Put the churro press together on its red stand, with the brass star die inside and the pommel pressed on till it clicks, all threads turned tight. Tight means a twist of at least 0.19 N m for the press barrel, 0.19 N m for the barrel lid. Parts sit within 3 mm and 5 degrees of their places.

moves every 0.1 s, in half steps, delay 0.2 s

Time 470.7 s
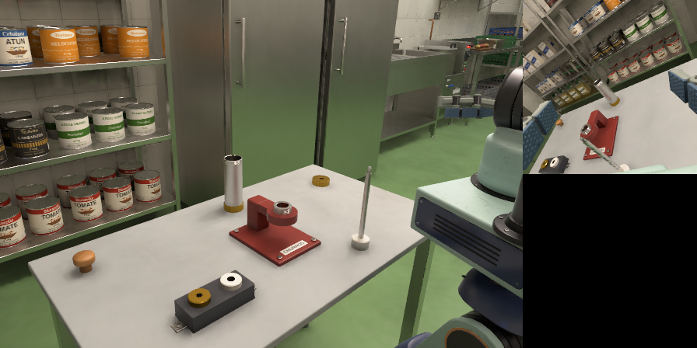C522 R607555490414513550551535579138e650460440

hold
B499502500
B496505500
B492511500
B488517500
B485522500
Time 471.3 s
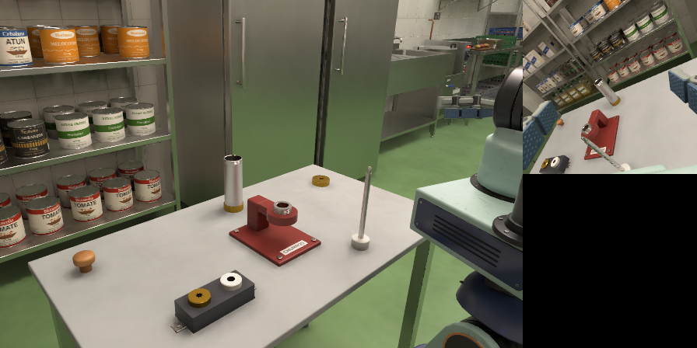C522 R606555488414513549551535579138e650460439

B482525500
B480529500
B478532500
B476534500
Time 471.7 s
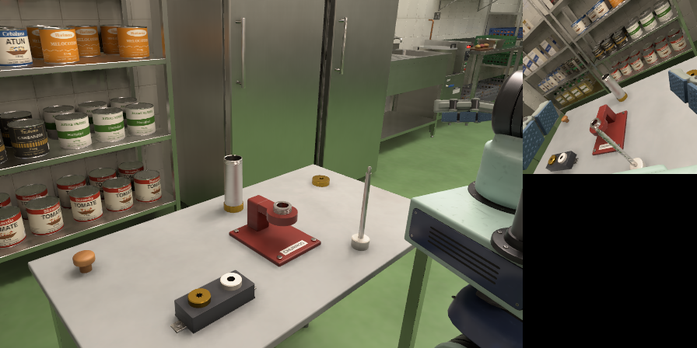C522 R600555478414513549551535579138e644460430

B475535500
B475536500
B475536500
B476534500
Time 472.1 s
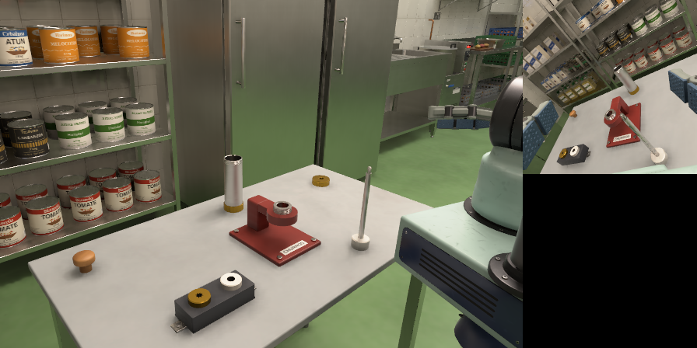C522 R589555460414513550551535579138e632460410

B478531500
B480528500
B482525500
B486520500
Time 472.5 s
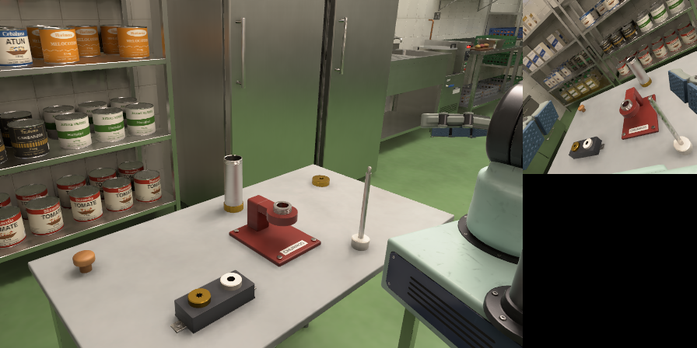C522 R582555446414513550551535579138e626460399

B489516500
B493511500
hold
hold
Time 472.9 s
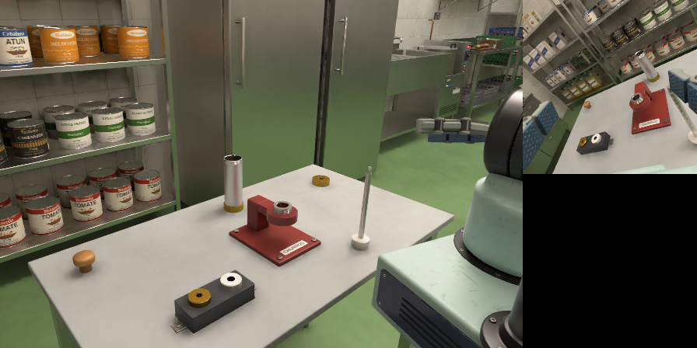C522 R576555437414513550551535579138e620460389

hold
hold
hold
hold
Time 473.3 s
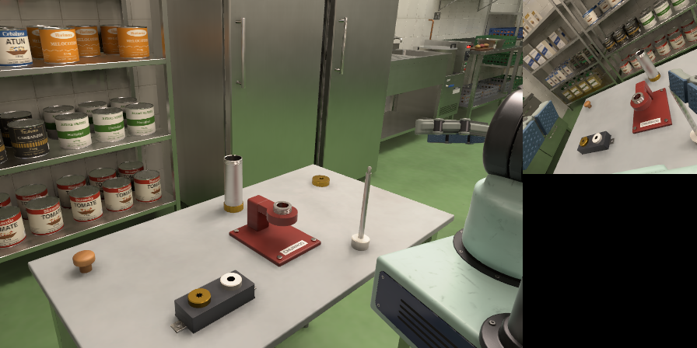C522 R576555437414513550551535579138e619460388

R488506496505492493500
R474514492510482485493
R459524486519472477500
R445530481526462467487
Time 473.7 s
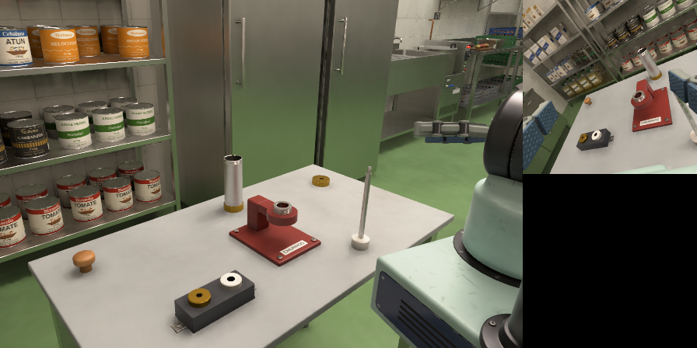C522 R574556436413515546549531582138e619460388

R433536478530454460500
R426540477534448455493
R429542483538446453500
R429542487540442453493
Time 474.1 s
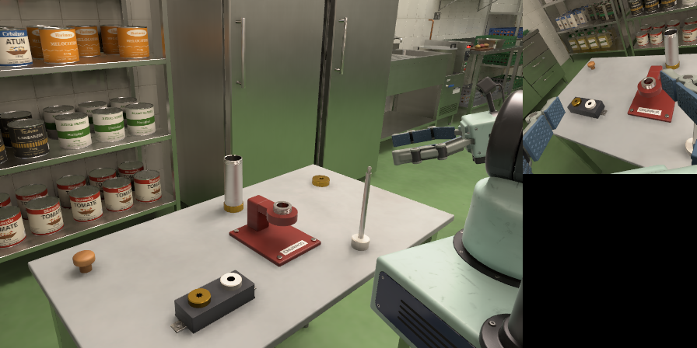C522 R561563432408531523525502597122e612458390

R427542493542442454500
R422544500546440454491
R414544501551436455500
R403544499555432456488
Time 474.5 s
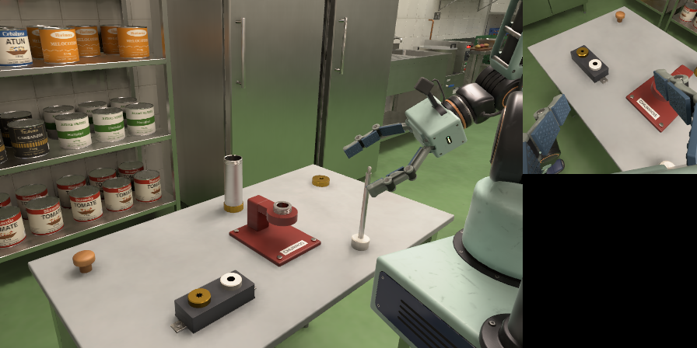C522 R544572430420559498476470592110e597453390

R396544491559430458500
R393544482558428462487
R392544466558424465500
R402542456557426471488e434504500
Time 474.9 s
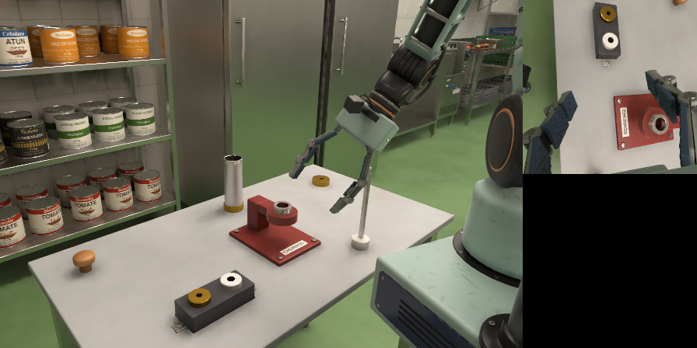C522 R522582428447584493424456548092e582450388

R423534456547436482500e444506503
R446526462534450490500e451506500
R456526465528456491500e445506491
R454526465528456491492e436508480
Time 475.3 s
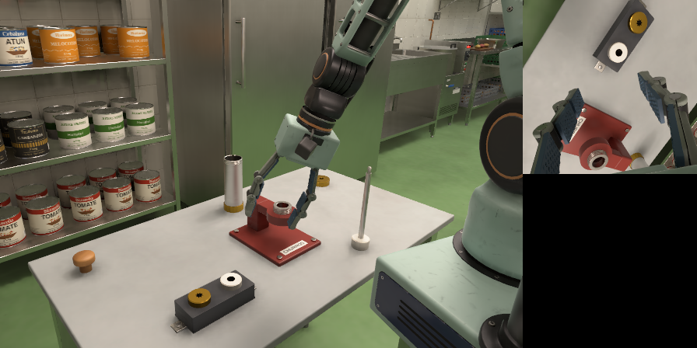C522 R501592417465594506408467481076e565451388

R447530463530450492500e425510475
R446532462531446494500e420514468
R443532463531442494491e417518465
R438534467529440496500e421526474
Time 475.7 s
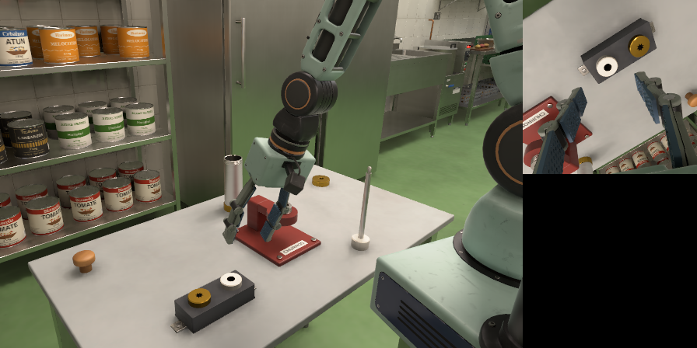C522 R492597410467593513418479446068e554452385

R433534470528440498500e427530483
R444528478522452500500e444528490
R465518488513470502500e467520494
R483508493506486502500e486510500
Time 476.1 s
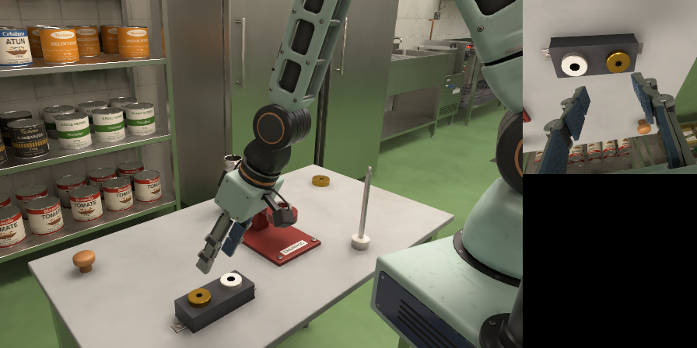C522 R478605403462591518450496413060e536458379

hold
hold
R502500501500500500500
R500502500
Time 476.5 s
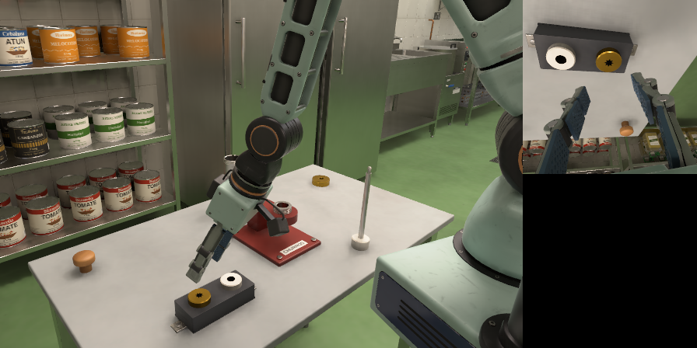C522 R475607402460590518459500409060e531461379

R502518497
R502540494
R491560499
R479568505
R478556507
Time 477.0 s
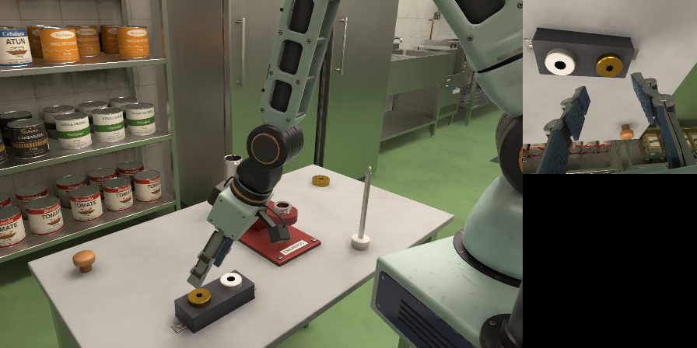C522 R475611402460590518459500409059e528463380

R484536506
R492516504
hold
hold
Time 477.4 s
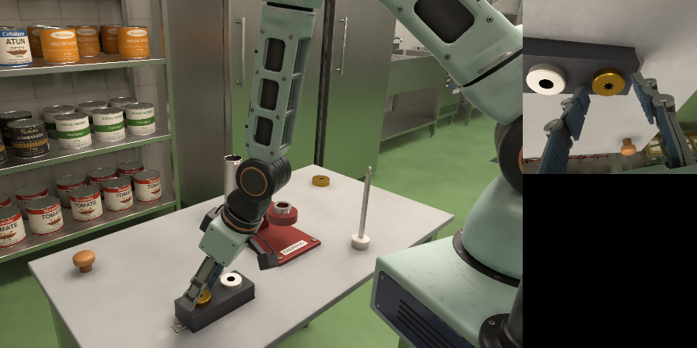C522 R471623403460590518459500409060e518474384

hold
R500500500500500500473
hold
hold
hold
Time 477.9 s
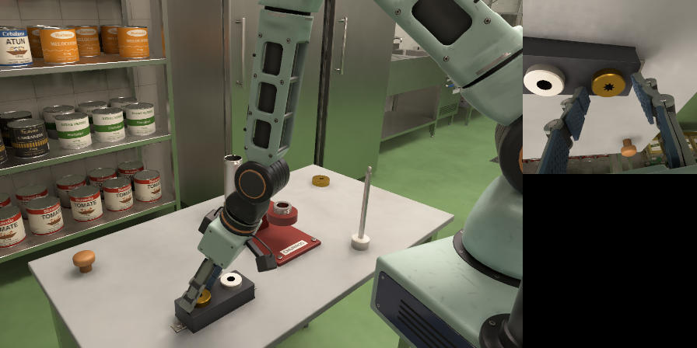C522 R471624403460590518459500409059e518474385

hold
hold
hold
hold
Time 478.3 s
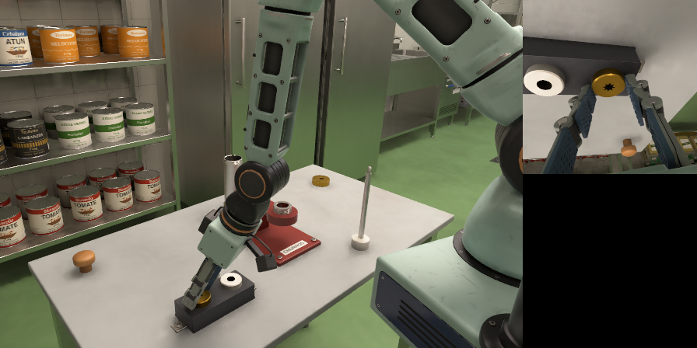C522 R471624403460590518459500409042e518474385

R500482500
R502462501
R504438505500502500500
R510422514500504500500
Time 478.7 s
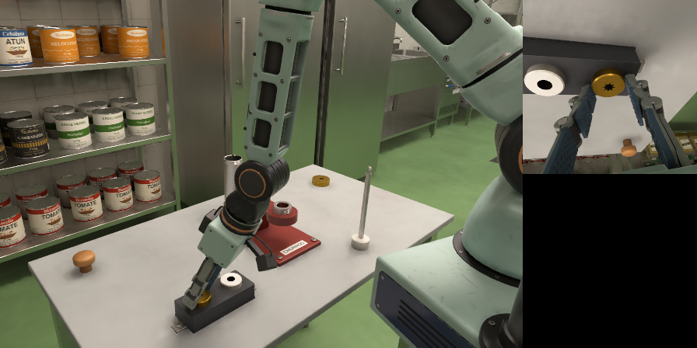C522 R471623403460590518459500409042e519473384

R524430539500510500500
R539448563500516500500
R547460579500520500500
R551466581502522501500
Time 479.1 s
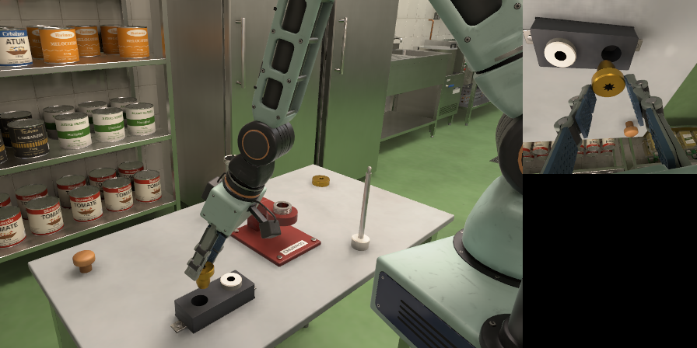C522 R474608407461590520455500411042e530462381

R551468584502524501500
R552470583501522498500
R551468584503522499500
R549470583502522501500
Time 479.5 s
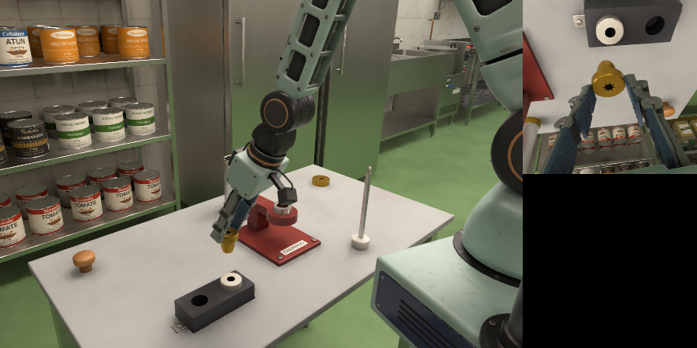C522 R484600425464590526441500419042e541457385

R551472584500522500500
R552476583500522500500
R553482585503524499500
R553490585503524499500
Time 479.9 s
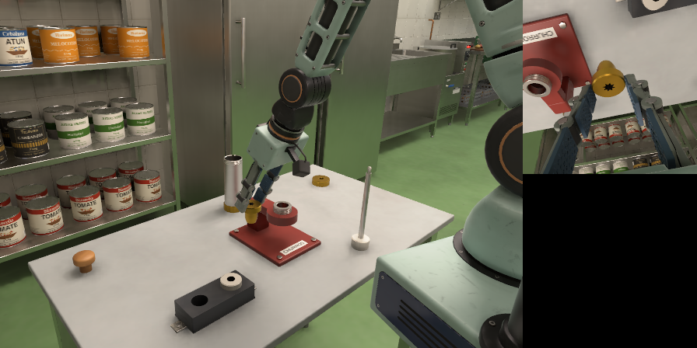C522 R495594443469590531429500430042e550455389

R547502579503522499500
R542510569502518501500
R530508548500512500500
R520506531500508500500
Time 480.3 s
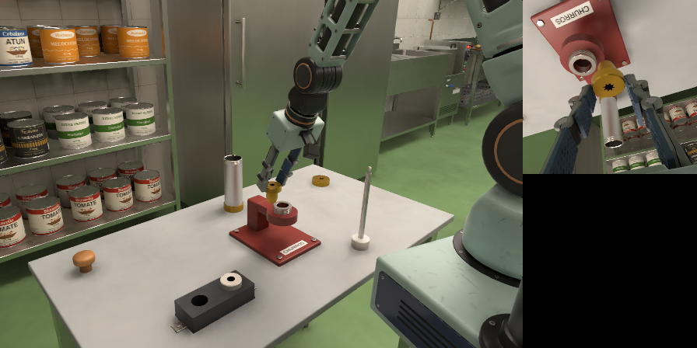C522 R506592462475590537418500443042e553457394

R509502516
hold
hold
hold
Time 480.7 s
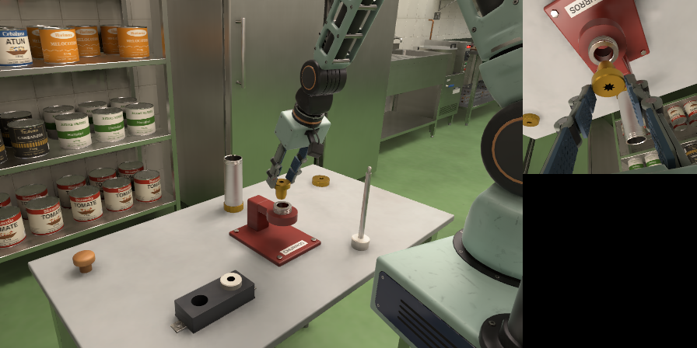C522 R511594470477590538414500449042e554459399

R504510491
R506522485
R504528488
R502528494
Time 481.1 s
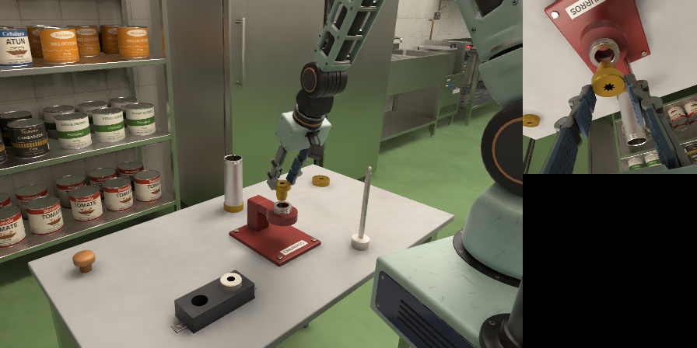C522 R511595469477590538414500449042e553459399

R499526497
R498526499
R500524500
R500520500
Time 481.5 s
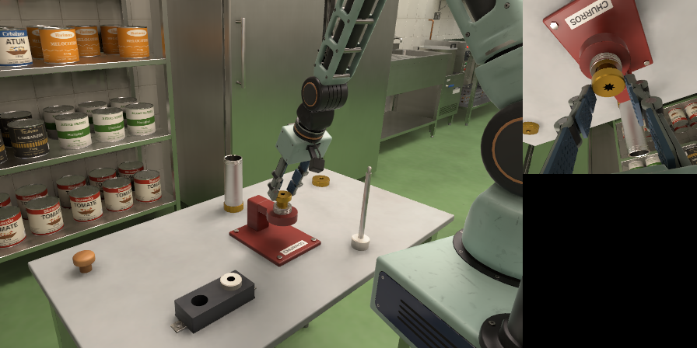C522 R512601468477589539414500449042e551462402

R500510500502500501500
hold
hold
R500502500500500500518
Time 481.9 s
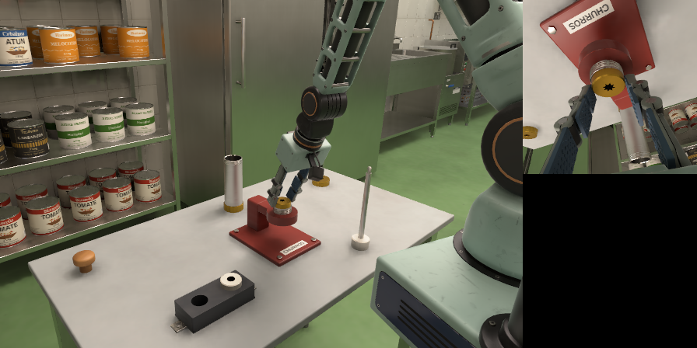C522 R512605468477589539414500449042e549464405

hold
hold
hold
hold
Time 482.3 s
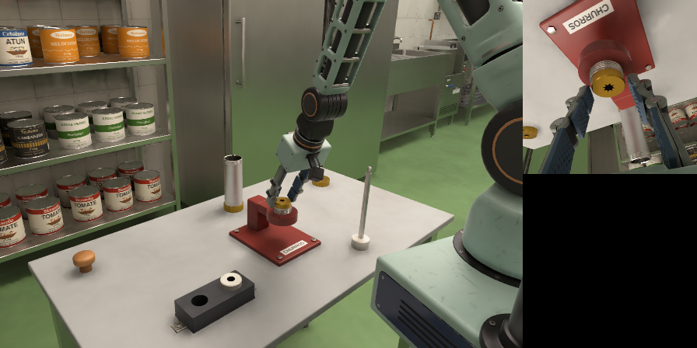C522 R512605468477589539414500449055e549464405

hold
R502482497
R505464493499498497500
R502444497504486491500
R494438505509470484503
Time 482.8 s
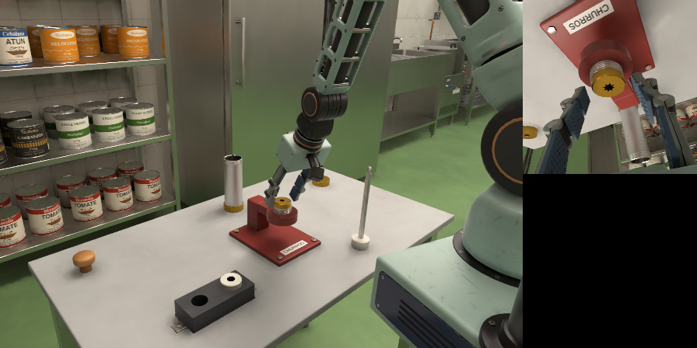C522 R512604468477589539414500449060e550463404

R479454527513446470500
R464478548517424458500
R458492556519416455500
R459494559519414455505
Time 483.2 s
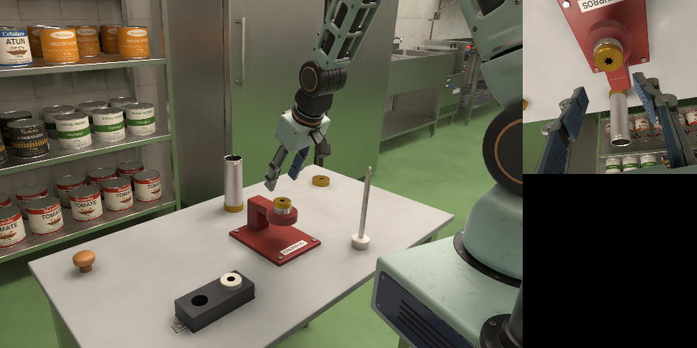C522 R509592471480590540436518425063e550459397

R460494557518416454500
R460494557518416454500
R459494559516414455500
R462494559515414454505
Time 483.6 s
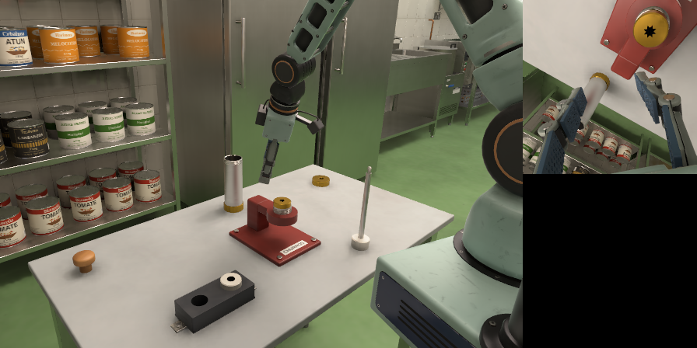C522 R501591482484590540495539408068e548464403

R459494559513414453500
R457494558512414455504
R458492556512416455500
R461492553509418455500
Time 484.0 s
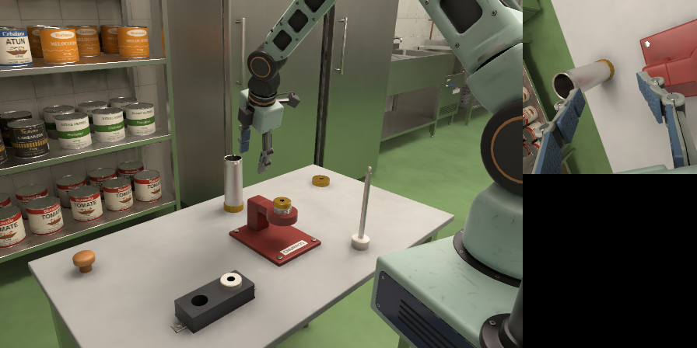C522 R491590494489591540565537434073e548473414

R465496546507428461500
R473498539507442469500
R479496530504456476500
R485496519503472485500
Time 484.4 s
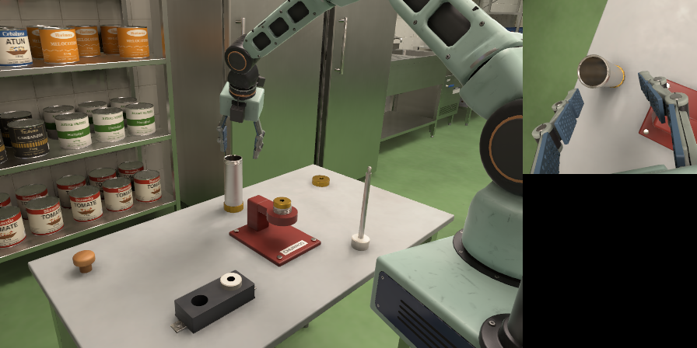C522 R483589506494591541599512488078e546484424

R493498510502486494500
hold
hold
hold
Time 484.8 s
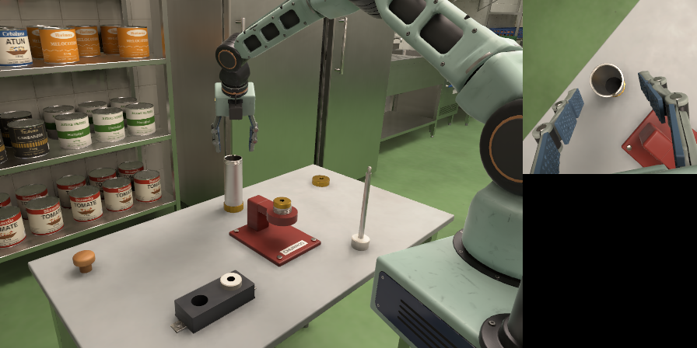C522 R480588510495591542599500512078e544490426

R498520503500500500490
R493540510
R492560519
R493566524
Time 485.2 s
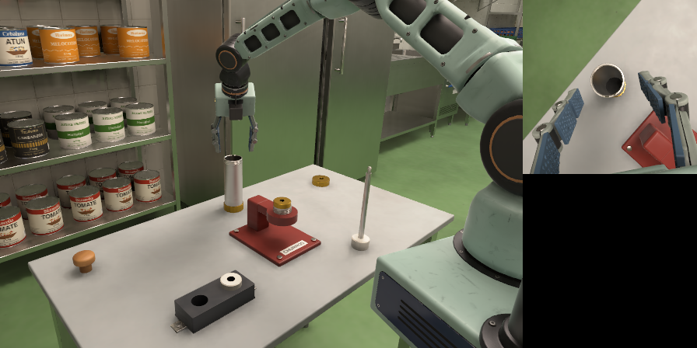C522 R479589510495591542599500512077e544491427

R496556524
R497536518
R499516509
hold
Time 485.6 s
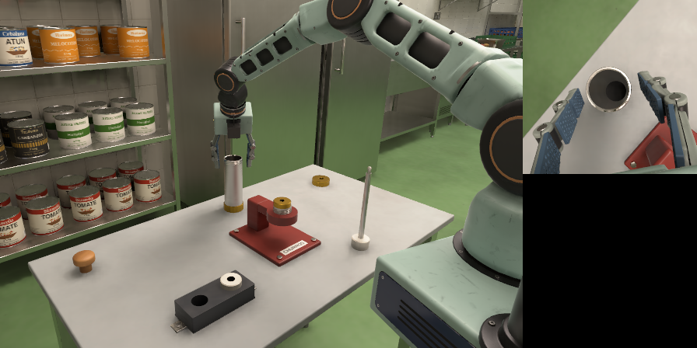C522 R478603515495591541599500512073e540502431

hold
hold
hold
hold
R500500500500500500474
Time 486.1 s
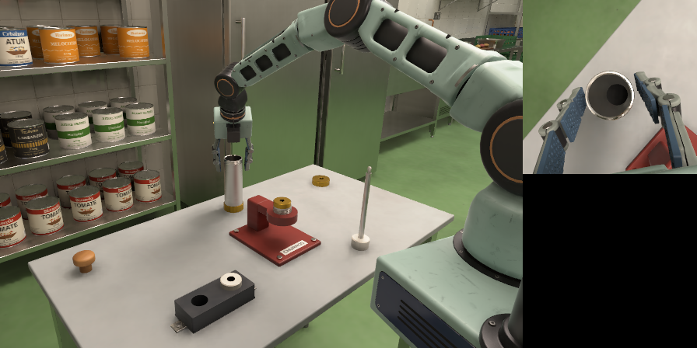C522 R478605516495591542599500512068e540504431

hold
hold
hold
hold
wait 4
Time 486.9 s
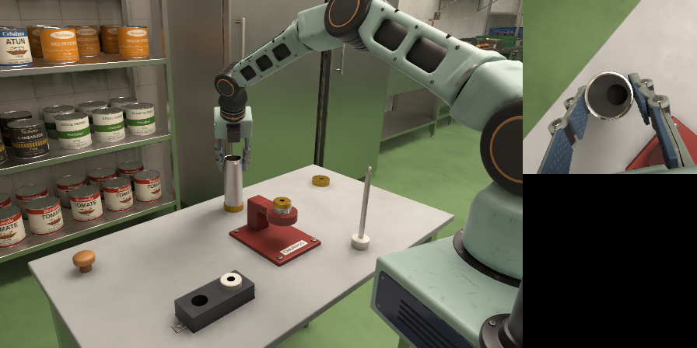C522 R478605516495591542599500512052e540504431

hold
hold
hold
R500482500
R499460497
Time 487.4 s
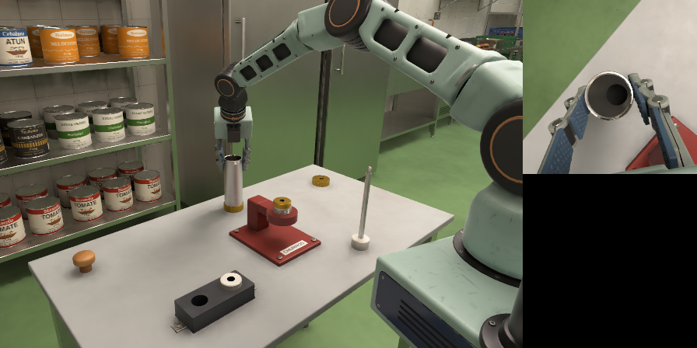C522 R478605516495591542599500512052e540504431

R505426489
R511404474
R515398457502502501500
R517406444
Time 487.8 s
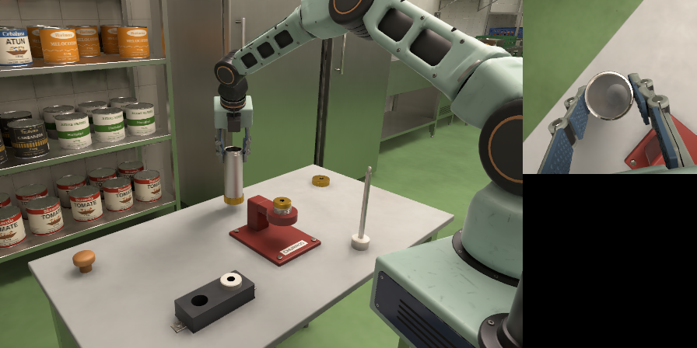C522 R478595514495591542599500512052e541499430

R522420433
R528428422
R532444412
R532460405
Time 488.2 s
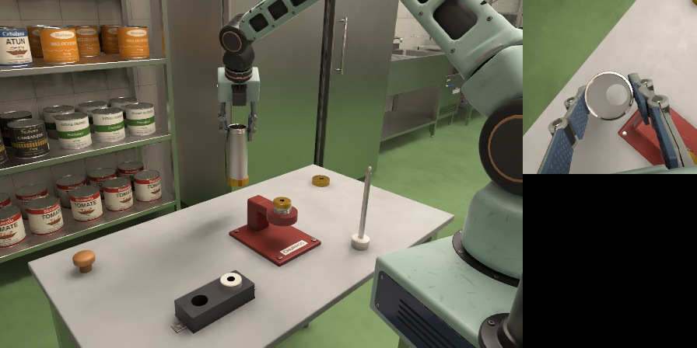C522 R483576501495590542599500511052e548479420

R534474399499502497500
R534482399
R535488397498502499500
R535490397
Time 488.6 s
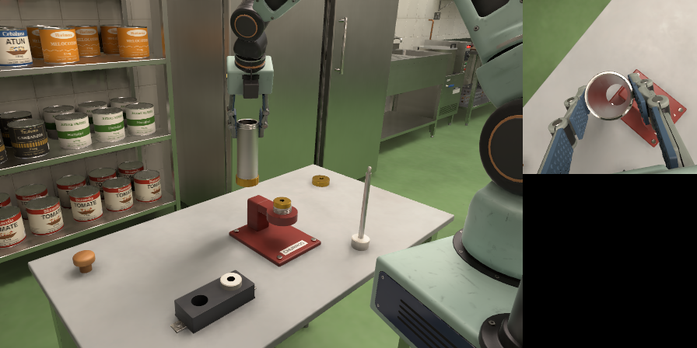C522 R490569481496590543599500511052e554463406

R530492404
R527492416
R521494439
R514494459
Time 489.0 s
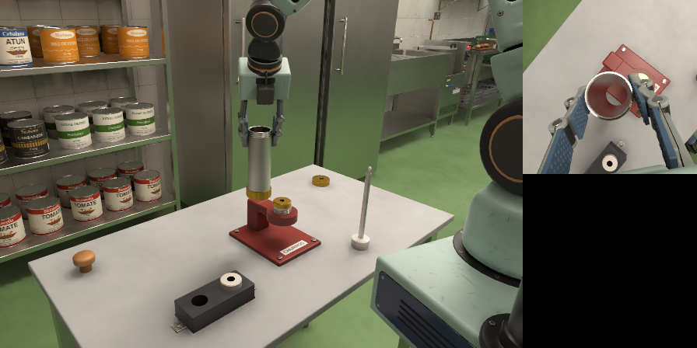C522 R498567458496590543599500510052e561451387

R506496480
hold
hold
hold
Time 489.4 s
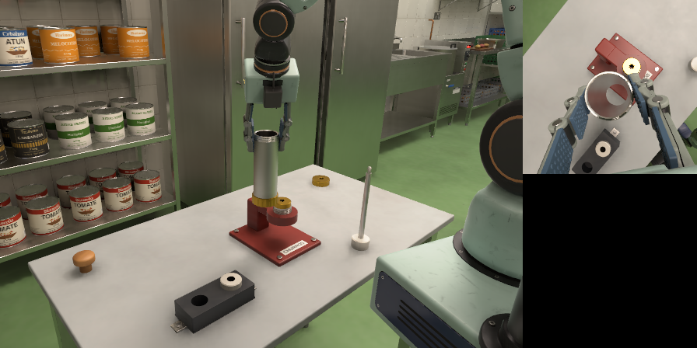C522 R500567452496591542599499510052e562450384

R509496511
R522498528
R537502545
R544504555
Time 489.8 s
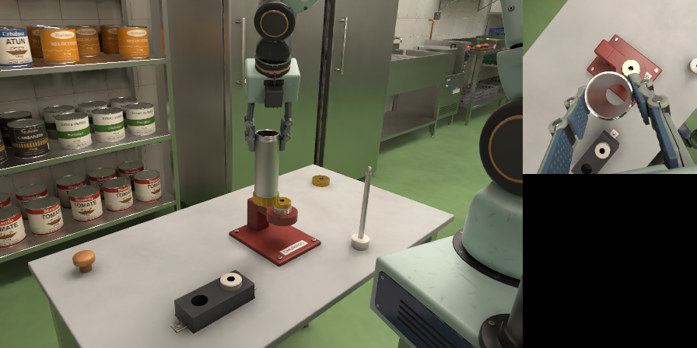C522 R501567454496591542599499510052e562450384

R541508550
R530512538
R516516519
R505520503
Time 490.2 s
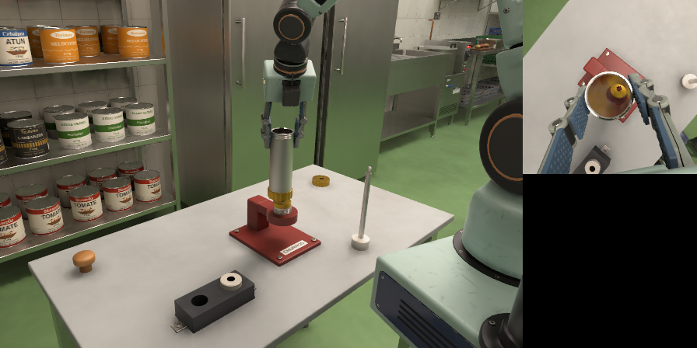C522 R510569466496591542599500510052e565451388

R499520497
R497514498
R501514498
R501514498
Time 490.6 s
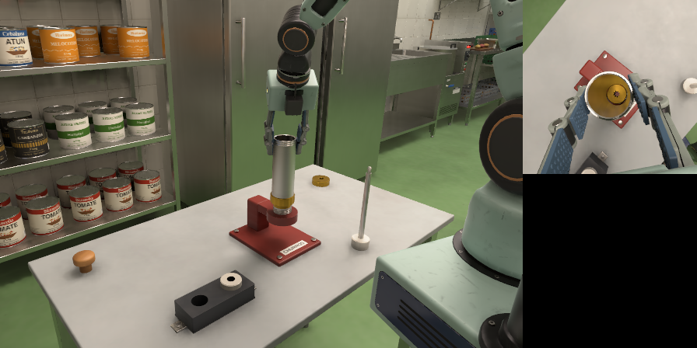C522 R511574467496590543599500510052e564452391

R499514497
R499510497
R501506498
R501496498500500500500
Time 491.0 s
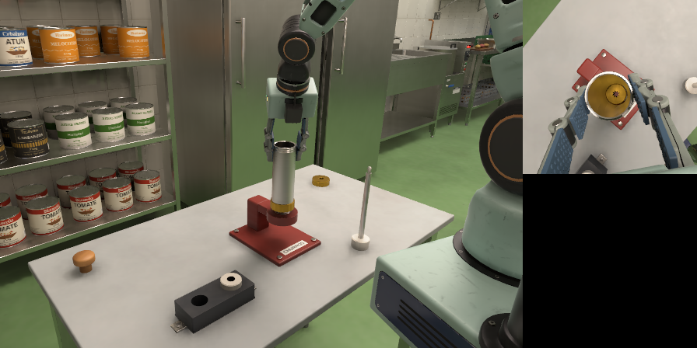C522 R511578467497590543600499510052e562454393

hold
hold
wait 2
R501480496
R501464496
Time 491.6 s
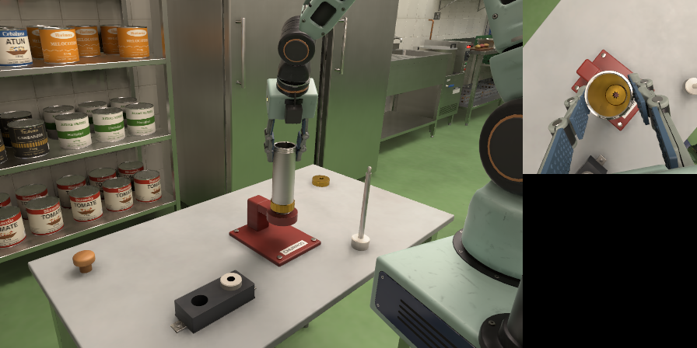C522 R511578468496590543600499510051e562454394

R500450493
R500442493
R502496494500500500500
hold
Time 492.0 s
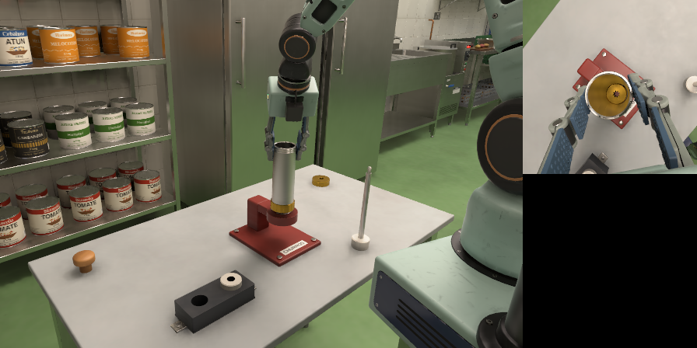C522 R511577468496591542600501509051e563453393

hold
R500504500
R500504500
hold
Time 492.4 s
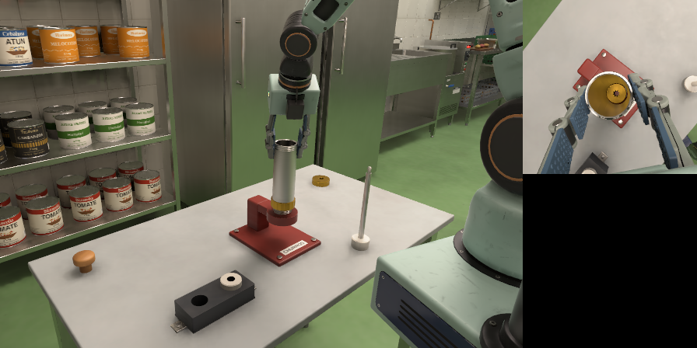C522 R511576467496591542600501509051e563453393

R497502501
R496500502498500499500
R495498504499500497500
hold
hold
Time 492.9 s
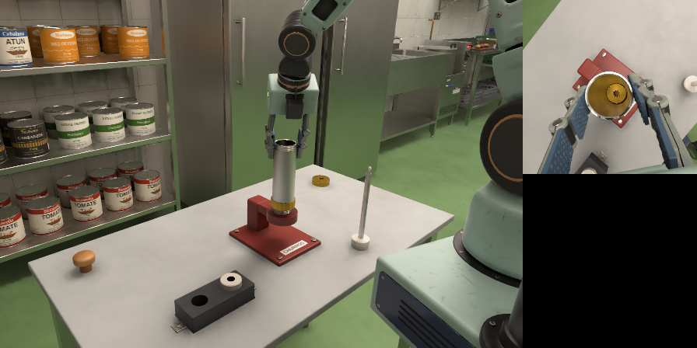C522 R511575467496591541600500509051e563453393

R499494502
R498490503
hold
R500492500500500500500
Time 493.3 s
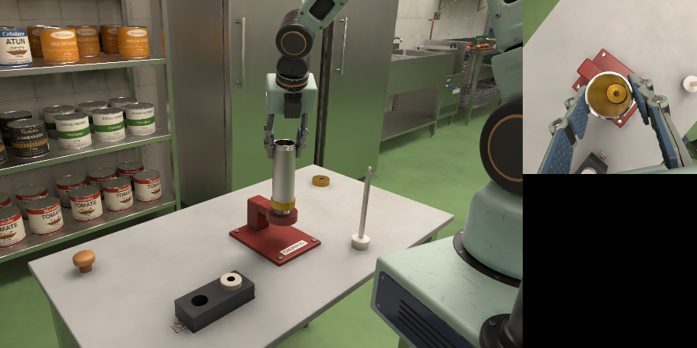C522 R511575468497591541600499509051e563454393

hold
hold
R501496498
R501500498
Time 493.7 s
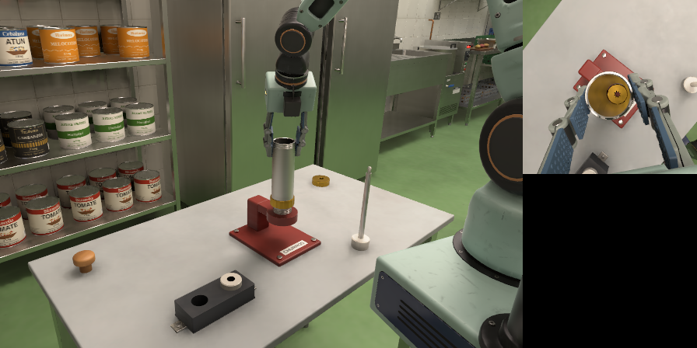C522 R510575468497591541600499509051e563453393

R501502498
R499504497
R499502497
R501502498
R501502498
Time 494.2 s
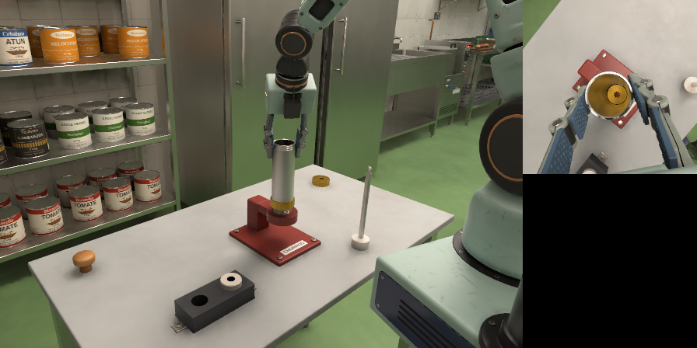C522 R511576468497591541600499509051e563454394

R498504499
R498502499
R497500498
hold
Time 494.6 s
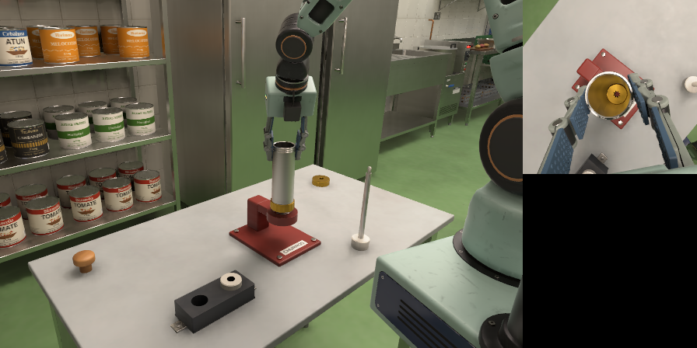C522 R511577468497591541600499509051e562454394

hold
R498506499500500500513
R500508500498498499500
R500508500494496498500
R502504501492492497500
R503504500488484496500
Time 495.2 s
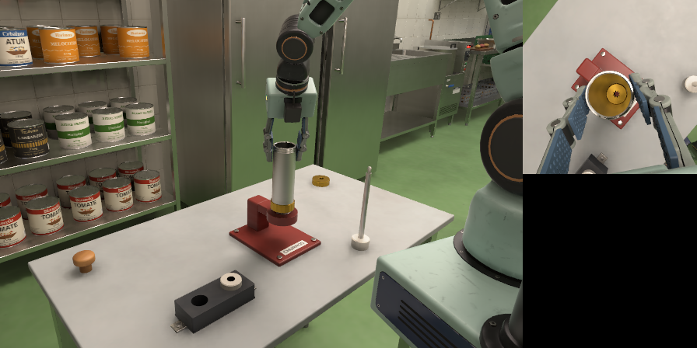C522 R511578468497591541600499509059e562454395

R501506498485480494500
R502506501480476494500
R500506500480474494500
R502506501480474494500
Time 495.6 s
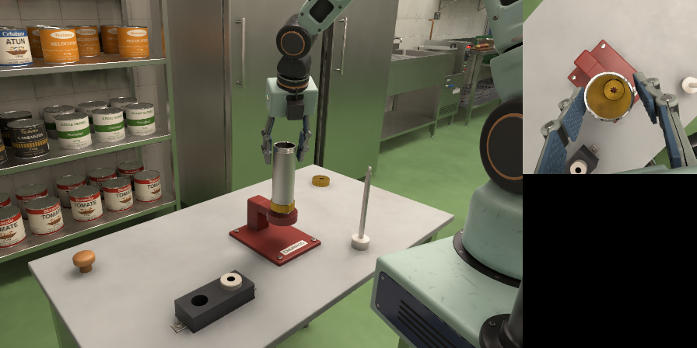C522 R511579468496594533598497520064e565456399

R500504500479474492500
R500504500477474494500
R500506500479476495500
R502506501482478495500
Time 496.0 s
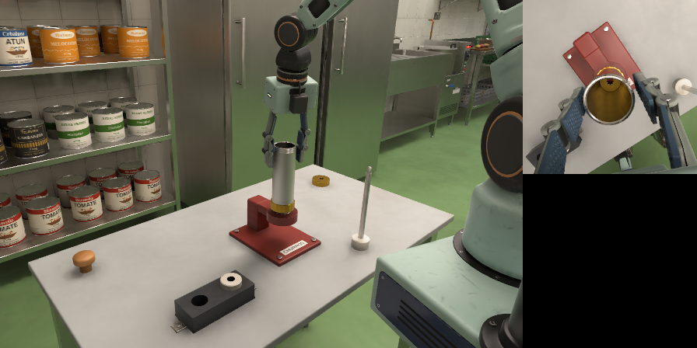C522 R511580468496599517592497540064e570461408

R500504500485480494500
R500502500489484495500
R500502500492490497500
hold
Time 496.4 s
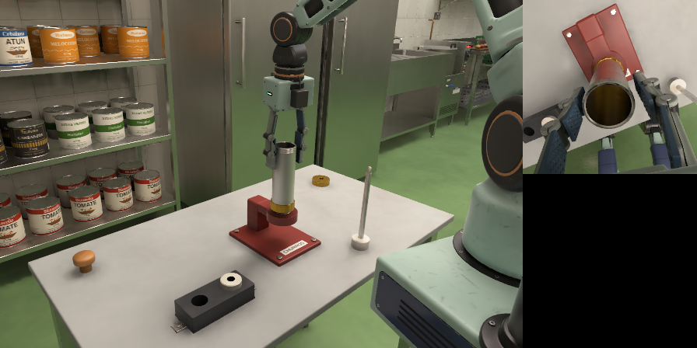C522 R511581468498600502583501555064e572468416

hold
hold
R500500500500520500477
R500500500500546500500
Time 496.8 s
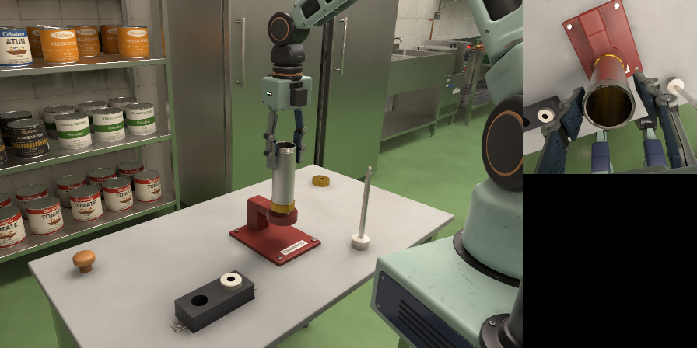C522 R511581468499600498581502559064e572469418

R500500500500574500500
R500500500502596501500
R502500501501606498500
R502500501501610498500
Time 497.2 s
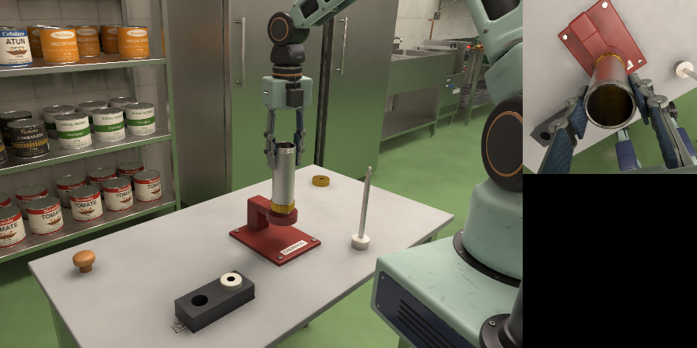C522 R511581468499600498596502530051e570468417

R502500501501610498500
R502500501501608498500
R502500501501610498500
R503500500501608498500
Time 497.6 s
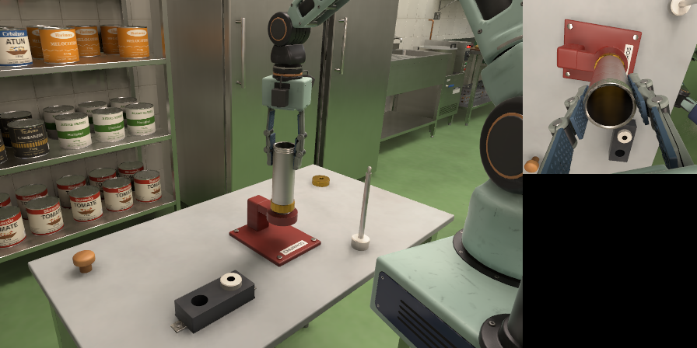C522 R511581468499600498587500451051e564466413

R503500500501606498500
R503500499499608497500
R503500499499608497500
R503500499499608497500
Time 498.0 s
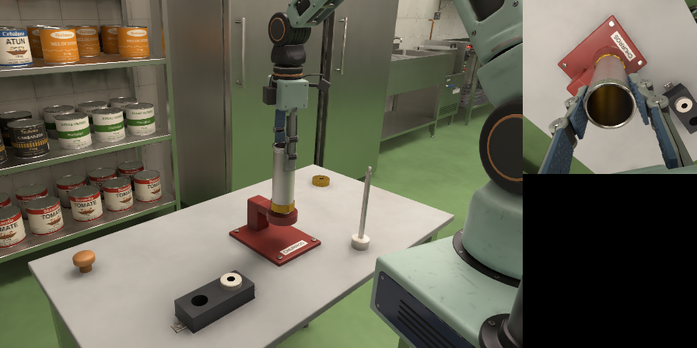C522 R511581468499600498522499402051e559464409

R503500499498610499500
R503500499498610499500
R503500499498606499500
R503500499498608499500
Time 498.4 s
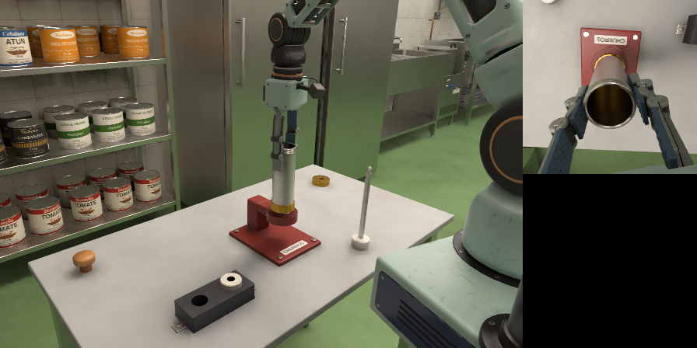C522 R511581468499600499442498418051e553464406

R502500497498608499500
R502500497498610499500
R502500497498608499500
R502500497498606499500
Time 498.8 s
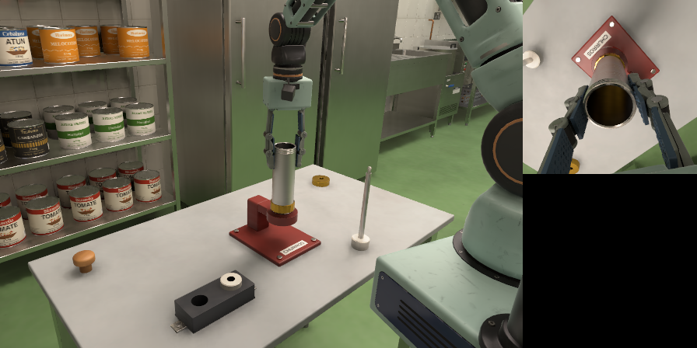C522 R511582468499600499401499487051e548464403

R502500497498608499500
R502500497498608499500
R502500497498610499500
R501500496497610498500
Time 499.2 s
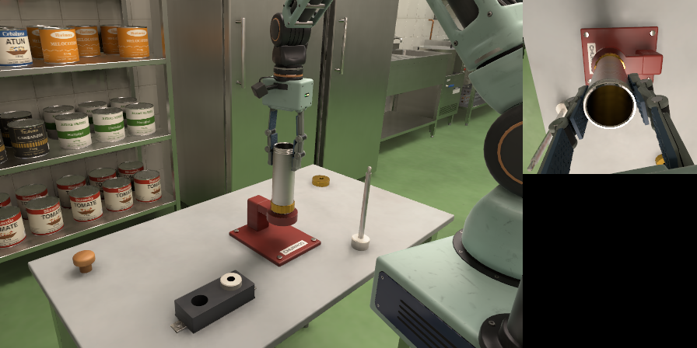C522 R511582468499600499423500564051e542464400

R501500496497608498500
R501500496497608498500
R501500496497608498500
R501500496497608498500
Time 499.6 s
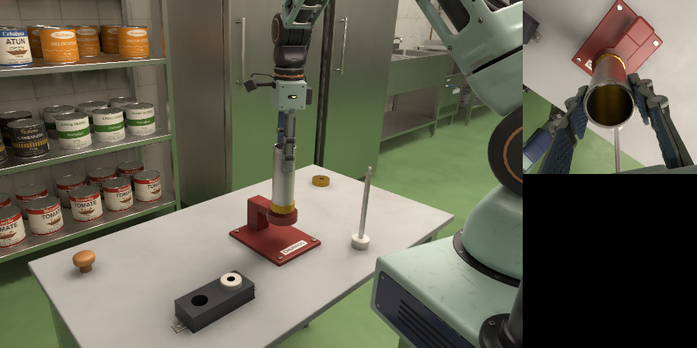C522 R511582468498600500496500600051e537466397

R501500496496608499500
R501500496496602499500
R501500496496582499500
R501500496496554499513
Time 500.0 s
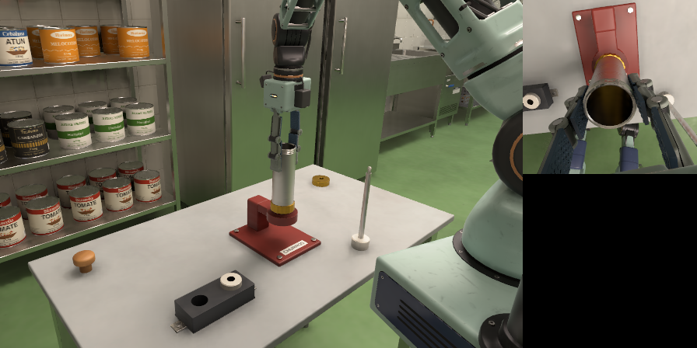C522 R511582468499600500571501570051e530468393

R502500497497510501500
R500500500499464502500
R500502500500426500500
R500500500500402500500
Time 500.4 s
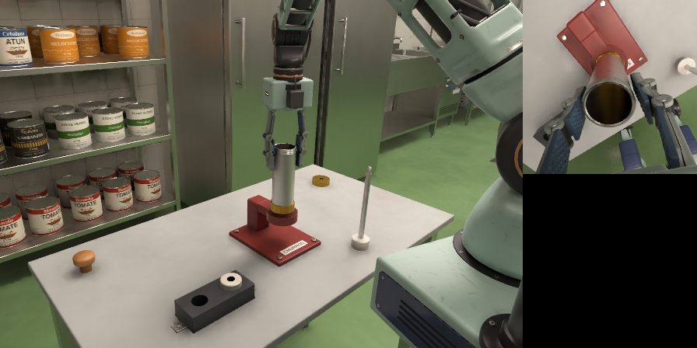C522 R511582468499600499593501537064e527470392

R500500500499394502500
R499500502499390502500
R499500502502392501500
R500498500502392501500
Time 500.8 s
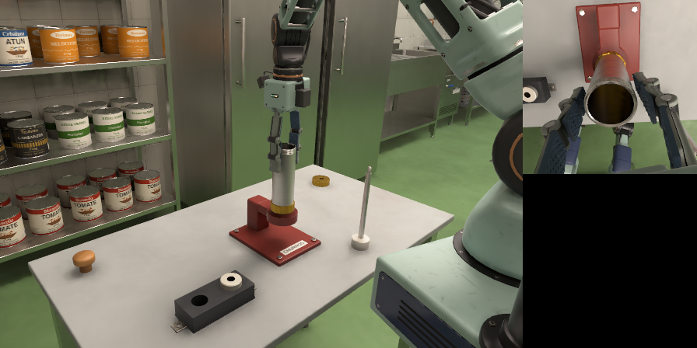C522 R511582468499600498549502587064e532468395

R501500498499392502500
R500500500499392502500
R499500502500390500500
R500500500500392500500
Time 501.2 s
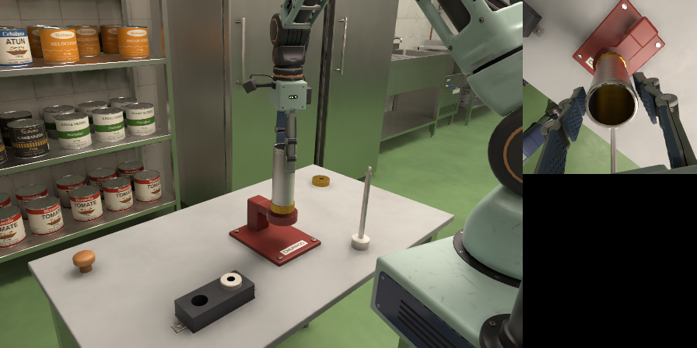C522 R511582468499600499469501595064e538465398

R500500500499394502500
R502500501499392502500
R502500501500392500500
R500500500500392500500
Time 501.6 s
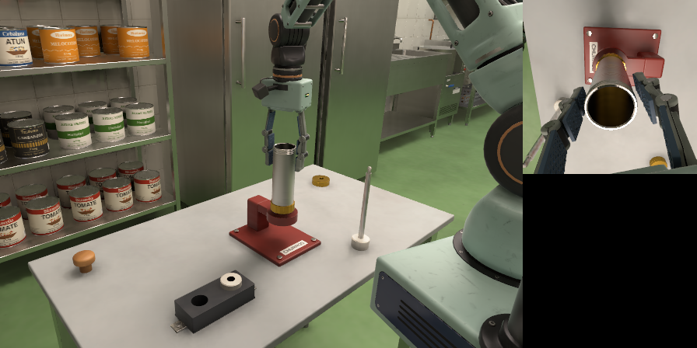C522 R511582468500600498409500541064e544464401

R500500500499392502500
R499500502499392502500
R499500502500390500500
R500500500500392500500
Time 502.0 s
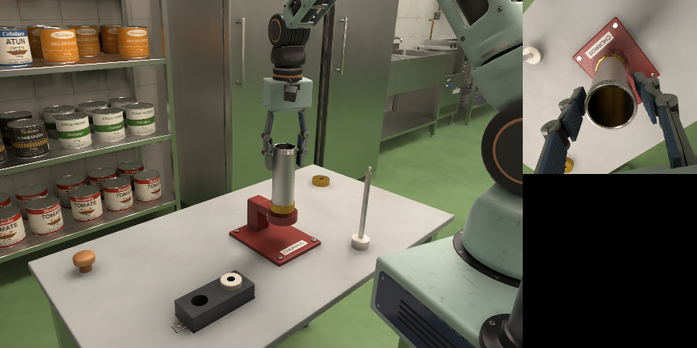C522 R511582468499600498408499461064e550464405

R500500500500394500500
R502500501500392500500
R500500500499392502500
R500500500499392502500
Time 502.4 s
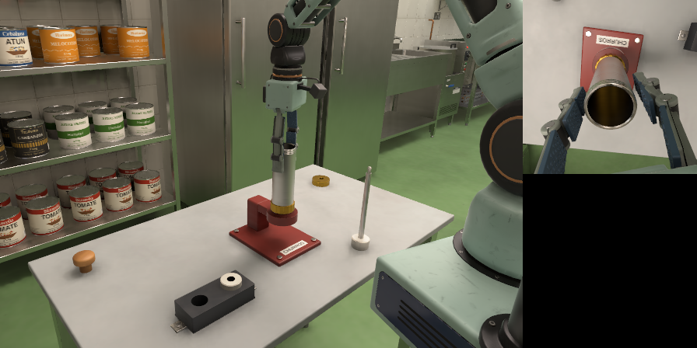C522 R511582468500600499467499406064e555464408

R500500500500394500500
R500502500500390500500
R500502500500390500500
R502500501500392500500
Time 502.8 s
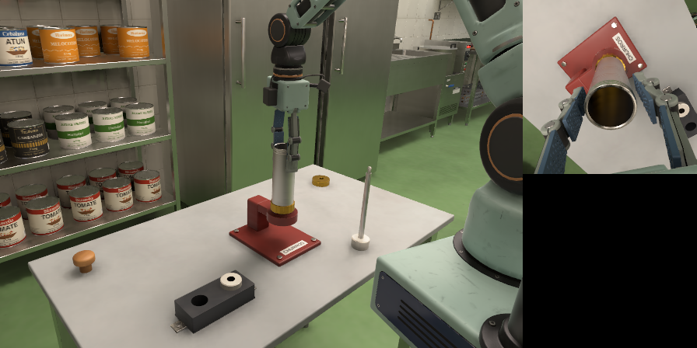C522 R511582468499600499547499412064e561465411

R500500500500392500500
R500500500498392499500
R500502500498392499500
R500500500500396500500
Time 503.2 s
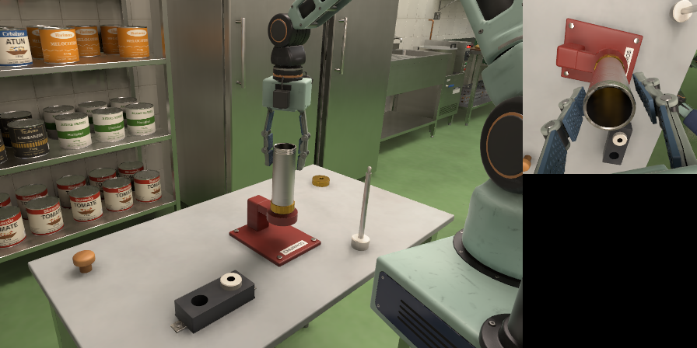C522 R511582468499600499597501475064e566467415

R500500500500418500500
R500500500500442500500
R500502500499470502500
hold
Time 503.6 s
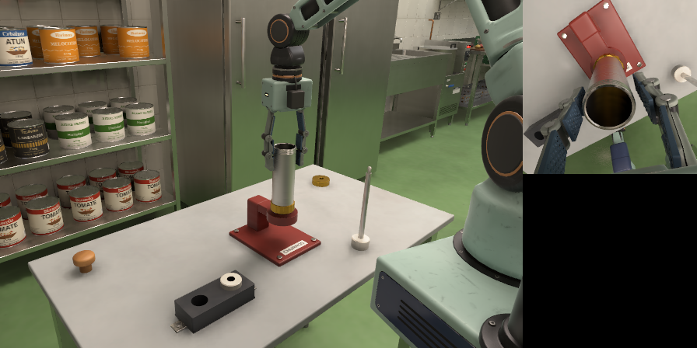C522 R511582468500600499588501548064e571469418

R500500500
hold
R500500500500504500478
R500500500500522500500
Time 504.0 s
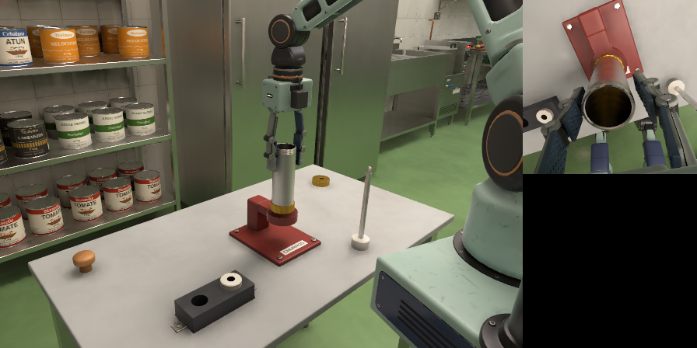C522 R511582468499600498580502560064e573470419

R500500500500544500500
R500500500500572500500
R503500502501598498500
R502500501501608498500
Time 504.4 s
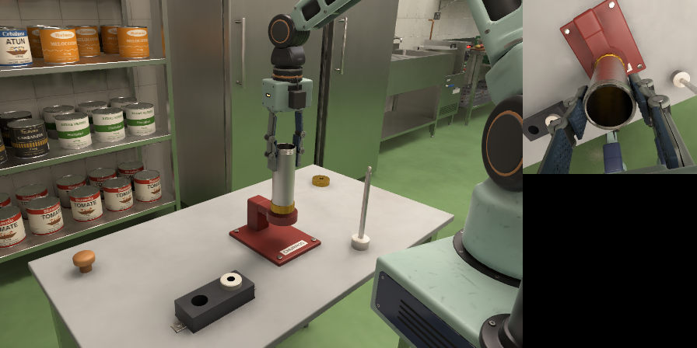C522 R511582468499600498589502545052e571469418

R502500501501608498500
R502498501501608498500
R503498502501610498500
R503498502501610498500
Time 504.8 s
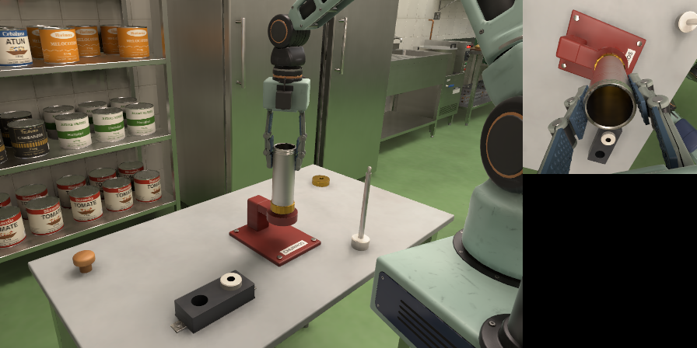C522 R511582468499600498595501470052e566467415

R502498501501608498500
R503498500501608498500
R503498500500608497500
R503498499499608497500
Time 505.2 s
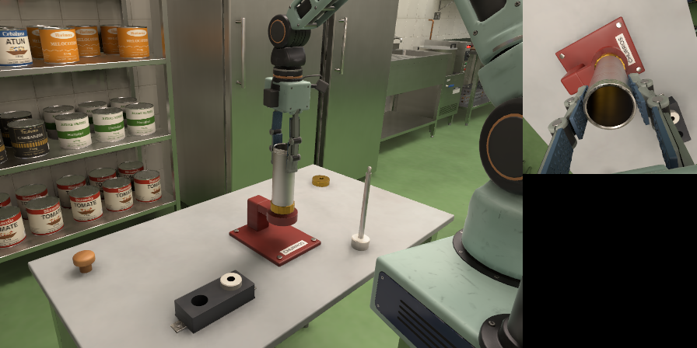C522 R511582468499600498542499409052e560465411

R503498499499608497500
R503498499498608499500
R503498499498608499500
R503498499498610499500
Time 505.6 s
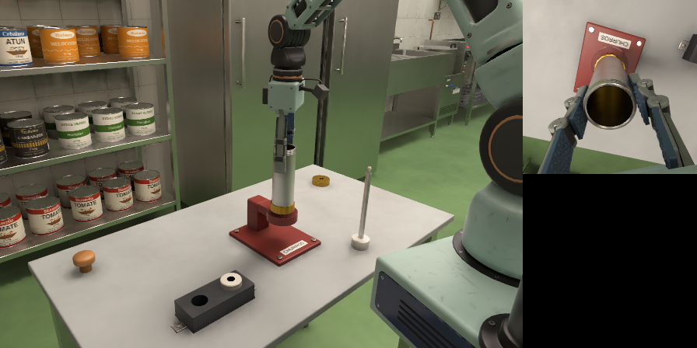C522 R511582468499600499461498408052e555464407

R503498499498610499500
R502498497498608499500
R502498497498608499500
R502498497498608499500
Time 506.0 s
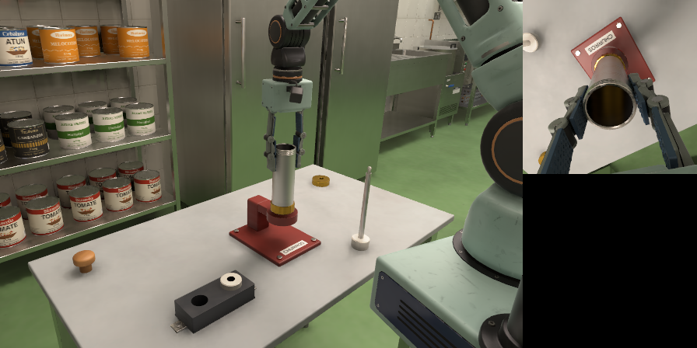C522 R511583468499600499406499467052e549464404

R502498497498608499500
R502498497498608499500
R502498497498608499500
R501498496498608499500
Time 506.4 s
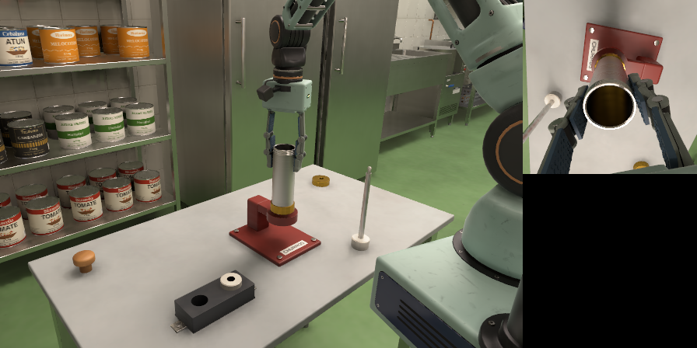C522 R511583468499600499412500547052e544464401

R501498496498608499500
R501498496497610498500
R501498496497608498500
R501498496497610498500e463516484
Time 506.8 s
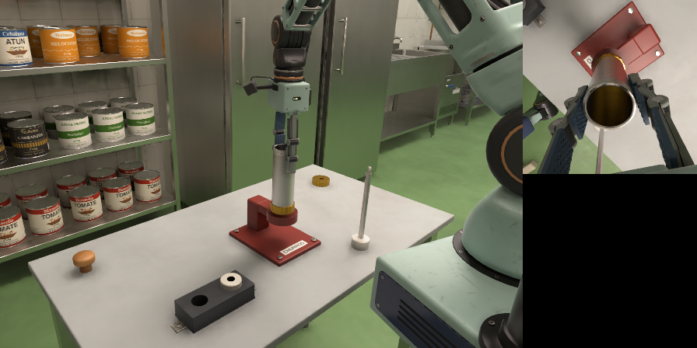C522 R511583468498600499475500597052e538465398

R501498496497608498500
R501498496497608498500
R501498496497604498500
R501498496496584499500
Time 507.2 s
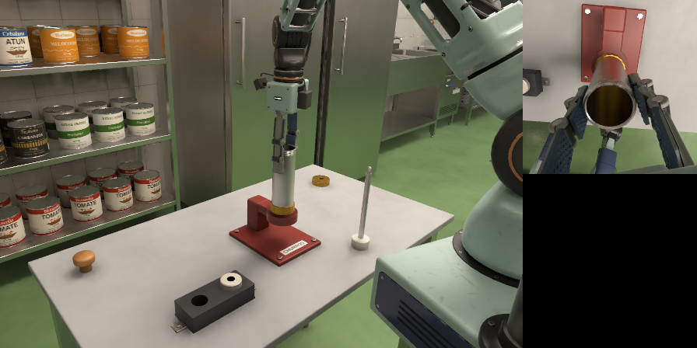C522 R511583468499600500555501583052e531468394

R501498496496554499512
R501498496497508501500
R501498496497466501500
R502498497497428501500
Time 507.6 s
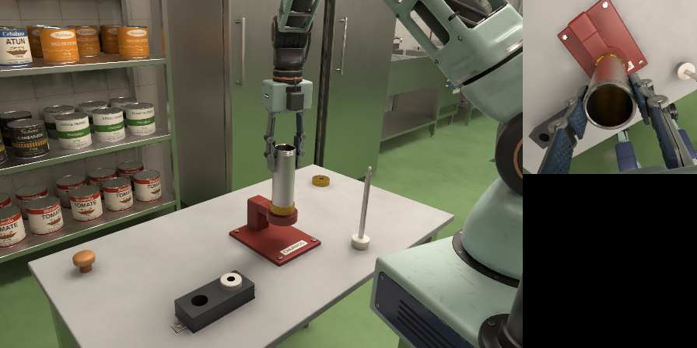C522 R511583468499600499593501536052e526471392

R501498498499400502500
R500500500499392502500
R500500500499390502500
R500500500501392503500
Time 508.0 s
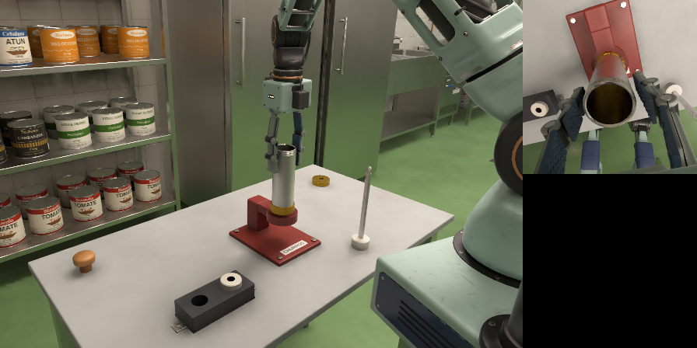C522 R511582468499600499567501575064e530469394

R500500500502392501500
R500500500500390500500
R499500502499392502500
R501500503499392502500
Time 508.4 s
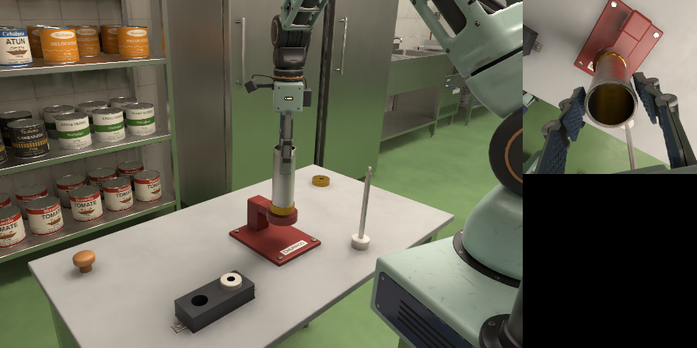C522 R511583468500600499479501598064e538466398

R502500501500392500500
R500500500500392500500
R500500500499392502500
R500500500499392502500
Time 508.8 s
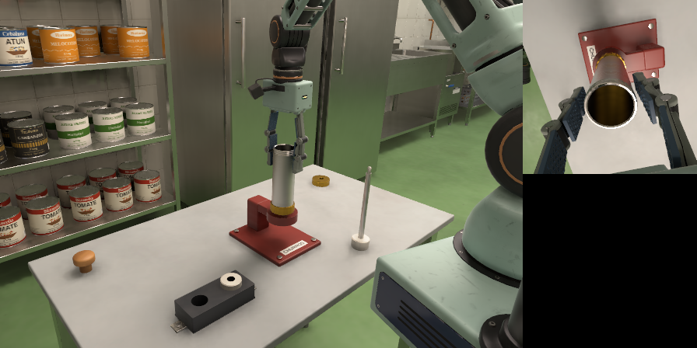C522 R511583468500600498419501559064e542465401

R500500500502390501500
R500500500502392501500
R500498500499392502500
R500500500498392499500
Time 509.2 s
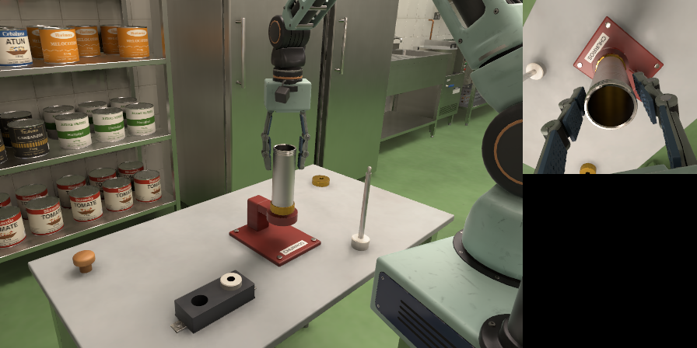C522 R511583468499600499402499480064e548464404

R500500500500392500500
R500500500500392500500
R502500501500392500500
R499502502500392500500
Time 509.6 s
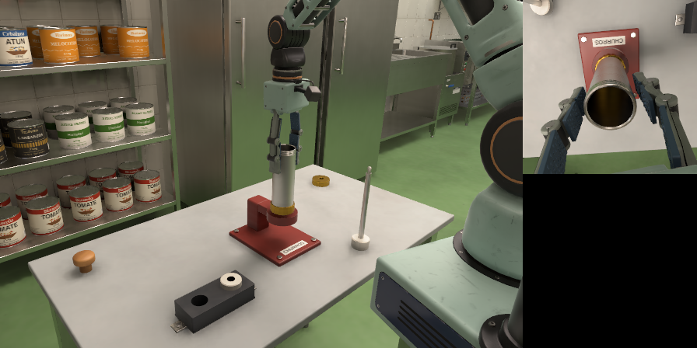C522 R511583468499600499448499415064e553464407

R500500500500392500500
R500500500498392499500
R500500500498390499500
R499502502499392502500
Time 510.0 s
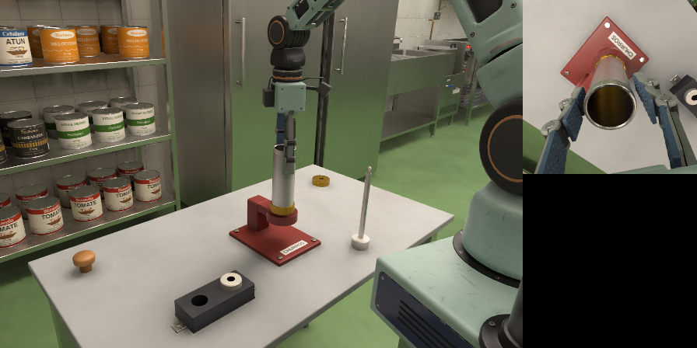C522 R511582468499600499528499404064e559465410

R500500500499392502500
R503500499500390500500
R500502500500392500500
R500502500500392500500
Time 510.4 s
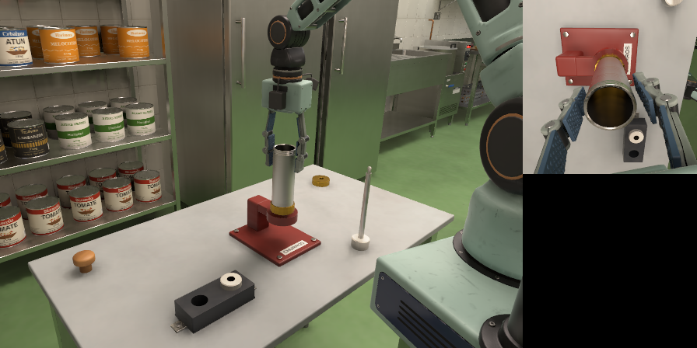C522 R511582468499600498590500456064e564467414

R499500502500396500500
R500500500498418499500
R500500500498442499500
R500500500500470500500
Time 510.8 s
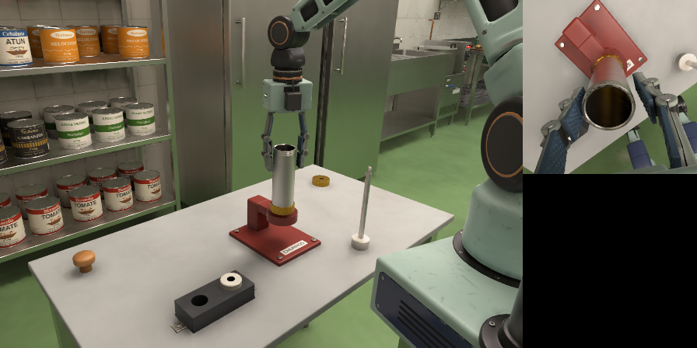C522 R511583468499600499594501535064e570469418

hold
hold
hold
R500500500500522500485
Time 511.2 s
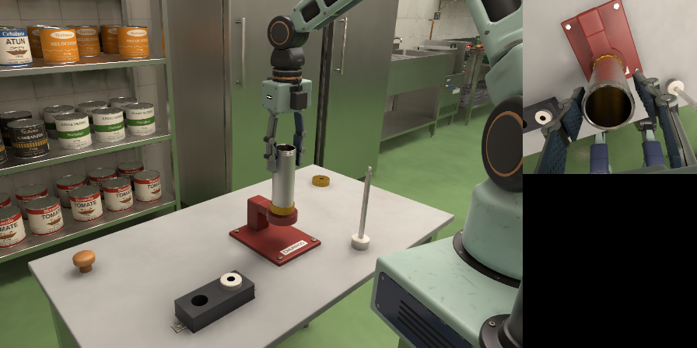C522 R511582468500600499580501560064e572470419

R500500500500546500500
R500500500500574500500
R502500501500596500500
R502500501500608500500
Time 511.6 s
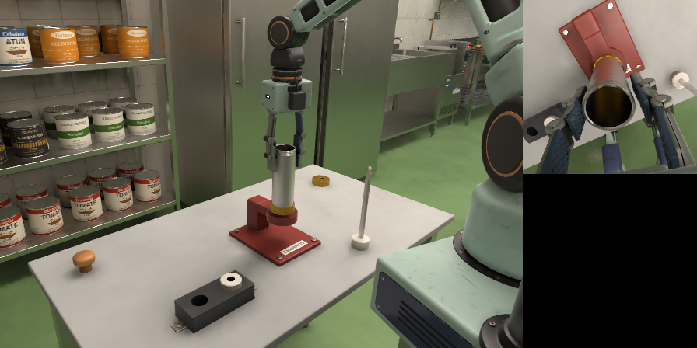C522 R511582468499600499589501545053e571470418

R502500501500608500495
R502500501503608500500
R502500501503608500500
R502500501500608500500
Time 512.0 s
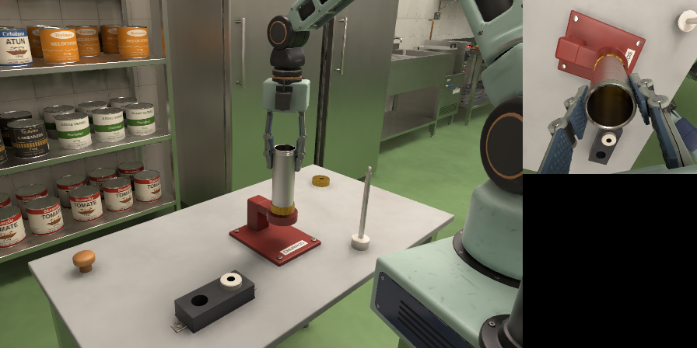C522 R511583468499600498595500469052e565467415

R503500500500608500500
R503500499501606498500
R503500499501608498500
R503500499501608498500
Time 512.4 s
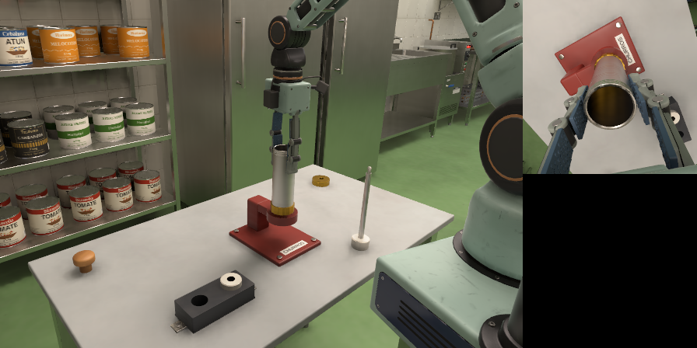C522 R511583468499600498541499409052e560465411

R503500499501608498500
R503500499501610498500
R503500499499608497500
R503500499499608497500
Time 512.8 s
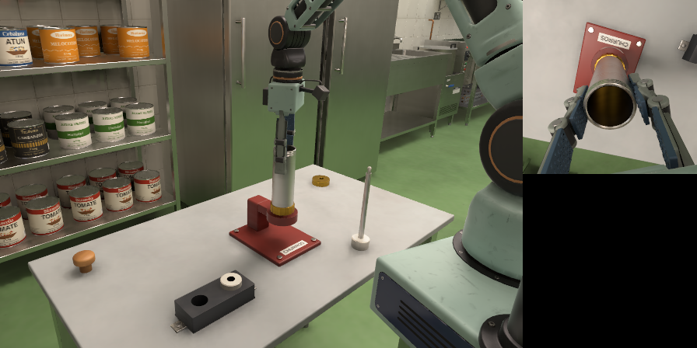C522 R511583468499600498460498408052e554465408

R501500498501606498500
R501500498501608498500
R501500498499608497500
R501500498498608499500
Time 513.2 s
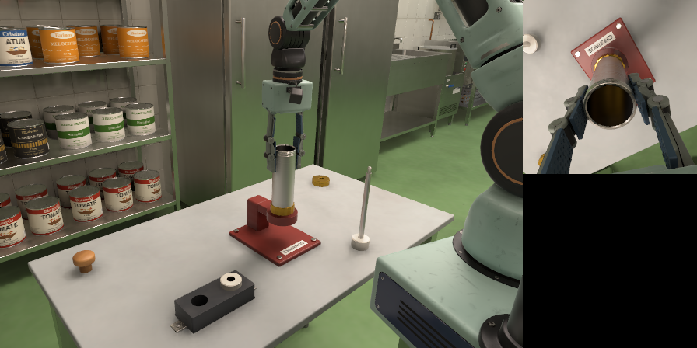C522 R511583468499600498406498467052e549464405

R501500498499610497500
R502500497499608497500
R502500497499606497500
R502500497499608497500
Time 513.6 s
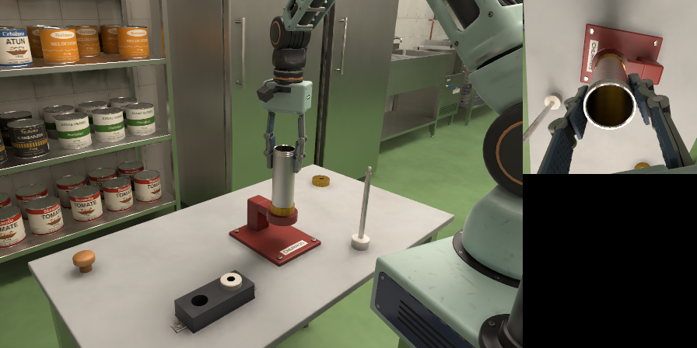C522 R511583468498600498412499548052e543465402

R502500497498606496500
R502500497497608498500
R502500497497608498500
R501500496497610498500
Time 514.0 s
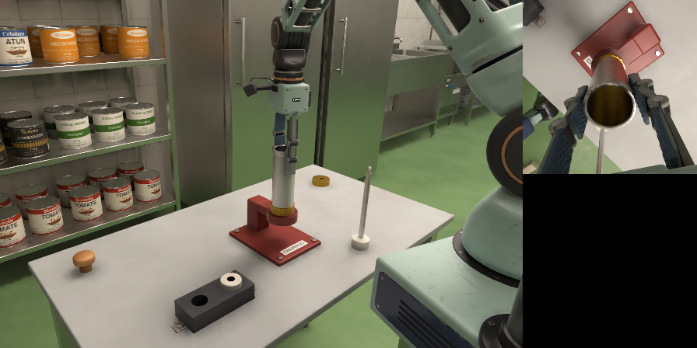C522 R511583468499600499485501599052e536466397

R501500496497608498500
R501500496497608498500
R501500496497604498500
R501500496498584499500
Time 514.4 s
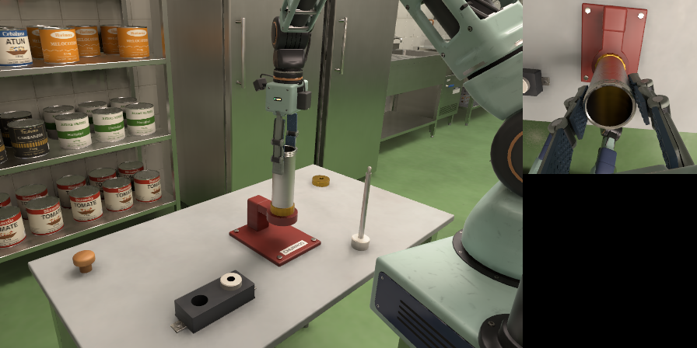C522 R511583468499600499555501584052e531468395

R499500497498558499500
R499500497501530498500
hold
R500500500
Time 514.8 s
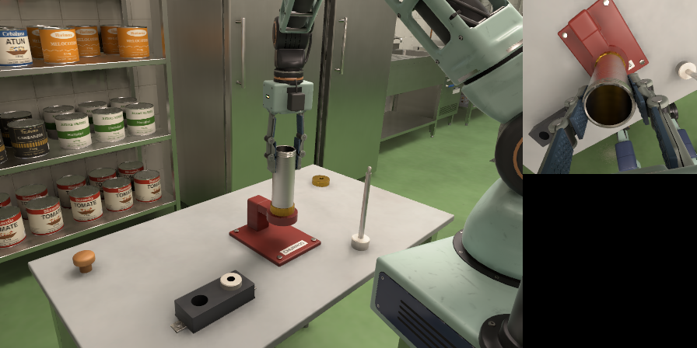C522 R511583468499600498593502536051e527471393

hold
R500500500500504500516
hold
hold
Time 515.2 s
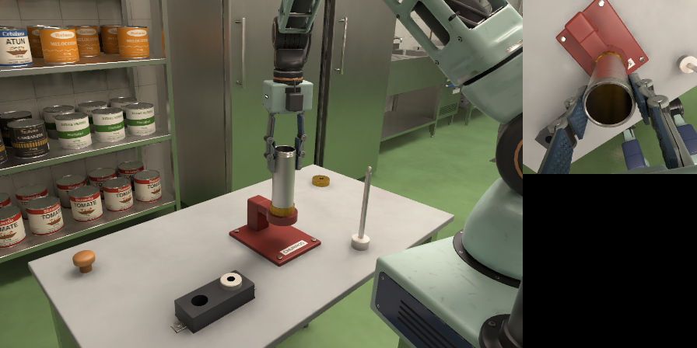C522 R511583468499600499595501533052e526471393

hold
hold
hold
R500482500
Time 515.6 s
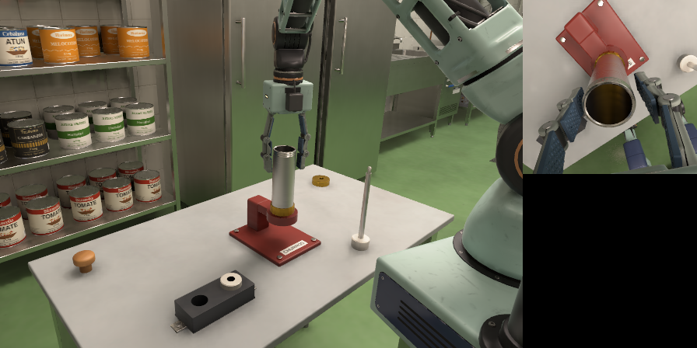C522 R511583468499600499595501531068e526471393

R500462500
R502436501500498500500
R507420497500492500500
R525418493504460501500
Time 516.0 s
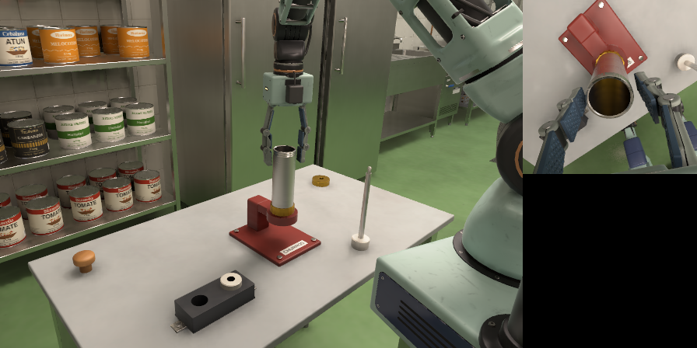C522 R511577468499600499595501531068e527469391

R545430488510426500496
R555458487514410497500
R558484487515404496500
R559502485516400491500
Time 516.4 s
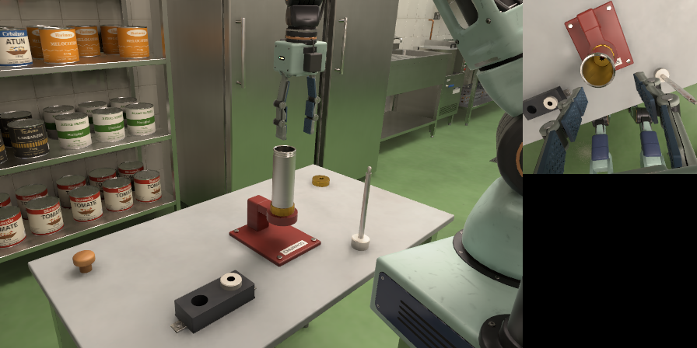C522 R518561466498600505576498564064e537460385

R559510485517402490495
R557516484517400485500
R559520485517402483500
R557524484516404480500
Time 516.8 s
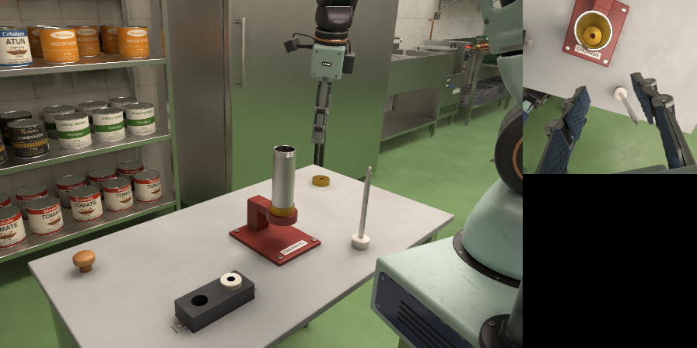C522 R531562463497599516511484598059e553451378

R557526484518404478495
R557526484517404475500
R559528485518406474496
R556528486518408471500
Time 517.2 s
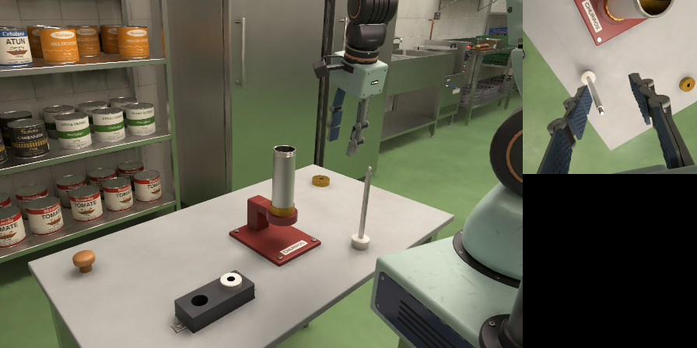C522 R544567460495596527440475576054e564447373

R555526484519410469500
R549524485516422470500
R541520490514438473500
R529516493509454480500
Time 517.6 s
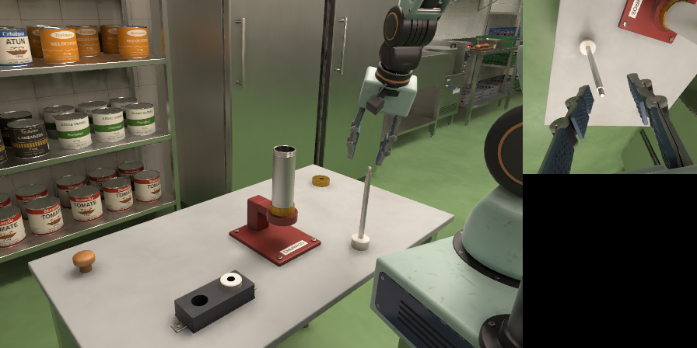C522 R557573457493592538402487516050e572445369

R519510496506470487500
R511504498503486492500
hold
R499500502500498500500
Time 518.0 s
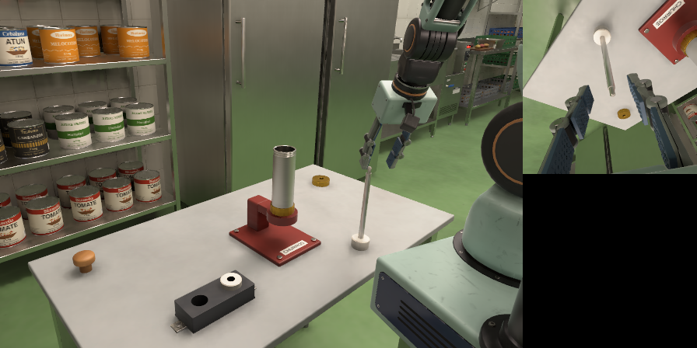C522 R563576455493590542401499485050e575445369

hold
R502500501
hold
R499502502500502500482
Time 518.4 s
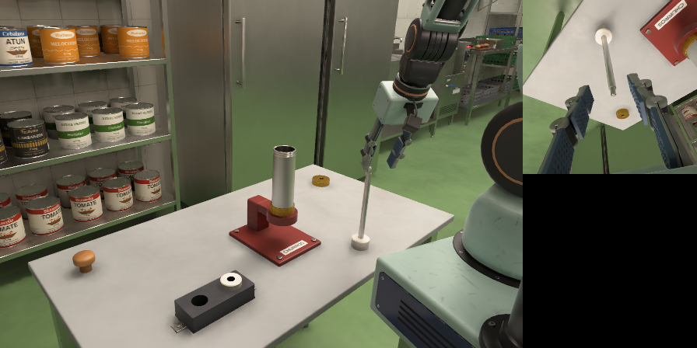C522 R563576455493590542401500484050e575445369

R499514509
R497530518
R496548527
R497562532
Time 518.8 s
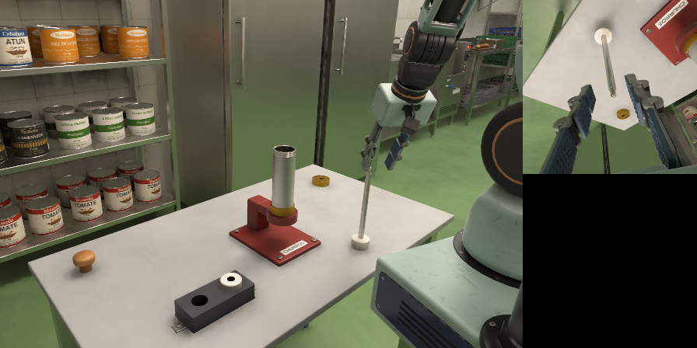C522 R563578457493590542401500485039e574445371

R497566532
R496560531
R494544523
R495528514
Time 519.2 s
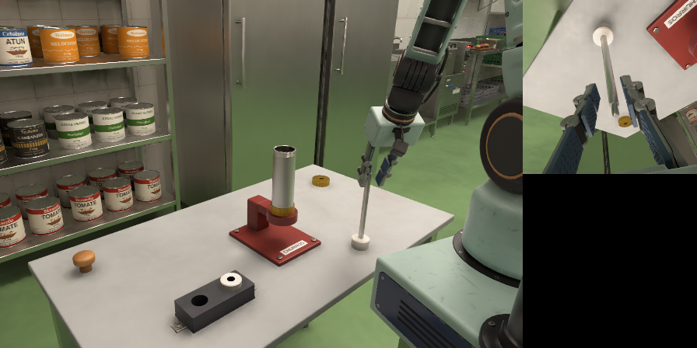C522 R562593464494591542401500485032e575452393

R498514506
hold
hold
hold
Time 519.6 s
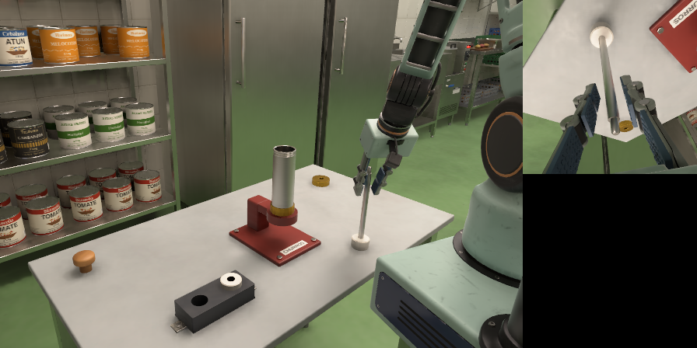C522 R561597466493591542401500485032e576454398

R499496497501498498500
R501494496501498498468
hold
hold
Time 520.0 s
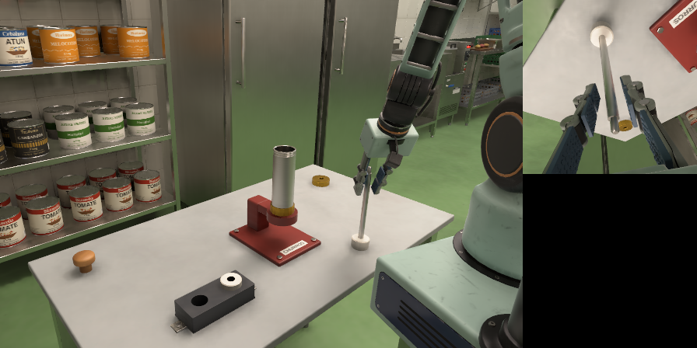C522 R561596466494590542401500484031e576454397

R500500500
hold
hold
hold
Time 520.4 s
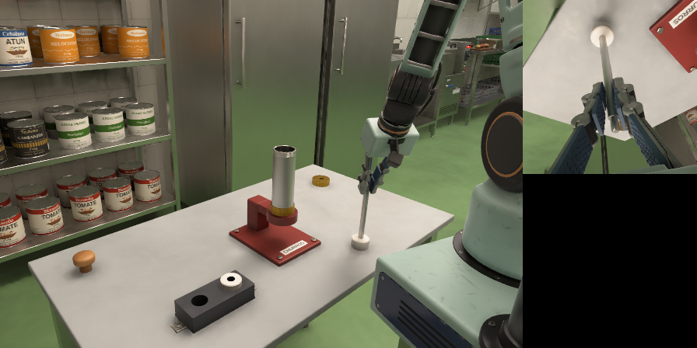C522 R561596466494590542401501484012e576454397

hold
R500480500
R498458499
R488432499500498500500
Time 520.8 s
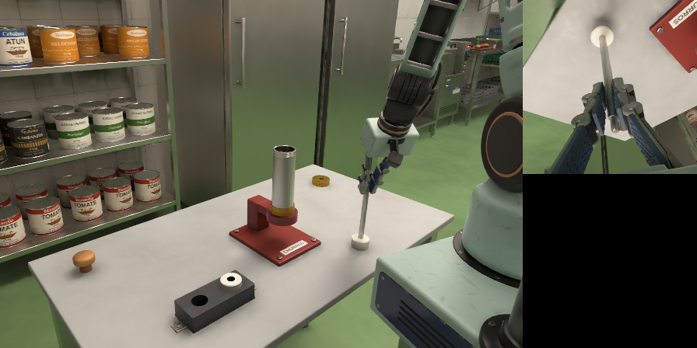C522 R561595466494591542401500484012e575453395

R476414500502494501500
R463404501502488501500e488474416
R454406500501484498500e507480427
R450408502501484498500
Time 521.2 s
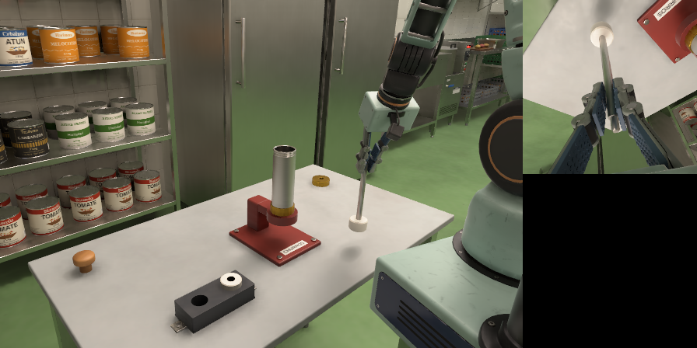C522 R557580466491590542402500480012e570448383

R447406502500484500500
R447406502500482500500
R447408502503482499500
R446408501502482501500
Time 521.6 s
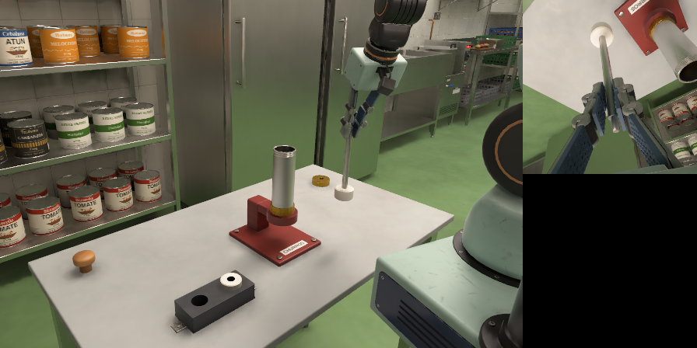C522 R546559465487591540405501468012e573445368

R447406500502482501500
R452412503502484501500
R457424502500486500500
R467444502500490500500
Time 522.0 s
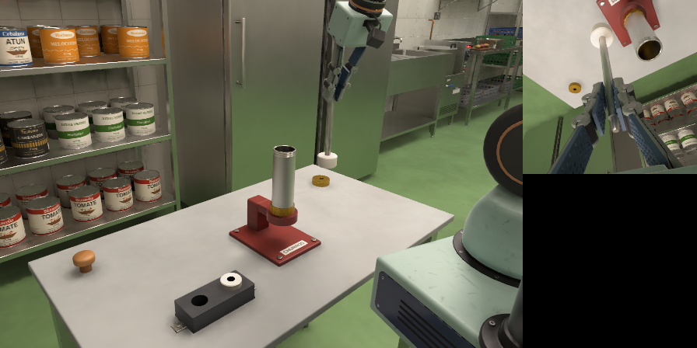C522 R534539465482591538411501455012e577444362

R477462501502492501500
R490482500
hold
hold
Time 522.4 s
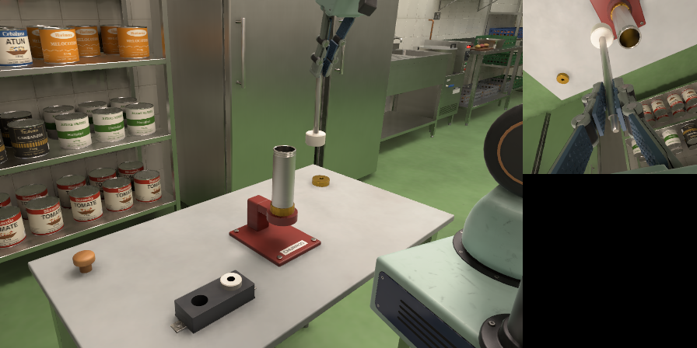C522 R528528466479591536414501449012e578444361

hold
R484500501
R466502503
R445504506498500499500
R434506508
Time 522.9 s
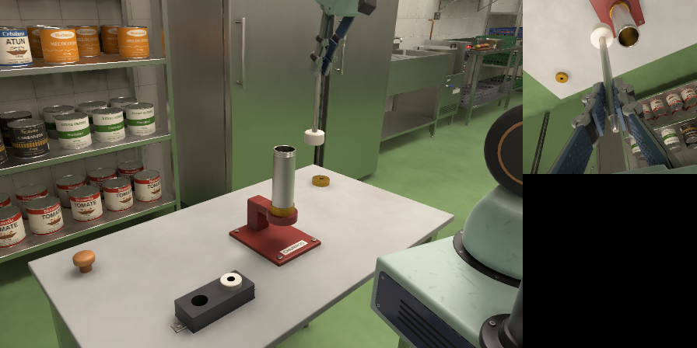C522 R527528466478591537414500449012e577444361

R439508507
R455512505499500502500
R477516501
R494518501
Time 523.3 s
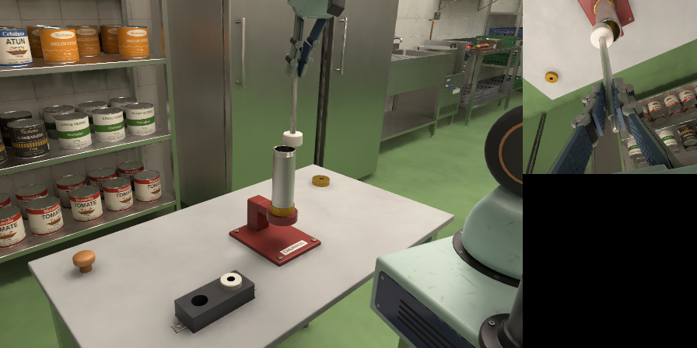C522 R514530467480591535414501449012e571445367

R501518498
R501514498
R500508500
hold
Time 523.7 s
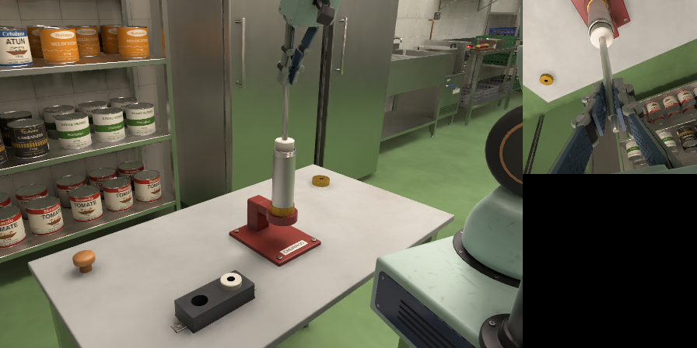C522 R511534467479591535414500449012e569445369

hold
R500516500
R500536500
R500560500
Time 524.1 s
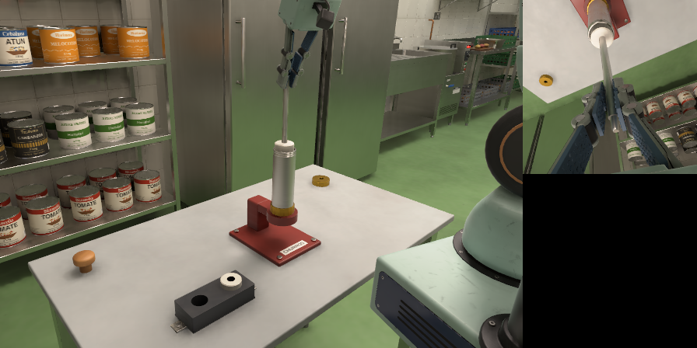C522 R511535467479591535414500449012e569445369

R498576499
R498584499
R500584500
R501570498
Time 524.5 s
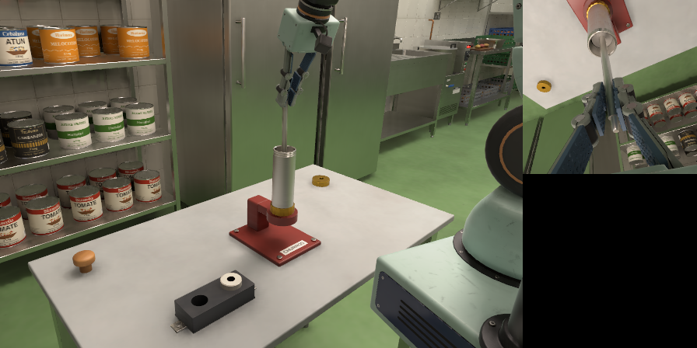C522 R511548467479591535414500449012e566446373

R501552498
R499532497
R499518497
R500508500
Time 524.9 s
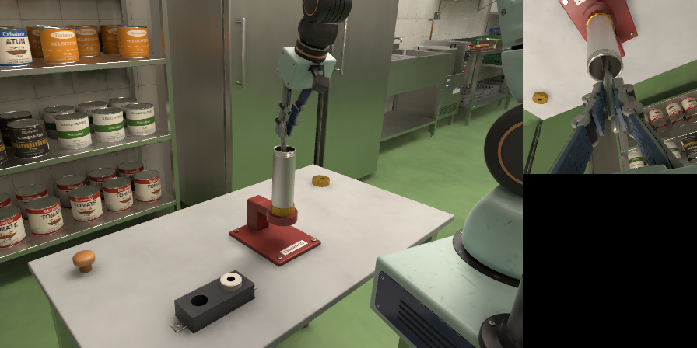C522 R511563467479591535414500449012e561449379

hold
R500506500
hold
R500500500500500500500
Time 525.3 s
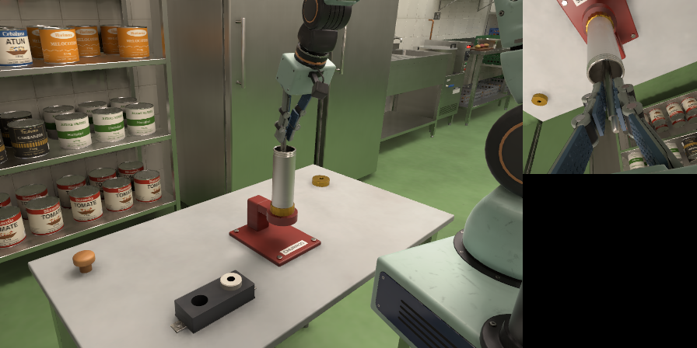C522 R511565467479591536414500449012e560449380

hold
hold
hold
hold
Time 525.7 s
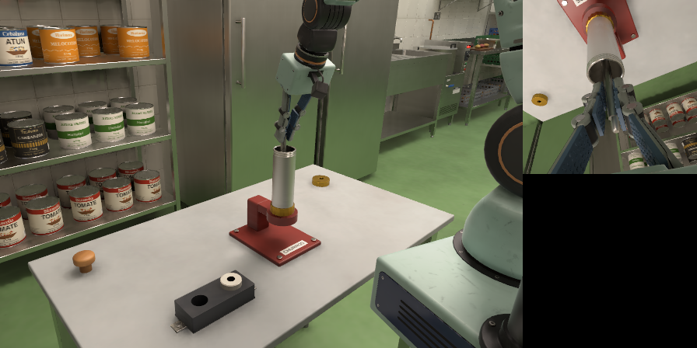C522 R511565467479591536414500449012e560449380

hold
hold
hold
R500498500500500500528
R500500500
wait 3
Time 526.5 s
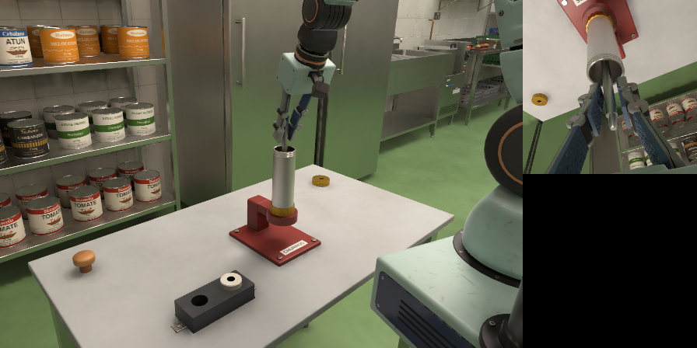C522 R511565467479591536414500449033e560449380

hold
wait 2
R503488495
R505470489498498499500
R510446482
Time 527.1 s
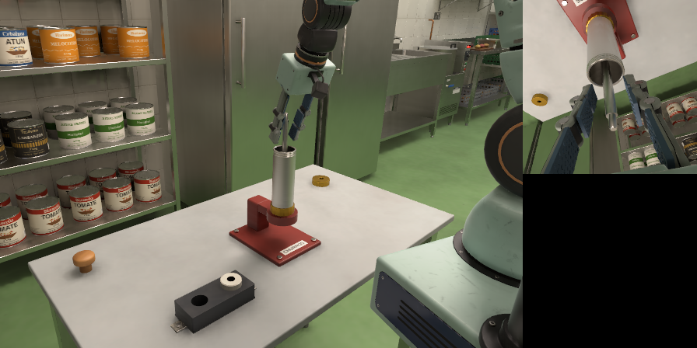C522 R511565467479591535414500449040e560449380

R512428479500500500500
R514424480
R513430482
R509446487
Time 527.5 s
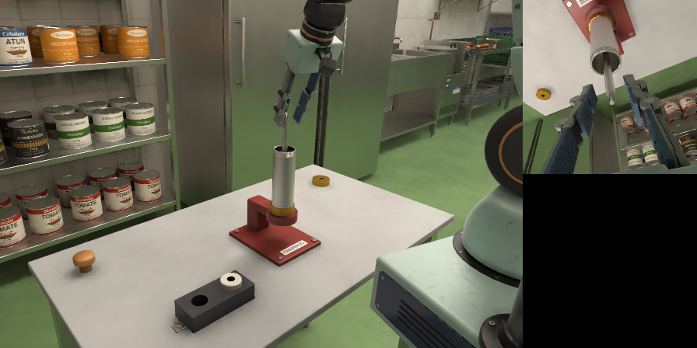C522 R513552463479591535414500448040e566446372

R506466492
R502484497
hold
hold
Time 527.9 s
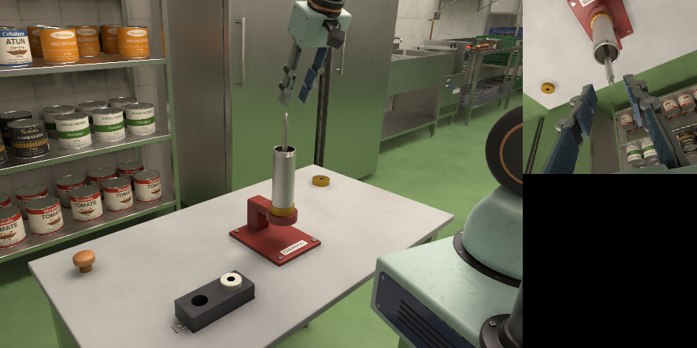C522 R515542461479591535414500448040e572445366

hold
B504495502
B510488506
B517480511
B522474514
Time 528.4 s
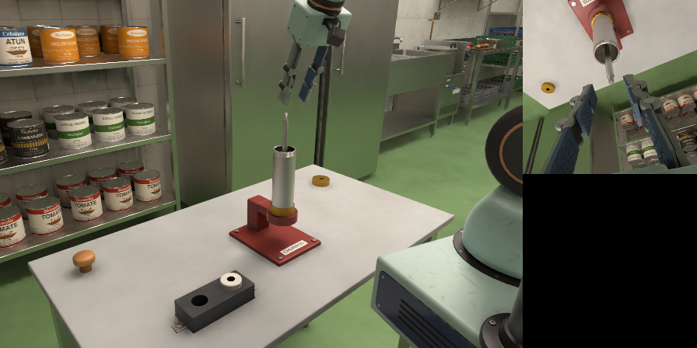C522 R515541462479591535415500448040e572444366

R500500500 B525471515
B525471514
B521475513
B516481510
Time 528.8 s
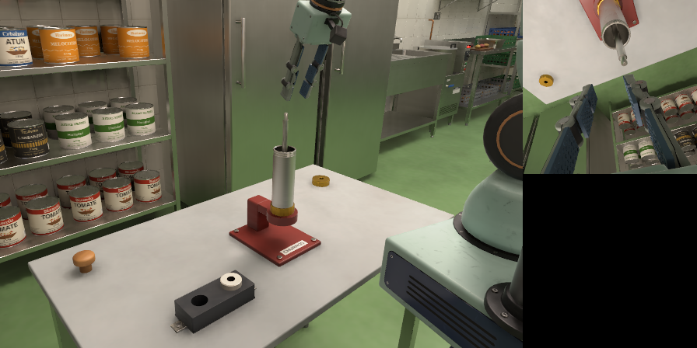C522 R517542473477591534417500445040e578444378

B509490506
hold
hold
hold
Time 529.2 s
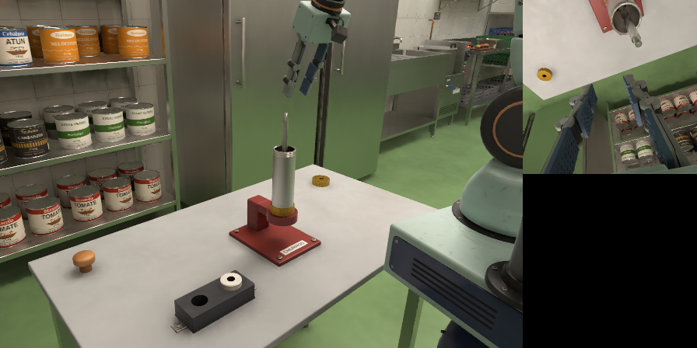C522 R518542480476591533418500442040e581444389

hold
hold
hold
R504514514502490494500
R512530530507478488506
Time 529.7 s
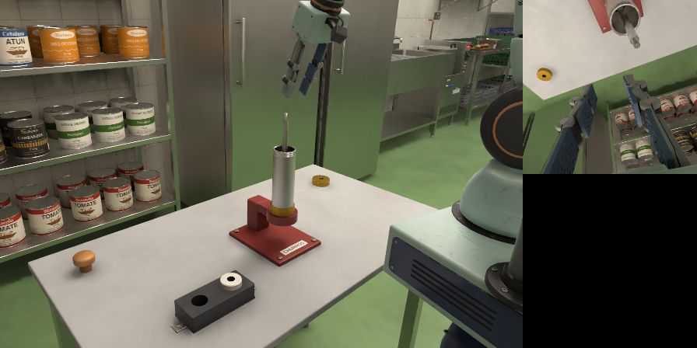C522 R517542479476591533418500442040e581444388

R518550551511464480500
R525564564511452473509
R530576578514444467500
R533584583515438466506
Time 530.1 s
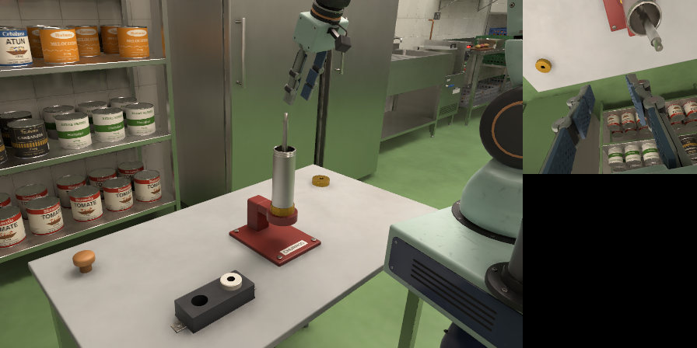C522 R520548485479592534429510430046e577446393

R533586586515434463500
R535586590515434463505
R534588589513434462500
R534586589510434462506
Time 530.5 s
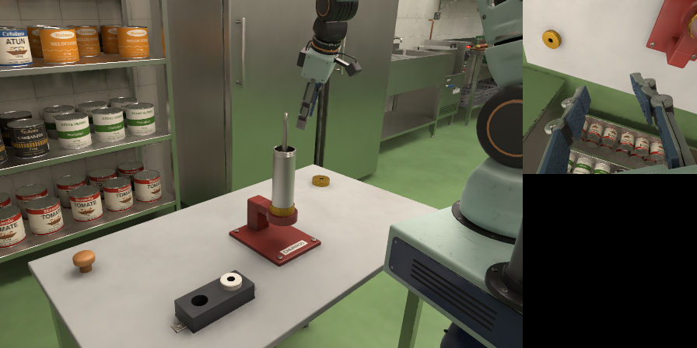C522 R527566503487593535472531409057e568452411

R532588590509432461500
R534588592509432461506
R534586589506434461500
R534586589504434460505
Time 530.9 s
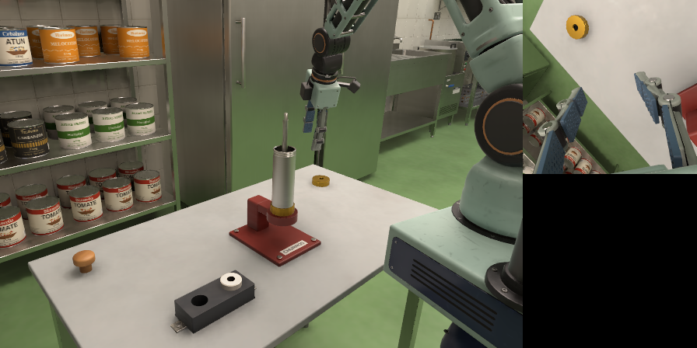C522 R534586523495593537530537412068e564466432

R534586589503436461500
R534584589503436461505
R530574578502444466500
R524562566501452470500
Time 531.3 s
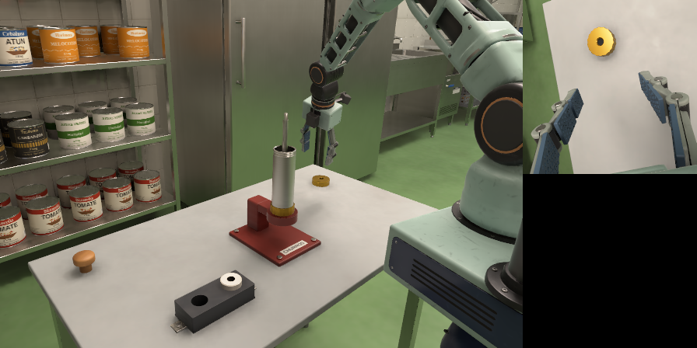C522 R542605542503592538577522440079e564485451

R517544549502464478500
R509528533501476486500
R505512517
R501502506501496498500
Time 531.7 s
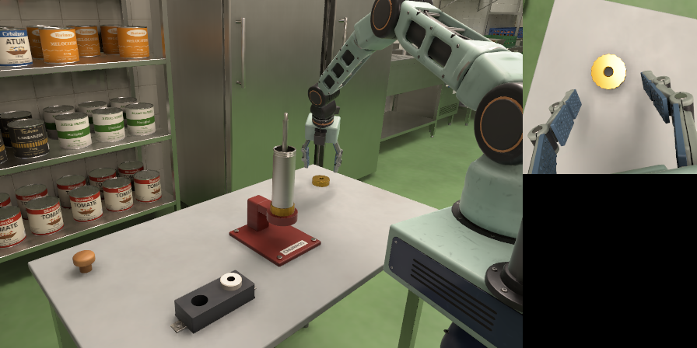C522 R547620557509591540596503473084e567504461

R500498500
hold
R499502502500502500492
R498514506
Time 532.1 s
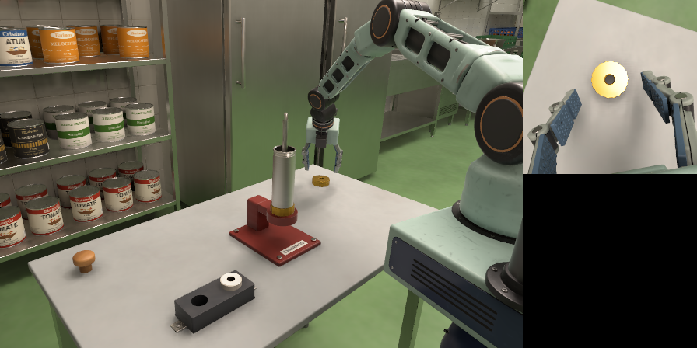C522 R548621559509591541598500478084e567507462

R500528510500500500500
R503540518
R505546522
R503540518
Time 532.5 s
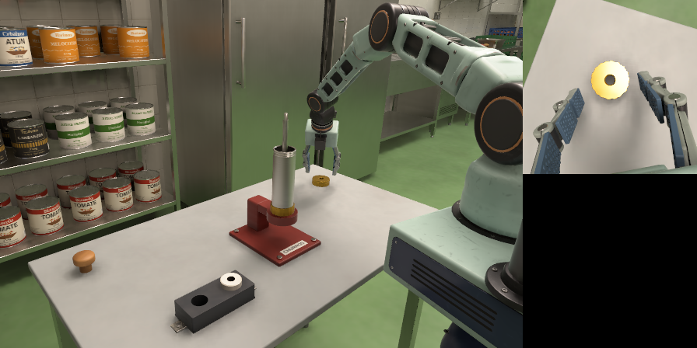C522 R548624560510591541597500477076e567510463

R501526511
R501510506
hold
hold
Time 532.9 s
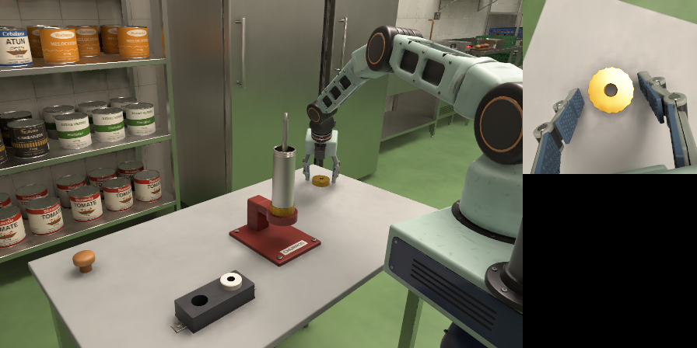C522 R548633563510591540597500477076e567520466

R500500500
R500500500500500500473
hold
hold
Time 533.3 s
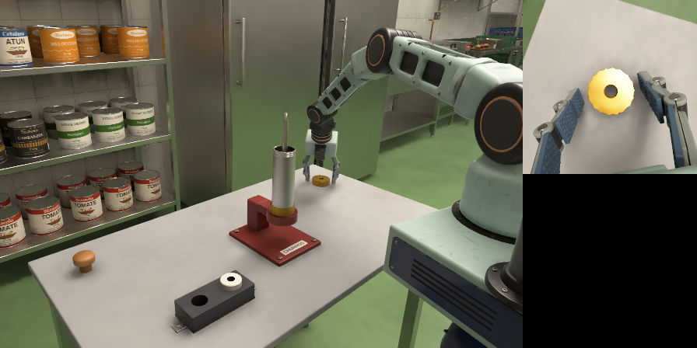C522 R549633564509591541597500477076e567520466

hold
hold
hold
hold
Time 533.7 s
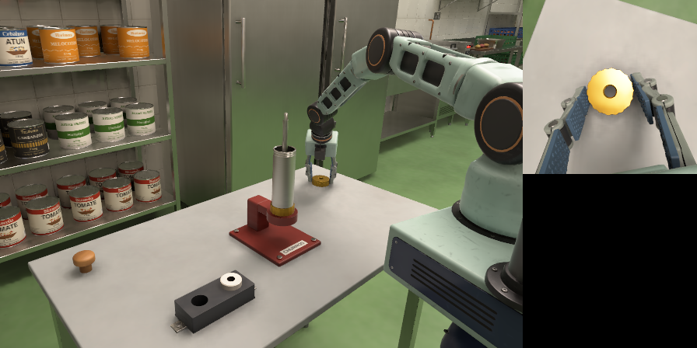C522 R549633564510591541597500477058e567520466

hold
R500480500
R497458497
R491432485502496501500
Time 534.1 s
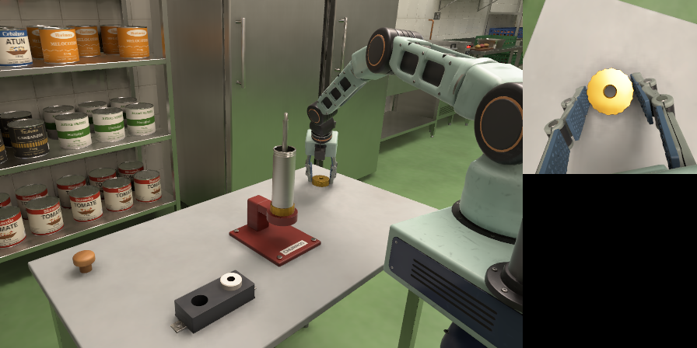C522 R548632563509591541597500477058e567519465

R485420465500494500500
R476416447500490500500
R469422434498488499500
R465426428498488499500
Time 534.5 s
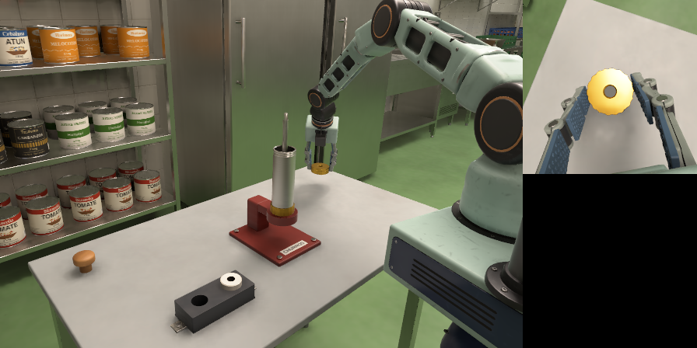C522 R546618559508590542598501481058e568507462

R465426428498488499500
R465424425498486499500
R465424428498486499500
R464424427497486500500
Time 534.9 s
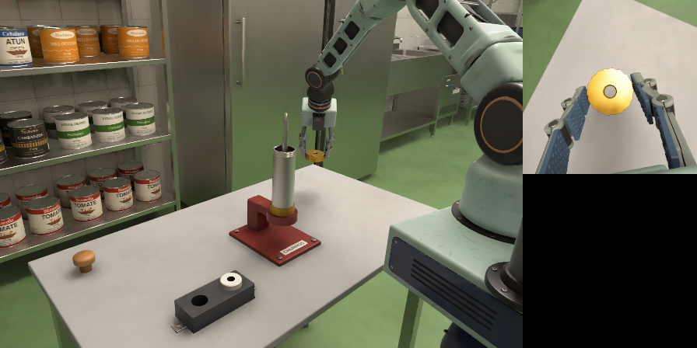C522 R539601543504590543600500491058e566485451

R465426428497486500500
R465426428498486499500
R465426428498488499500
R464424427498488499500
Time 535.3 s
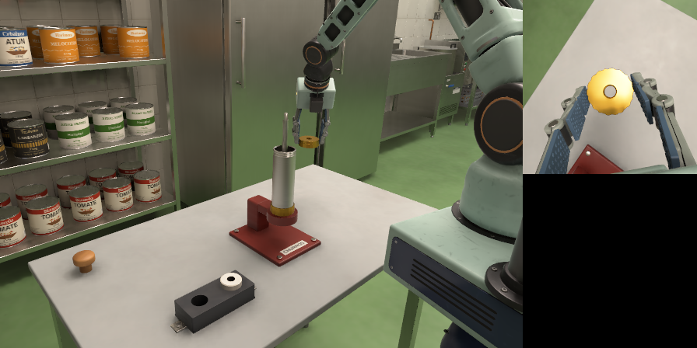C522 R532585527499590543600500501058e568469438

R465424428498486499500
R465424428500486500500
R465426428500486500500
R465424428498486499500
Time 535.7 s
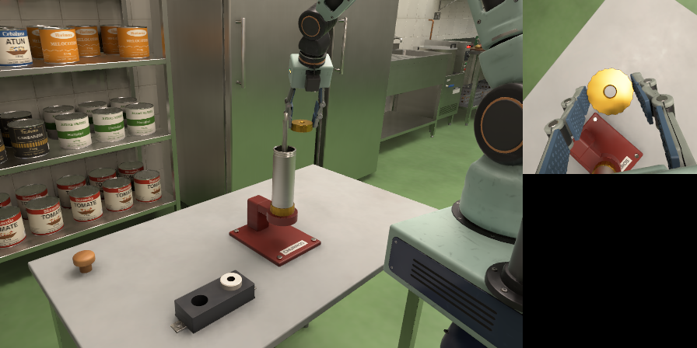C522 R524568511495590543599500512058e572457424

R466426431498488499500
R468432435497488500500
R470440442499488502500
R478454457500492500500
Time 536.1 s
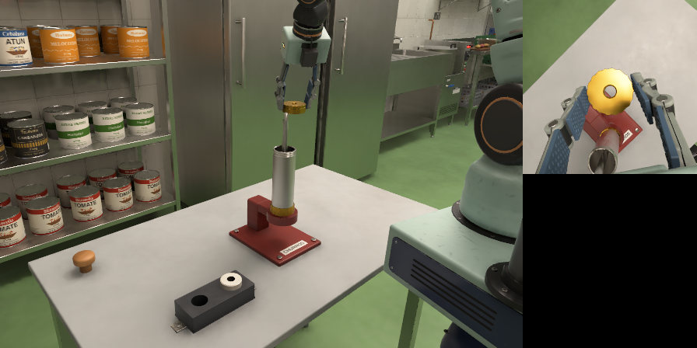C522 R517552496491590542598500521058e576450409

R487468472498496499500
R490482487
R497494497500498500500
R500500500
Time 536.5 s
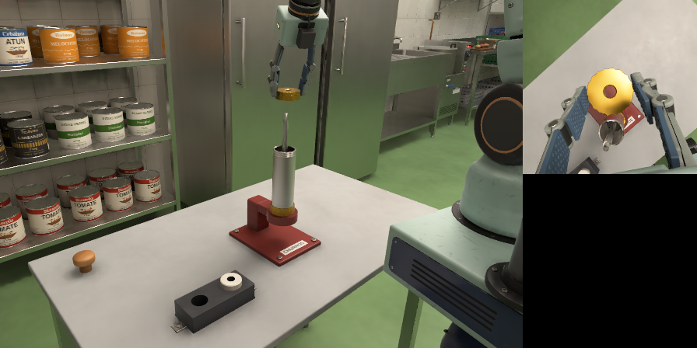C522 R513543487489591541596500527058e578447400

hold
R500498497
R498500483
R496500461
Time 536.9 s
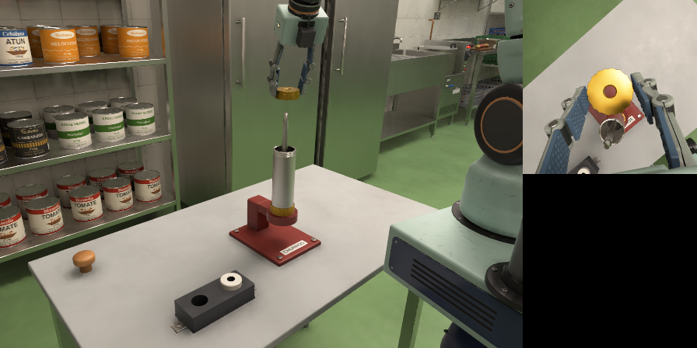C522 R513543487489590541596500527058e578447399

R493500435500500500500
R494502421
R495510427497500500500
R496518445
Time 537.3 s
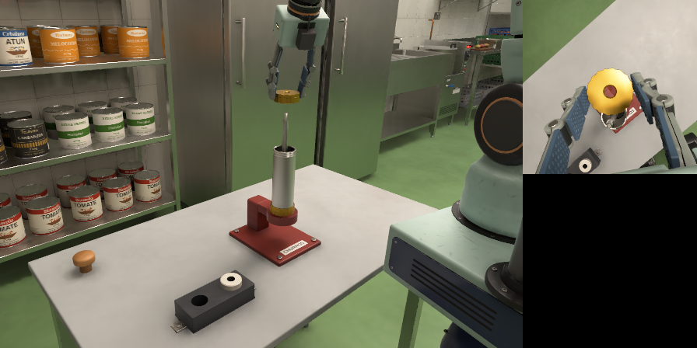C522 R512544477488590541596500527058e579445394

R495526471
R498526490
R501516498
hold
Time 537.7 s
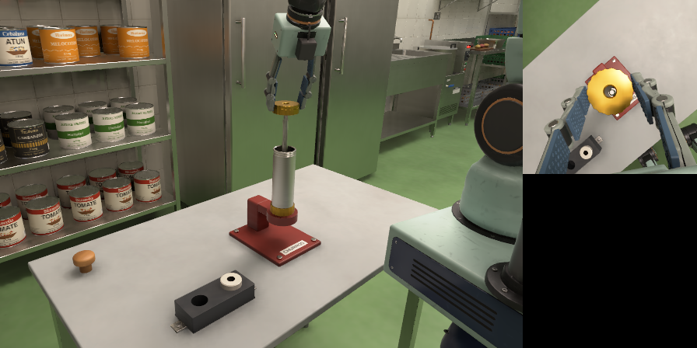C522 R511548467488591540596500527058e581444388

R500498500
hold
R500502500
R500514500
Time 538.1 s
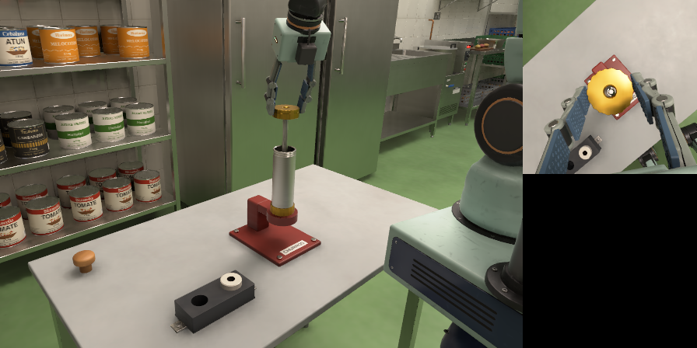C522 R511549467488591540596500527058e580445389

R500528500
R500538500
R498546499
R500552500
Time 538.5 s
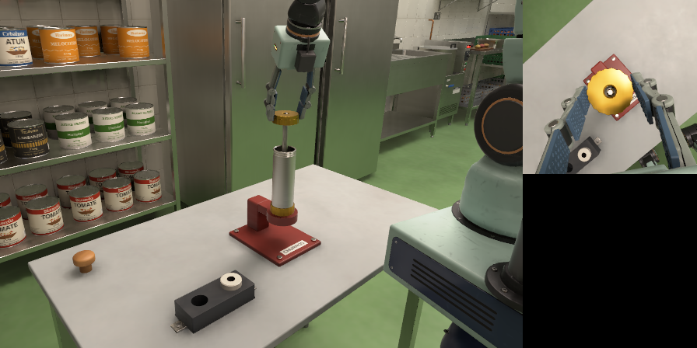C522 R511554467489591540596500527058e580445391

R500556500
R499544502
R500530500
R501518498
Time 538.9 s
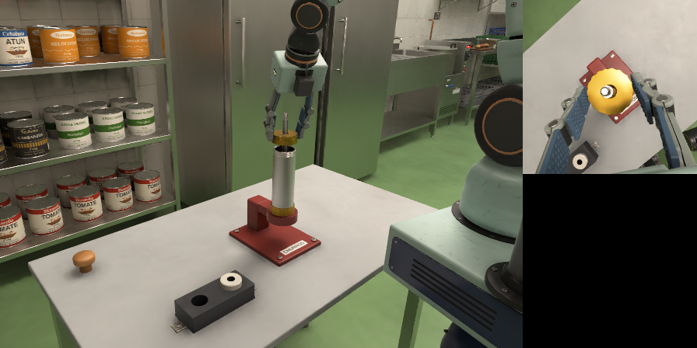C522 R511566467489591540596500527058e576446397

R500512500
hold
hold
hold
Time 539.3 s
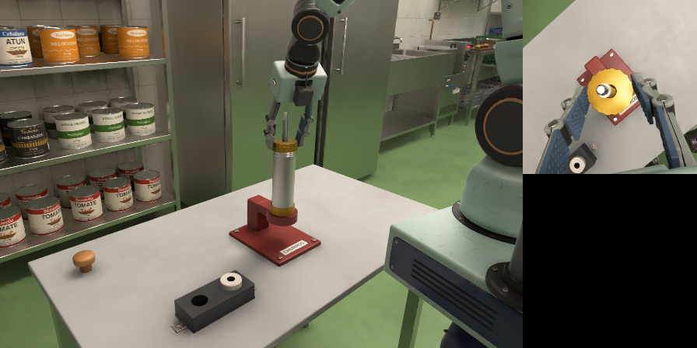C522 R512569467489591540596500527058e574447400

R499502502500500500513
R500500500
R500500500497496497500
R500502500494490495500
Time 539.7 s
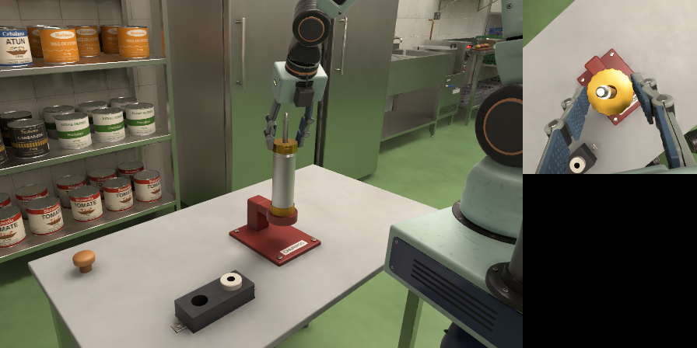C522 R511569467489591540596500527061e574447400

R502502501489484494500
R500502503485482493500
R500502503482478491500
R499504502482474488500
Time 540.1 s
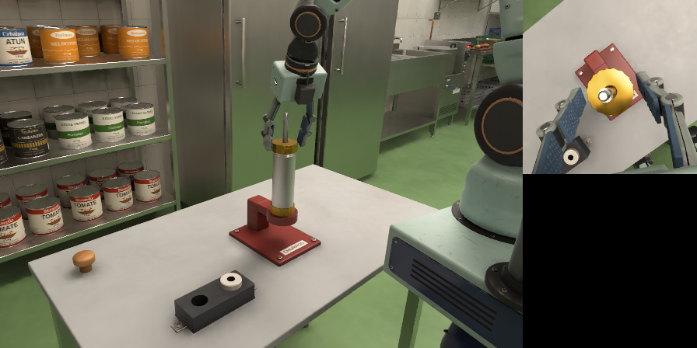C522 R511570467489593534593499535071e575448402

R499504502480474489500
R499502502480474489500
R500502503480474489500
R500504503482476491500
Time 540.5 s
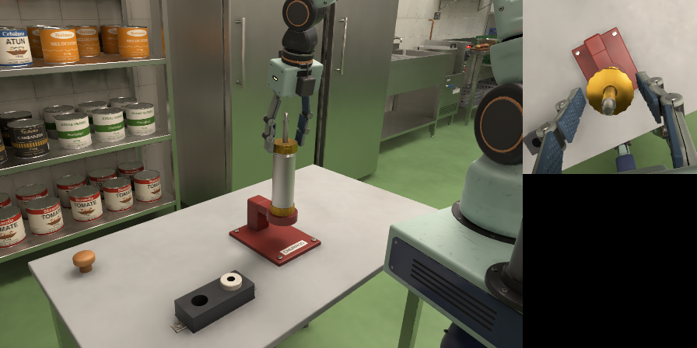C522 R511570467491598518585498553071e576450410

R500504503483478492500
R502502501486482492500
R500500500489486494500
R500500500494490495500
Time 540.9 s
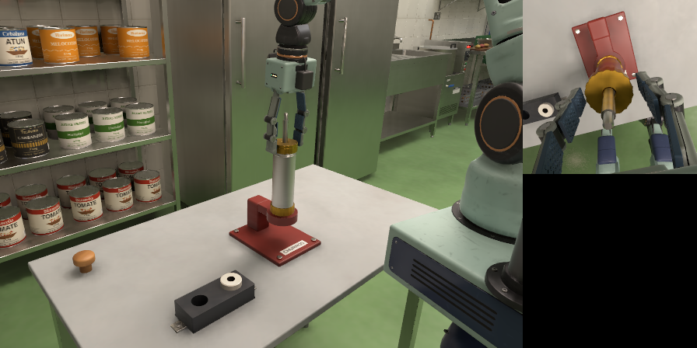C522 R511571468496600504574500568071e576454420

R502500501497496497500
hold
R500500500
hold
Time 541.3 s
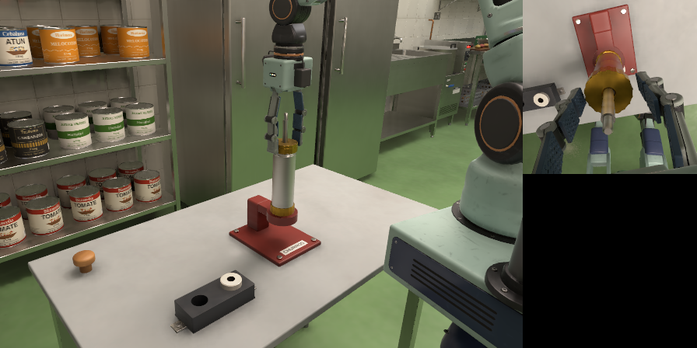C522 R511571468499600499570501572071e575457424

R500500500500502500477
R498500499500520500500
R496500499500544500500
R496500499500572500500
R497500500500596500500
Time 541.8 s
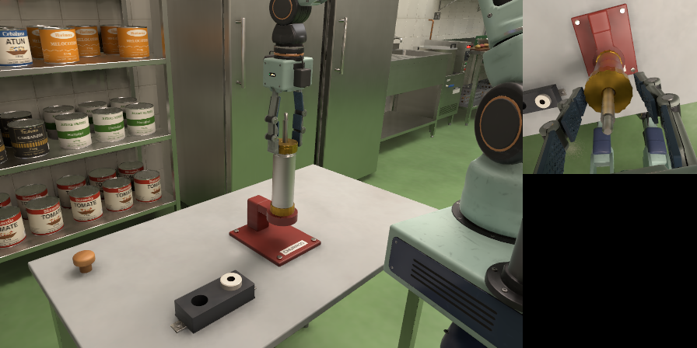C522 R511571468499600499574501567061e575457423

R498500499502608501500
R498500499502608501500
R498500499502610501500
R498500499500610503500
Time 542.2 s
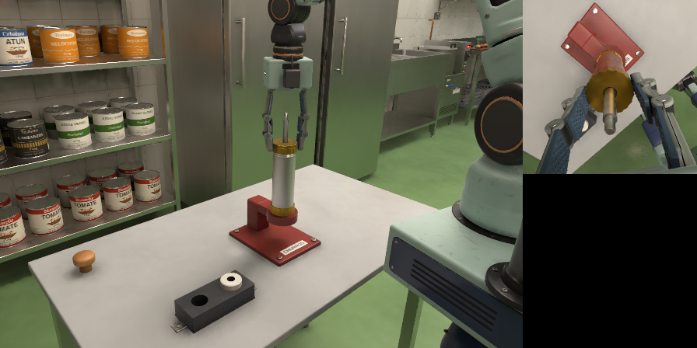C522 R511571468499600499600501507058e571456420

R498500499500608503500
R498500499500606503500
R498500499500608503500
R498500499502608501500
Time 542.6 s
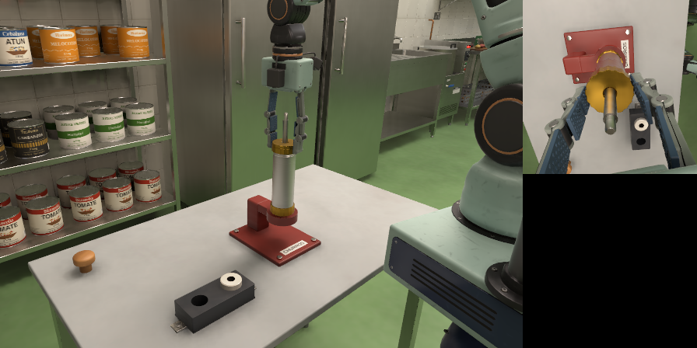C522 R511571468500600499572499431058e568455417

R498500499502610501500
R498500499502608501500e482496478
R498500499502608501500
R498500499502610501500
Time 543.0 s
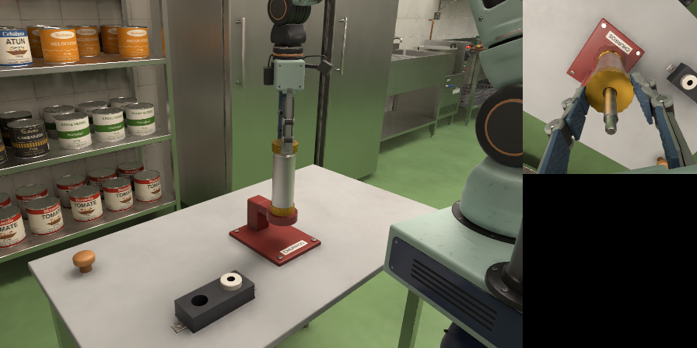C522 R511571468500600498497498400058e564455415

R498500499502608501500
R497500497502608501500
R497500497500608500500
R497500497500608500500
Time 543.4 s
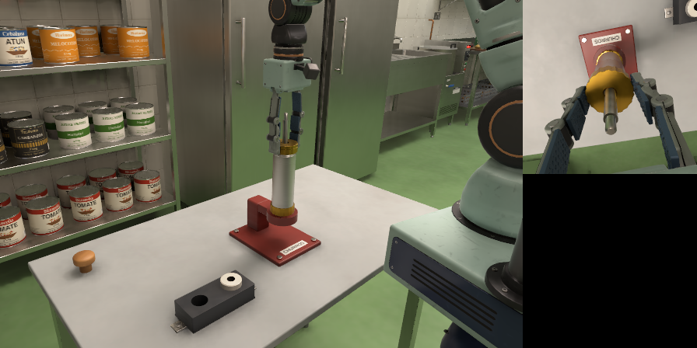C522 R511571468499600499425498434058e561454411

R497500497500608500500
R498500496500608500500
R498500496500610500500
R498500496500610500500
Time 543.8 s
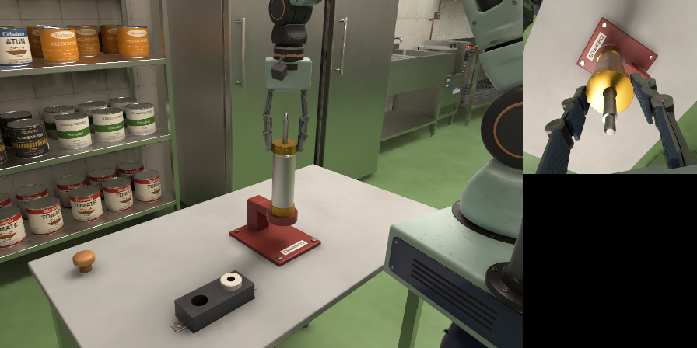C522 R511571468499600499401499510058e557455408

R498500496499608502500
R498500496499608502500
R498500496499610502500
R498500496499608502500
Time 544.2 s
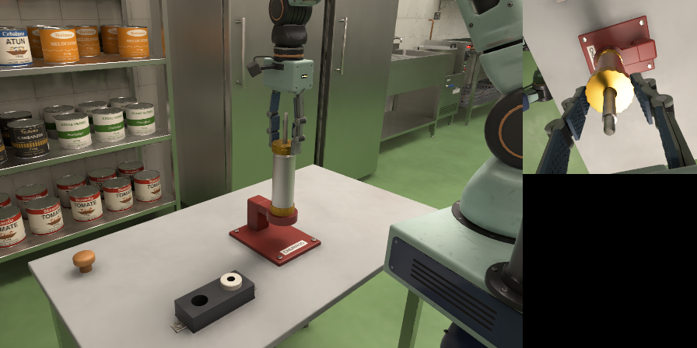C522 R511571468499600500441500581058e554455405

R498500496497608500500
R498500496497608500500
R498500496497608500500
R498500496497606500500e473510483
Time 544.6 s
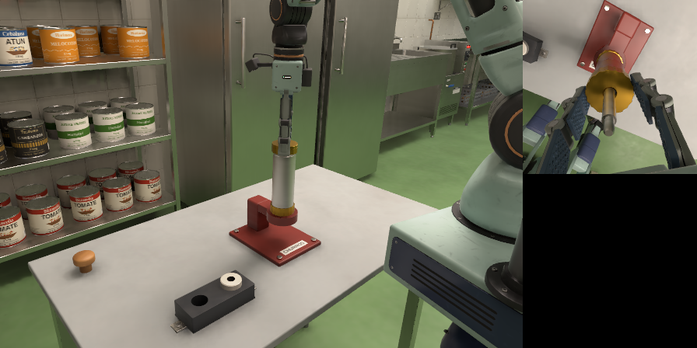C522 R511571468499600500520500598058e550456402

R498500496497584500500
R498500496497552500513e471512482
R498500496497508500500e473512483
R498500496499466502500e489504494
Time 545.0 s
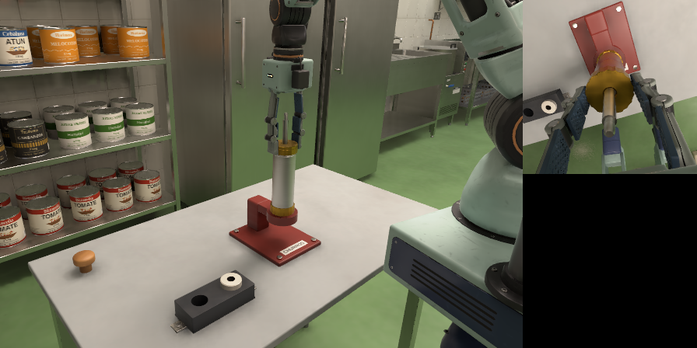C522 R511571468500600500582500558058e545458399

R503502500499428502500
R504500501500402500500
R502500501500392500500
R499500502502392501500
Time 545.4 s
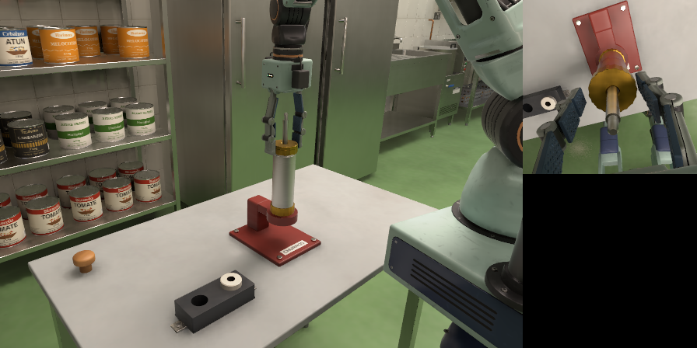C522 R511571467499600499569501573071e542458397

R499500502502392501500
R500498500500392500500
R500500500500392500500
R500500500500392500500
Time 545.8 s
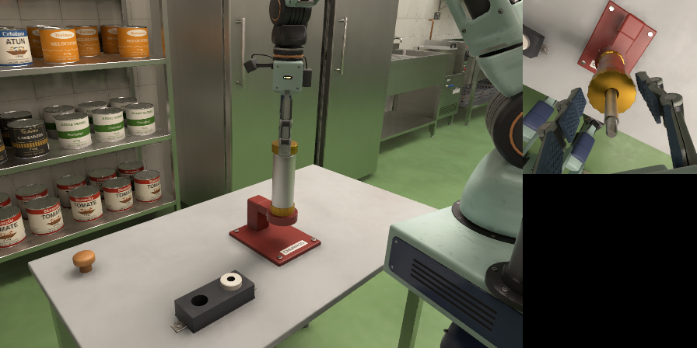C522 R511571468499600500493500600071e548456401

R500500500500392500500
R500500500500392500500
R500500500500392500500
R502500501500392500500
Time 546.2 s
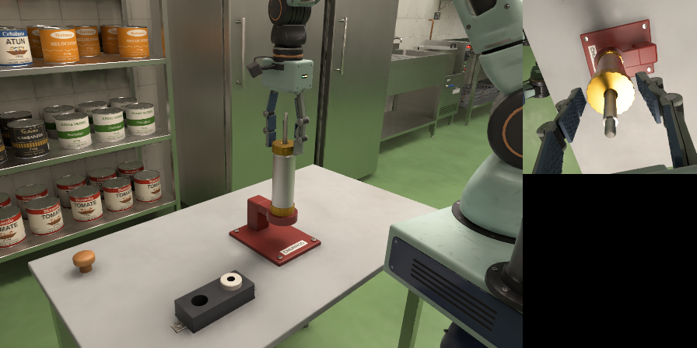C522 R511571468499600499422500562071e552455405

R502500501500394500500
R500500500500392500500
R500498500500390500500
R500498500500390500500
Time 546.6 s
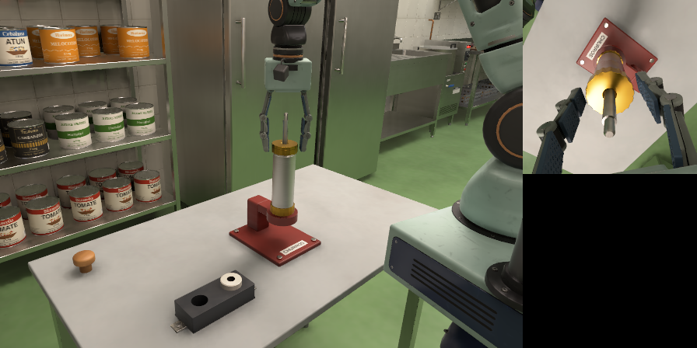C522 R511572468499600499401499484071e556455408

R499500502500392500500
R499502502500394500500
R500502500500392500500
R500500500500390500500
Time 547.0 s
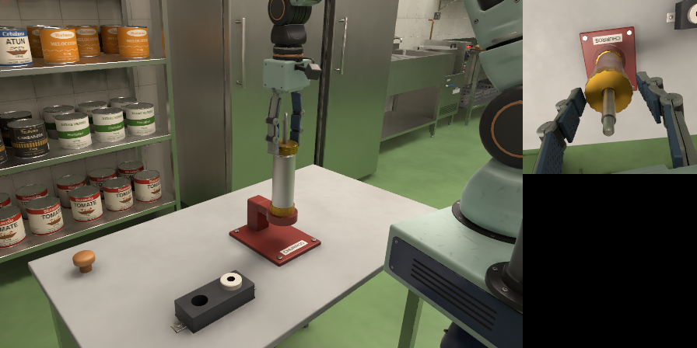C522 R511571468499600499445499416071e560454410

R500498500500392500500
R500500500500394500500
R502502501501390498500
R502500501501392498500
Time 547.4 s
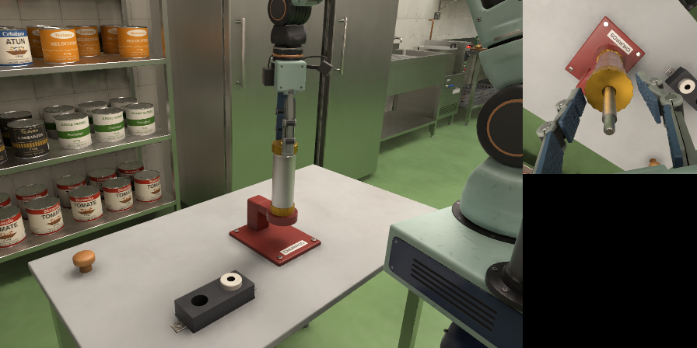C522 R511571468499600499524499403071e563454413

R500500500500390500500
R500500500500390500500
R500500500500390500500
R500500500500392500500
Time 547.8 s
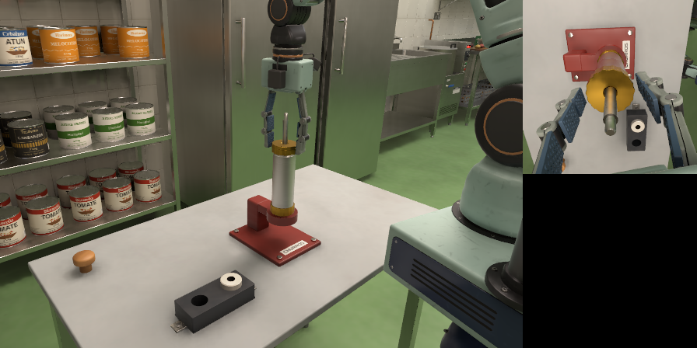C522 R511571468499600499588500452071e567455416

R500502500500394500500
R500502500500398497500
R500500500500416497500
R500500500500442500500
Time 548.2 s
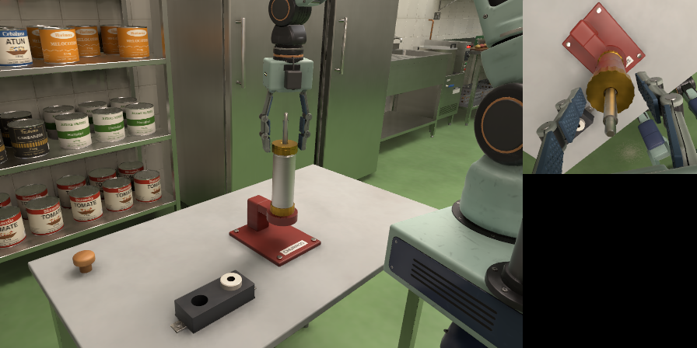C522 R511571468499600499594502533071e570455420

R500500500500470500500
R500500500500492500500
hold
hold
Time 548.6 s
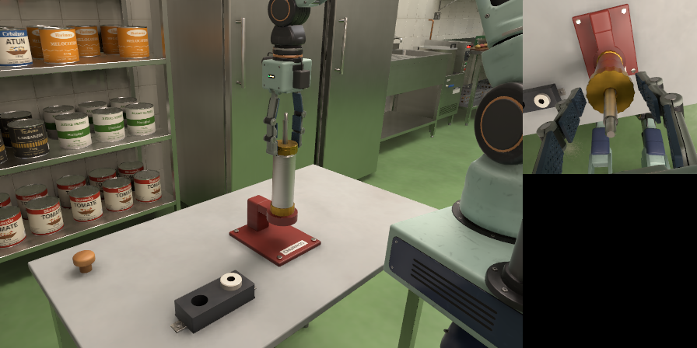C522 R511571468499600499569501572071e572456422

R500500500500522500478
R500500500500546500500
R500500500502574501500
R500500500500598503500
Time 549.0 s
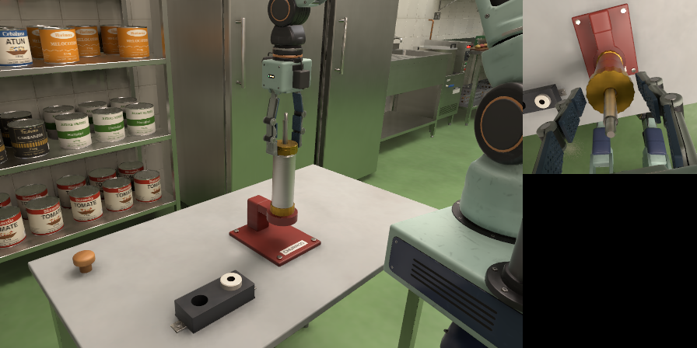C522 R511571468499600499574501567070e572456422

R500500497499606502500
R498500499499608502500
R498500499499608502500
R497500497499608502500
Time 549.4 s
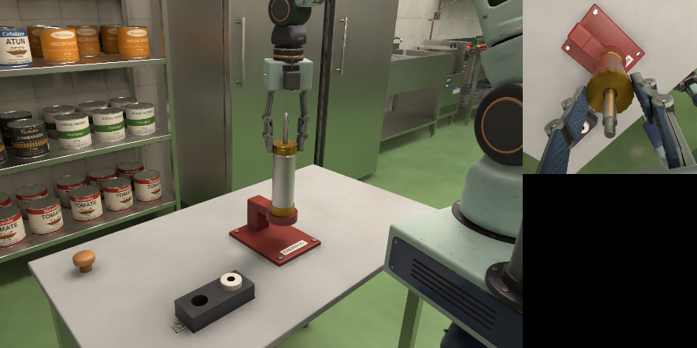C522 R511572468499600499600501507058e569455419

R497500497500608503500
R497500497500608503500
R497500497500606503500
R497498497500608503500
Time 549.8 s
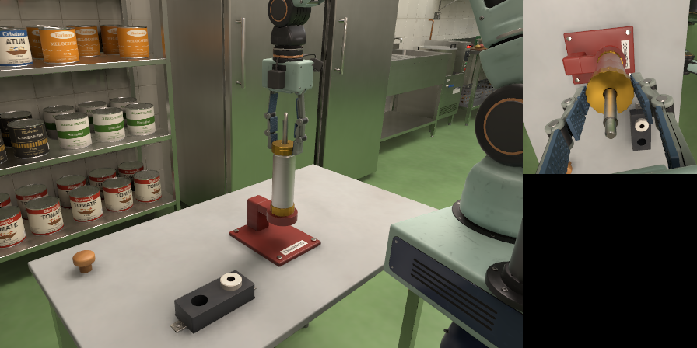C522 R511572468500600499572499430058e566455416

R497498497502610501500
R497498497502610501500
R497498497502610501500
R497498497502608501500
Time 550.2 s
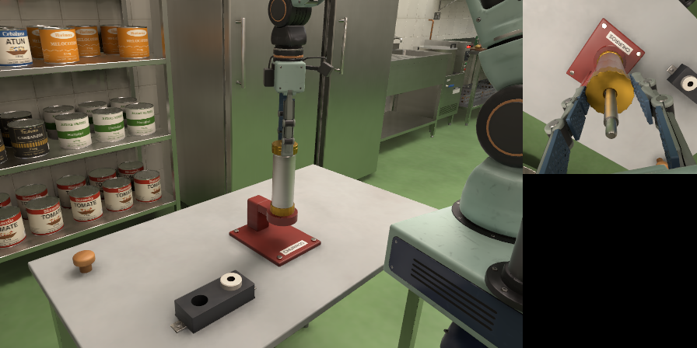C522 R511572468500600499498499400058e563455413

R497498497502608501500
R497498497502610501500
R497498497502610501500
R497498497500608500500
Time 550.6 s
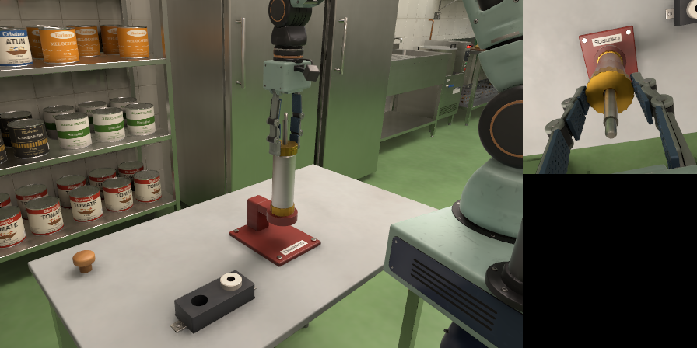C522 R511572468499600499425499434058e560455411

R497498497500608500500
R498500499500608500500
R498500499500610500500
R498500499500608500500
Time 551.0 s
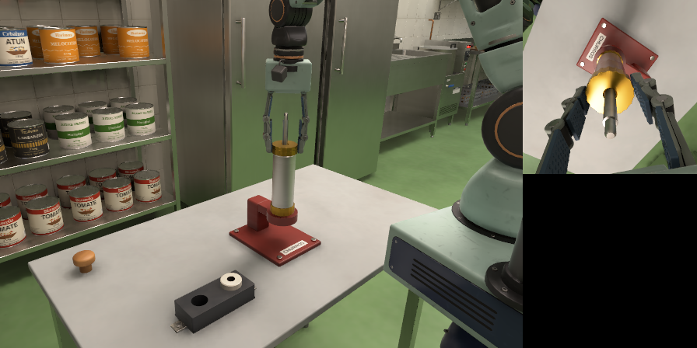C522 R511572468499600499401499511058e556455408

R498500499500608500500
R500500497499608502500e477506481
R500500497499608502500
R498500496498608499500
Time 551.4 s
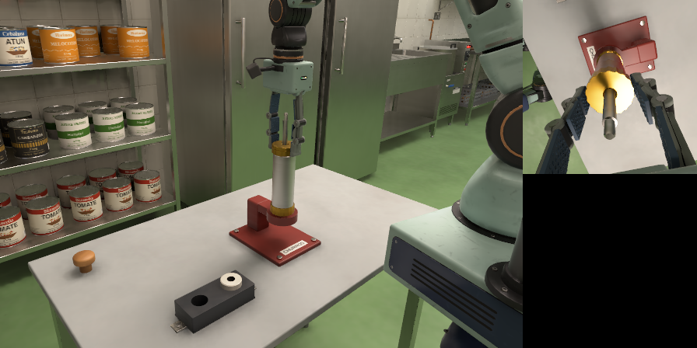C522 R511572468499600500441500581058e553455405

R498500496498610499500
R499500494498608499500
R499500494497608500500
R499500494497604500500
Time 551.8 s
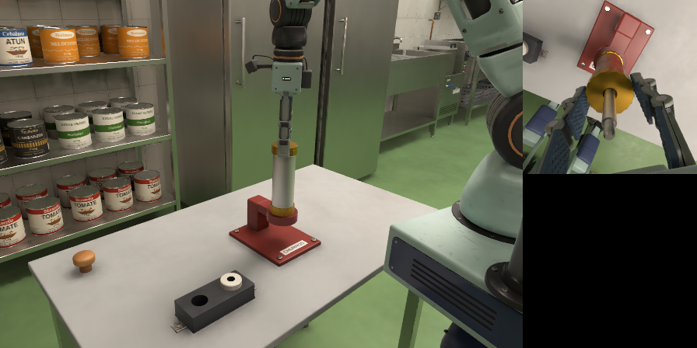C522 R511572468499600500520500598058e547457401

R499500494497582500500
R498500493497554500513e473512483
R498500493497508500500
R499500494497466500500
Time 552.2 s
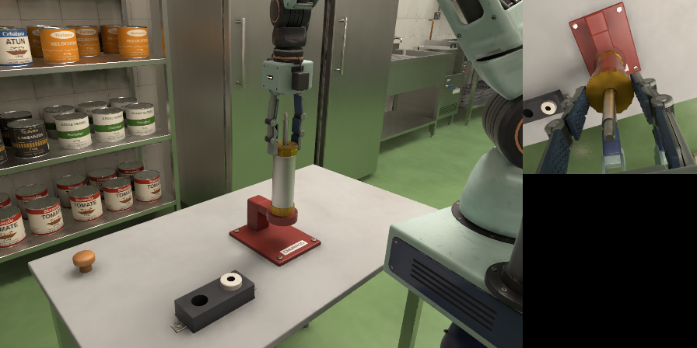C522 R511572468499600500581500558058e543459398

R503500500499428502500
R502500501499404502500
R500500500500392500500
R499498502502392501500
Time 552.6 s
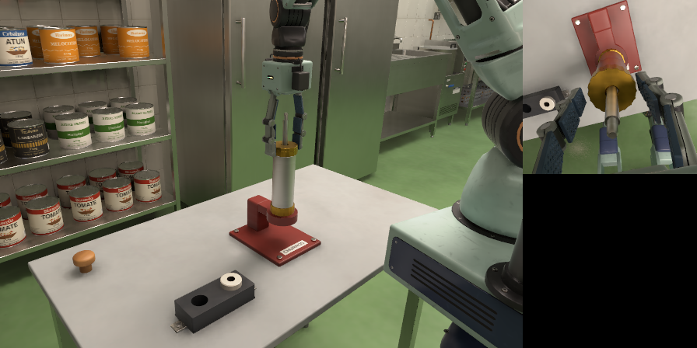C522 R511572467499600499569501573071e542459398

R502498501502392501500
R502500501500390500500
R500500500500390500500
R500500500500392500500
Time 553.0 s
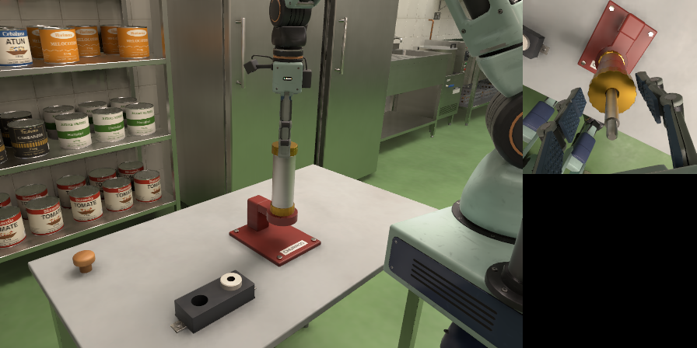C522 R511572468499600499493500600071e548457401

R500500500500392500500
R500500500500394500500
R500500500502392501500
R500500500502390501500
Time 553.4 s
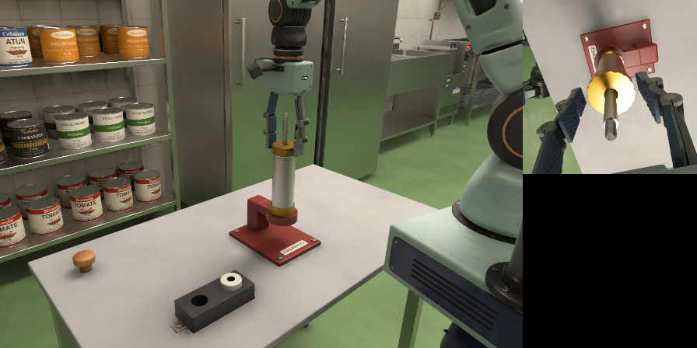C522 R511572467499600499422500562071e552456405

R502500501500392500500
R499500502500392500500
R499500502500392500500
R500498500501392498500
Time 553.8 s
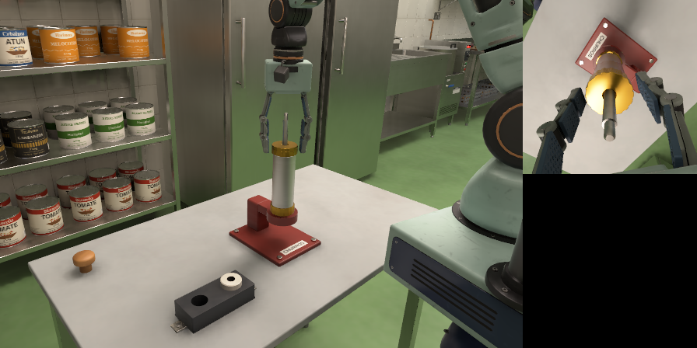C522 R511572468499600499401499484071e556455408

R500500500501390498500
R500500500500392500500
R502500501500392500500
R502500501500392500500
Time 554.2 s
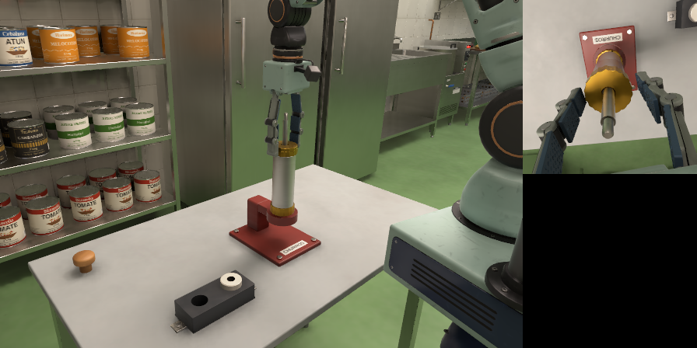C522 R510572468499600500445499416071e560454411

R500500500501392498500
R500500500501390498500
R500500500498390499500
R500502500498392499500
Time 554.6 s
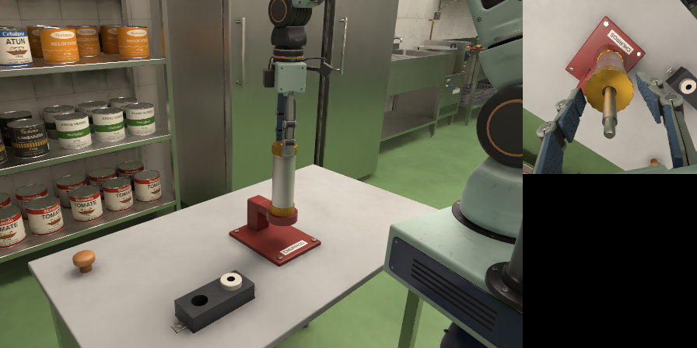C522 R511572468499600500524500403071e563455414

R500502500500392500500e509502508
R500500500500390500500
R500498500500392500500
R502500501500392500500
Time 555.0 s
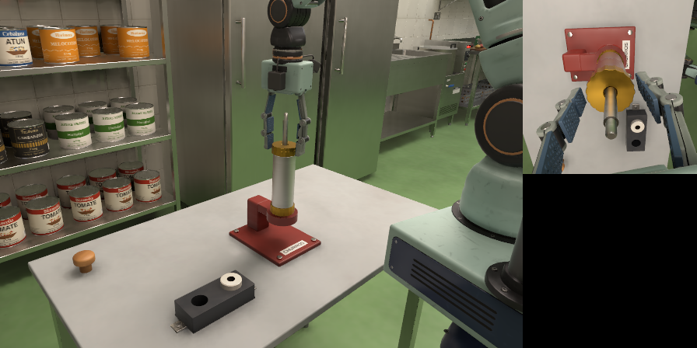C522 R511572468499600499588500453071e566455416

R500502500500392500500
R500502500501398498500
R500500500501418498500
R500500500500444500500
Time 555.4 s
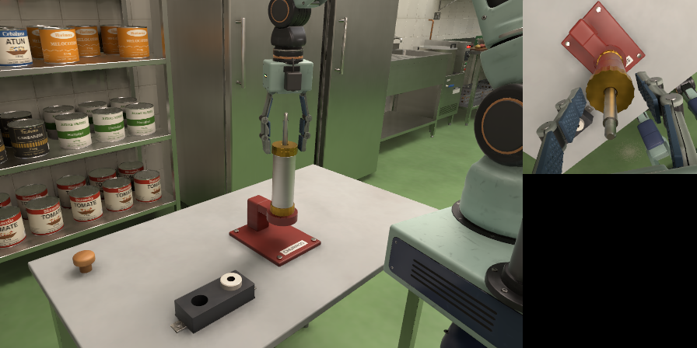C522 R511572468499600499594501534071e570456420

R500500500500470500500e511504512
hold
hold
hold
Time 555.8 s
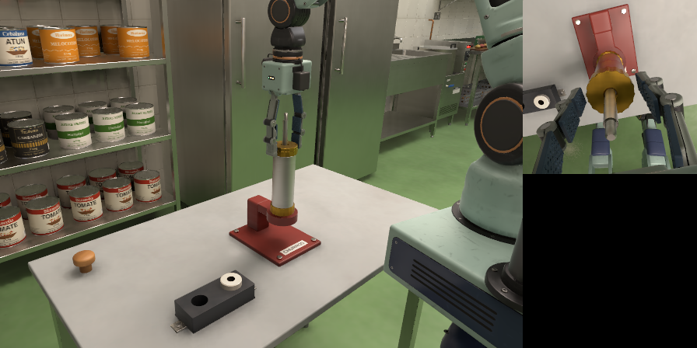C522 R511572468499600500570501572071e572456422

R500500500499522502485
R500500500499546502500
R500500500500574500500
R498500499500596500500
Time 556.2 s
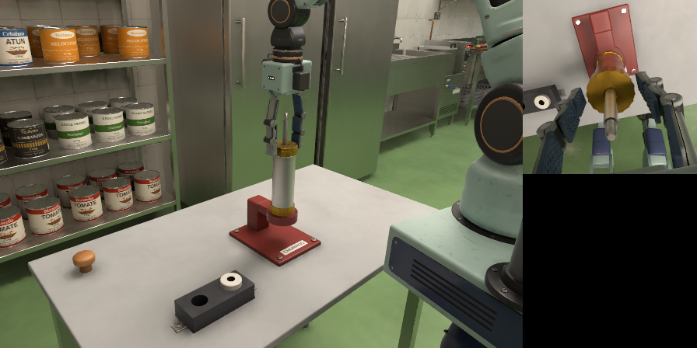C522 R511572467499600499574501567071e572456422

R500500500500606500500
R500500500500608500500
R498500499502608501500
R498500499502608501495
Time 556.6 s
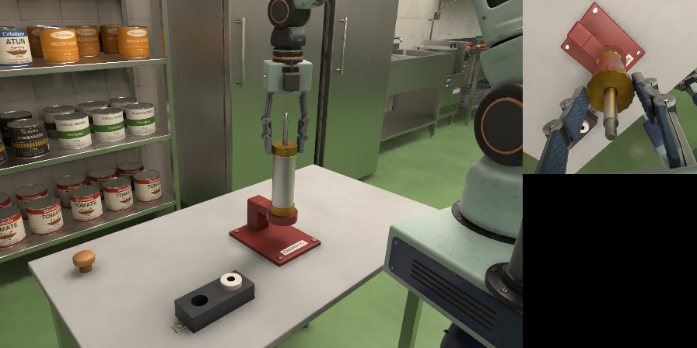C522 R511572468499600499600501506058e569456419

R498500499499608502500
R498500499500610503500
R498500499502608501500
R498500499502608501500
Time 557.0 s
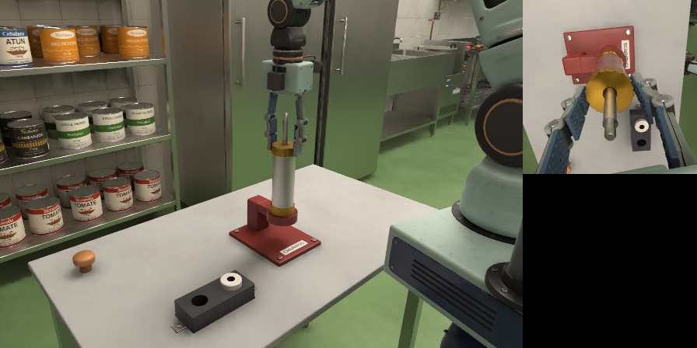C522 R511573468500600499572500431058e566455416

R498500499502608501500
R498500499502610501500
R498498499502610501500
R498498499502608501500
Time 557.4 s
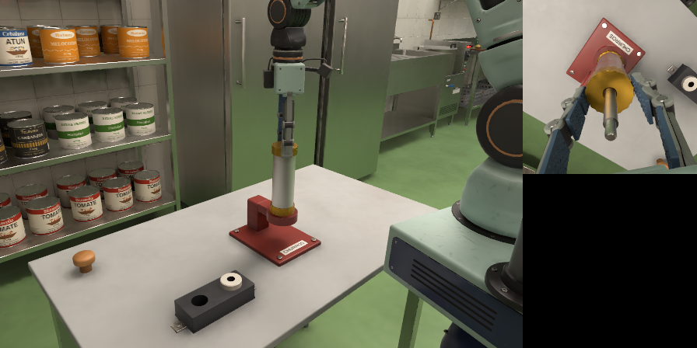C522 R511573468500600499498499400058e562455414

R497498497502608501500e481498479
R497498497502608501500
R497500497500608500500
R497500497500608500500
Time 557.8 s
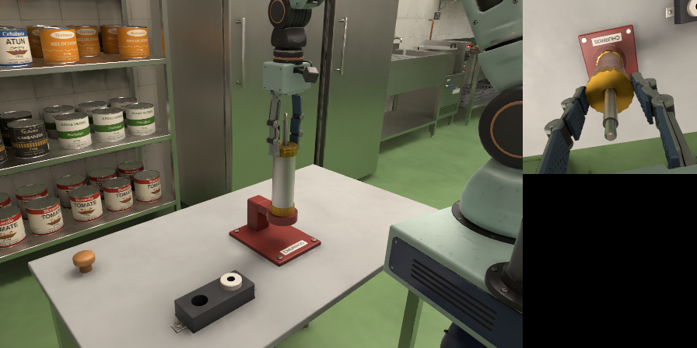C522 R511573468499600499424499435058e559455410

R498500496500608500500
R498500496499608502500
R498500496499610502500
R498500496499610502500
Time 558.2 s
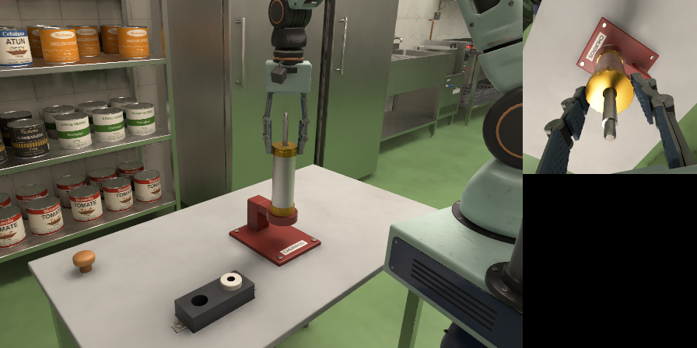C522 R511573468499600499402500521058e554455407

R498500496499608502500
R498500496499606502500
R498500496500610500500
R498500496500608500500
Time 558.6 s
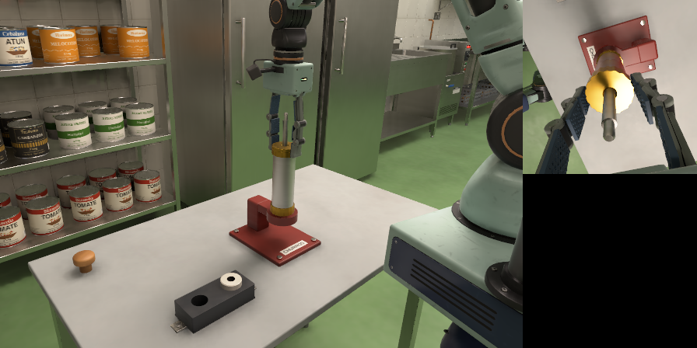C522 R511573468499600499441500581058e551456405

R498500496497608500500e472508480
R497500495497608500500
R497500495498610499500
R497500495497606500500
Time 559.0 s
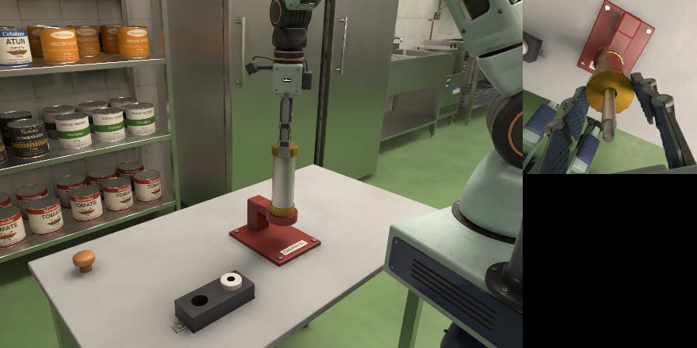C522 R511573468499600500519501598058e546457401

R497500495497584500500
R498500493497558500500e479510488
R498500493497530500500
hold
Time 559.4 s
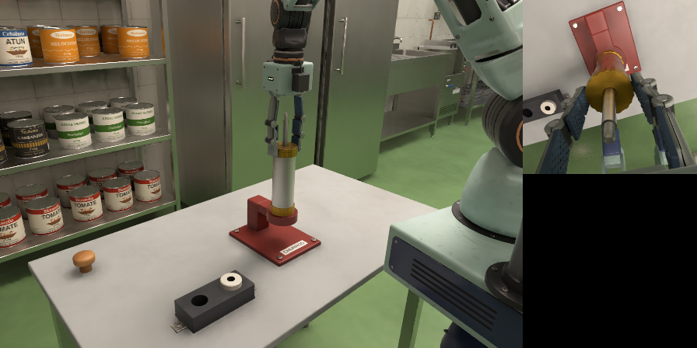C522 R511573468499600500581501558058e541459397

hold
R500500500500500500500
hold
hold
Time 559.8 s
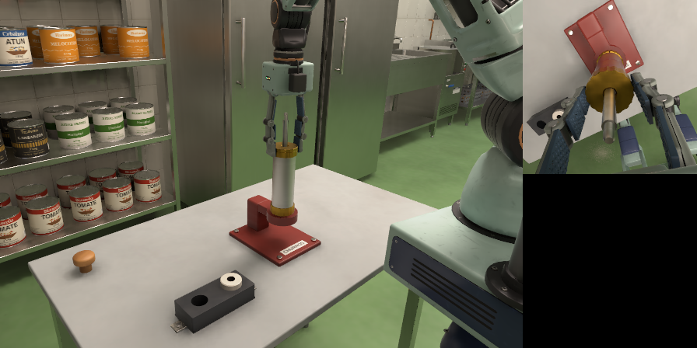C522 R511573468499600500588501548058e539460396

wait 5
R500500500500500500515
hold
hold
hold
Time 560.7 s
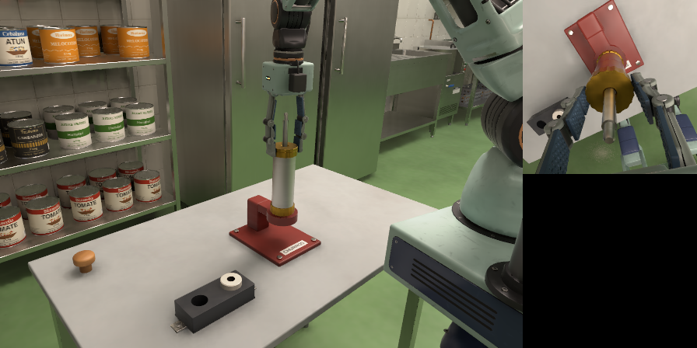C522 R511573468499600500588501548062e539460396

hold
hold
R500480497499502502500e499498492
R499458494e498496477
R499430494e496496466
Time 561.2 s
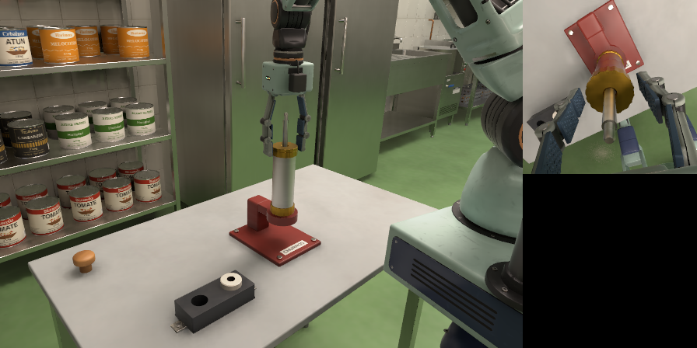C522 R511573468499600500588501548073e539460396

R500408497498500499500e496496463
R498390499498496499500e514488473
R496384499500486500500e531480484
R481418495502454504500
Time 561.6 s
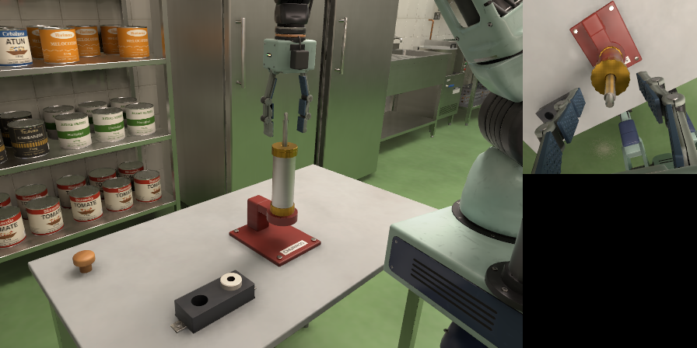C522 R511558468499600500588502547074e539459390

R456462488505422507496
R428514481508402509500
R409552476511396512500
R400572471514394511500
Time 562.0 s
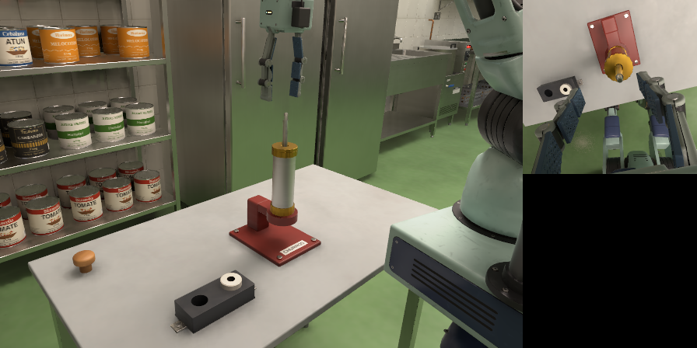C522 R504541465495600501561502579070e547454388

R400576471517398508500
R400576471519400508500
R397578471521398509500
R400576471522400508500
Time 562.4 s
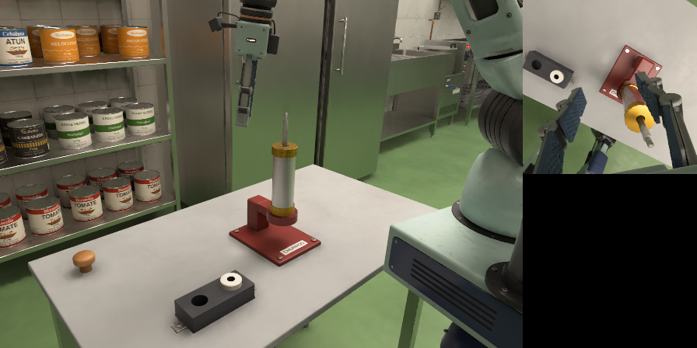C522 R486555460487599504496496600069e543457389

R400576471525400507500
R400576471528400507500
R399578470531400507500
R397578471533402506500
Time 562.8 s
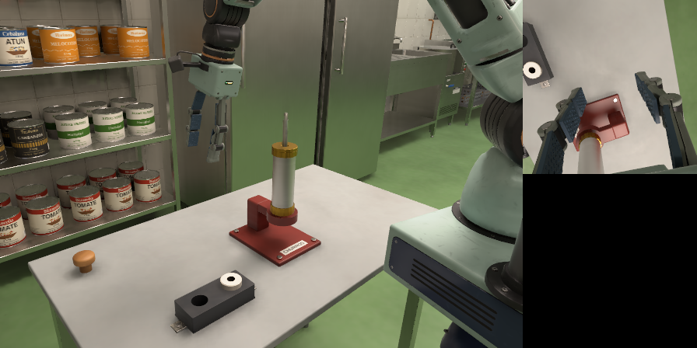C522 R464572453478597506429480567069e535463393

R397576471535404505500e451552519
R399578470537402502500
R399578470539404503500
R400576471542406503500
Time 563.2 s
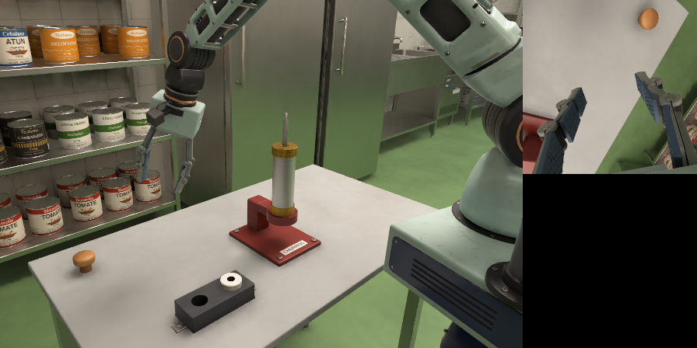C522 R442589446469595510405470495069e525473398

R402574472543408501500
R410568474538418500500
R427556479533434501500
R447540486526452503500
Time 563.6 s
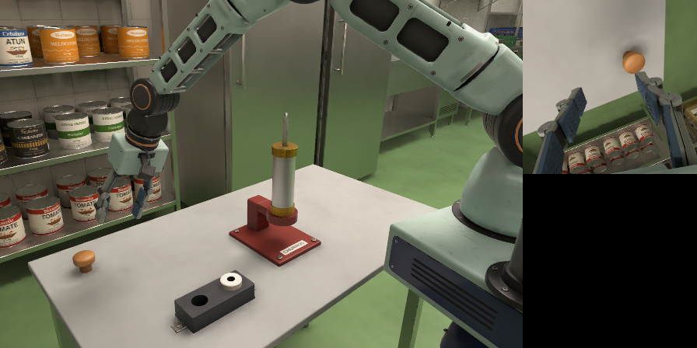C522 R421606439461591513435482426069e514489402

R463526488517468501500
R481512495509484502500
R494504498503494503500
hold
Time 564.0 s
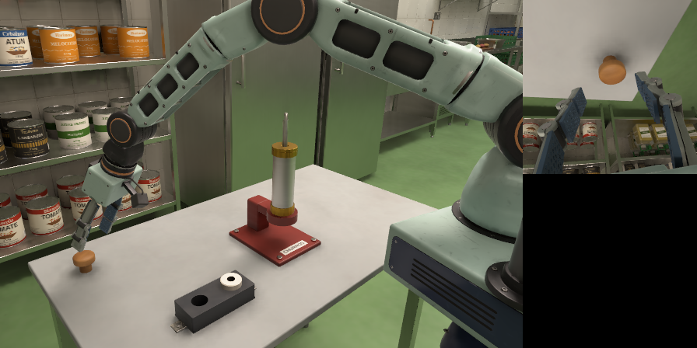C522 R409615436456589514468499405069e508501403

hold
R496518502500500500492
R490536502
R482554503
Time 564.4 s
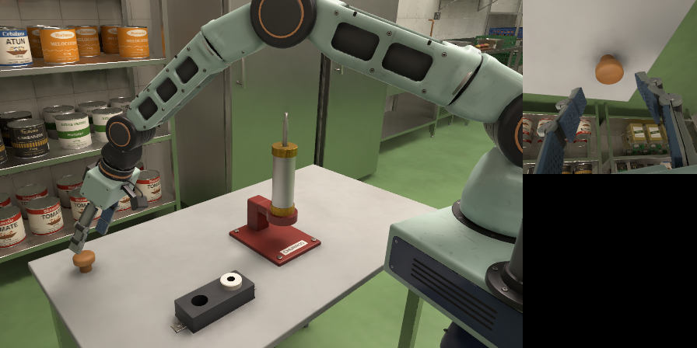C522 R408616435455588514470500405069e508502403

R475556506
R478548508
R485530506
R492514504
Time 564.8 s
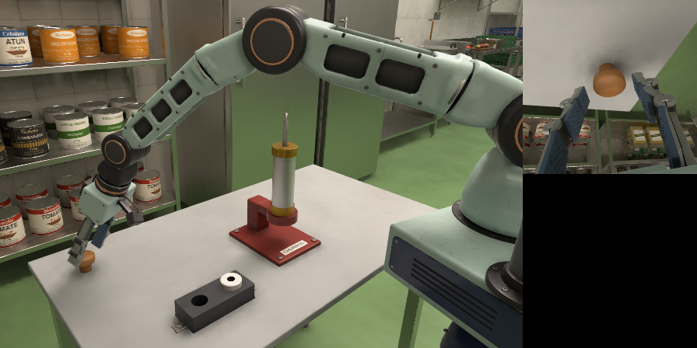C522 R404626436456588514470500404061e505513404

hold
hold
hold
R500500500500500500473
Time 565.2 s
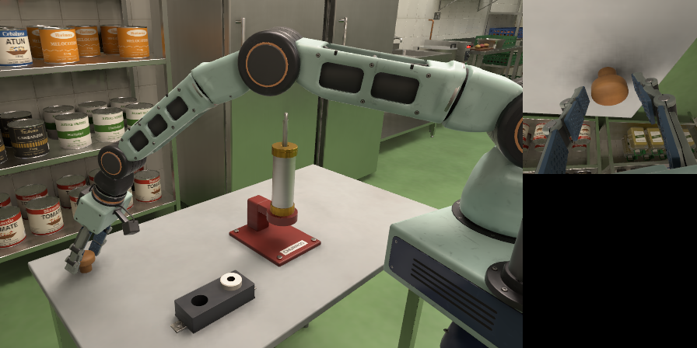C522 R402630437455588514470500404062e503518405

hold
hold
hold
hold
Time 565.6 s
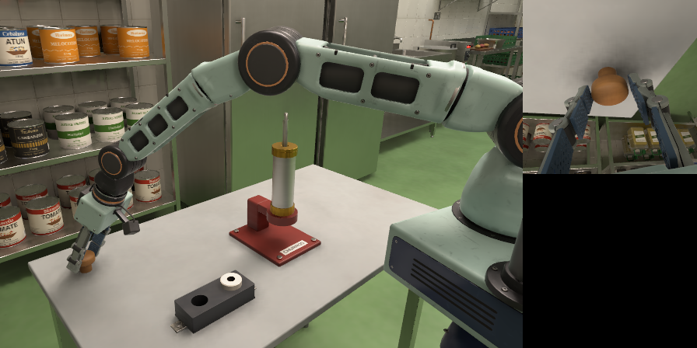C522 R402630437455588514470500404046e503518405

hold
hold
hold
R501480498
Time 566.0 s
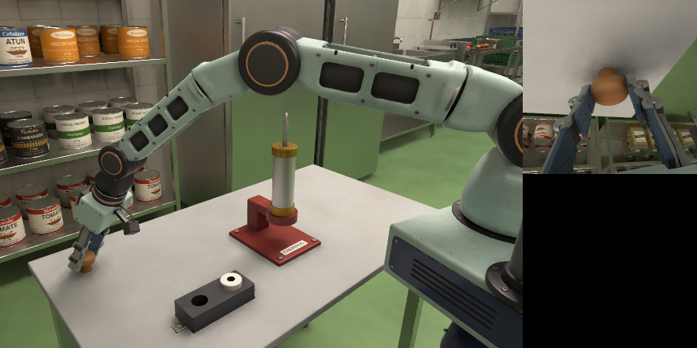C522 R402630437455588514470500404043e503518405

R503456500
R519430505500504500500
R540422511498506499500
R557418515498508499500
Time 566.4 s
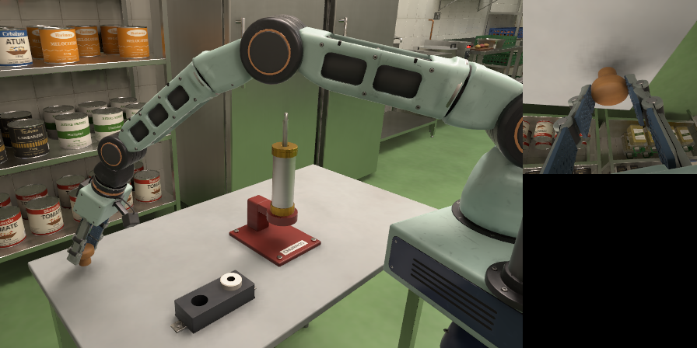C522 R403624437455588514470500405043e504514404

R573420518498512499500
R580422521500514497500
R579426523500512497500
R579424523500512497500
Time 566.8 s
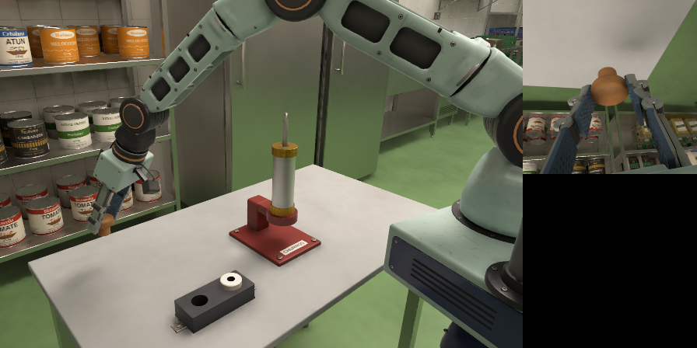C522 R416606440456588517463500407043e512493404

R579422523500512497500
R579424523500512497500
R579426523500514500500
R578426522500514500500
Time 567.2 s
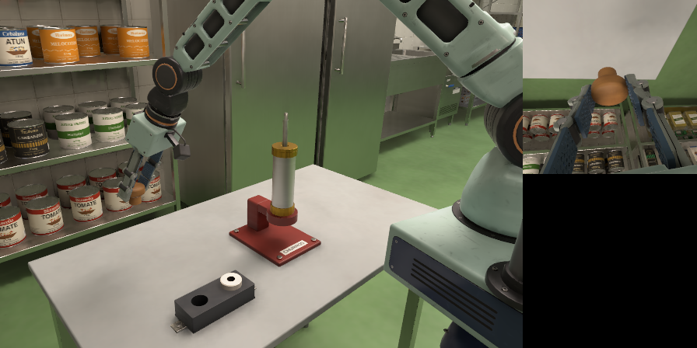C522 R433589445458588521455500411043e524474401

R579422523500512497500
R579422523500512497500
R579426523500512497500
R578426522498512499500
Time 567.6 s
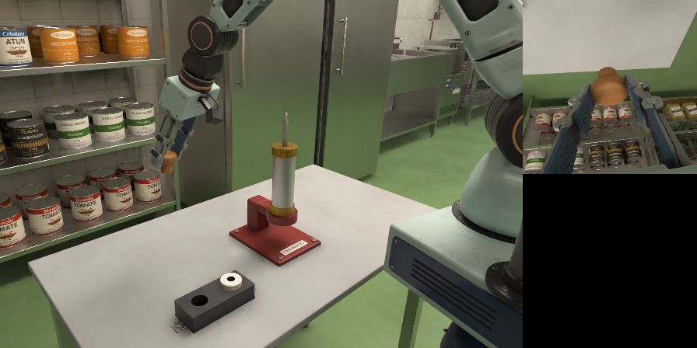C522 R451572450460588525447500415043e539460397

R579424523498514499500
R581426524501514498500
R584428524501512498500
R586436524500512497500
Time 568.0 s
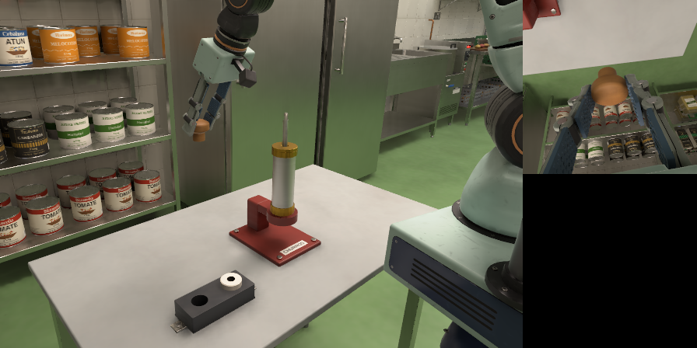C522 R468555455462588529439500421043e556451393

R594444527498514499500
R600462529498514499500
R603478529501514498500
R598492528501512498500
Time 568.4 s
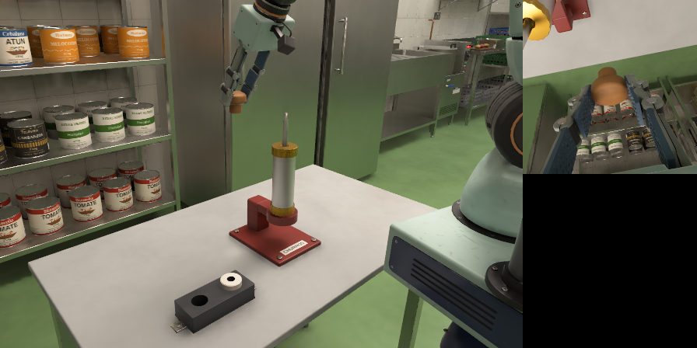C522 R487542461465588532432499427043e573445388

R591500524500510497500
R566504520498508499500
R541504513500506500500
R521502506
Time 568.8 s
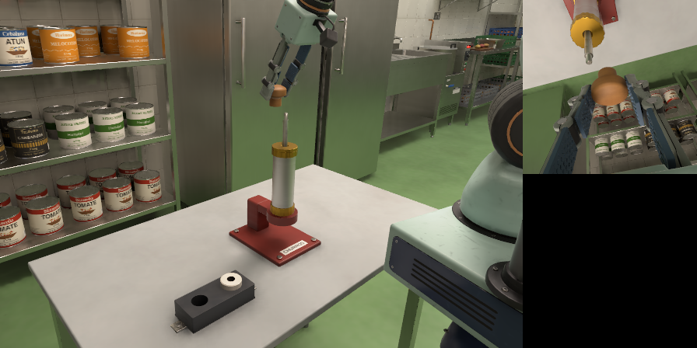C522 R508540467468588535426500433043e586444384

R506500502
hold
hold
R498512499
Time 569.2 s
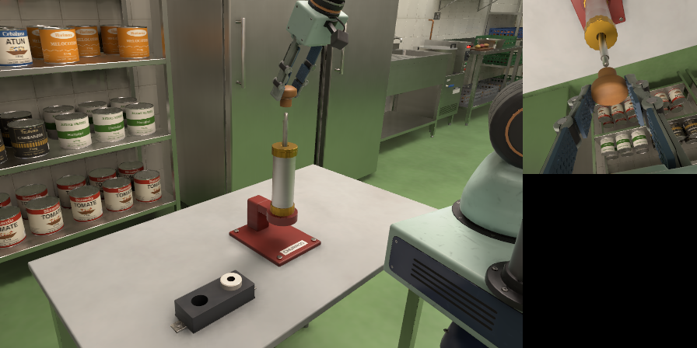C522 R511541468469588535425500434043e588444383

R500526497
R500528497
R500518500
R501516498
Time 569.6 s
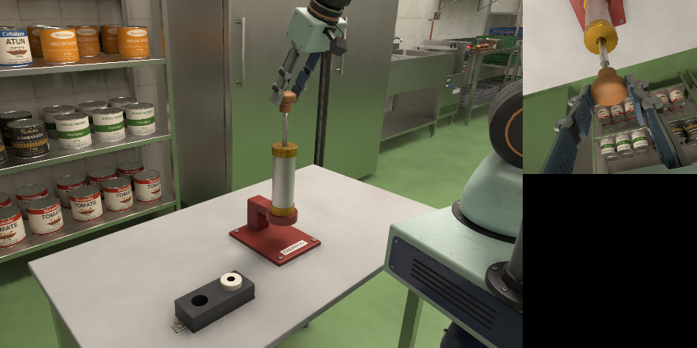C522 R511544467469588536425500434043e587444383

R500518500
R500518500
R500518500
R498522499498500499500
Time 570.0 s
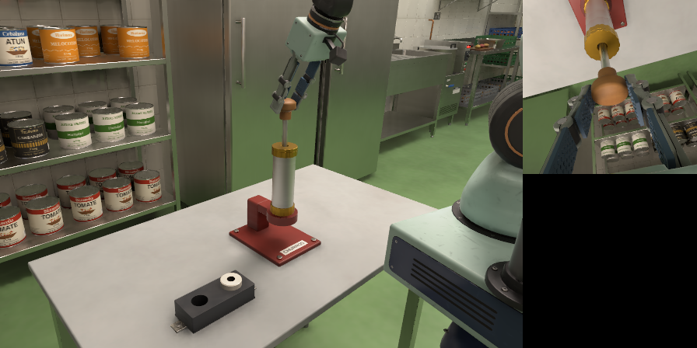C522 R511548468469588536425500434043e585444384

R498528499
R498528499
hold
hold
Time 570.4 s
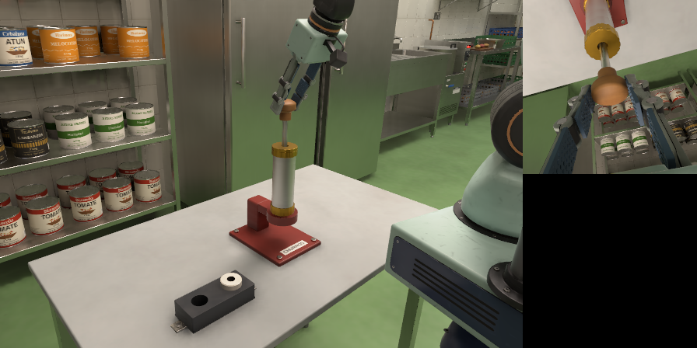C522 R512548468468587537425500434043e585444385

R498518499
R498508499
R498500499
R498492499
hold
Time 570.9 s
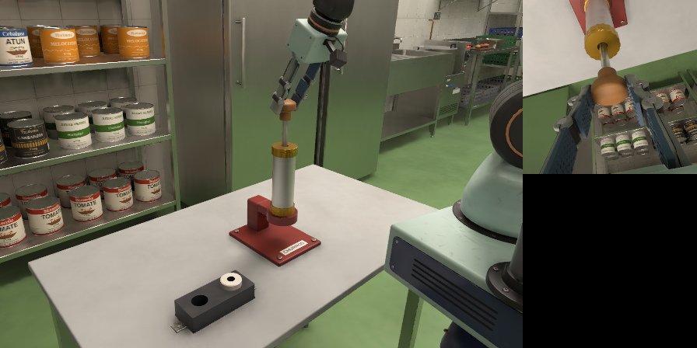C522 R512548468469588536425500434043e585444384

R500492500
hold
hold
hold
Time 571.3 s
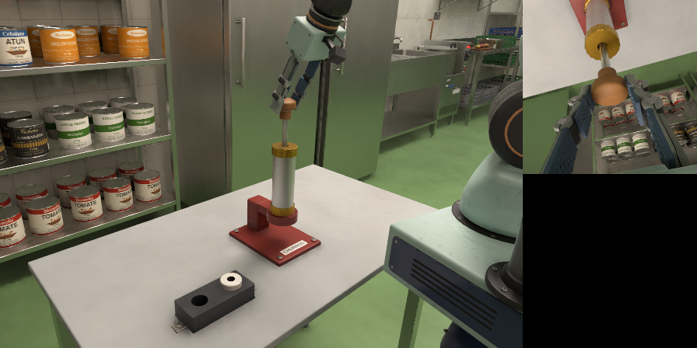C522 R511547467470588535425500434043e585444384

R498502499
R498506499
R498506499
R498502499500500500525
hold
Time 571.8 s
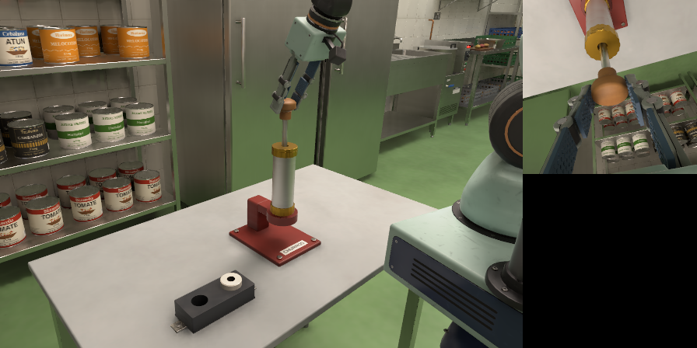C522 R511548467470588535425500434043e585444384

hold
hold
hold
hold
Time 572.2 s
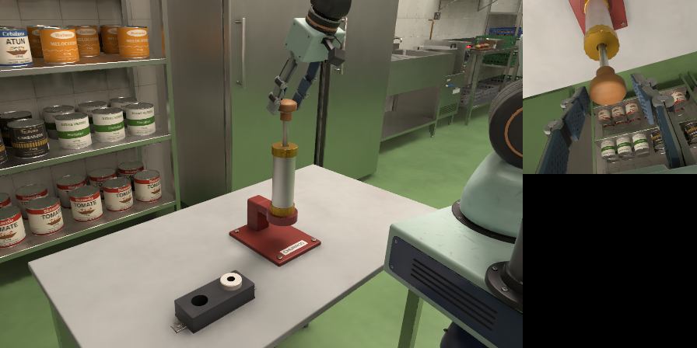C522 R511548467470588536425500434066e585444384

R502498501
R503484500
R501468498
R503446497
R505432497
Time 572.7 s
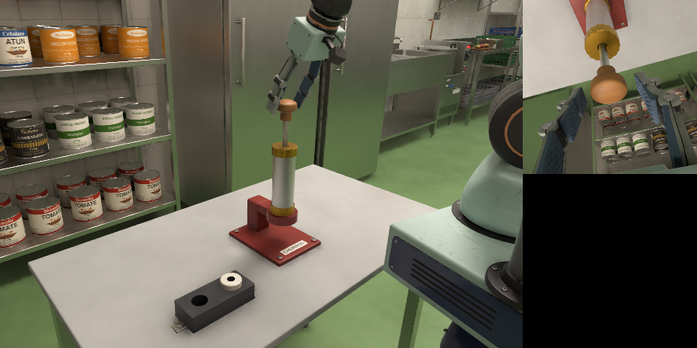C522 R511547467470588535425500434068e585444384

R505426497
R504432495e530502491
R503450497
R501468498
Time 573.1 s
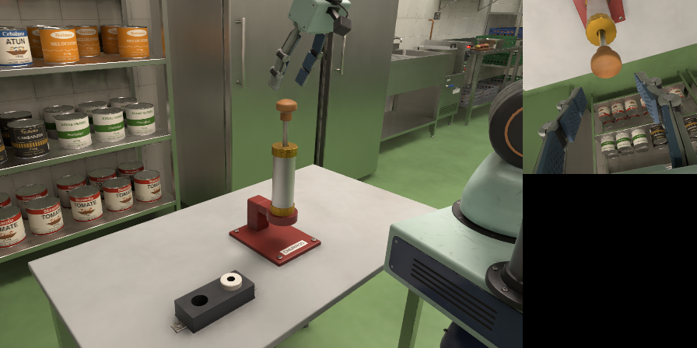C522 R512533467469588535425500434068e592444381

R502486501
hold
hold
hold
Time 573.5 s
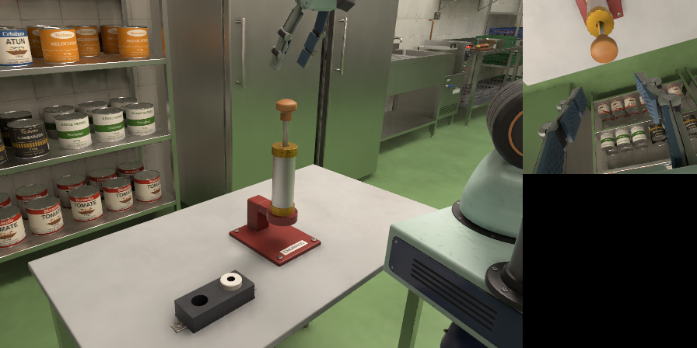C522 R513525466469588535425500434068e595444380

R500500500
hold
hold
hold
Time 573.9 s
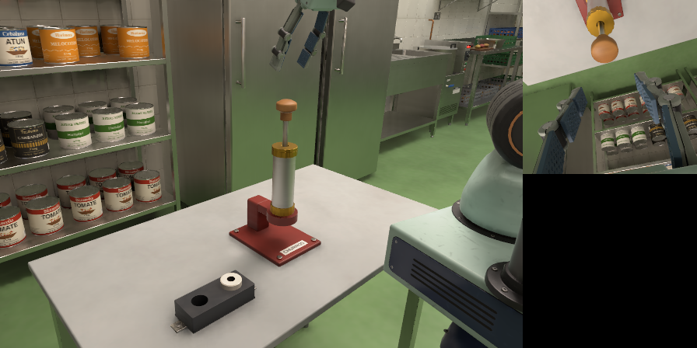C522 R513525466469588535425500434068e595444380

hold
hold
hold
hold
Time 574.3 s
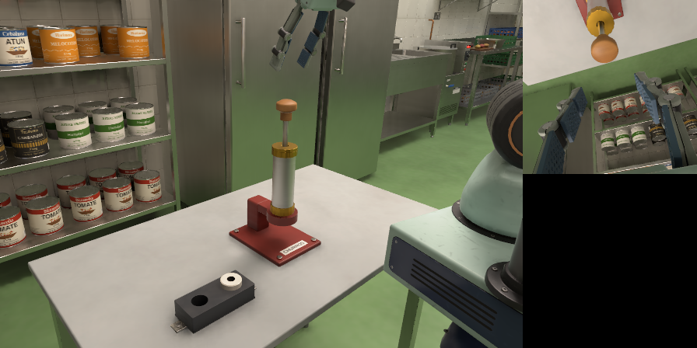C522 R513525466469588535425500434068e595444380

done
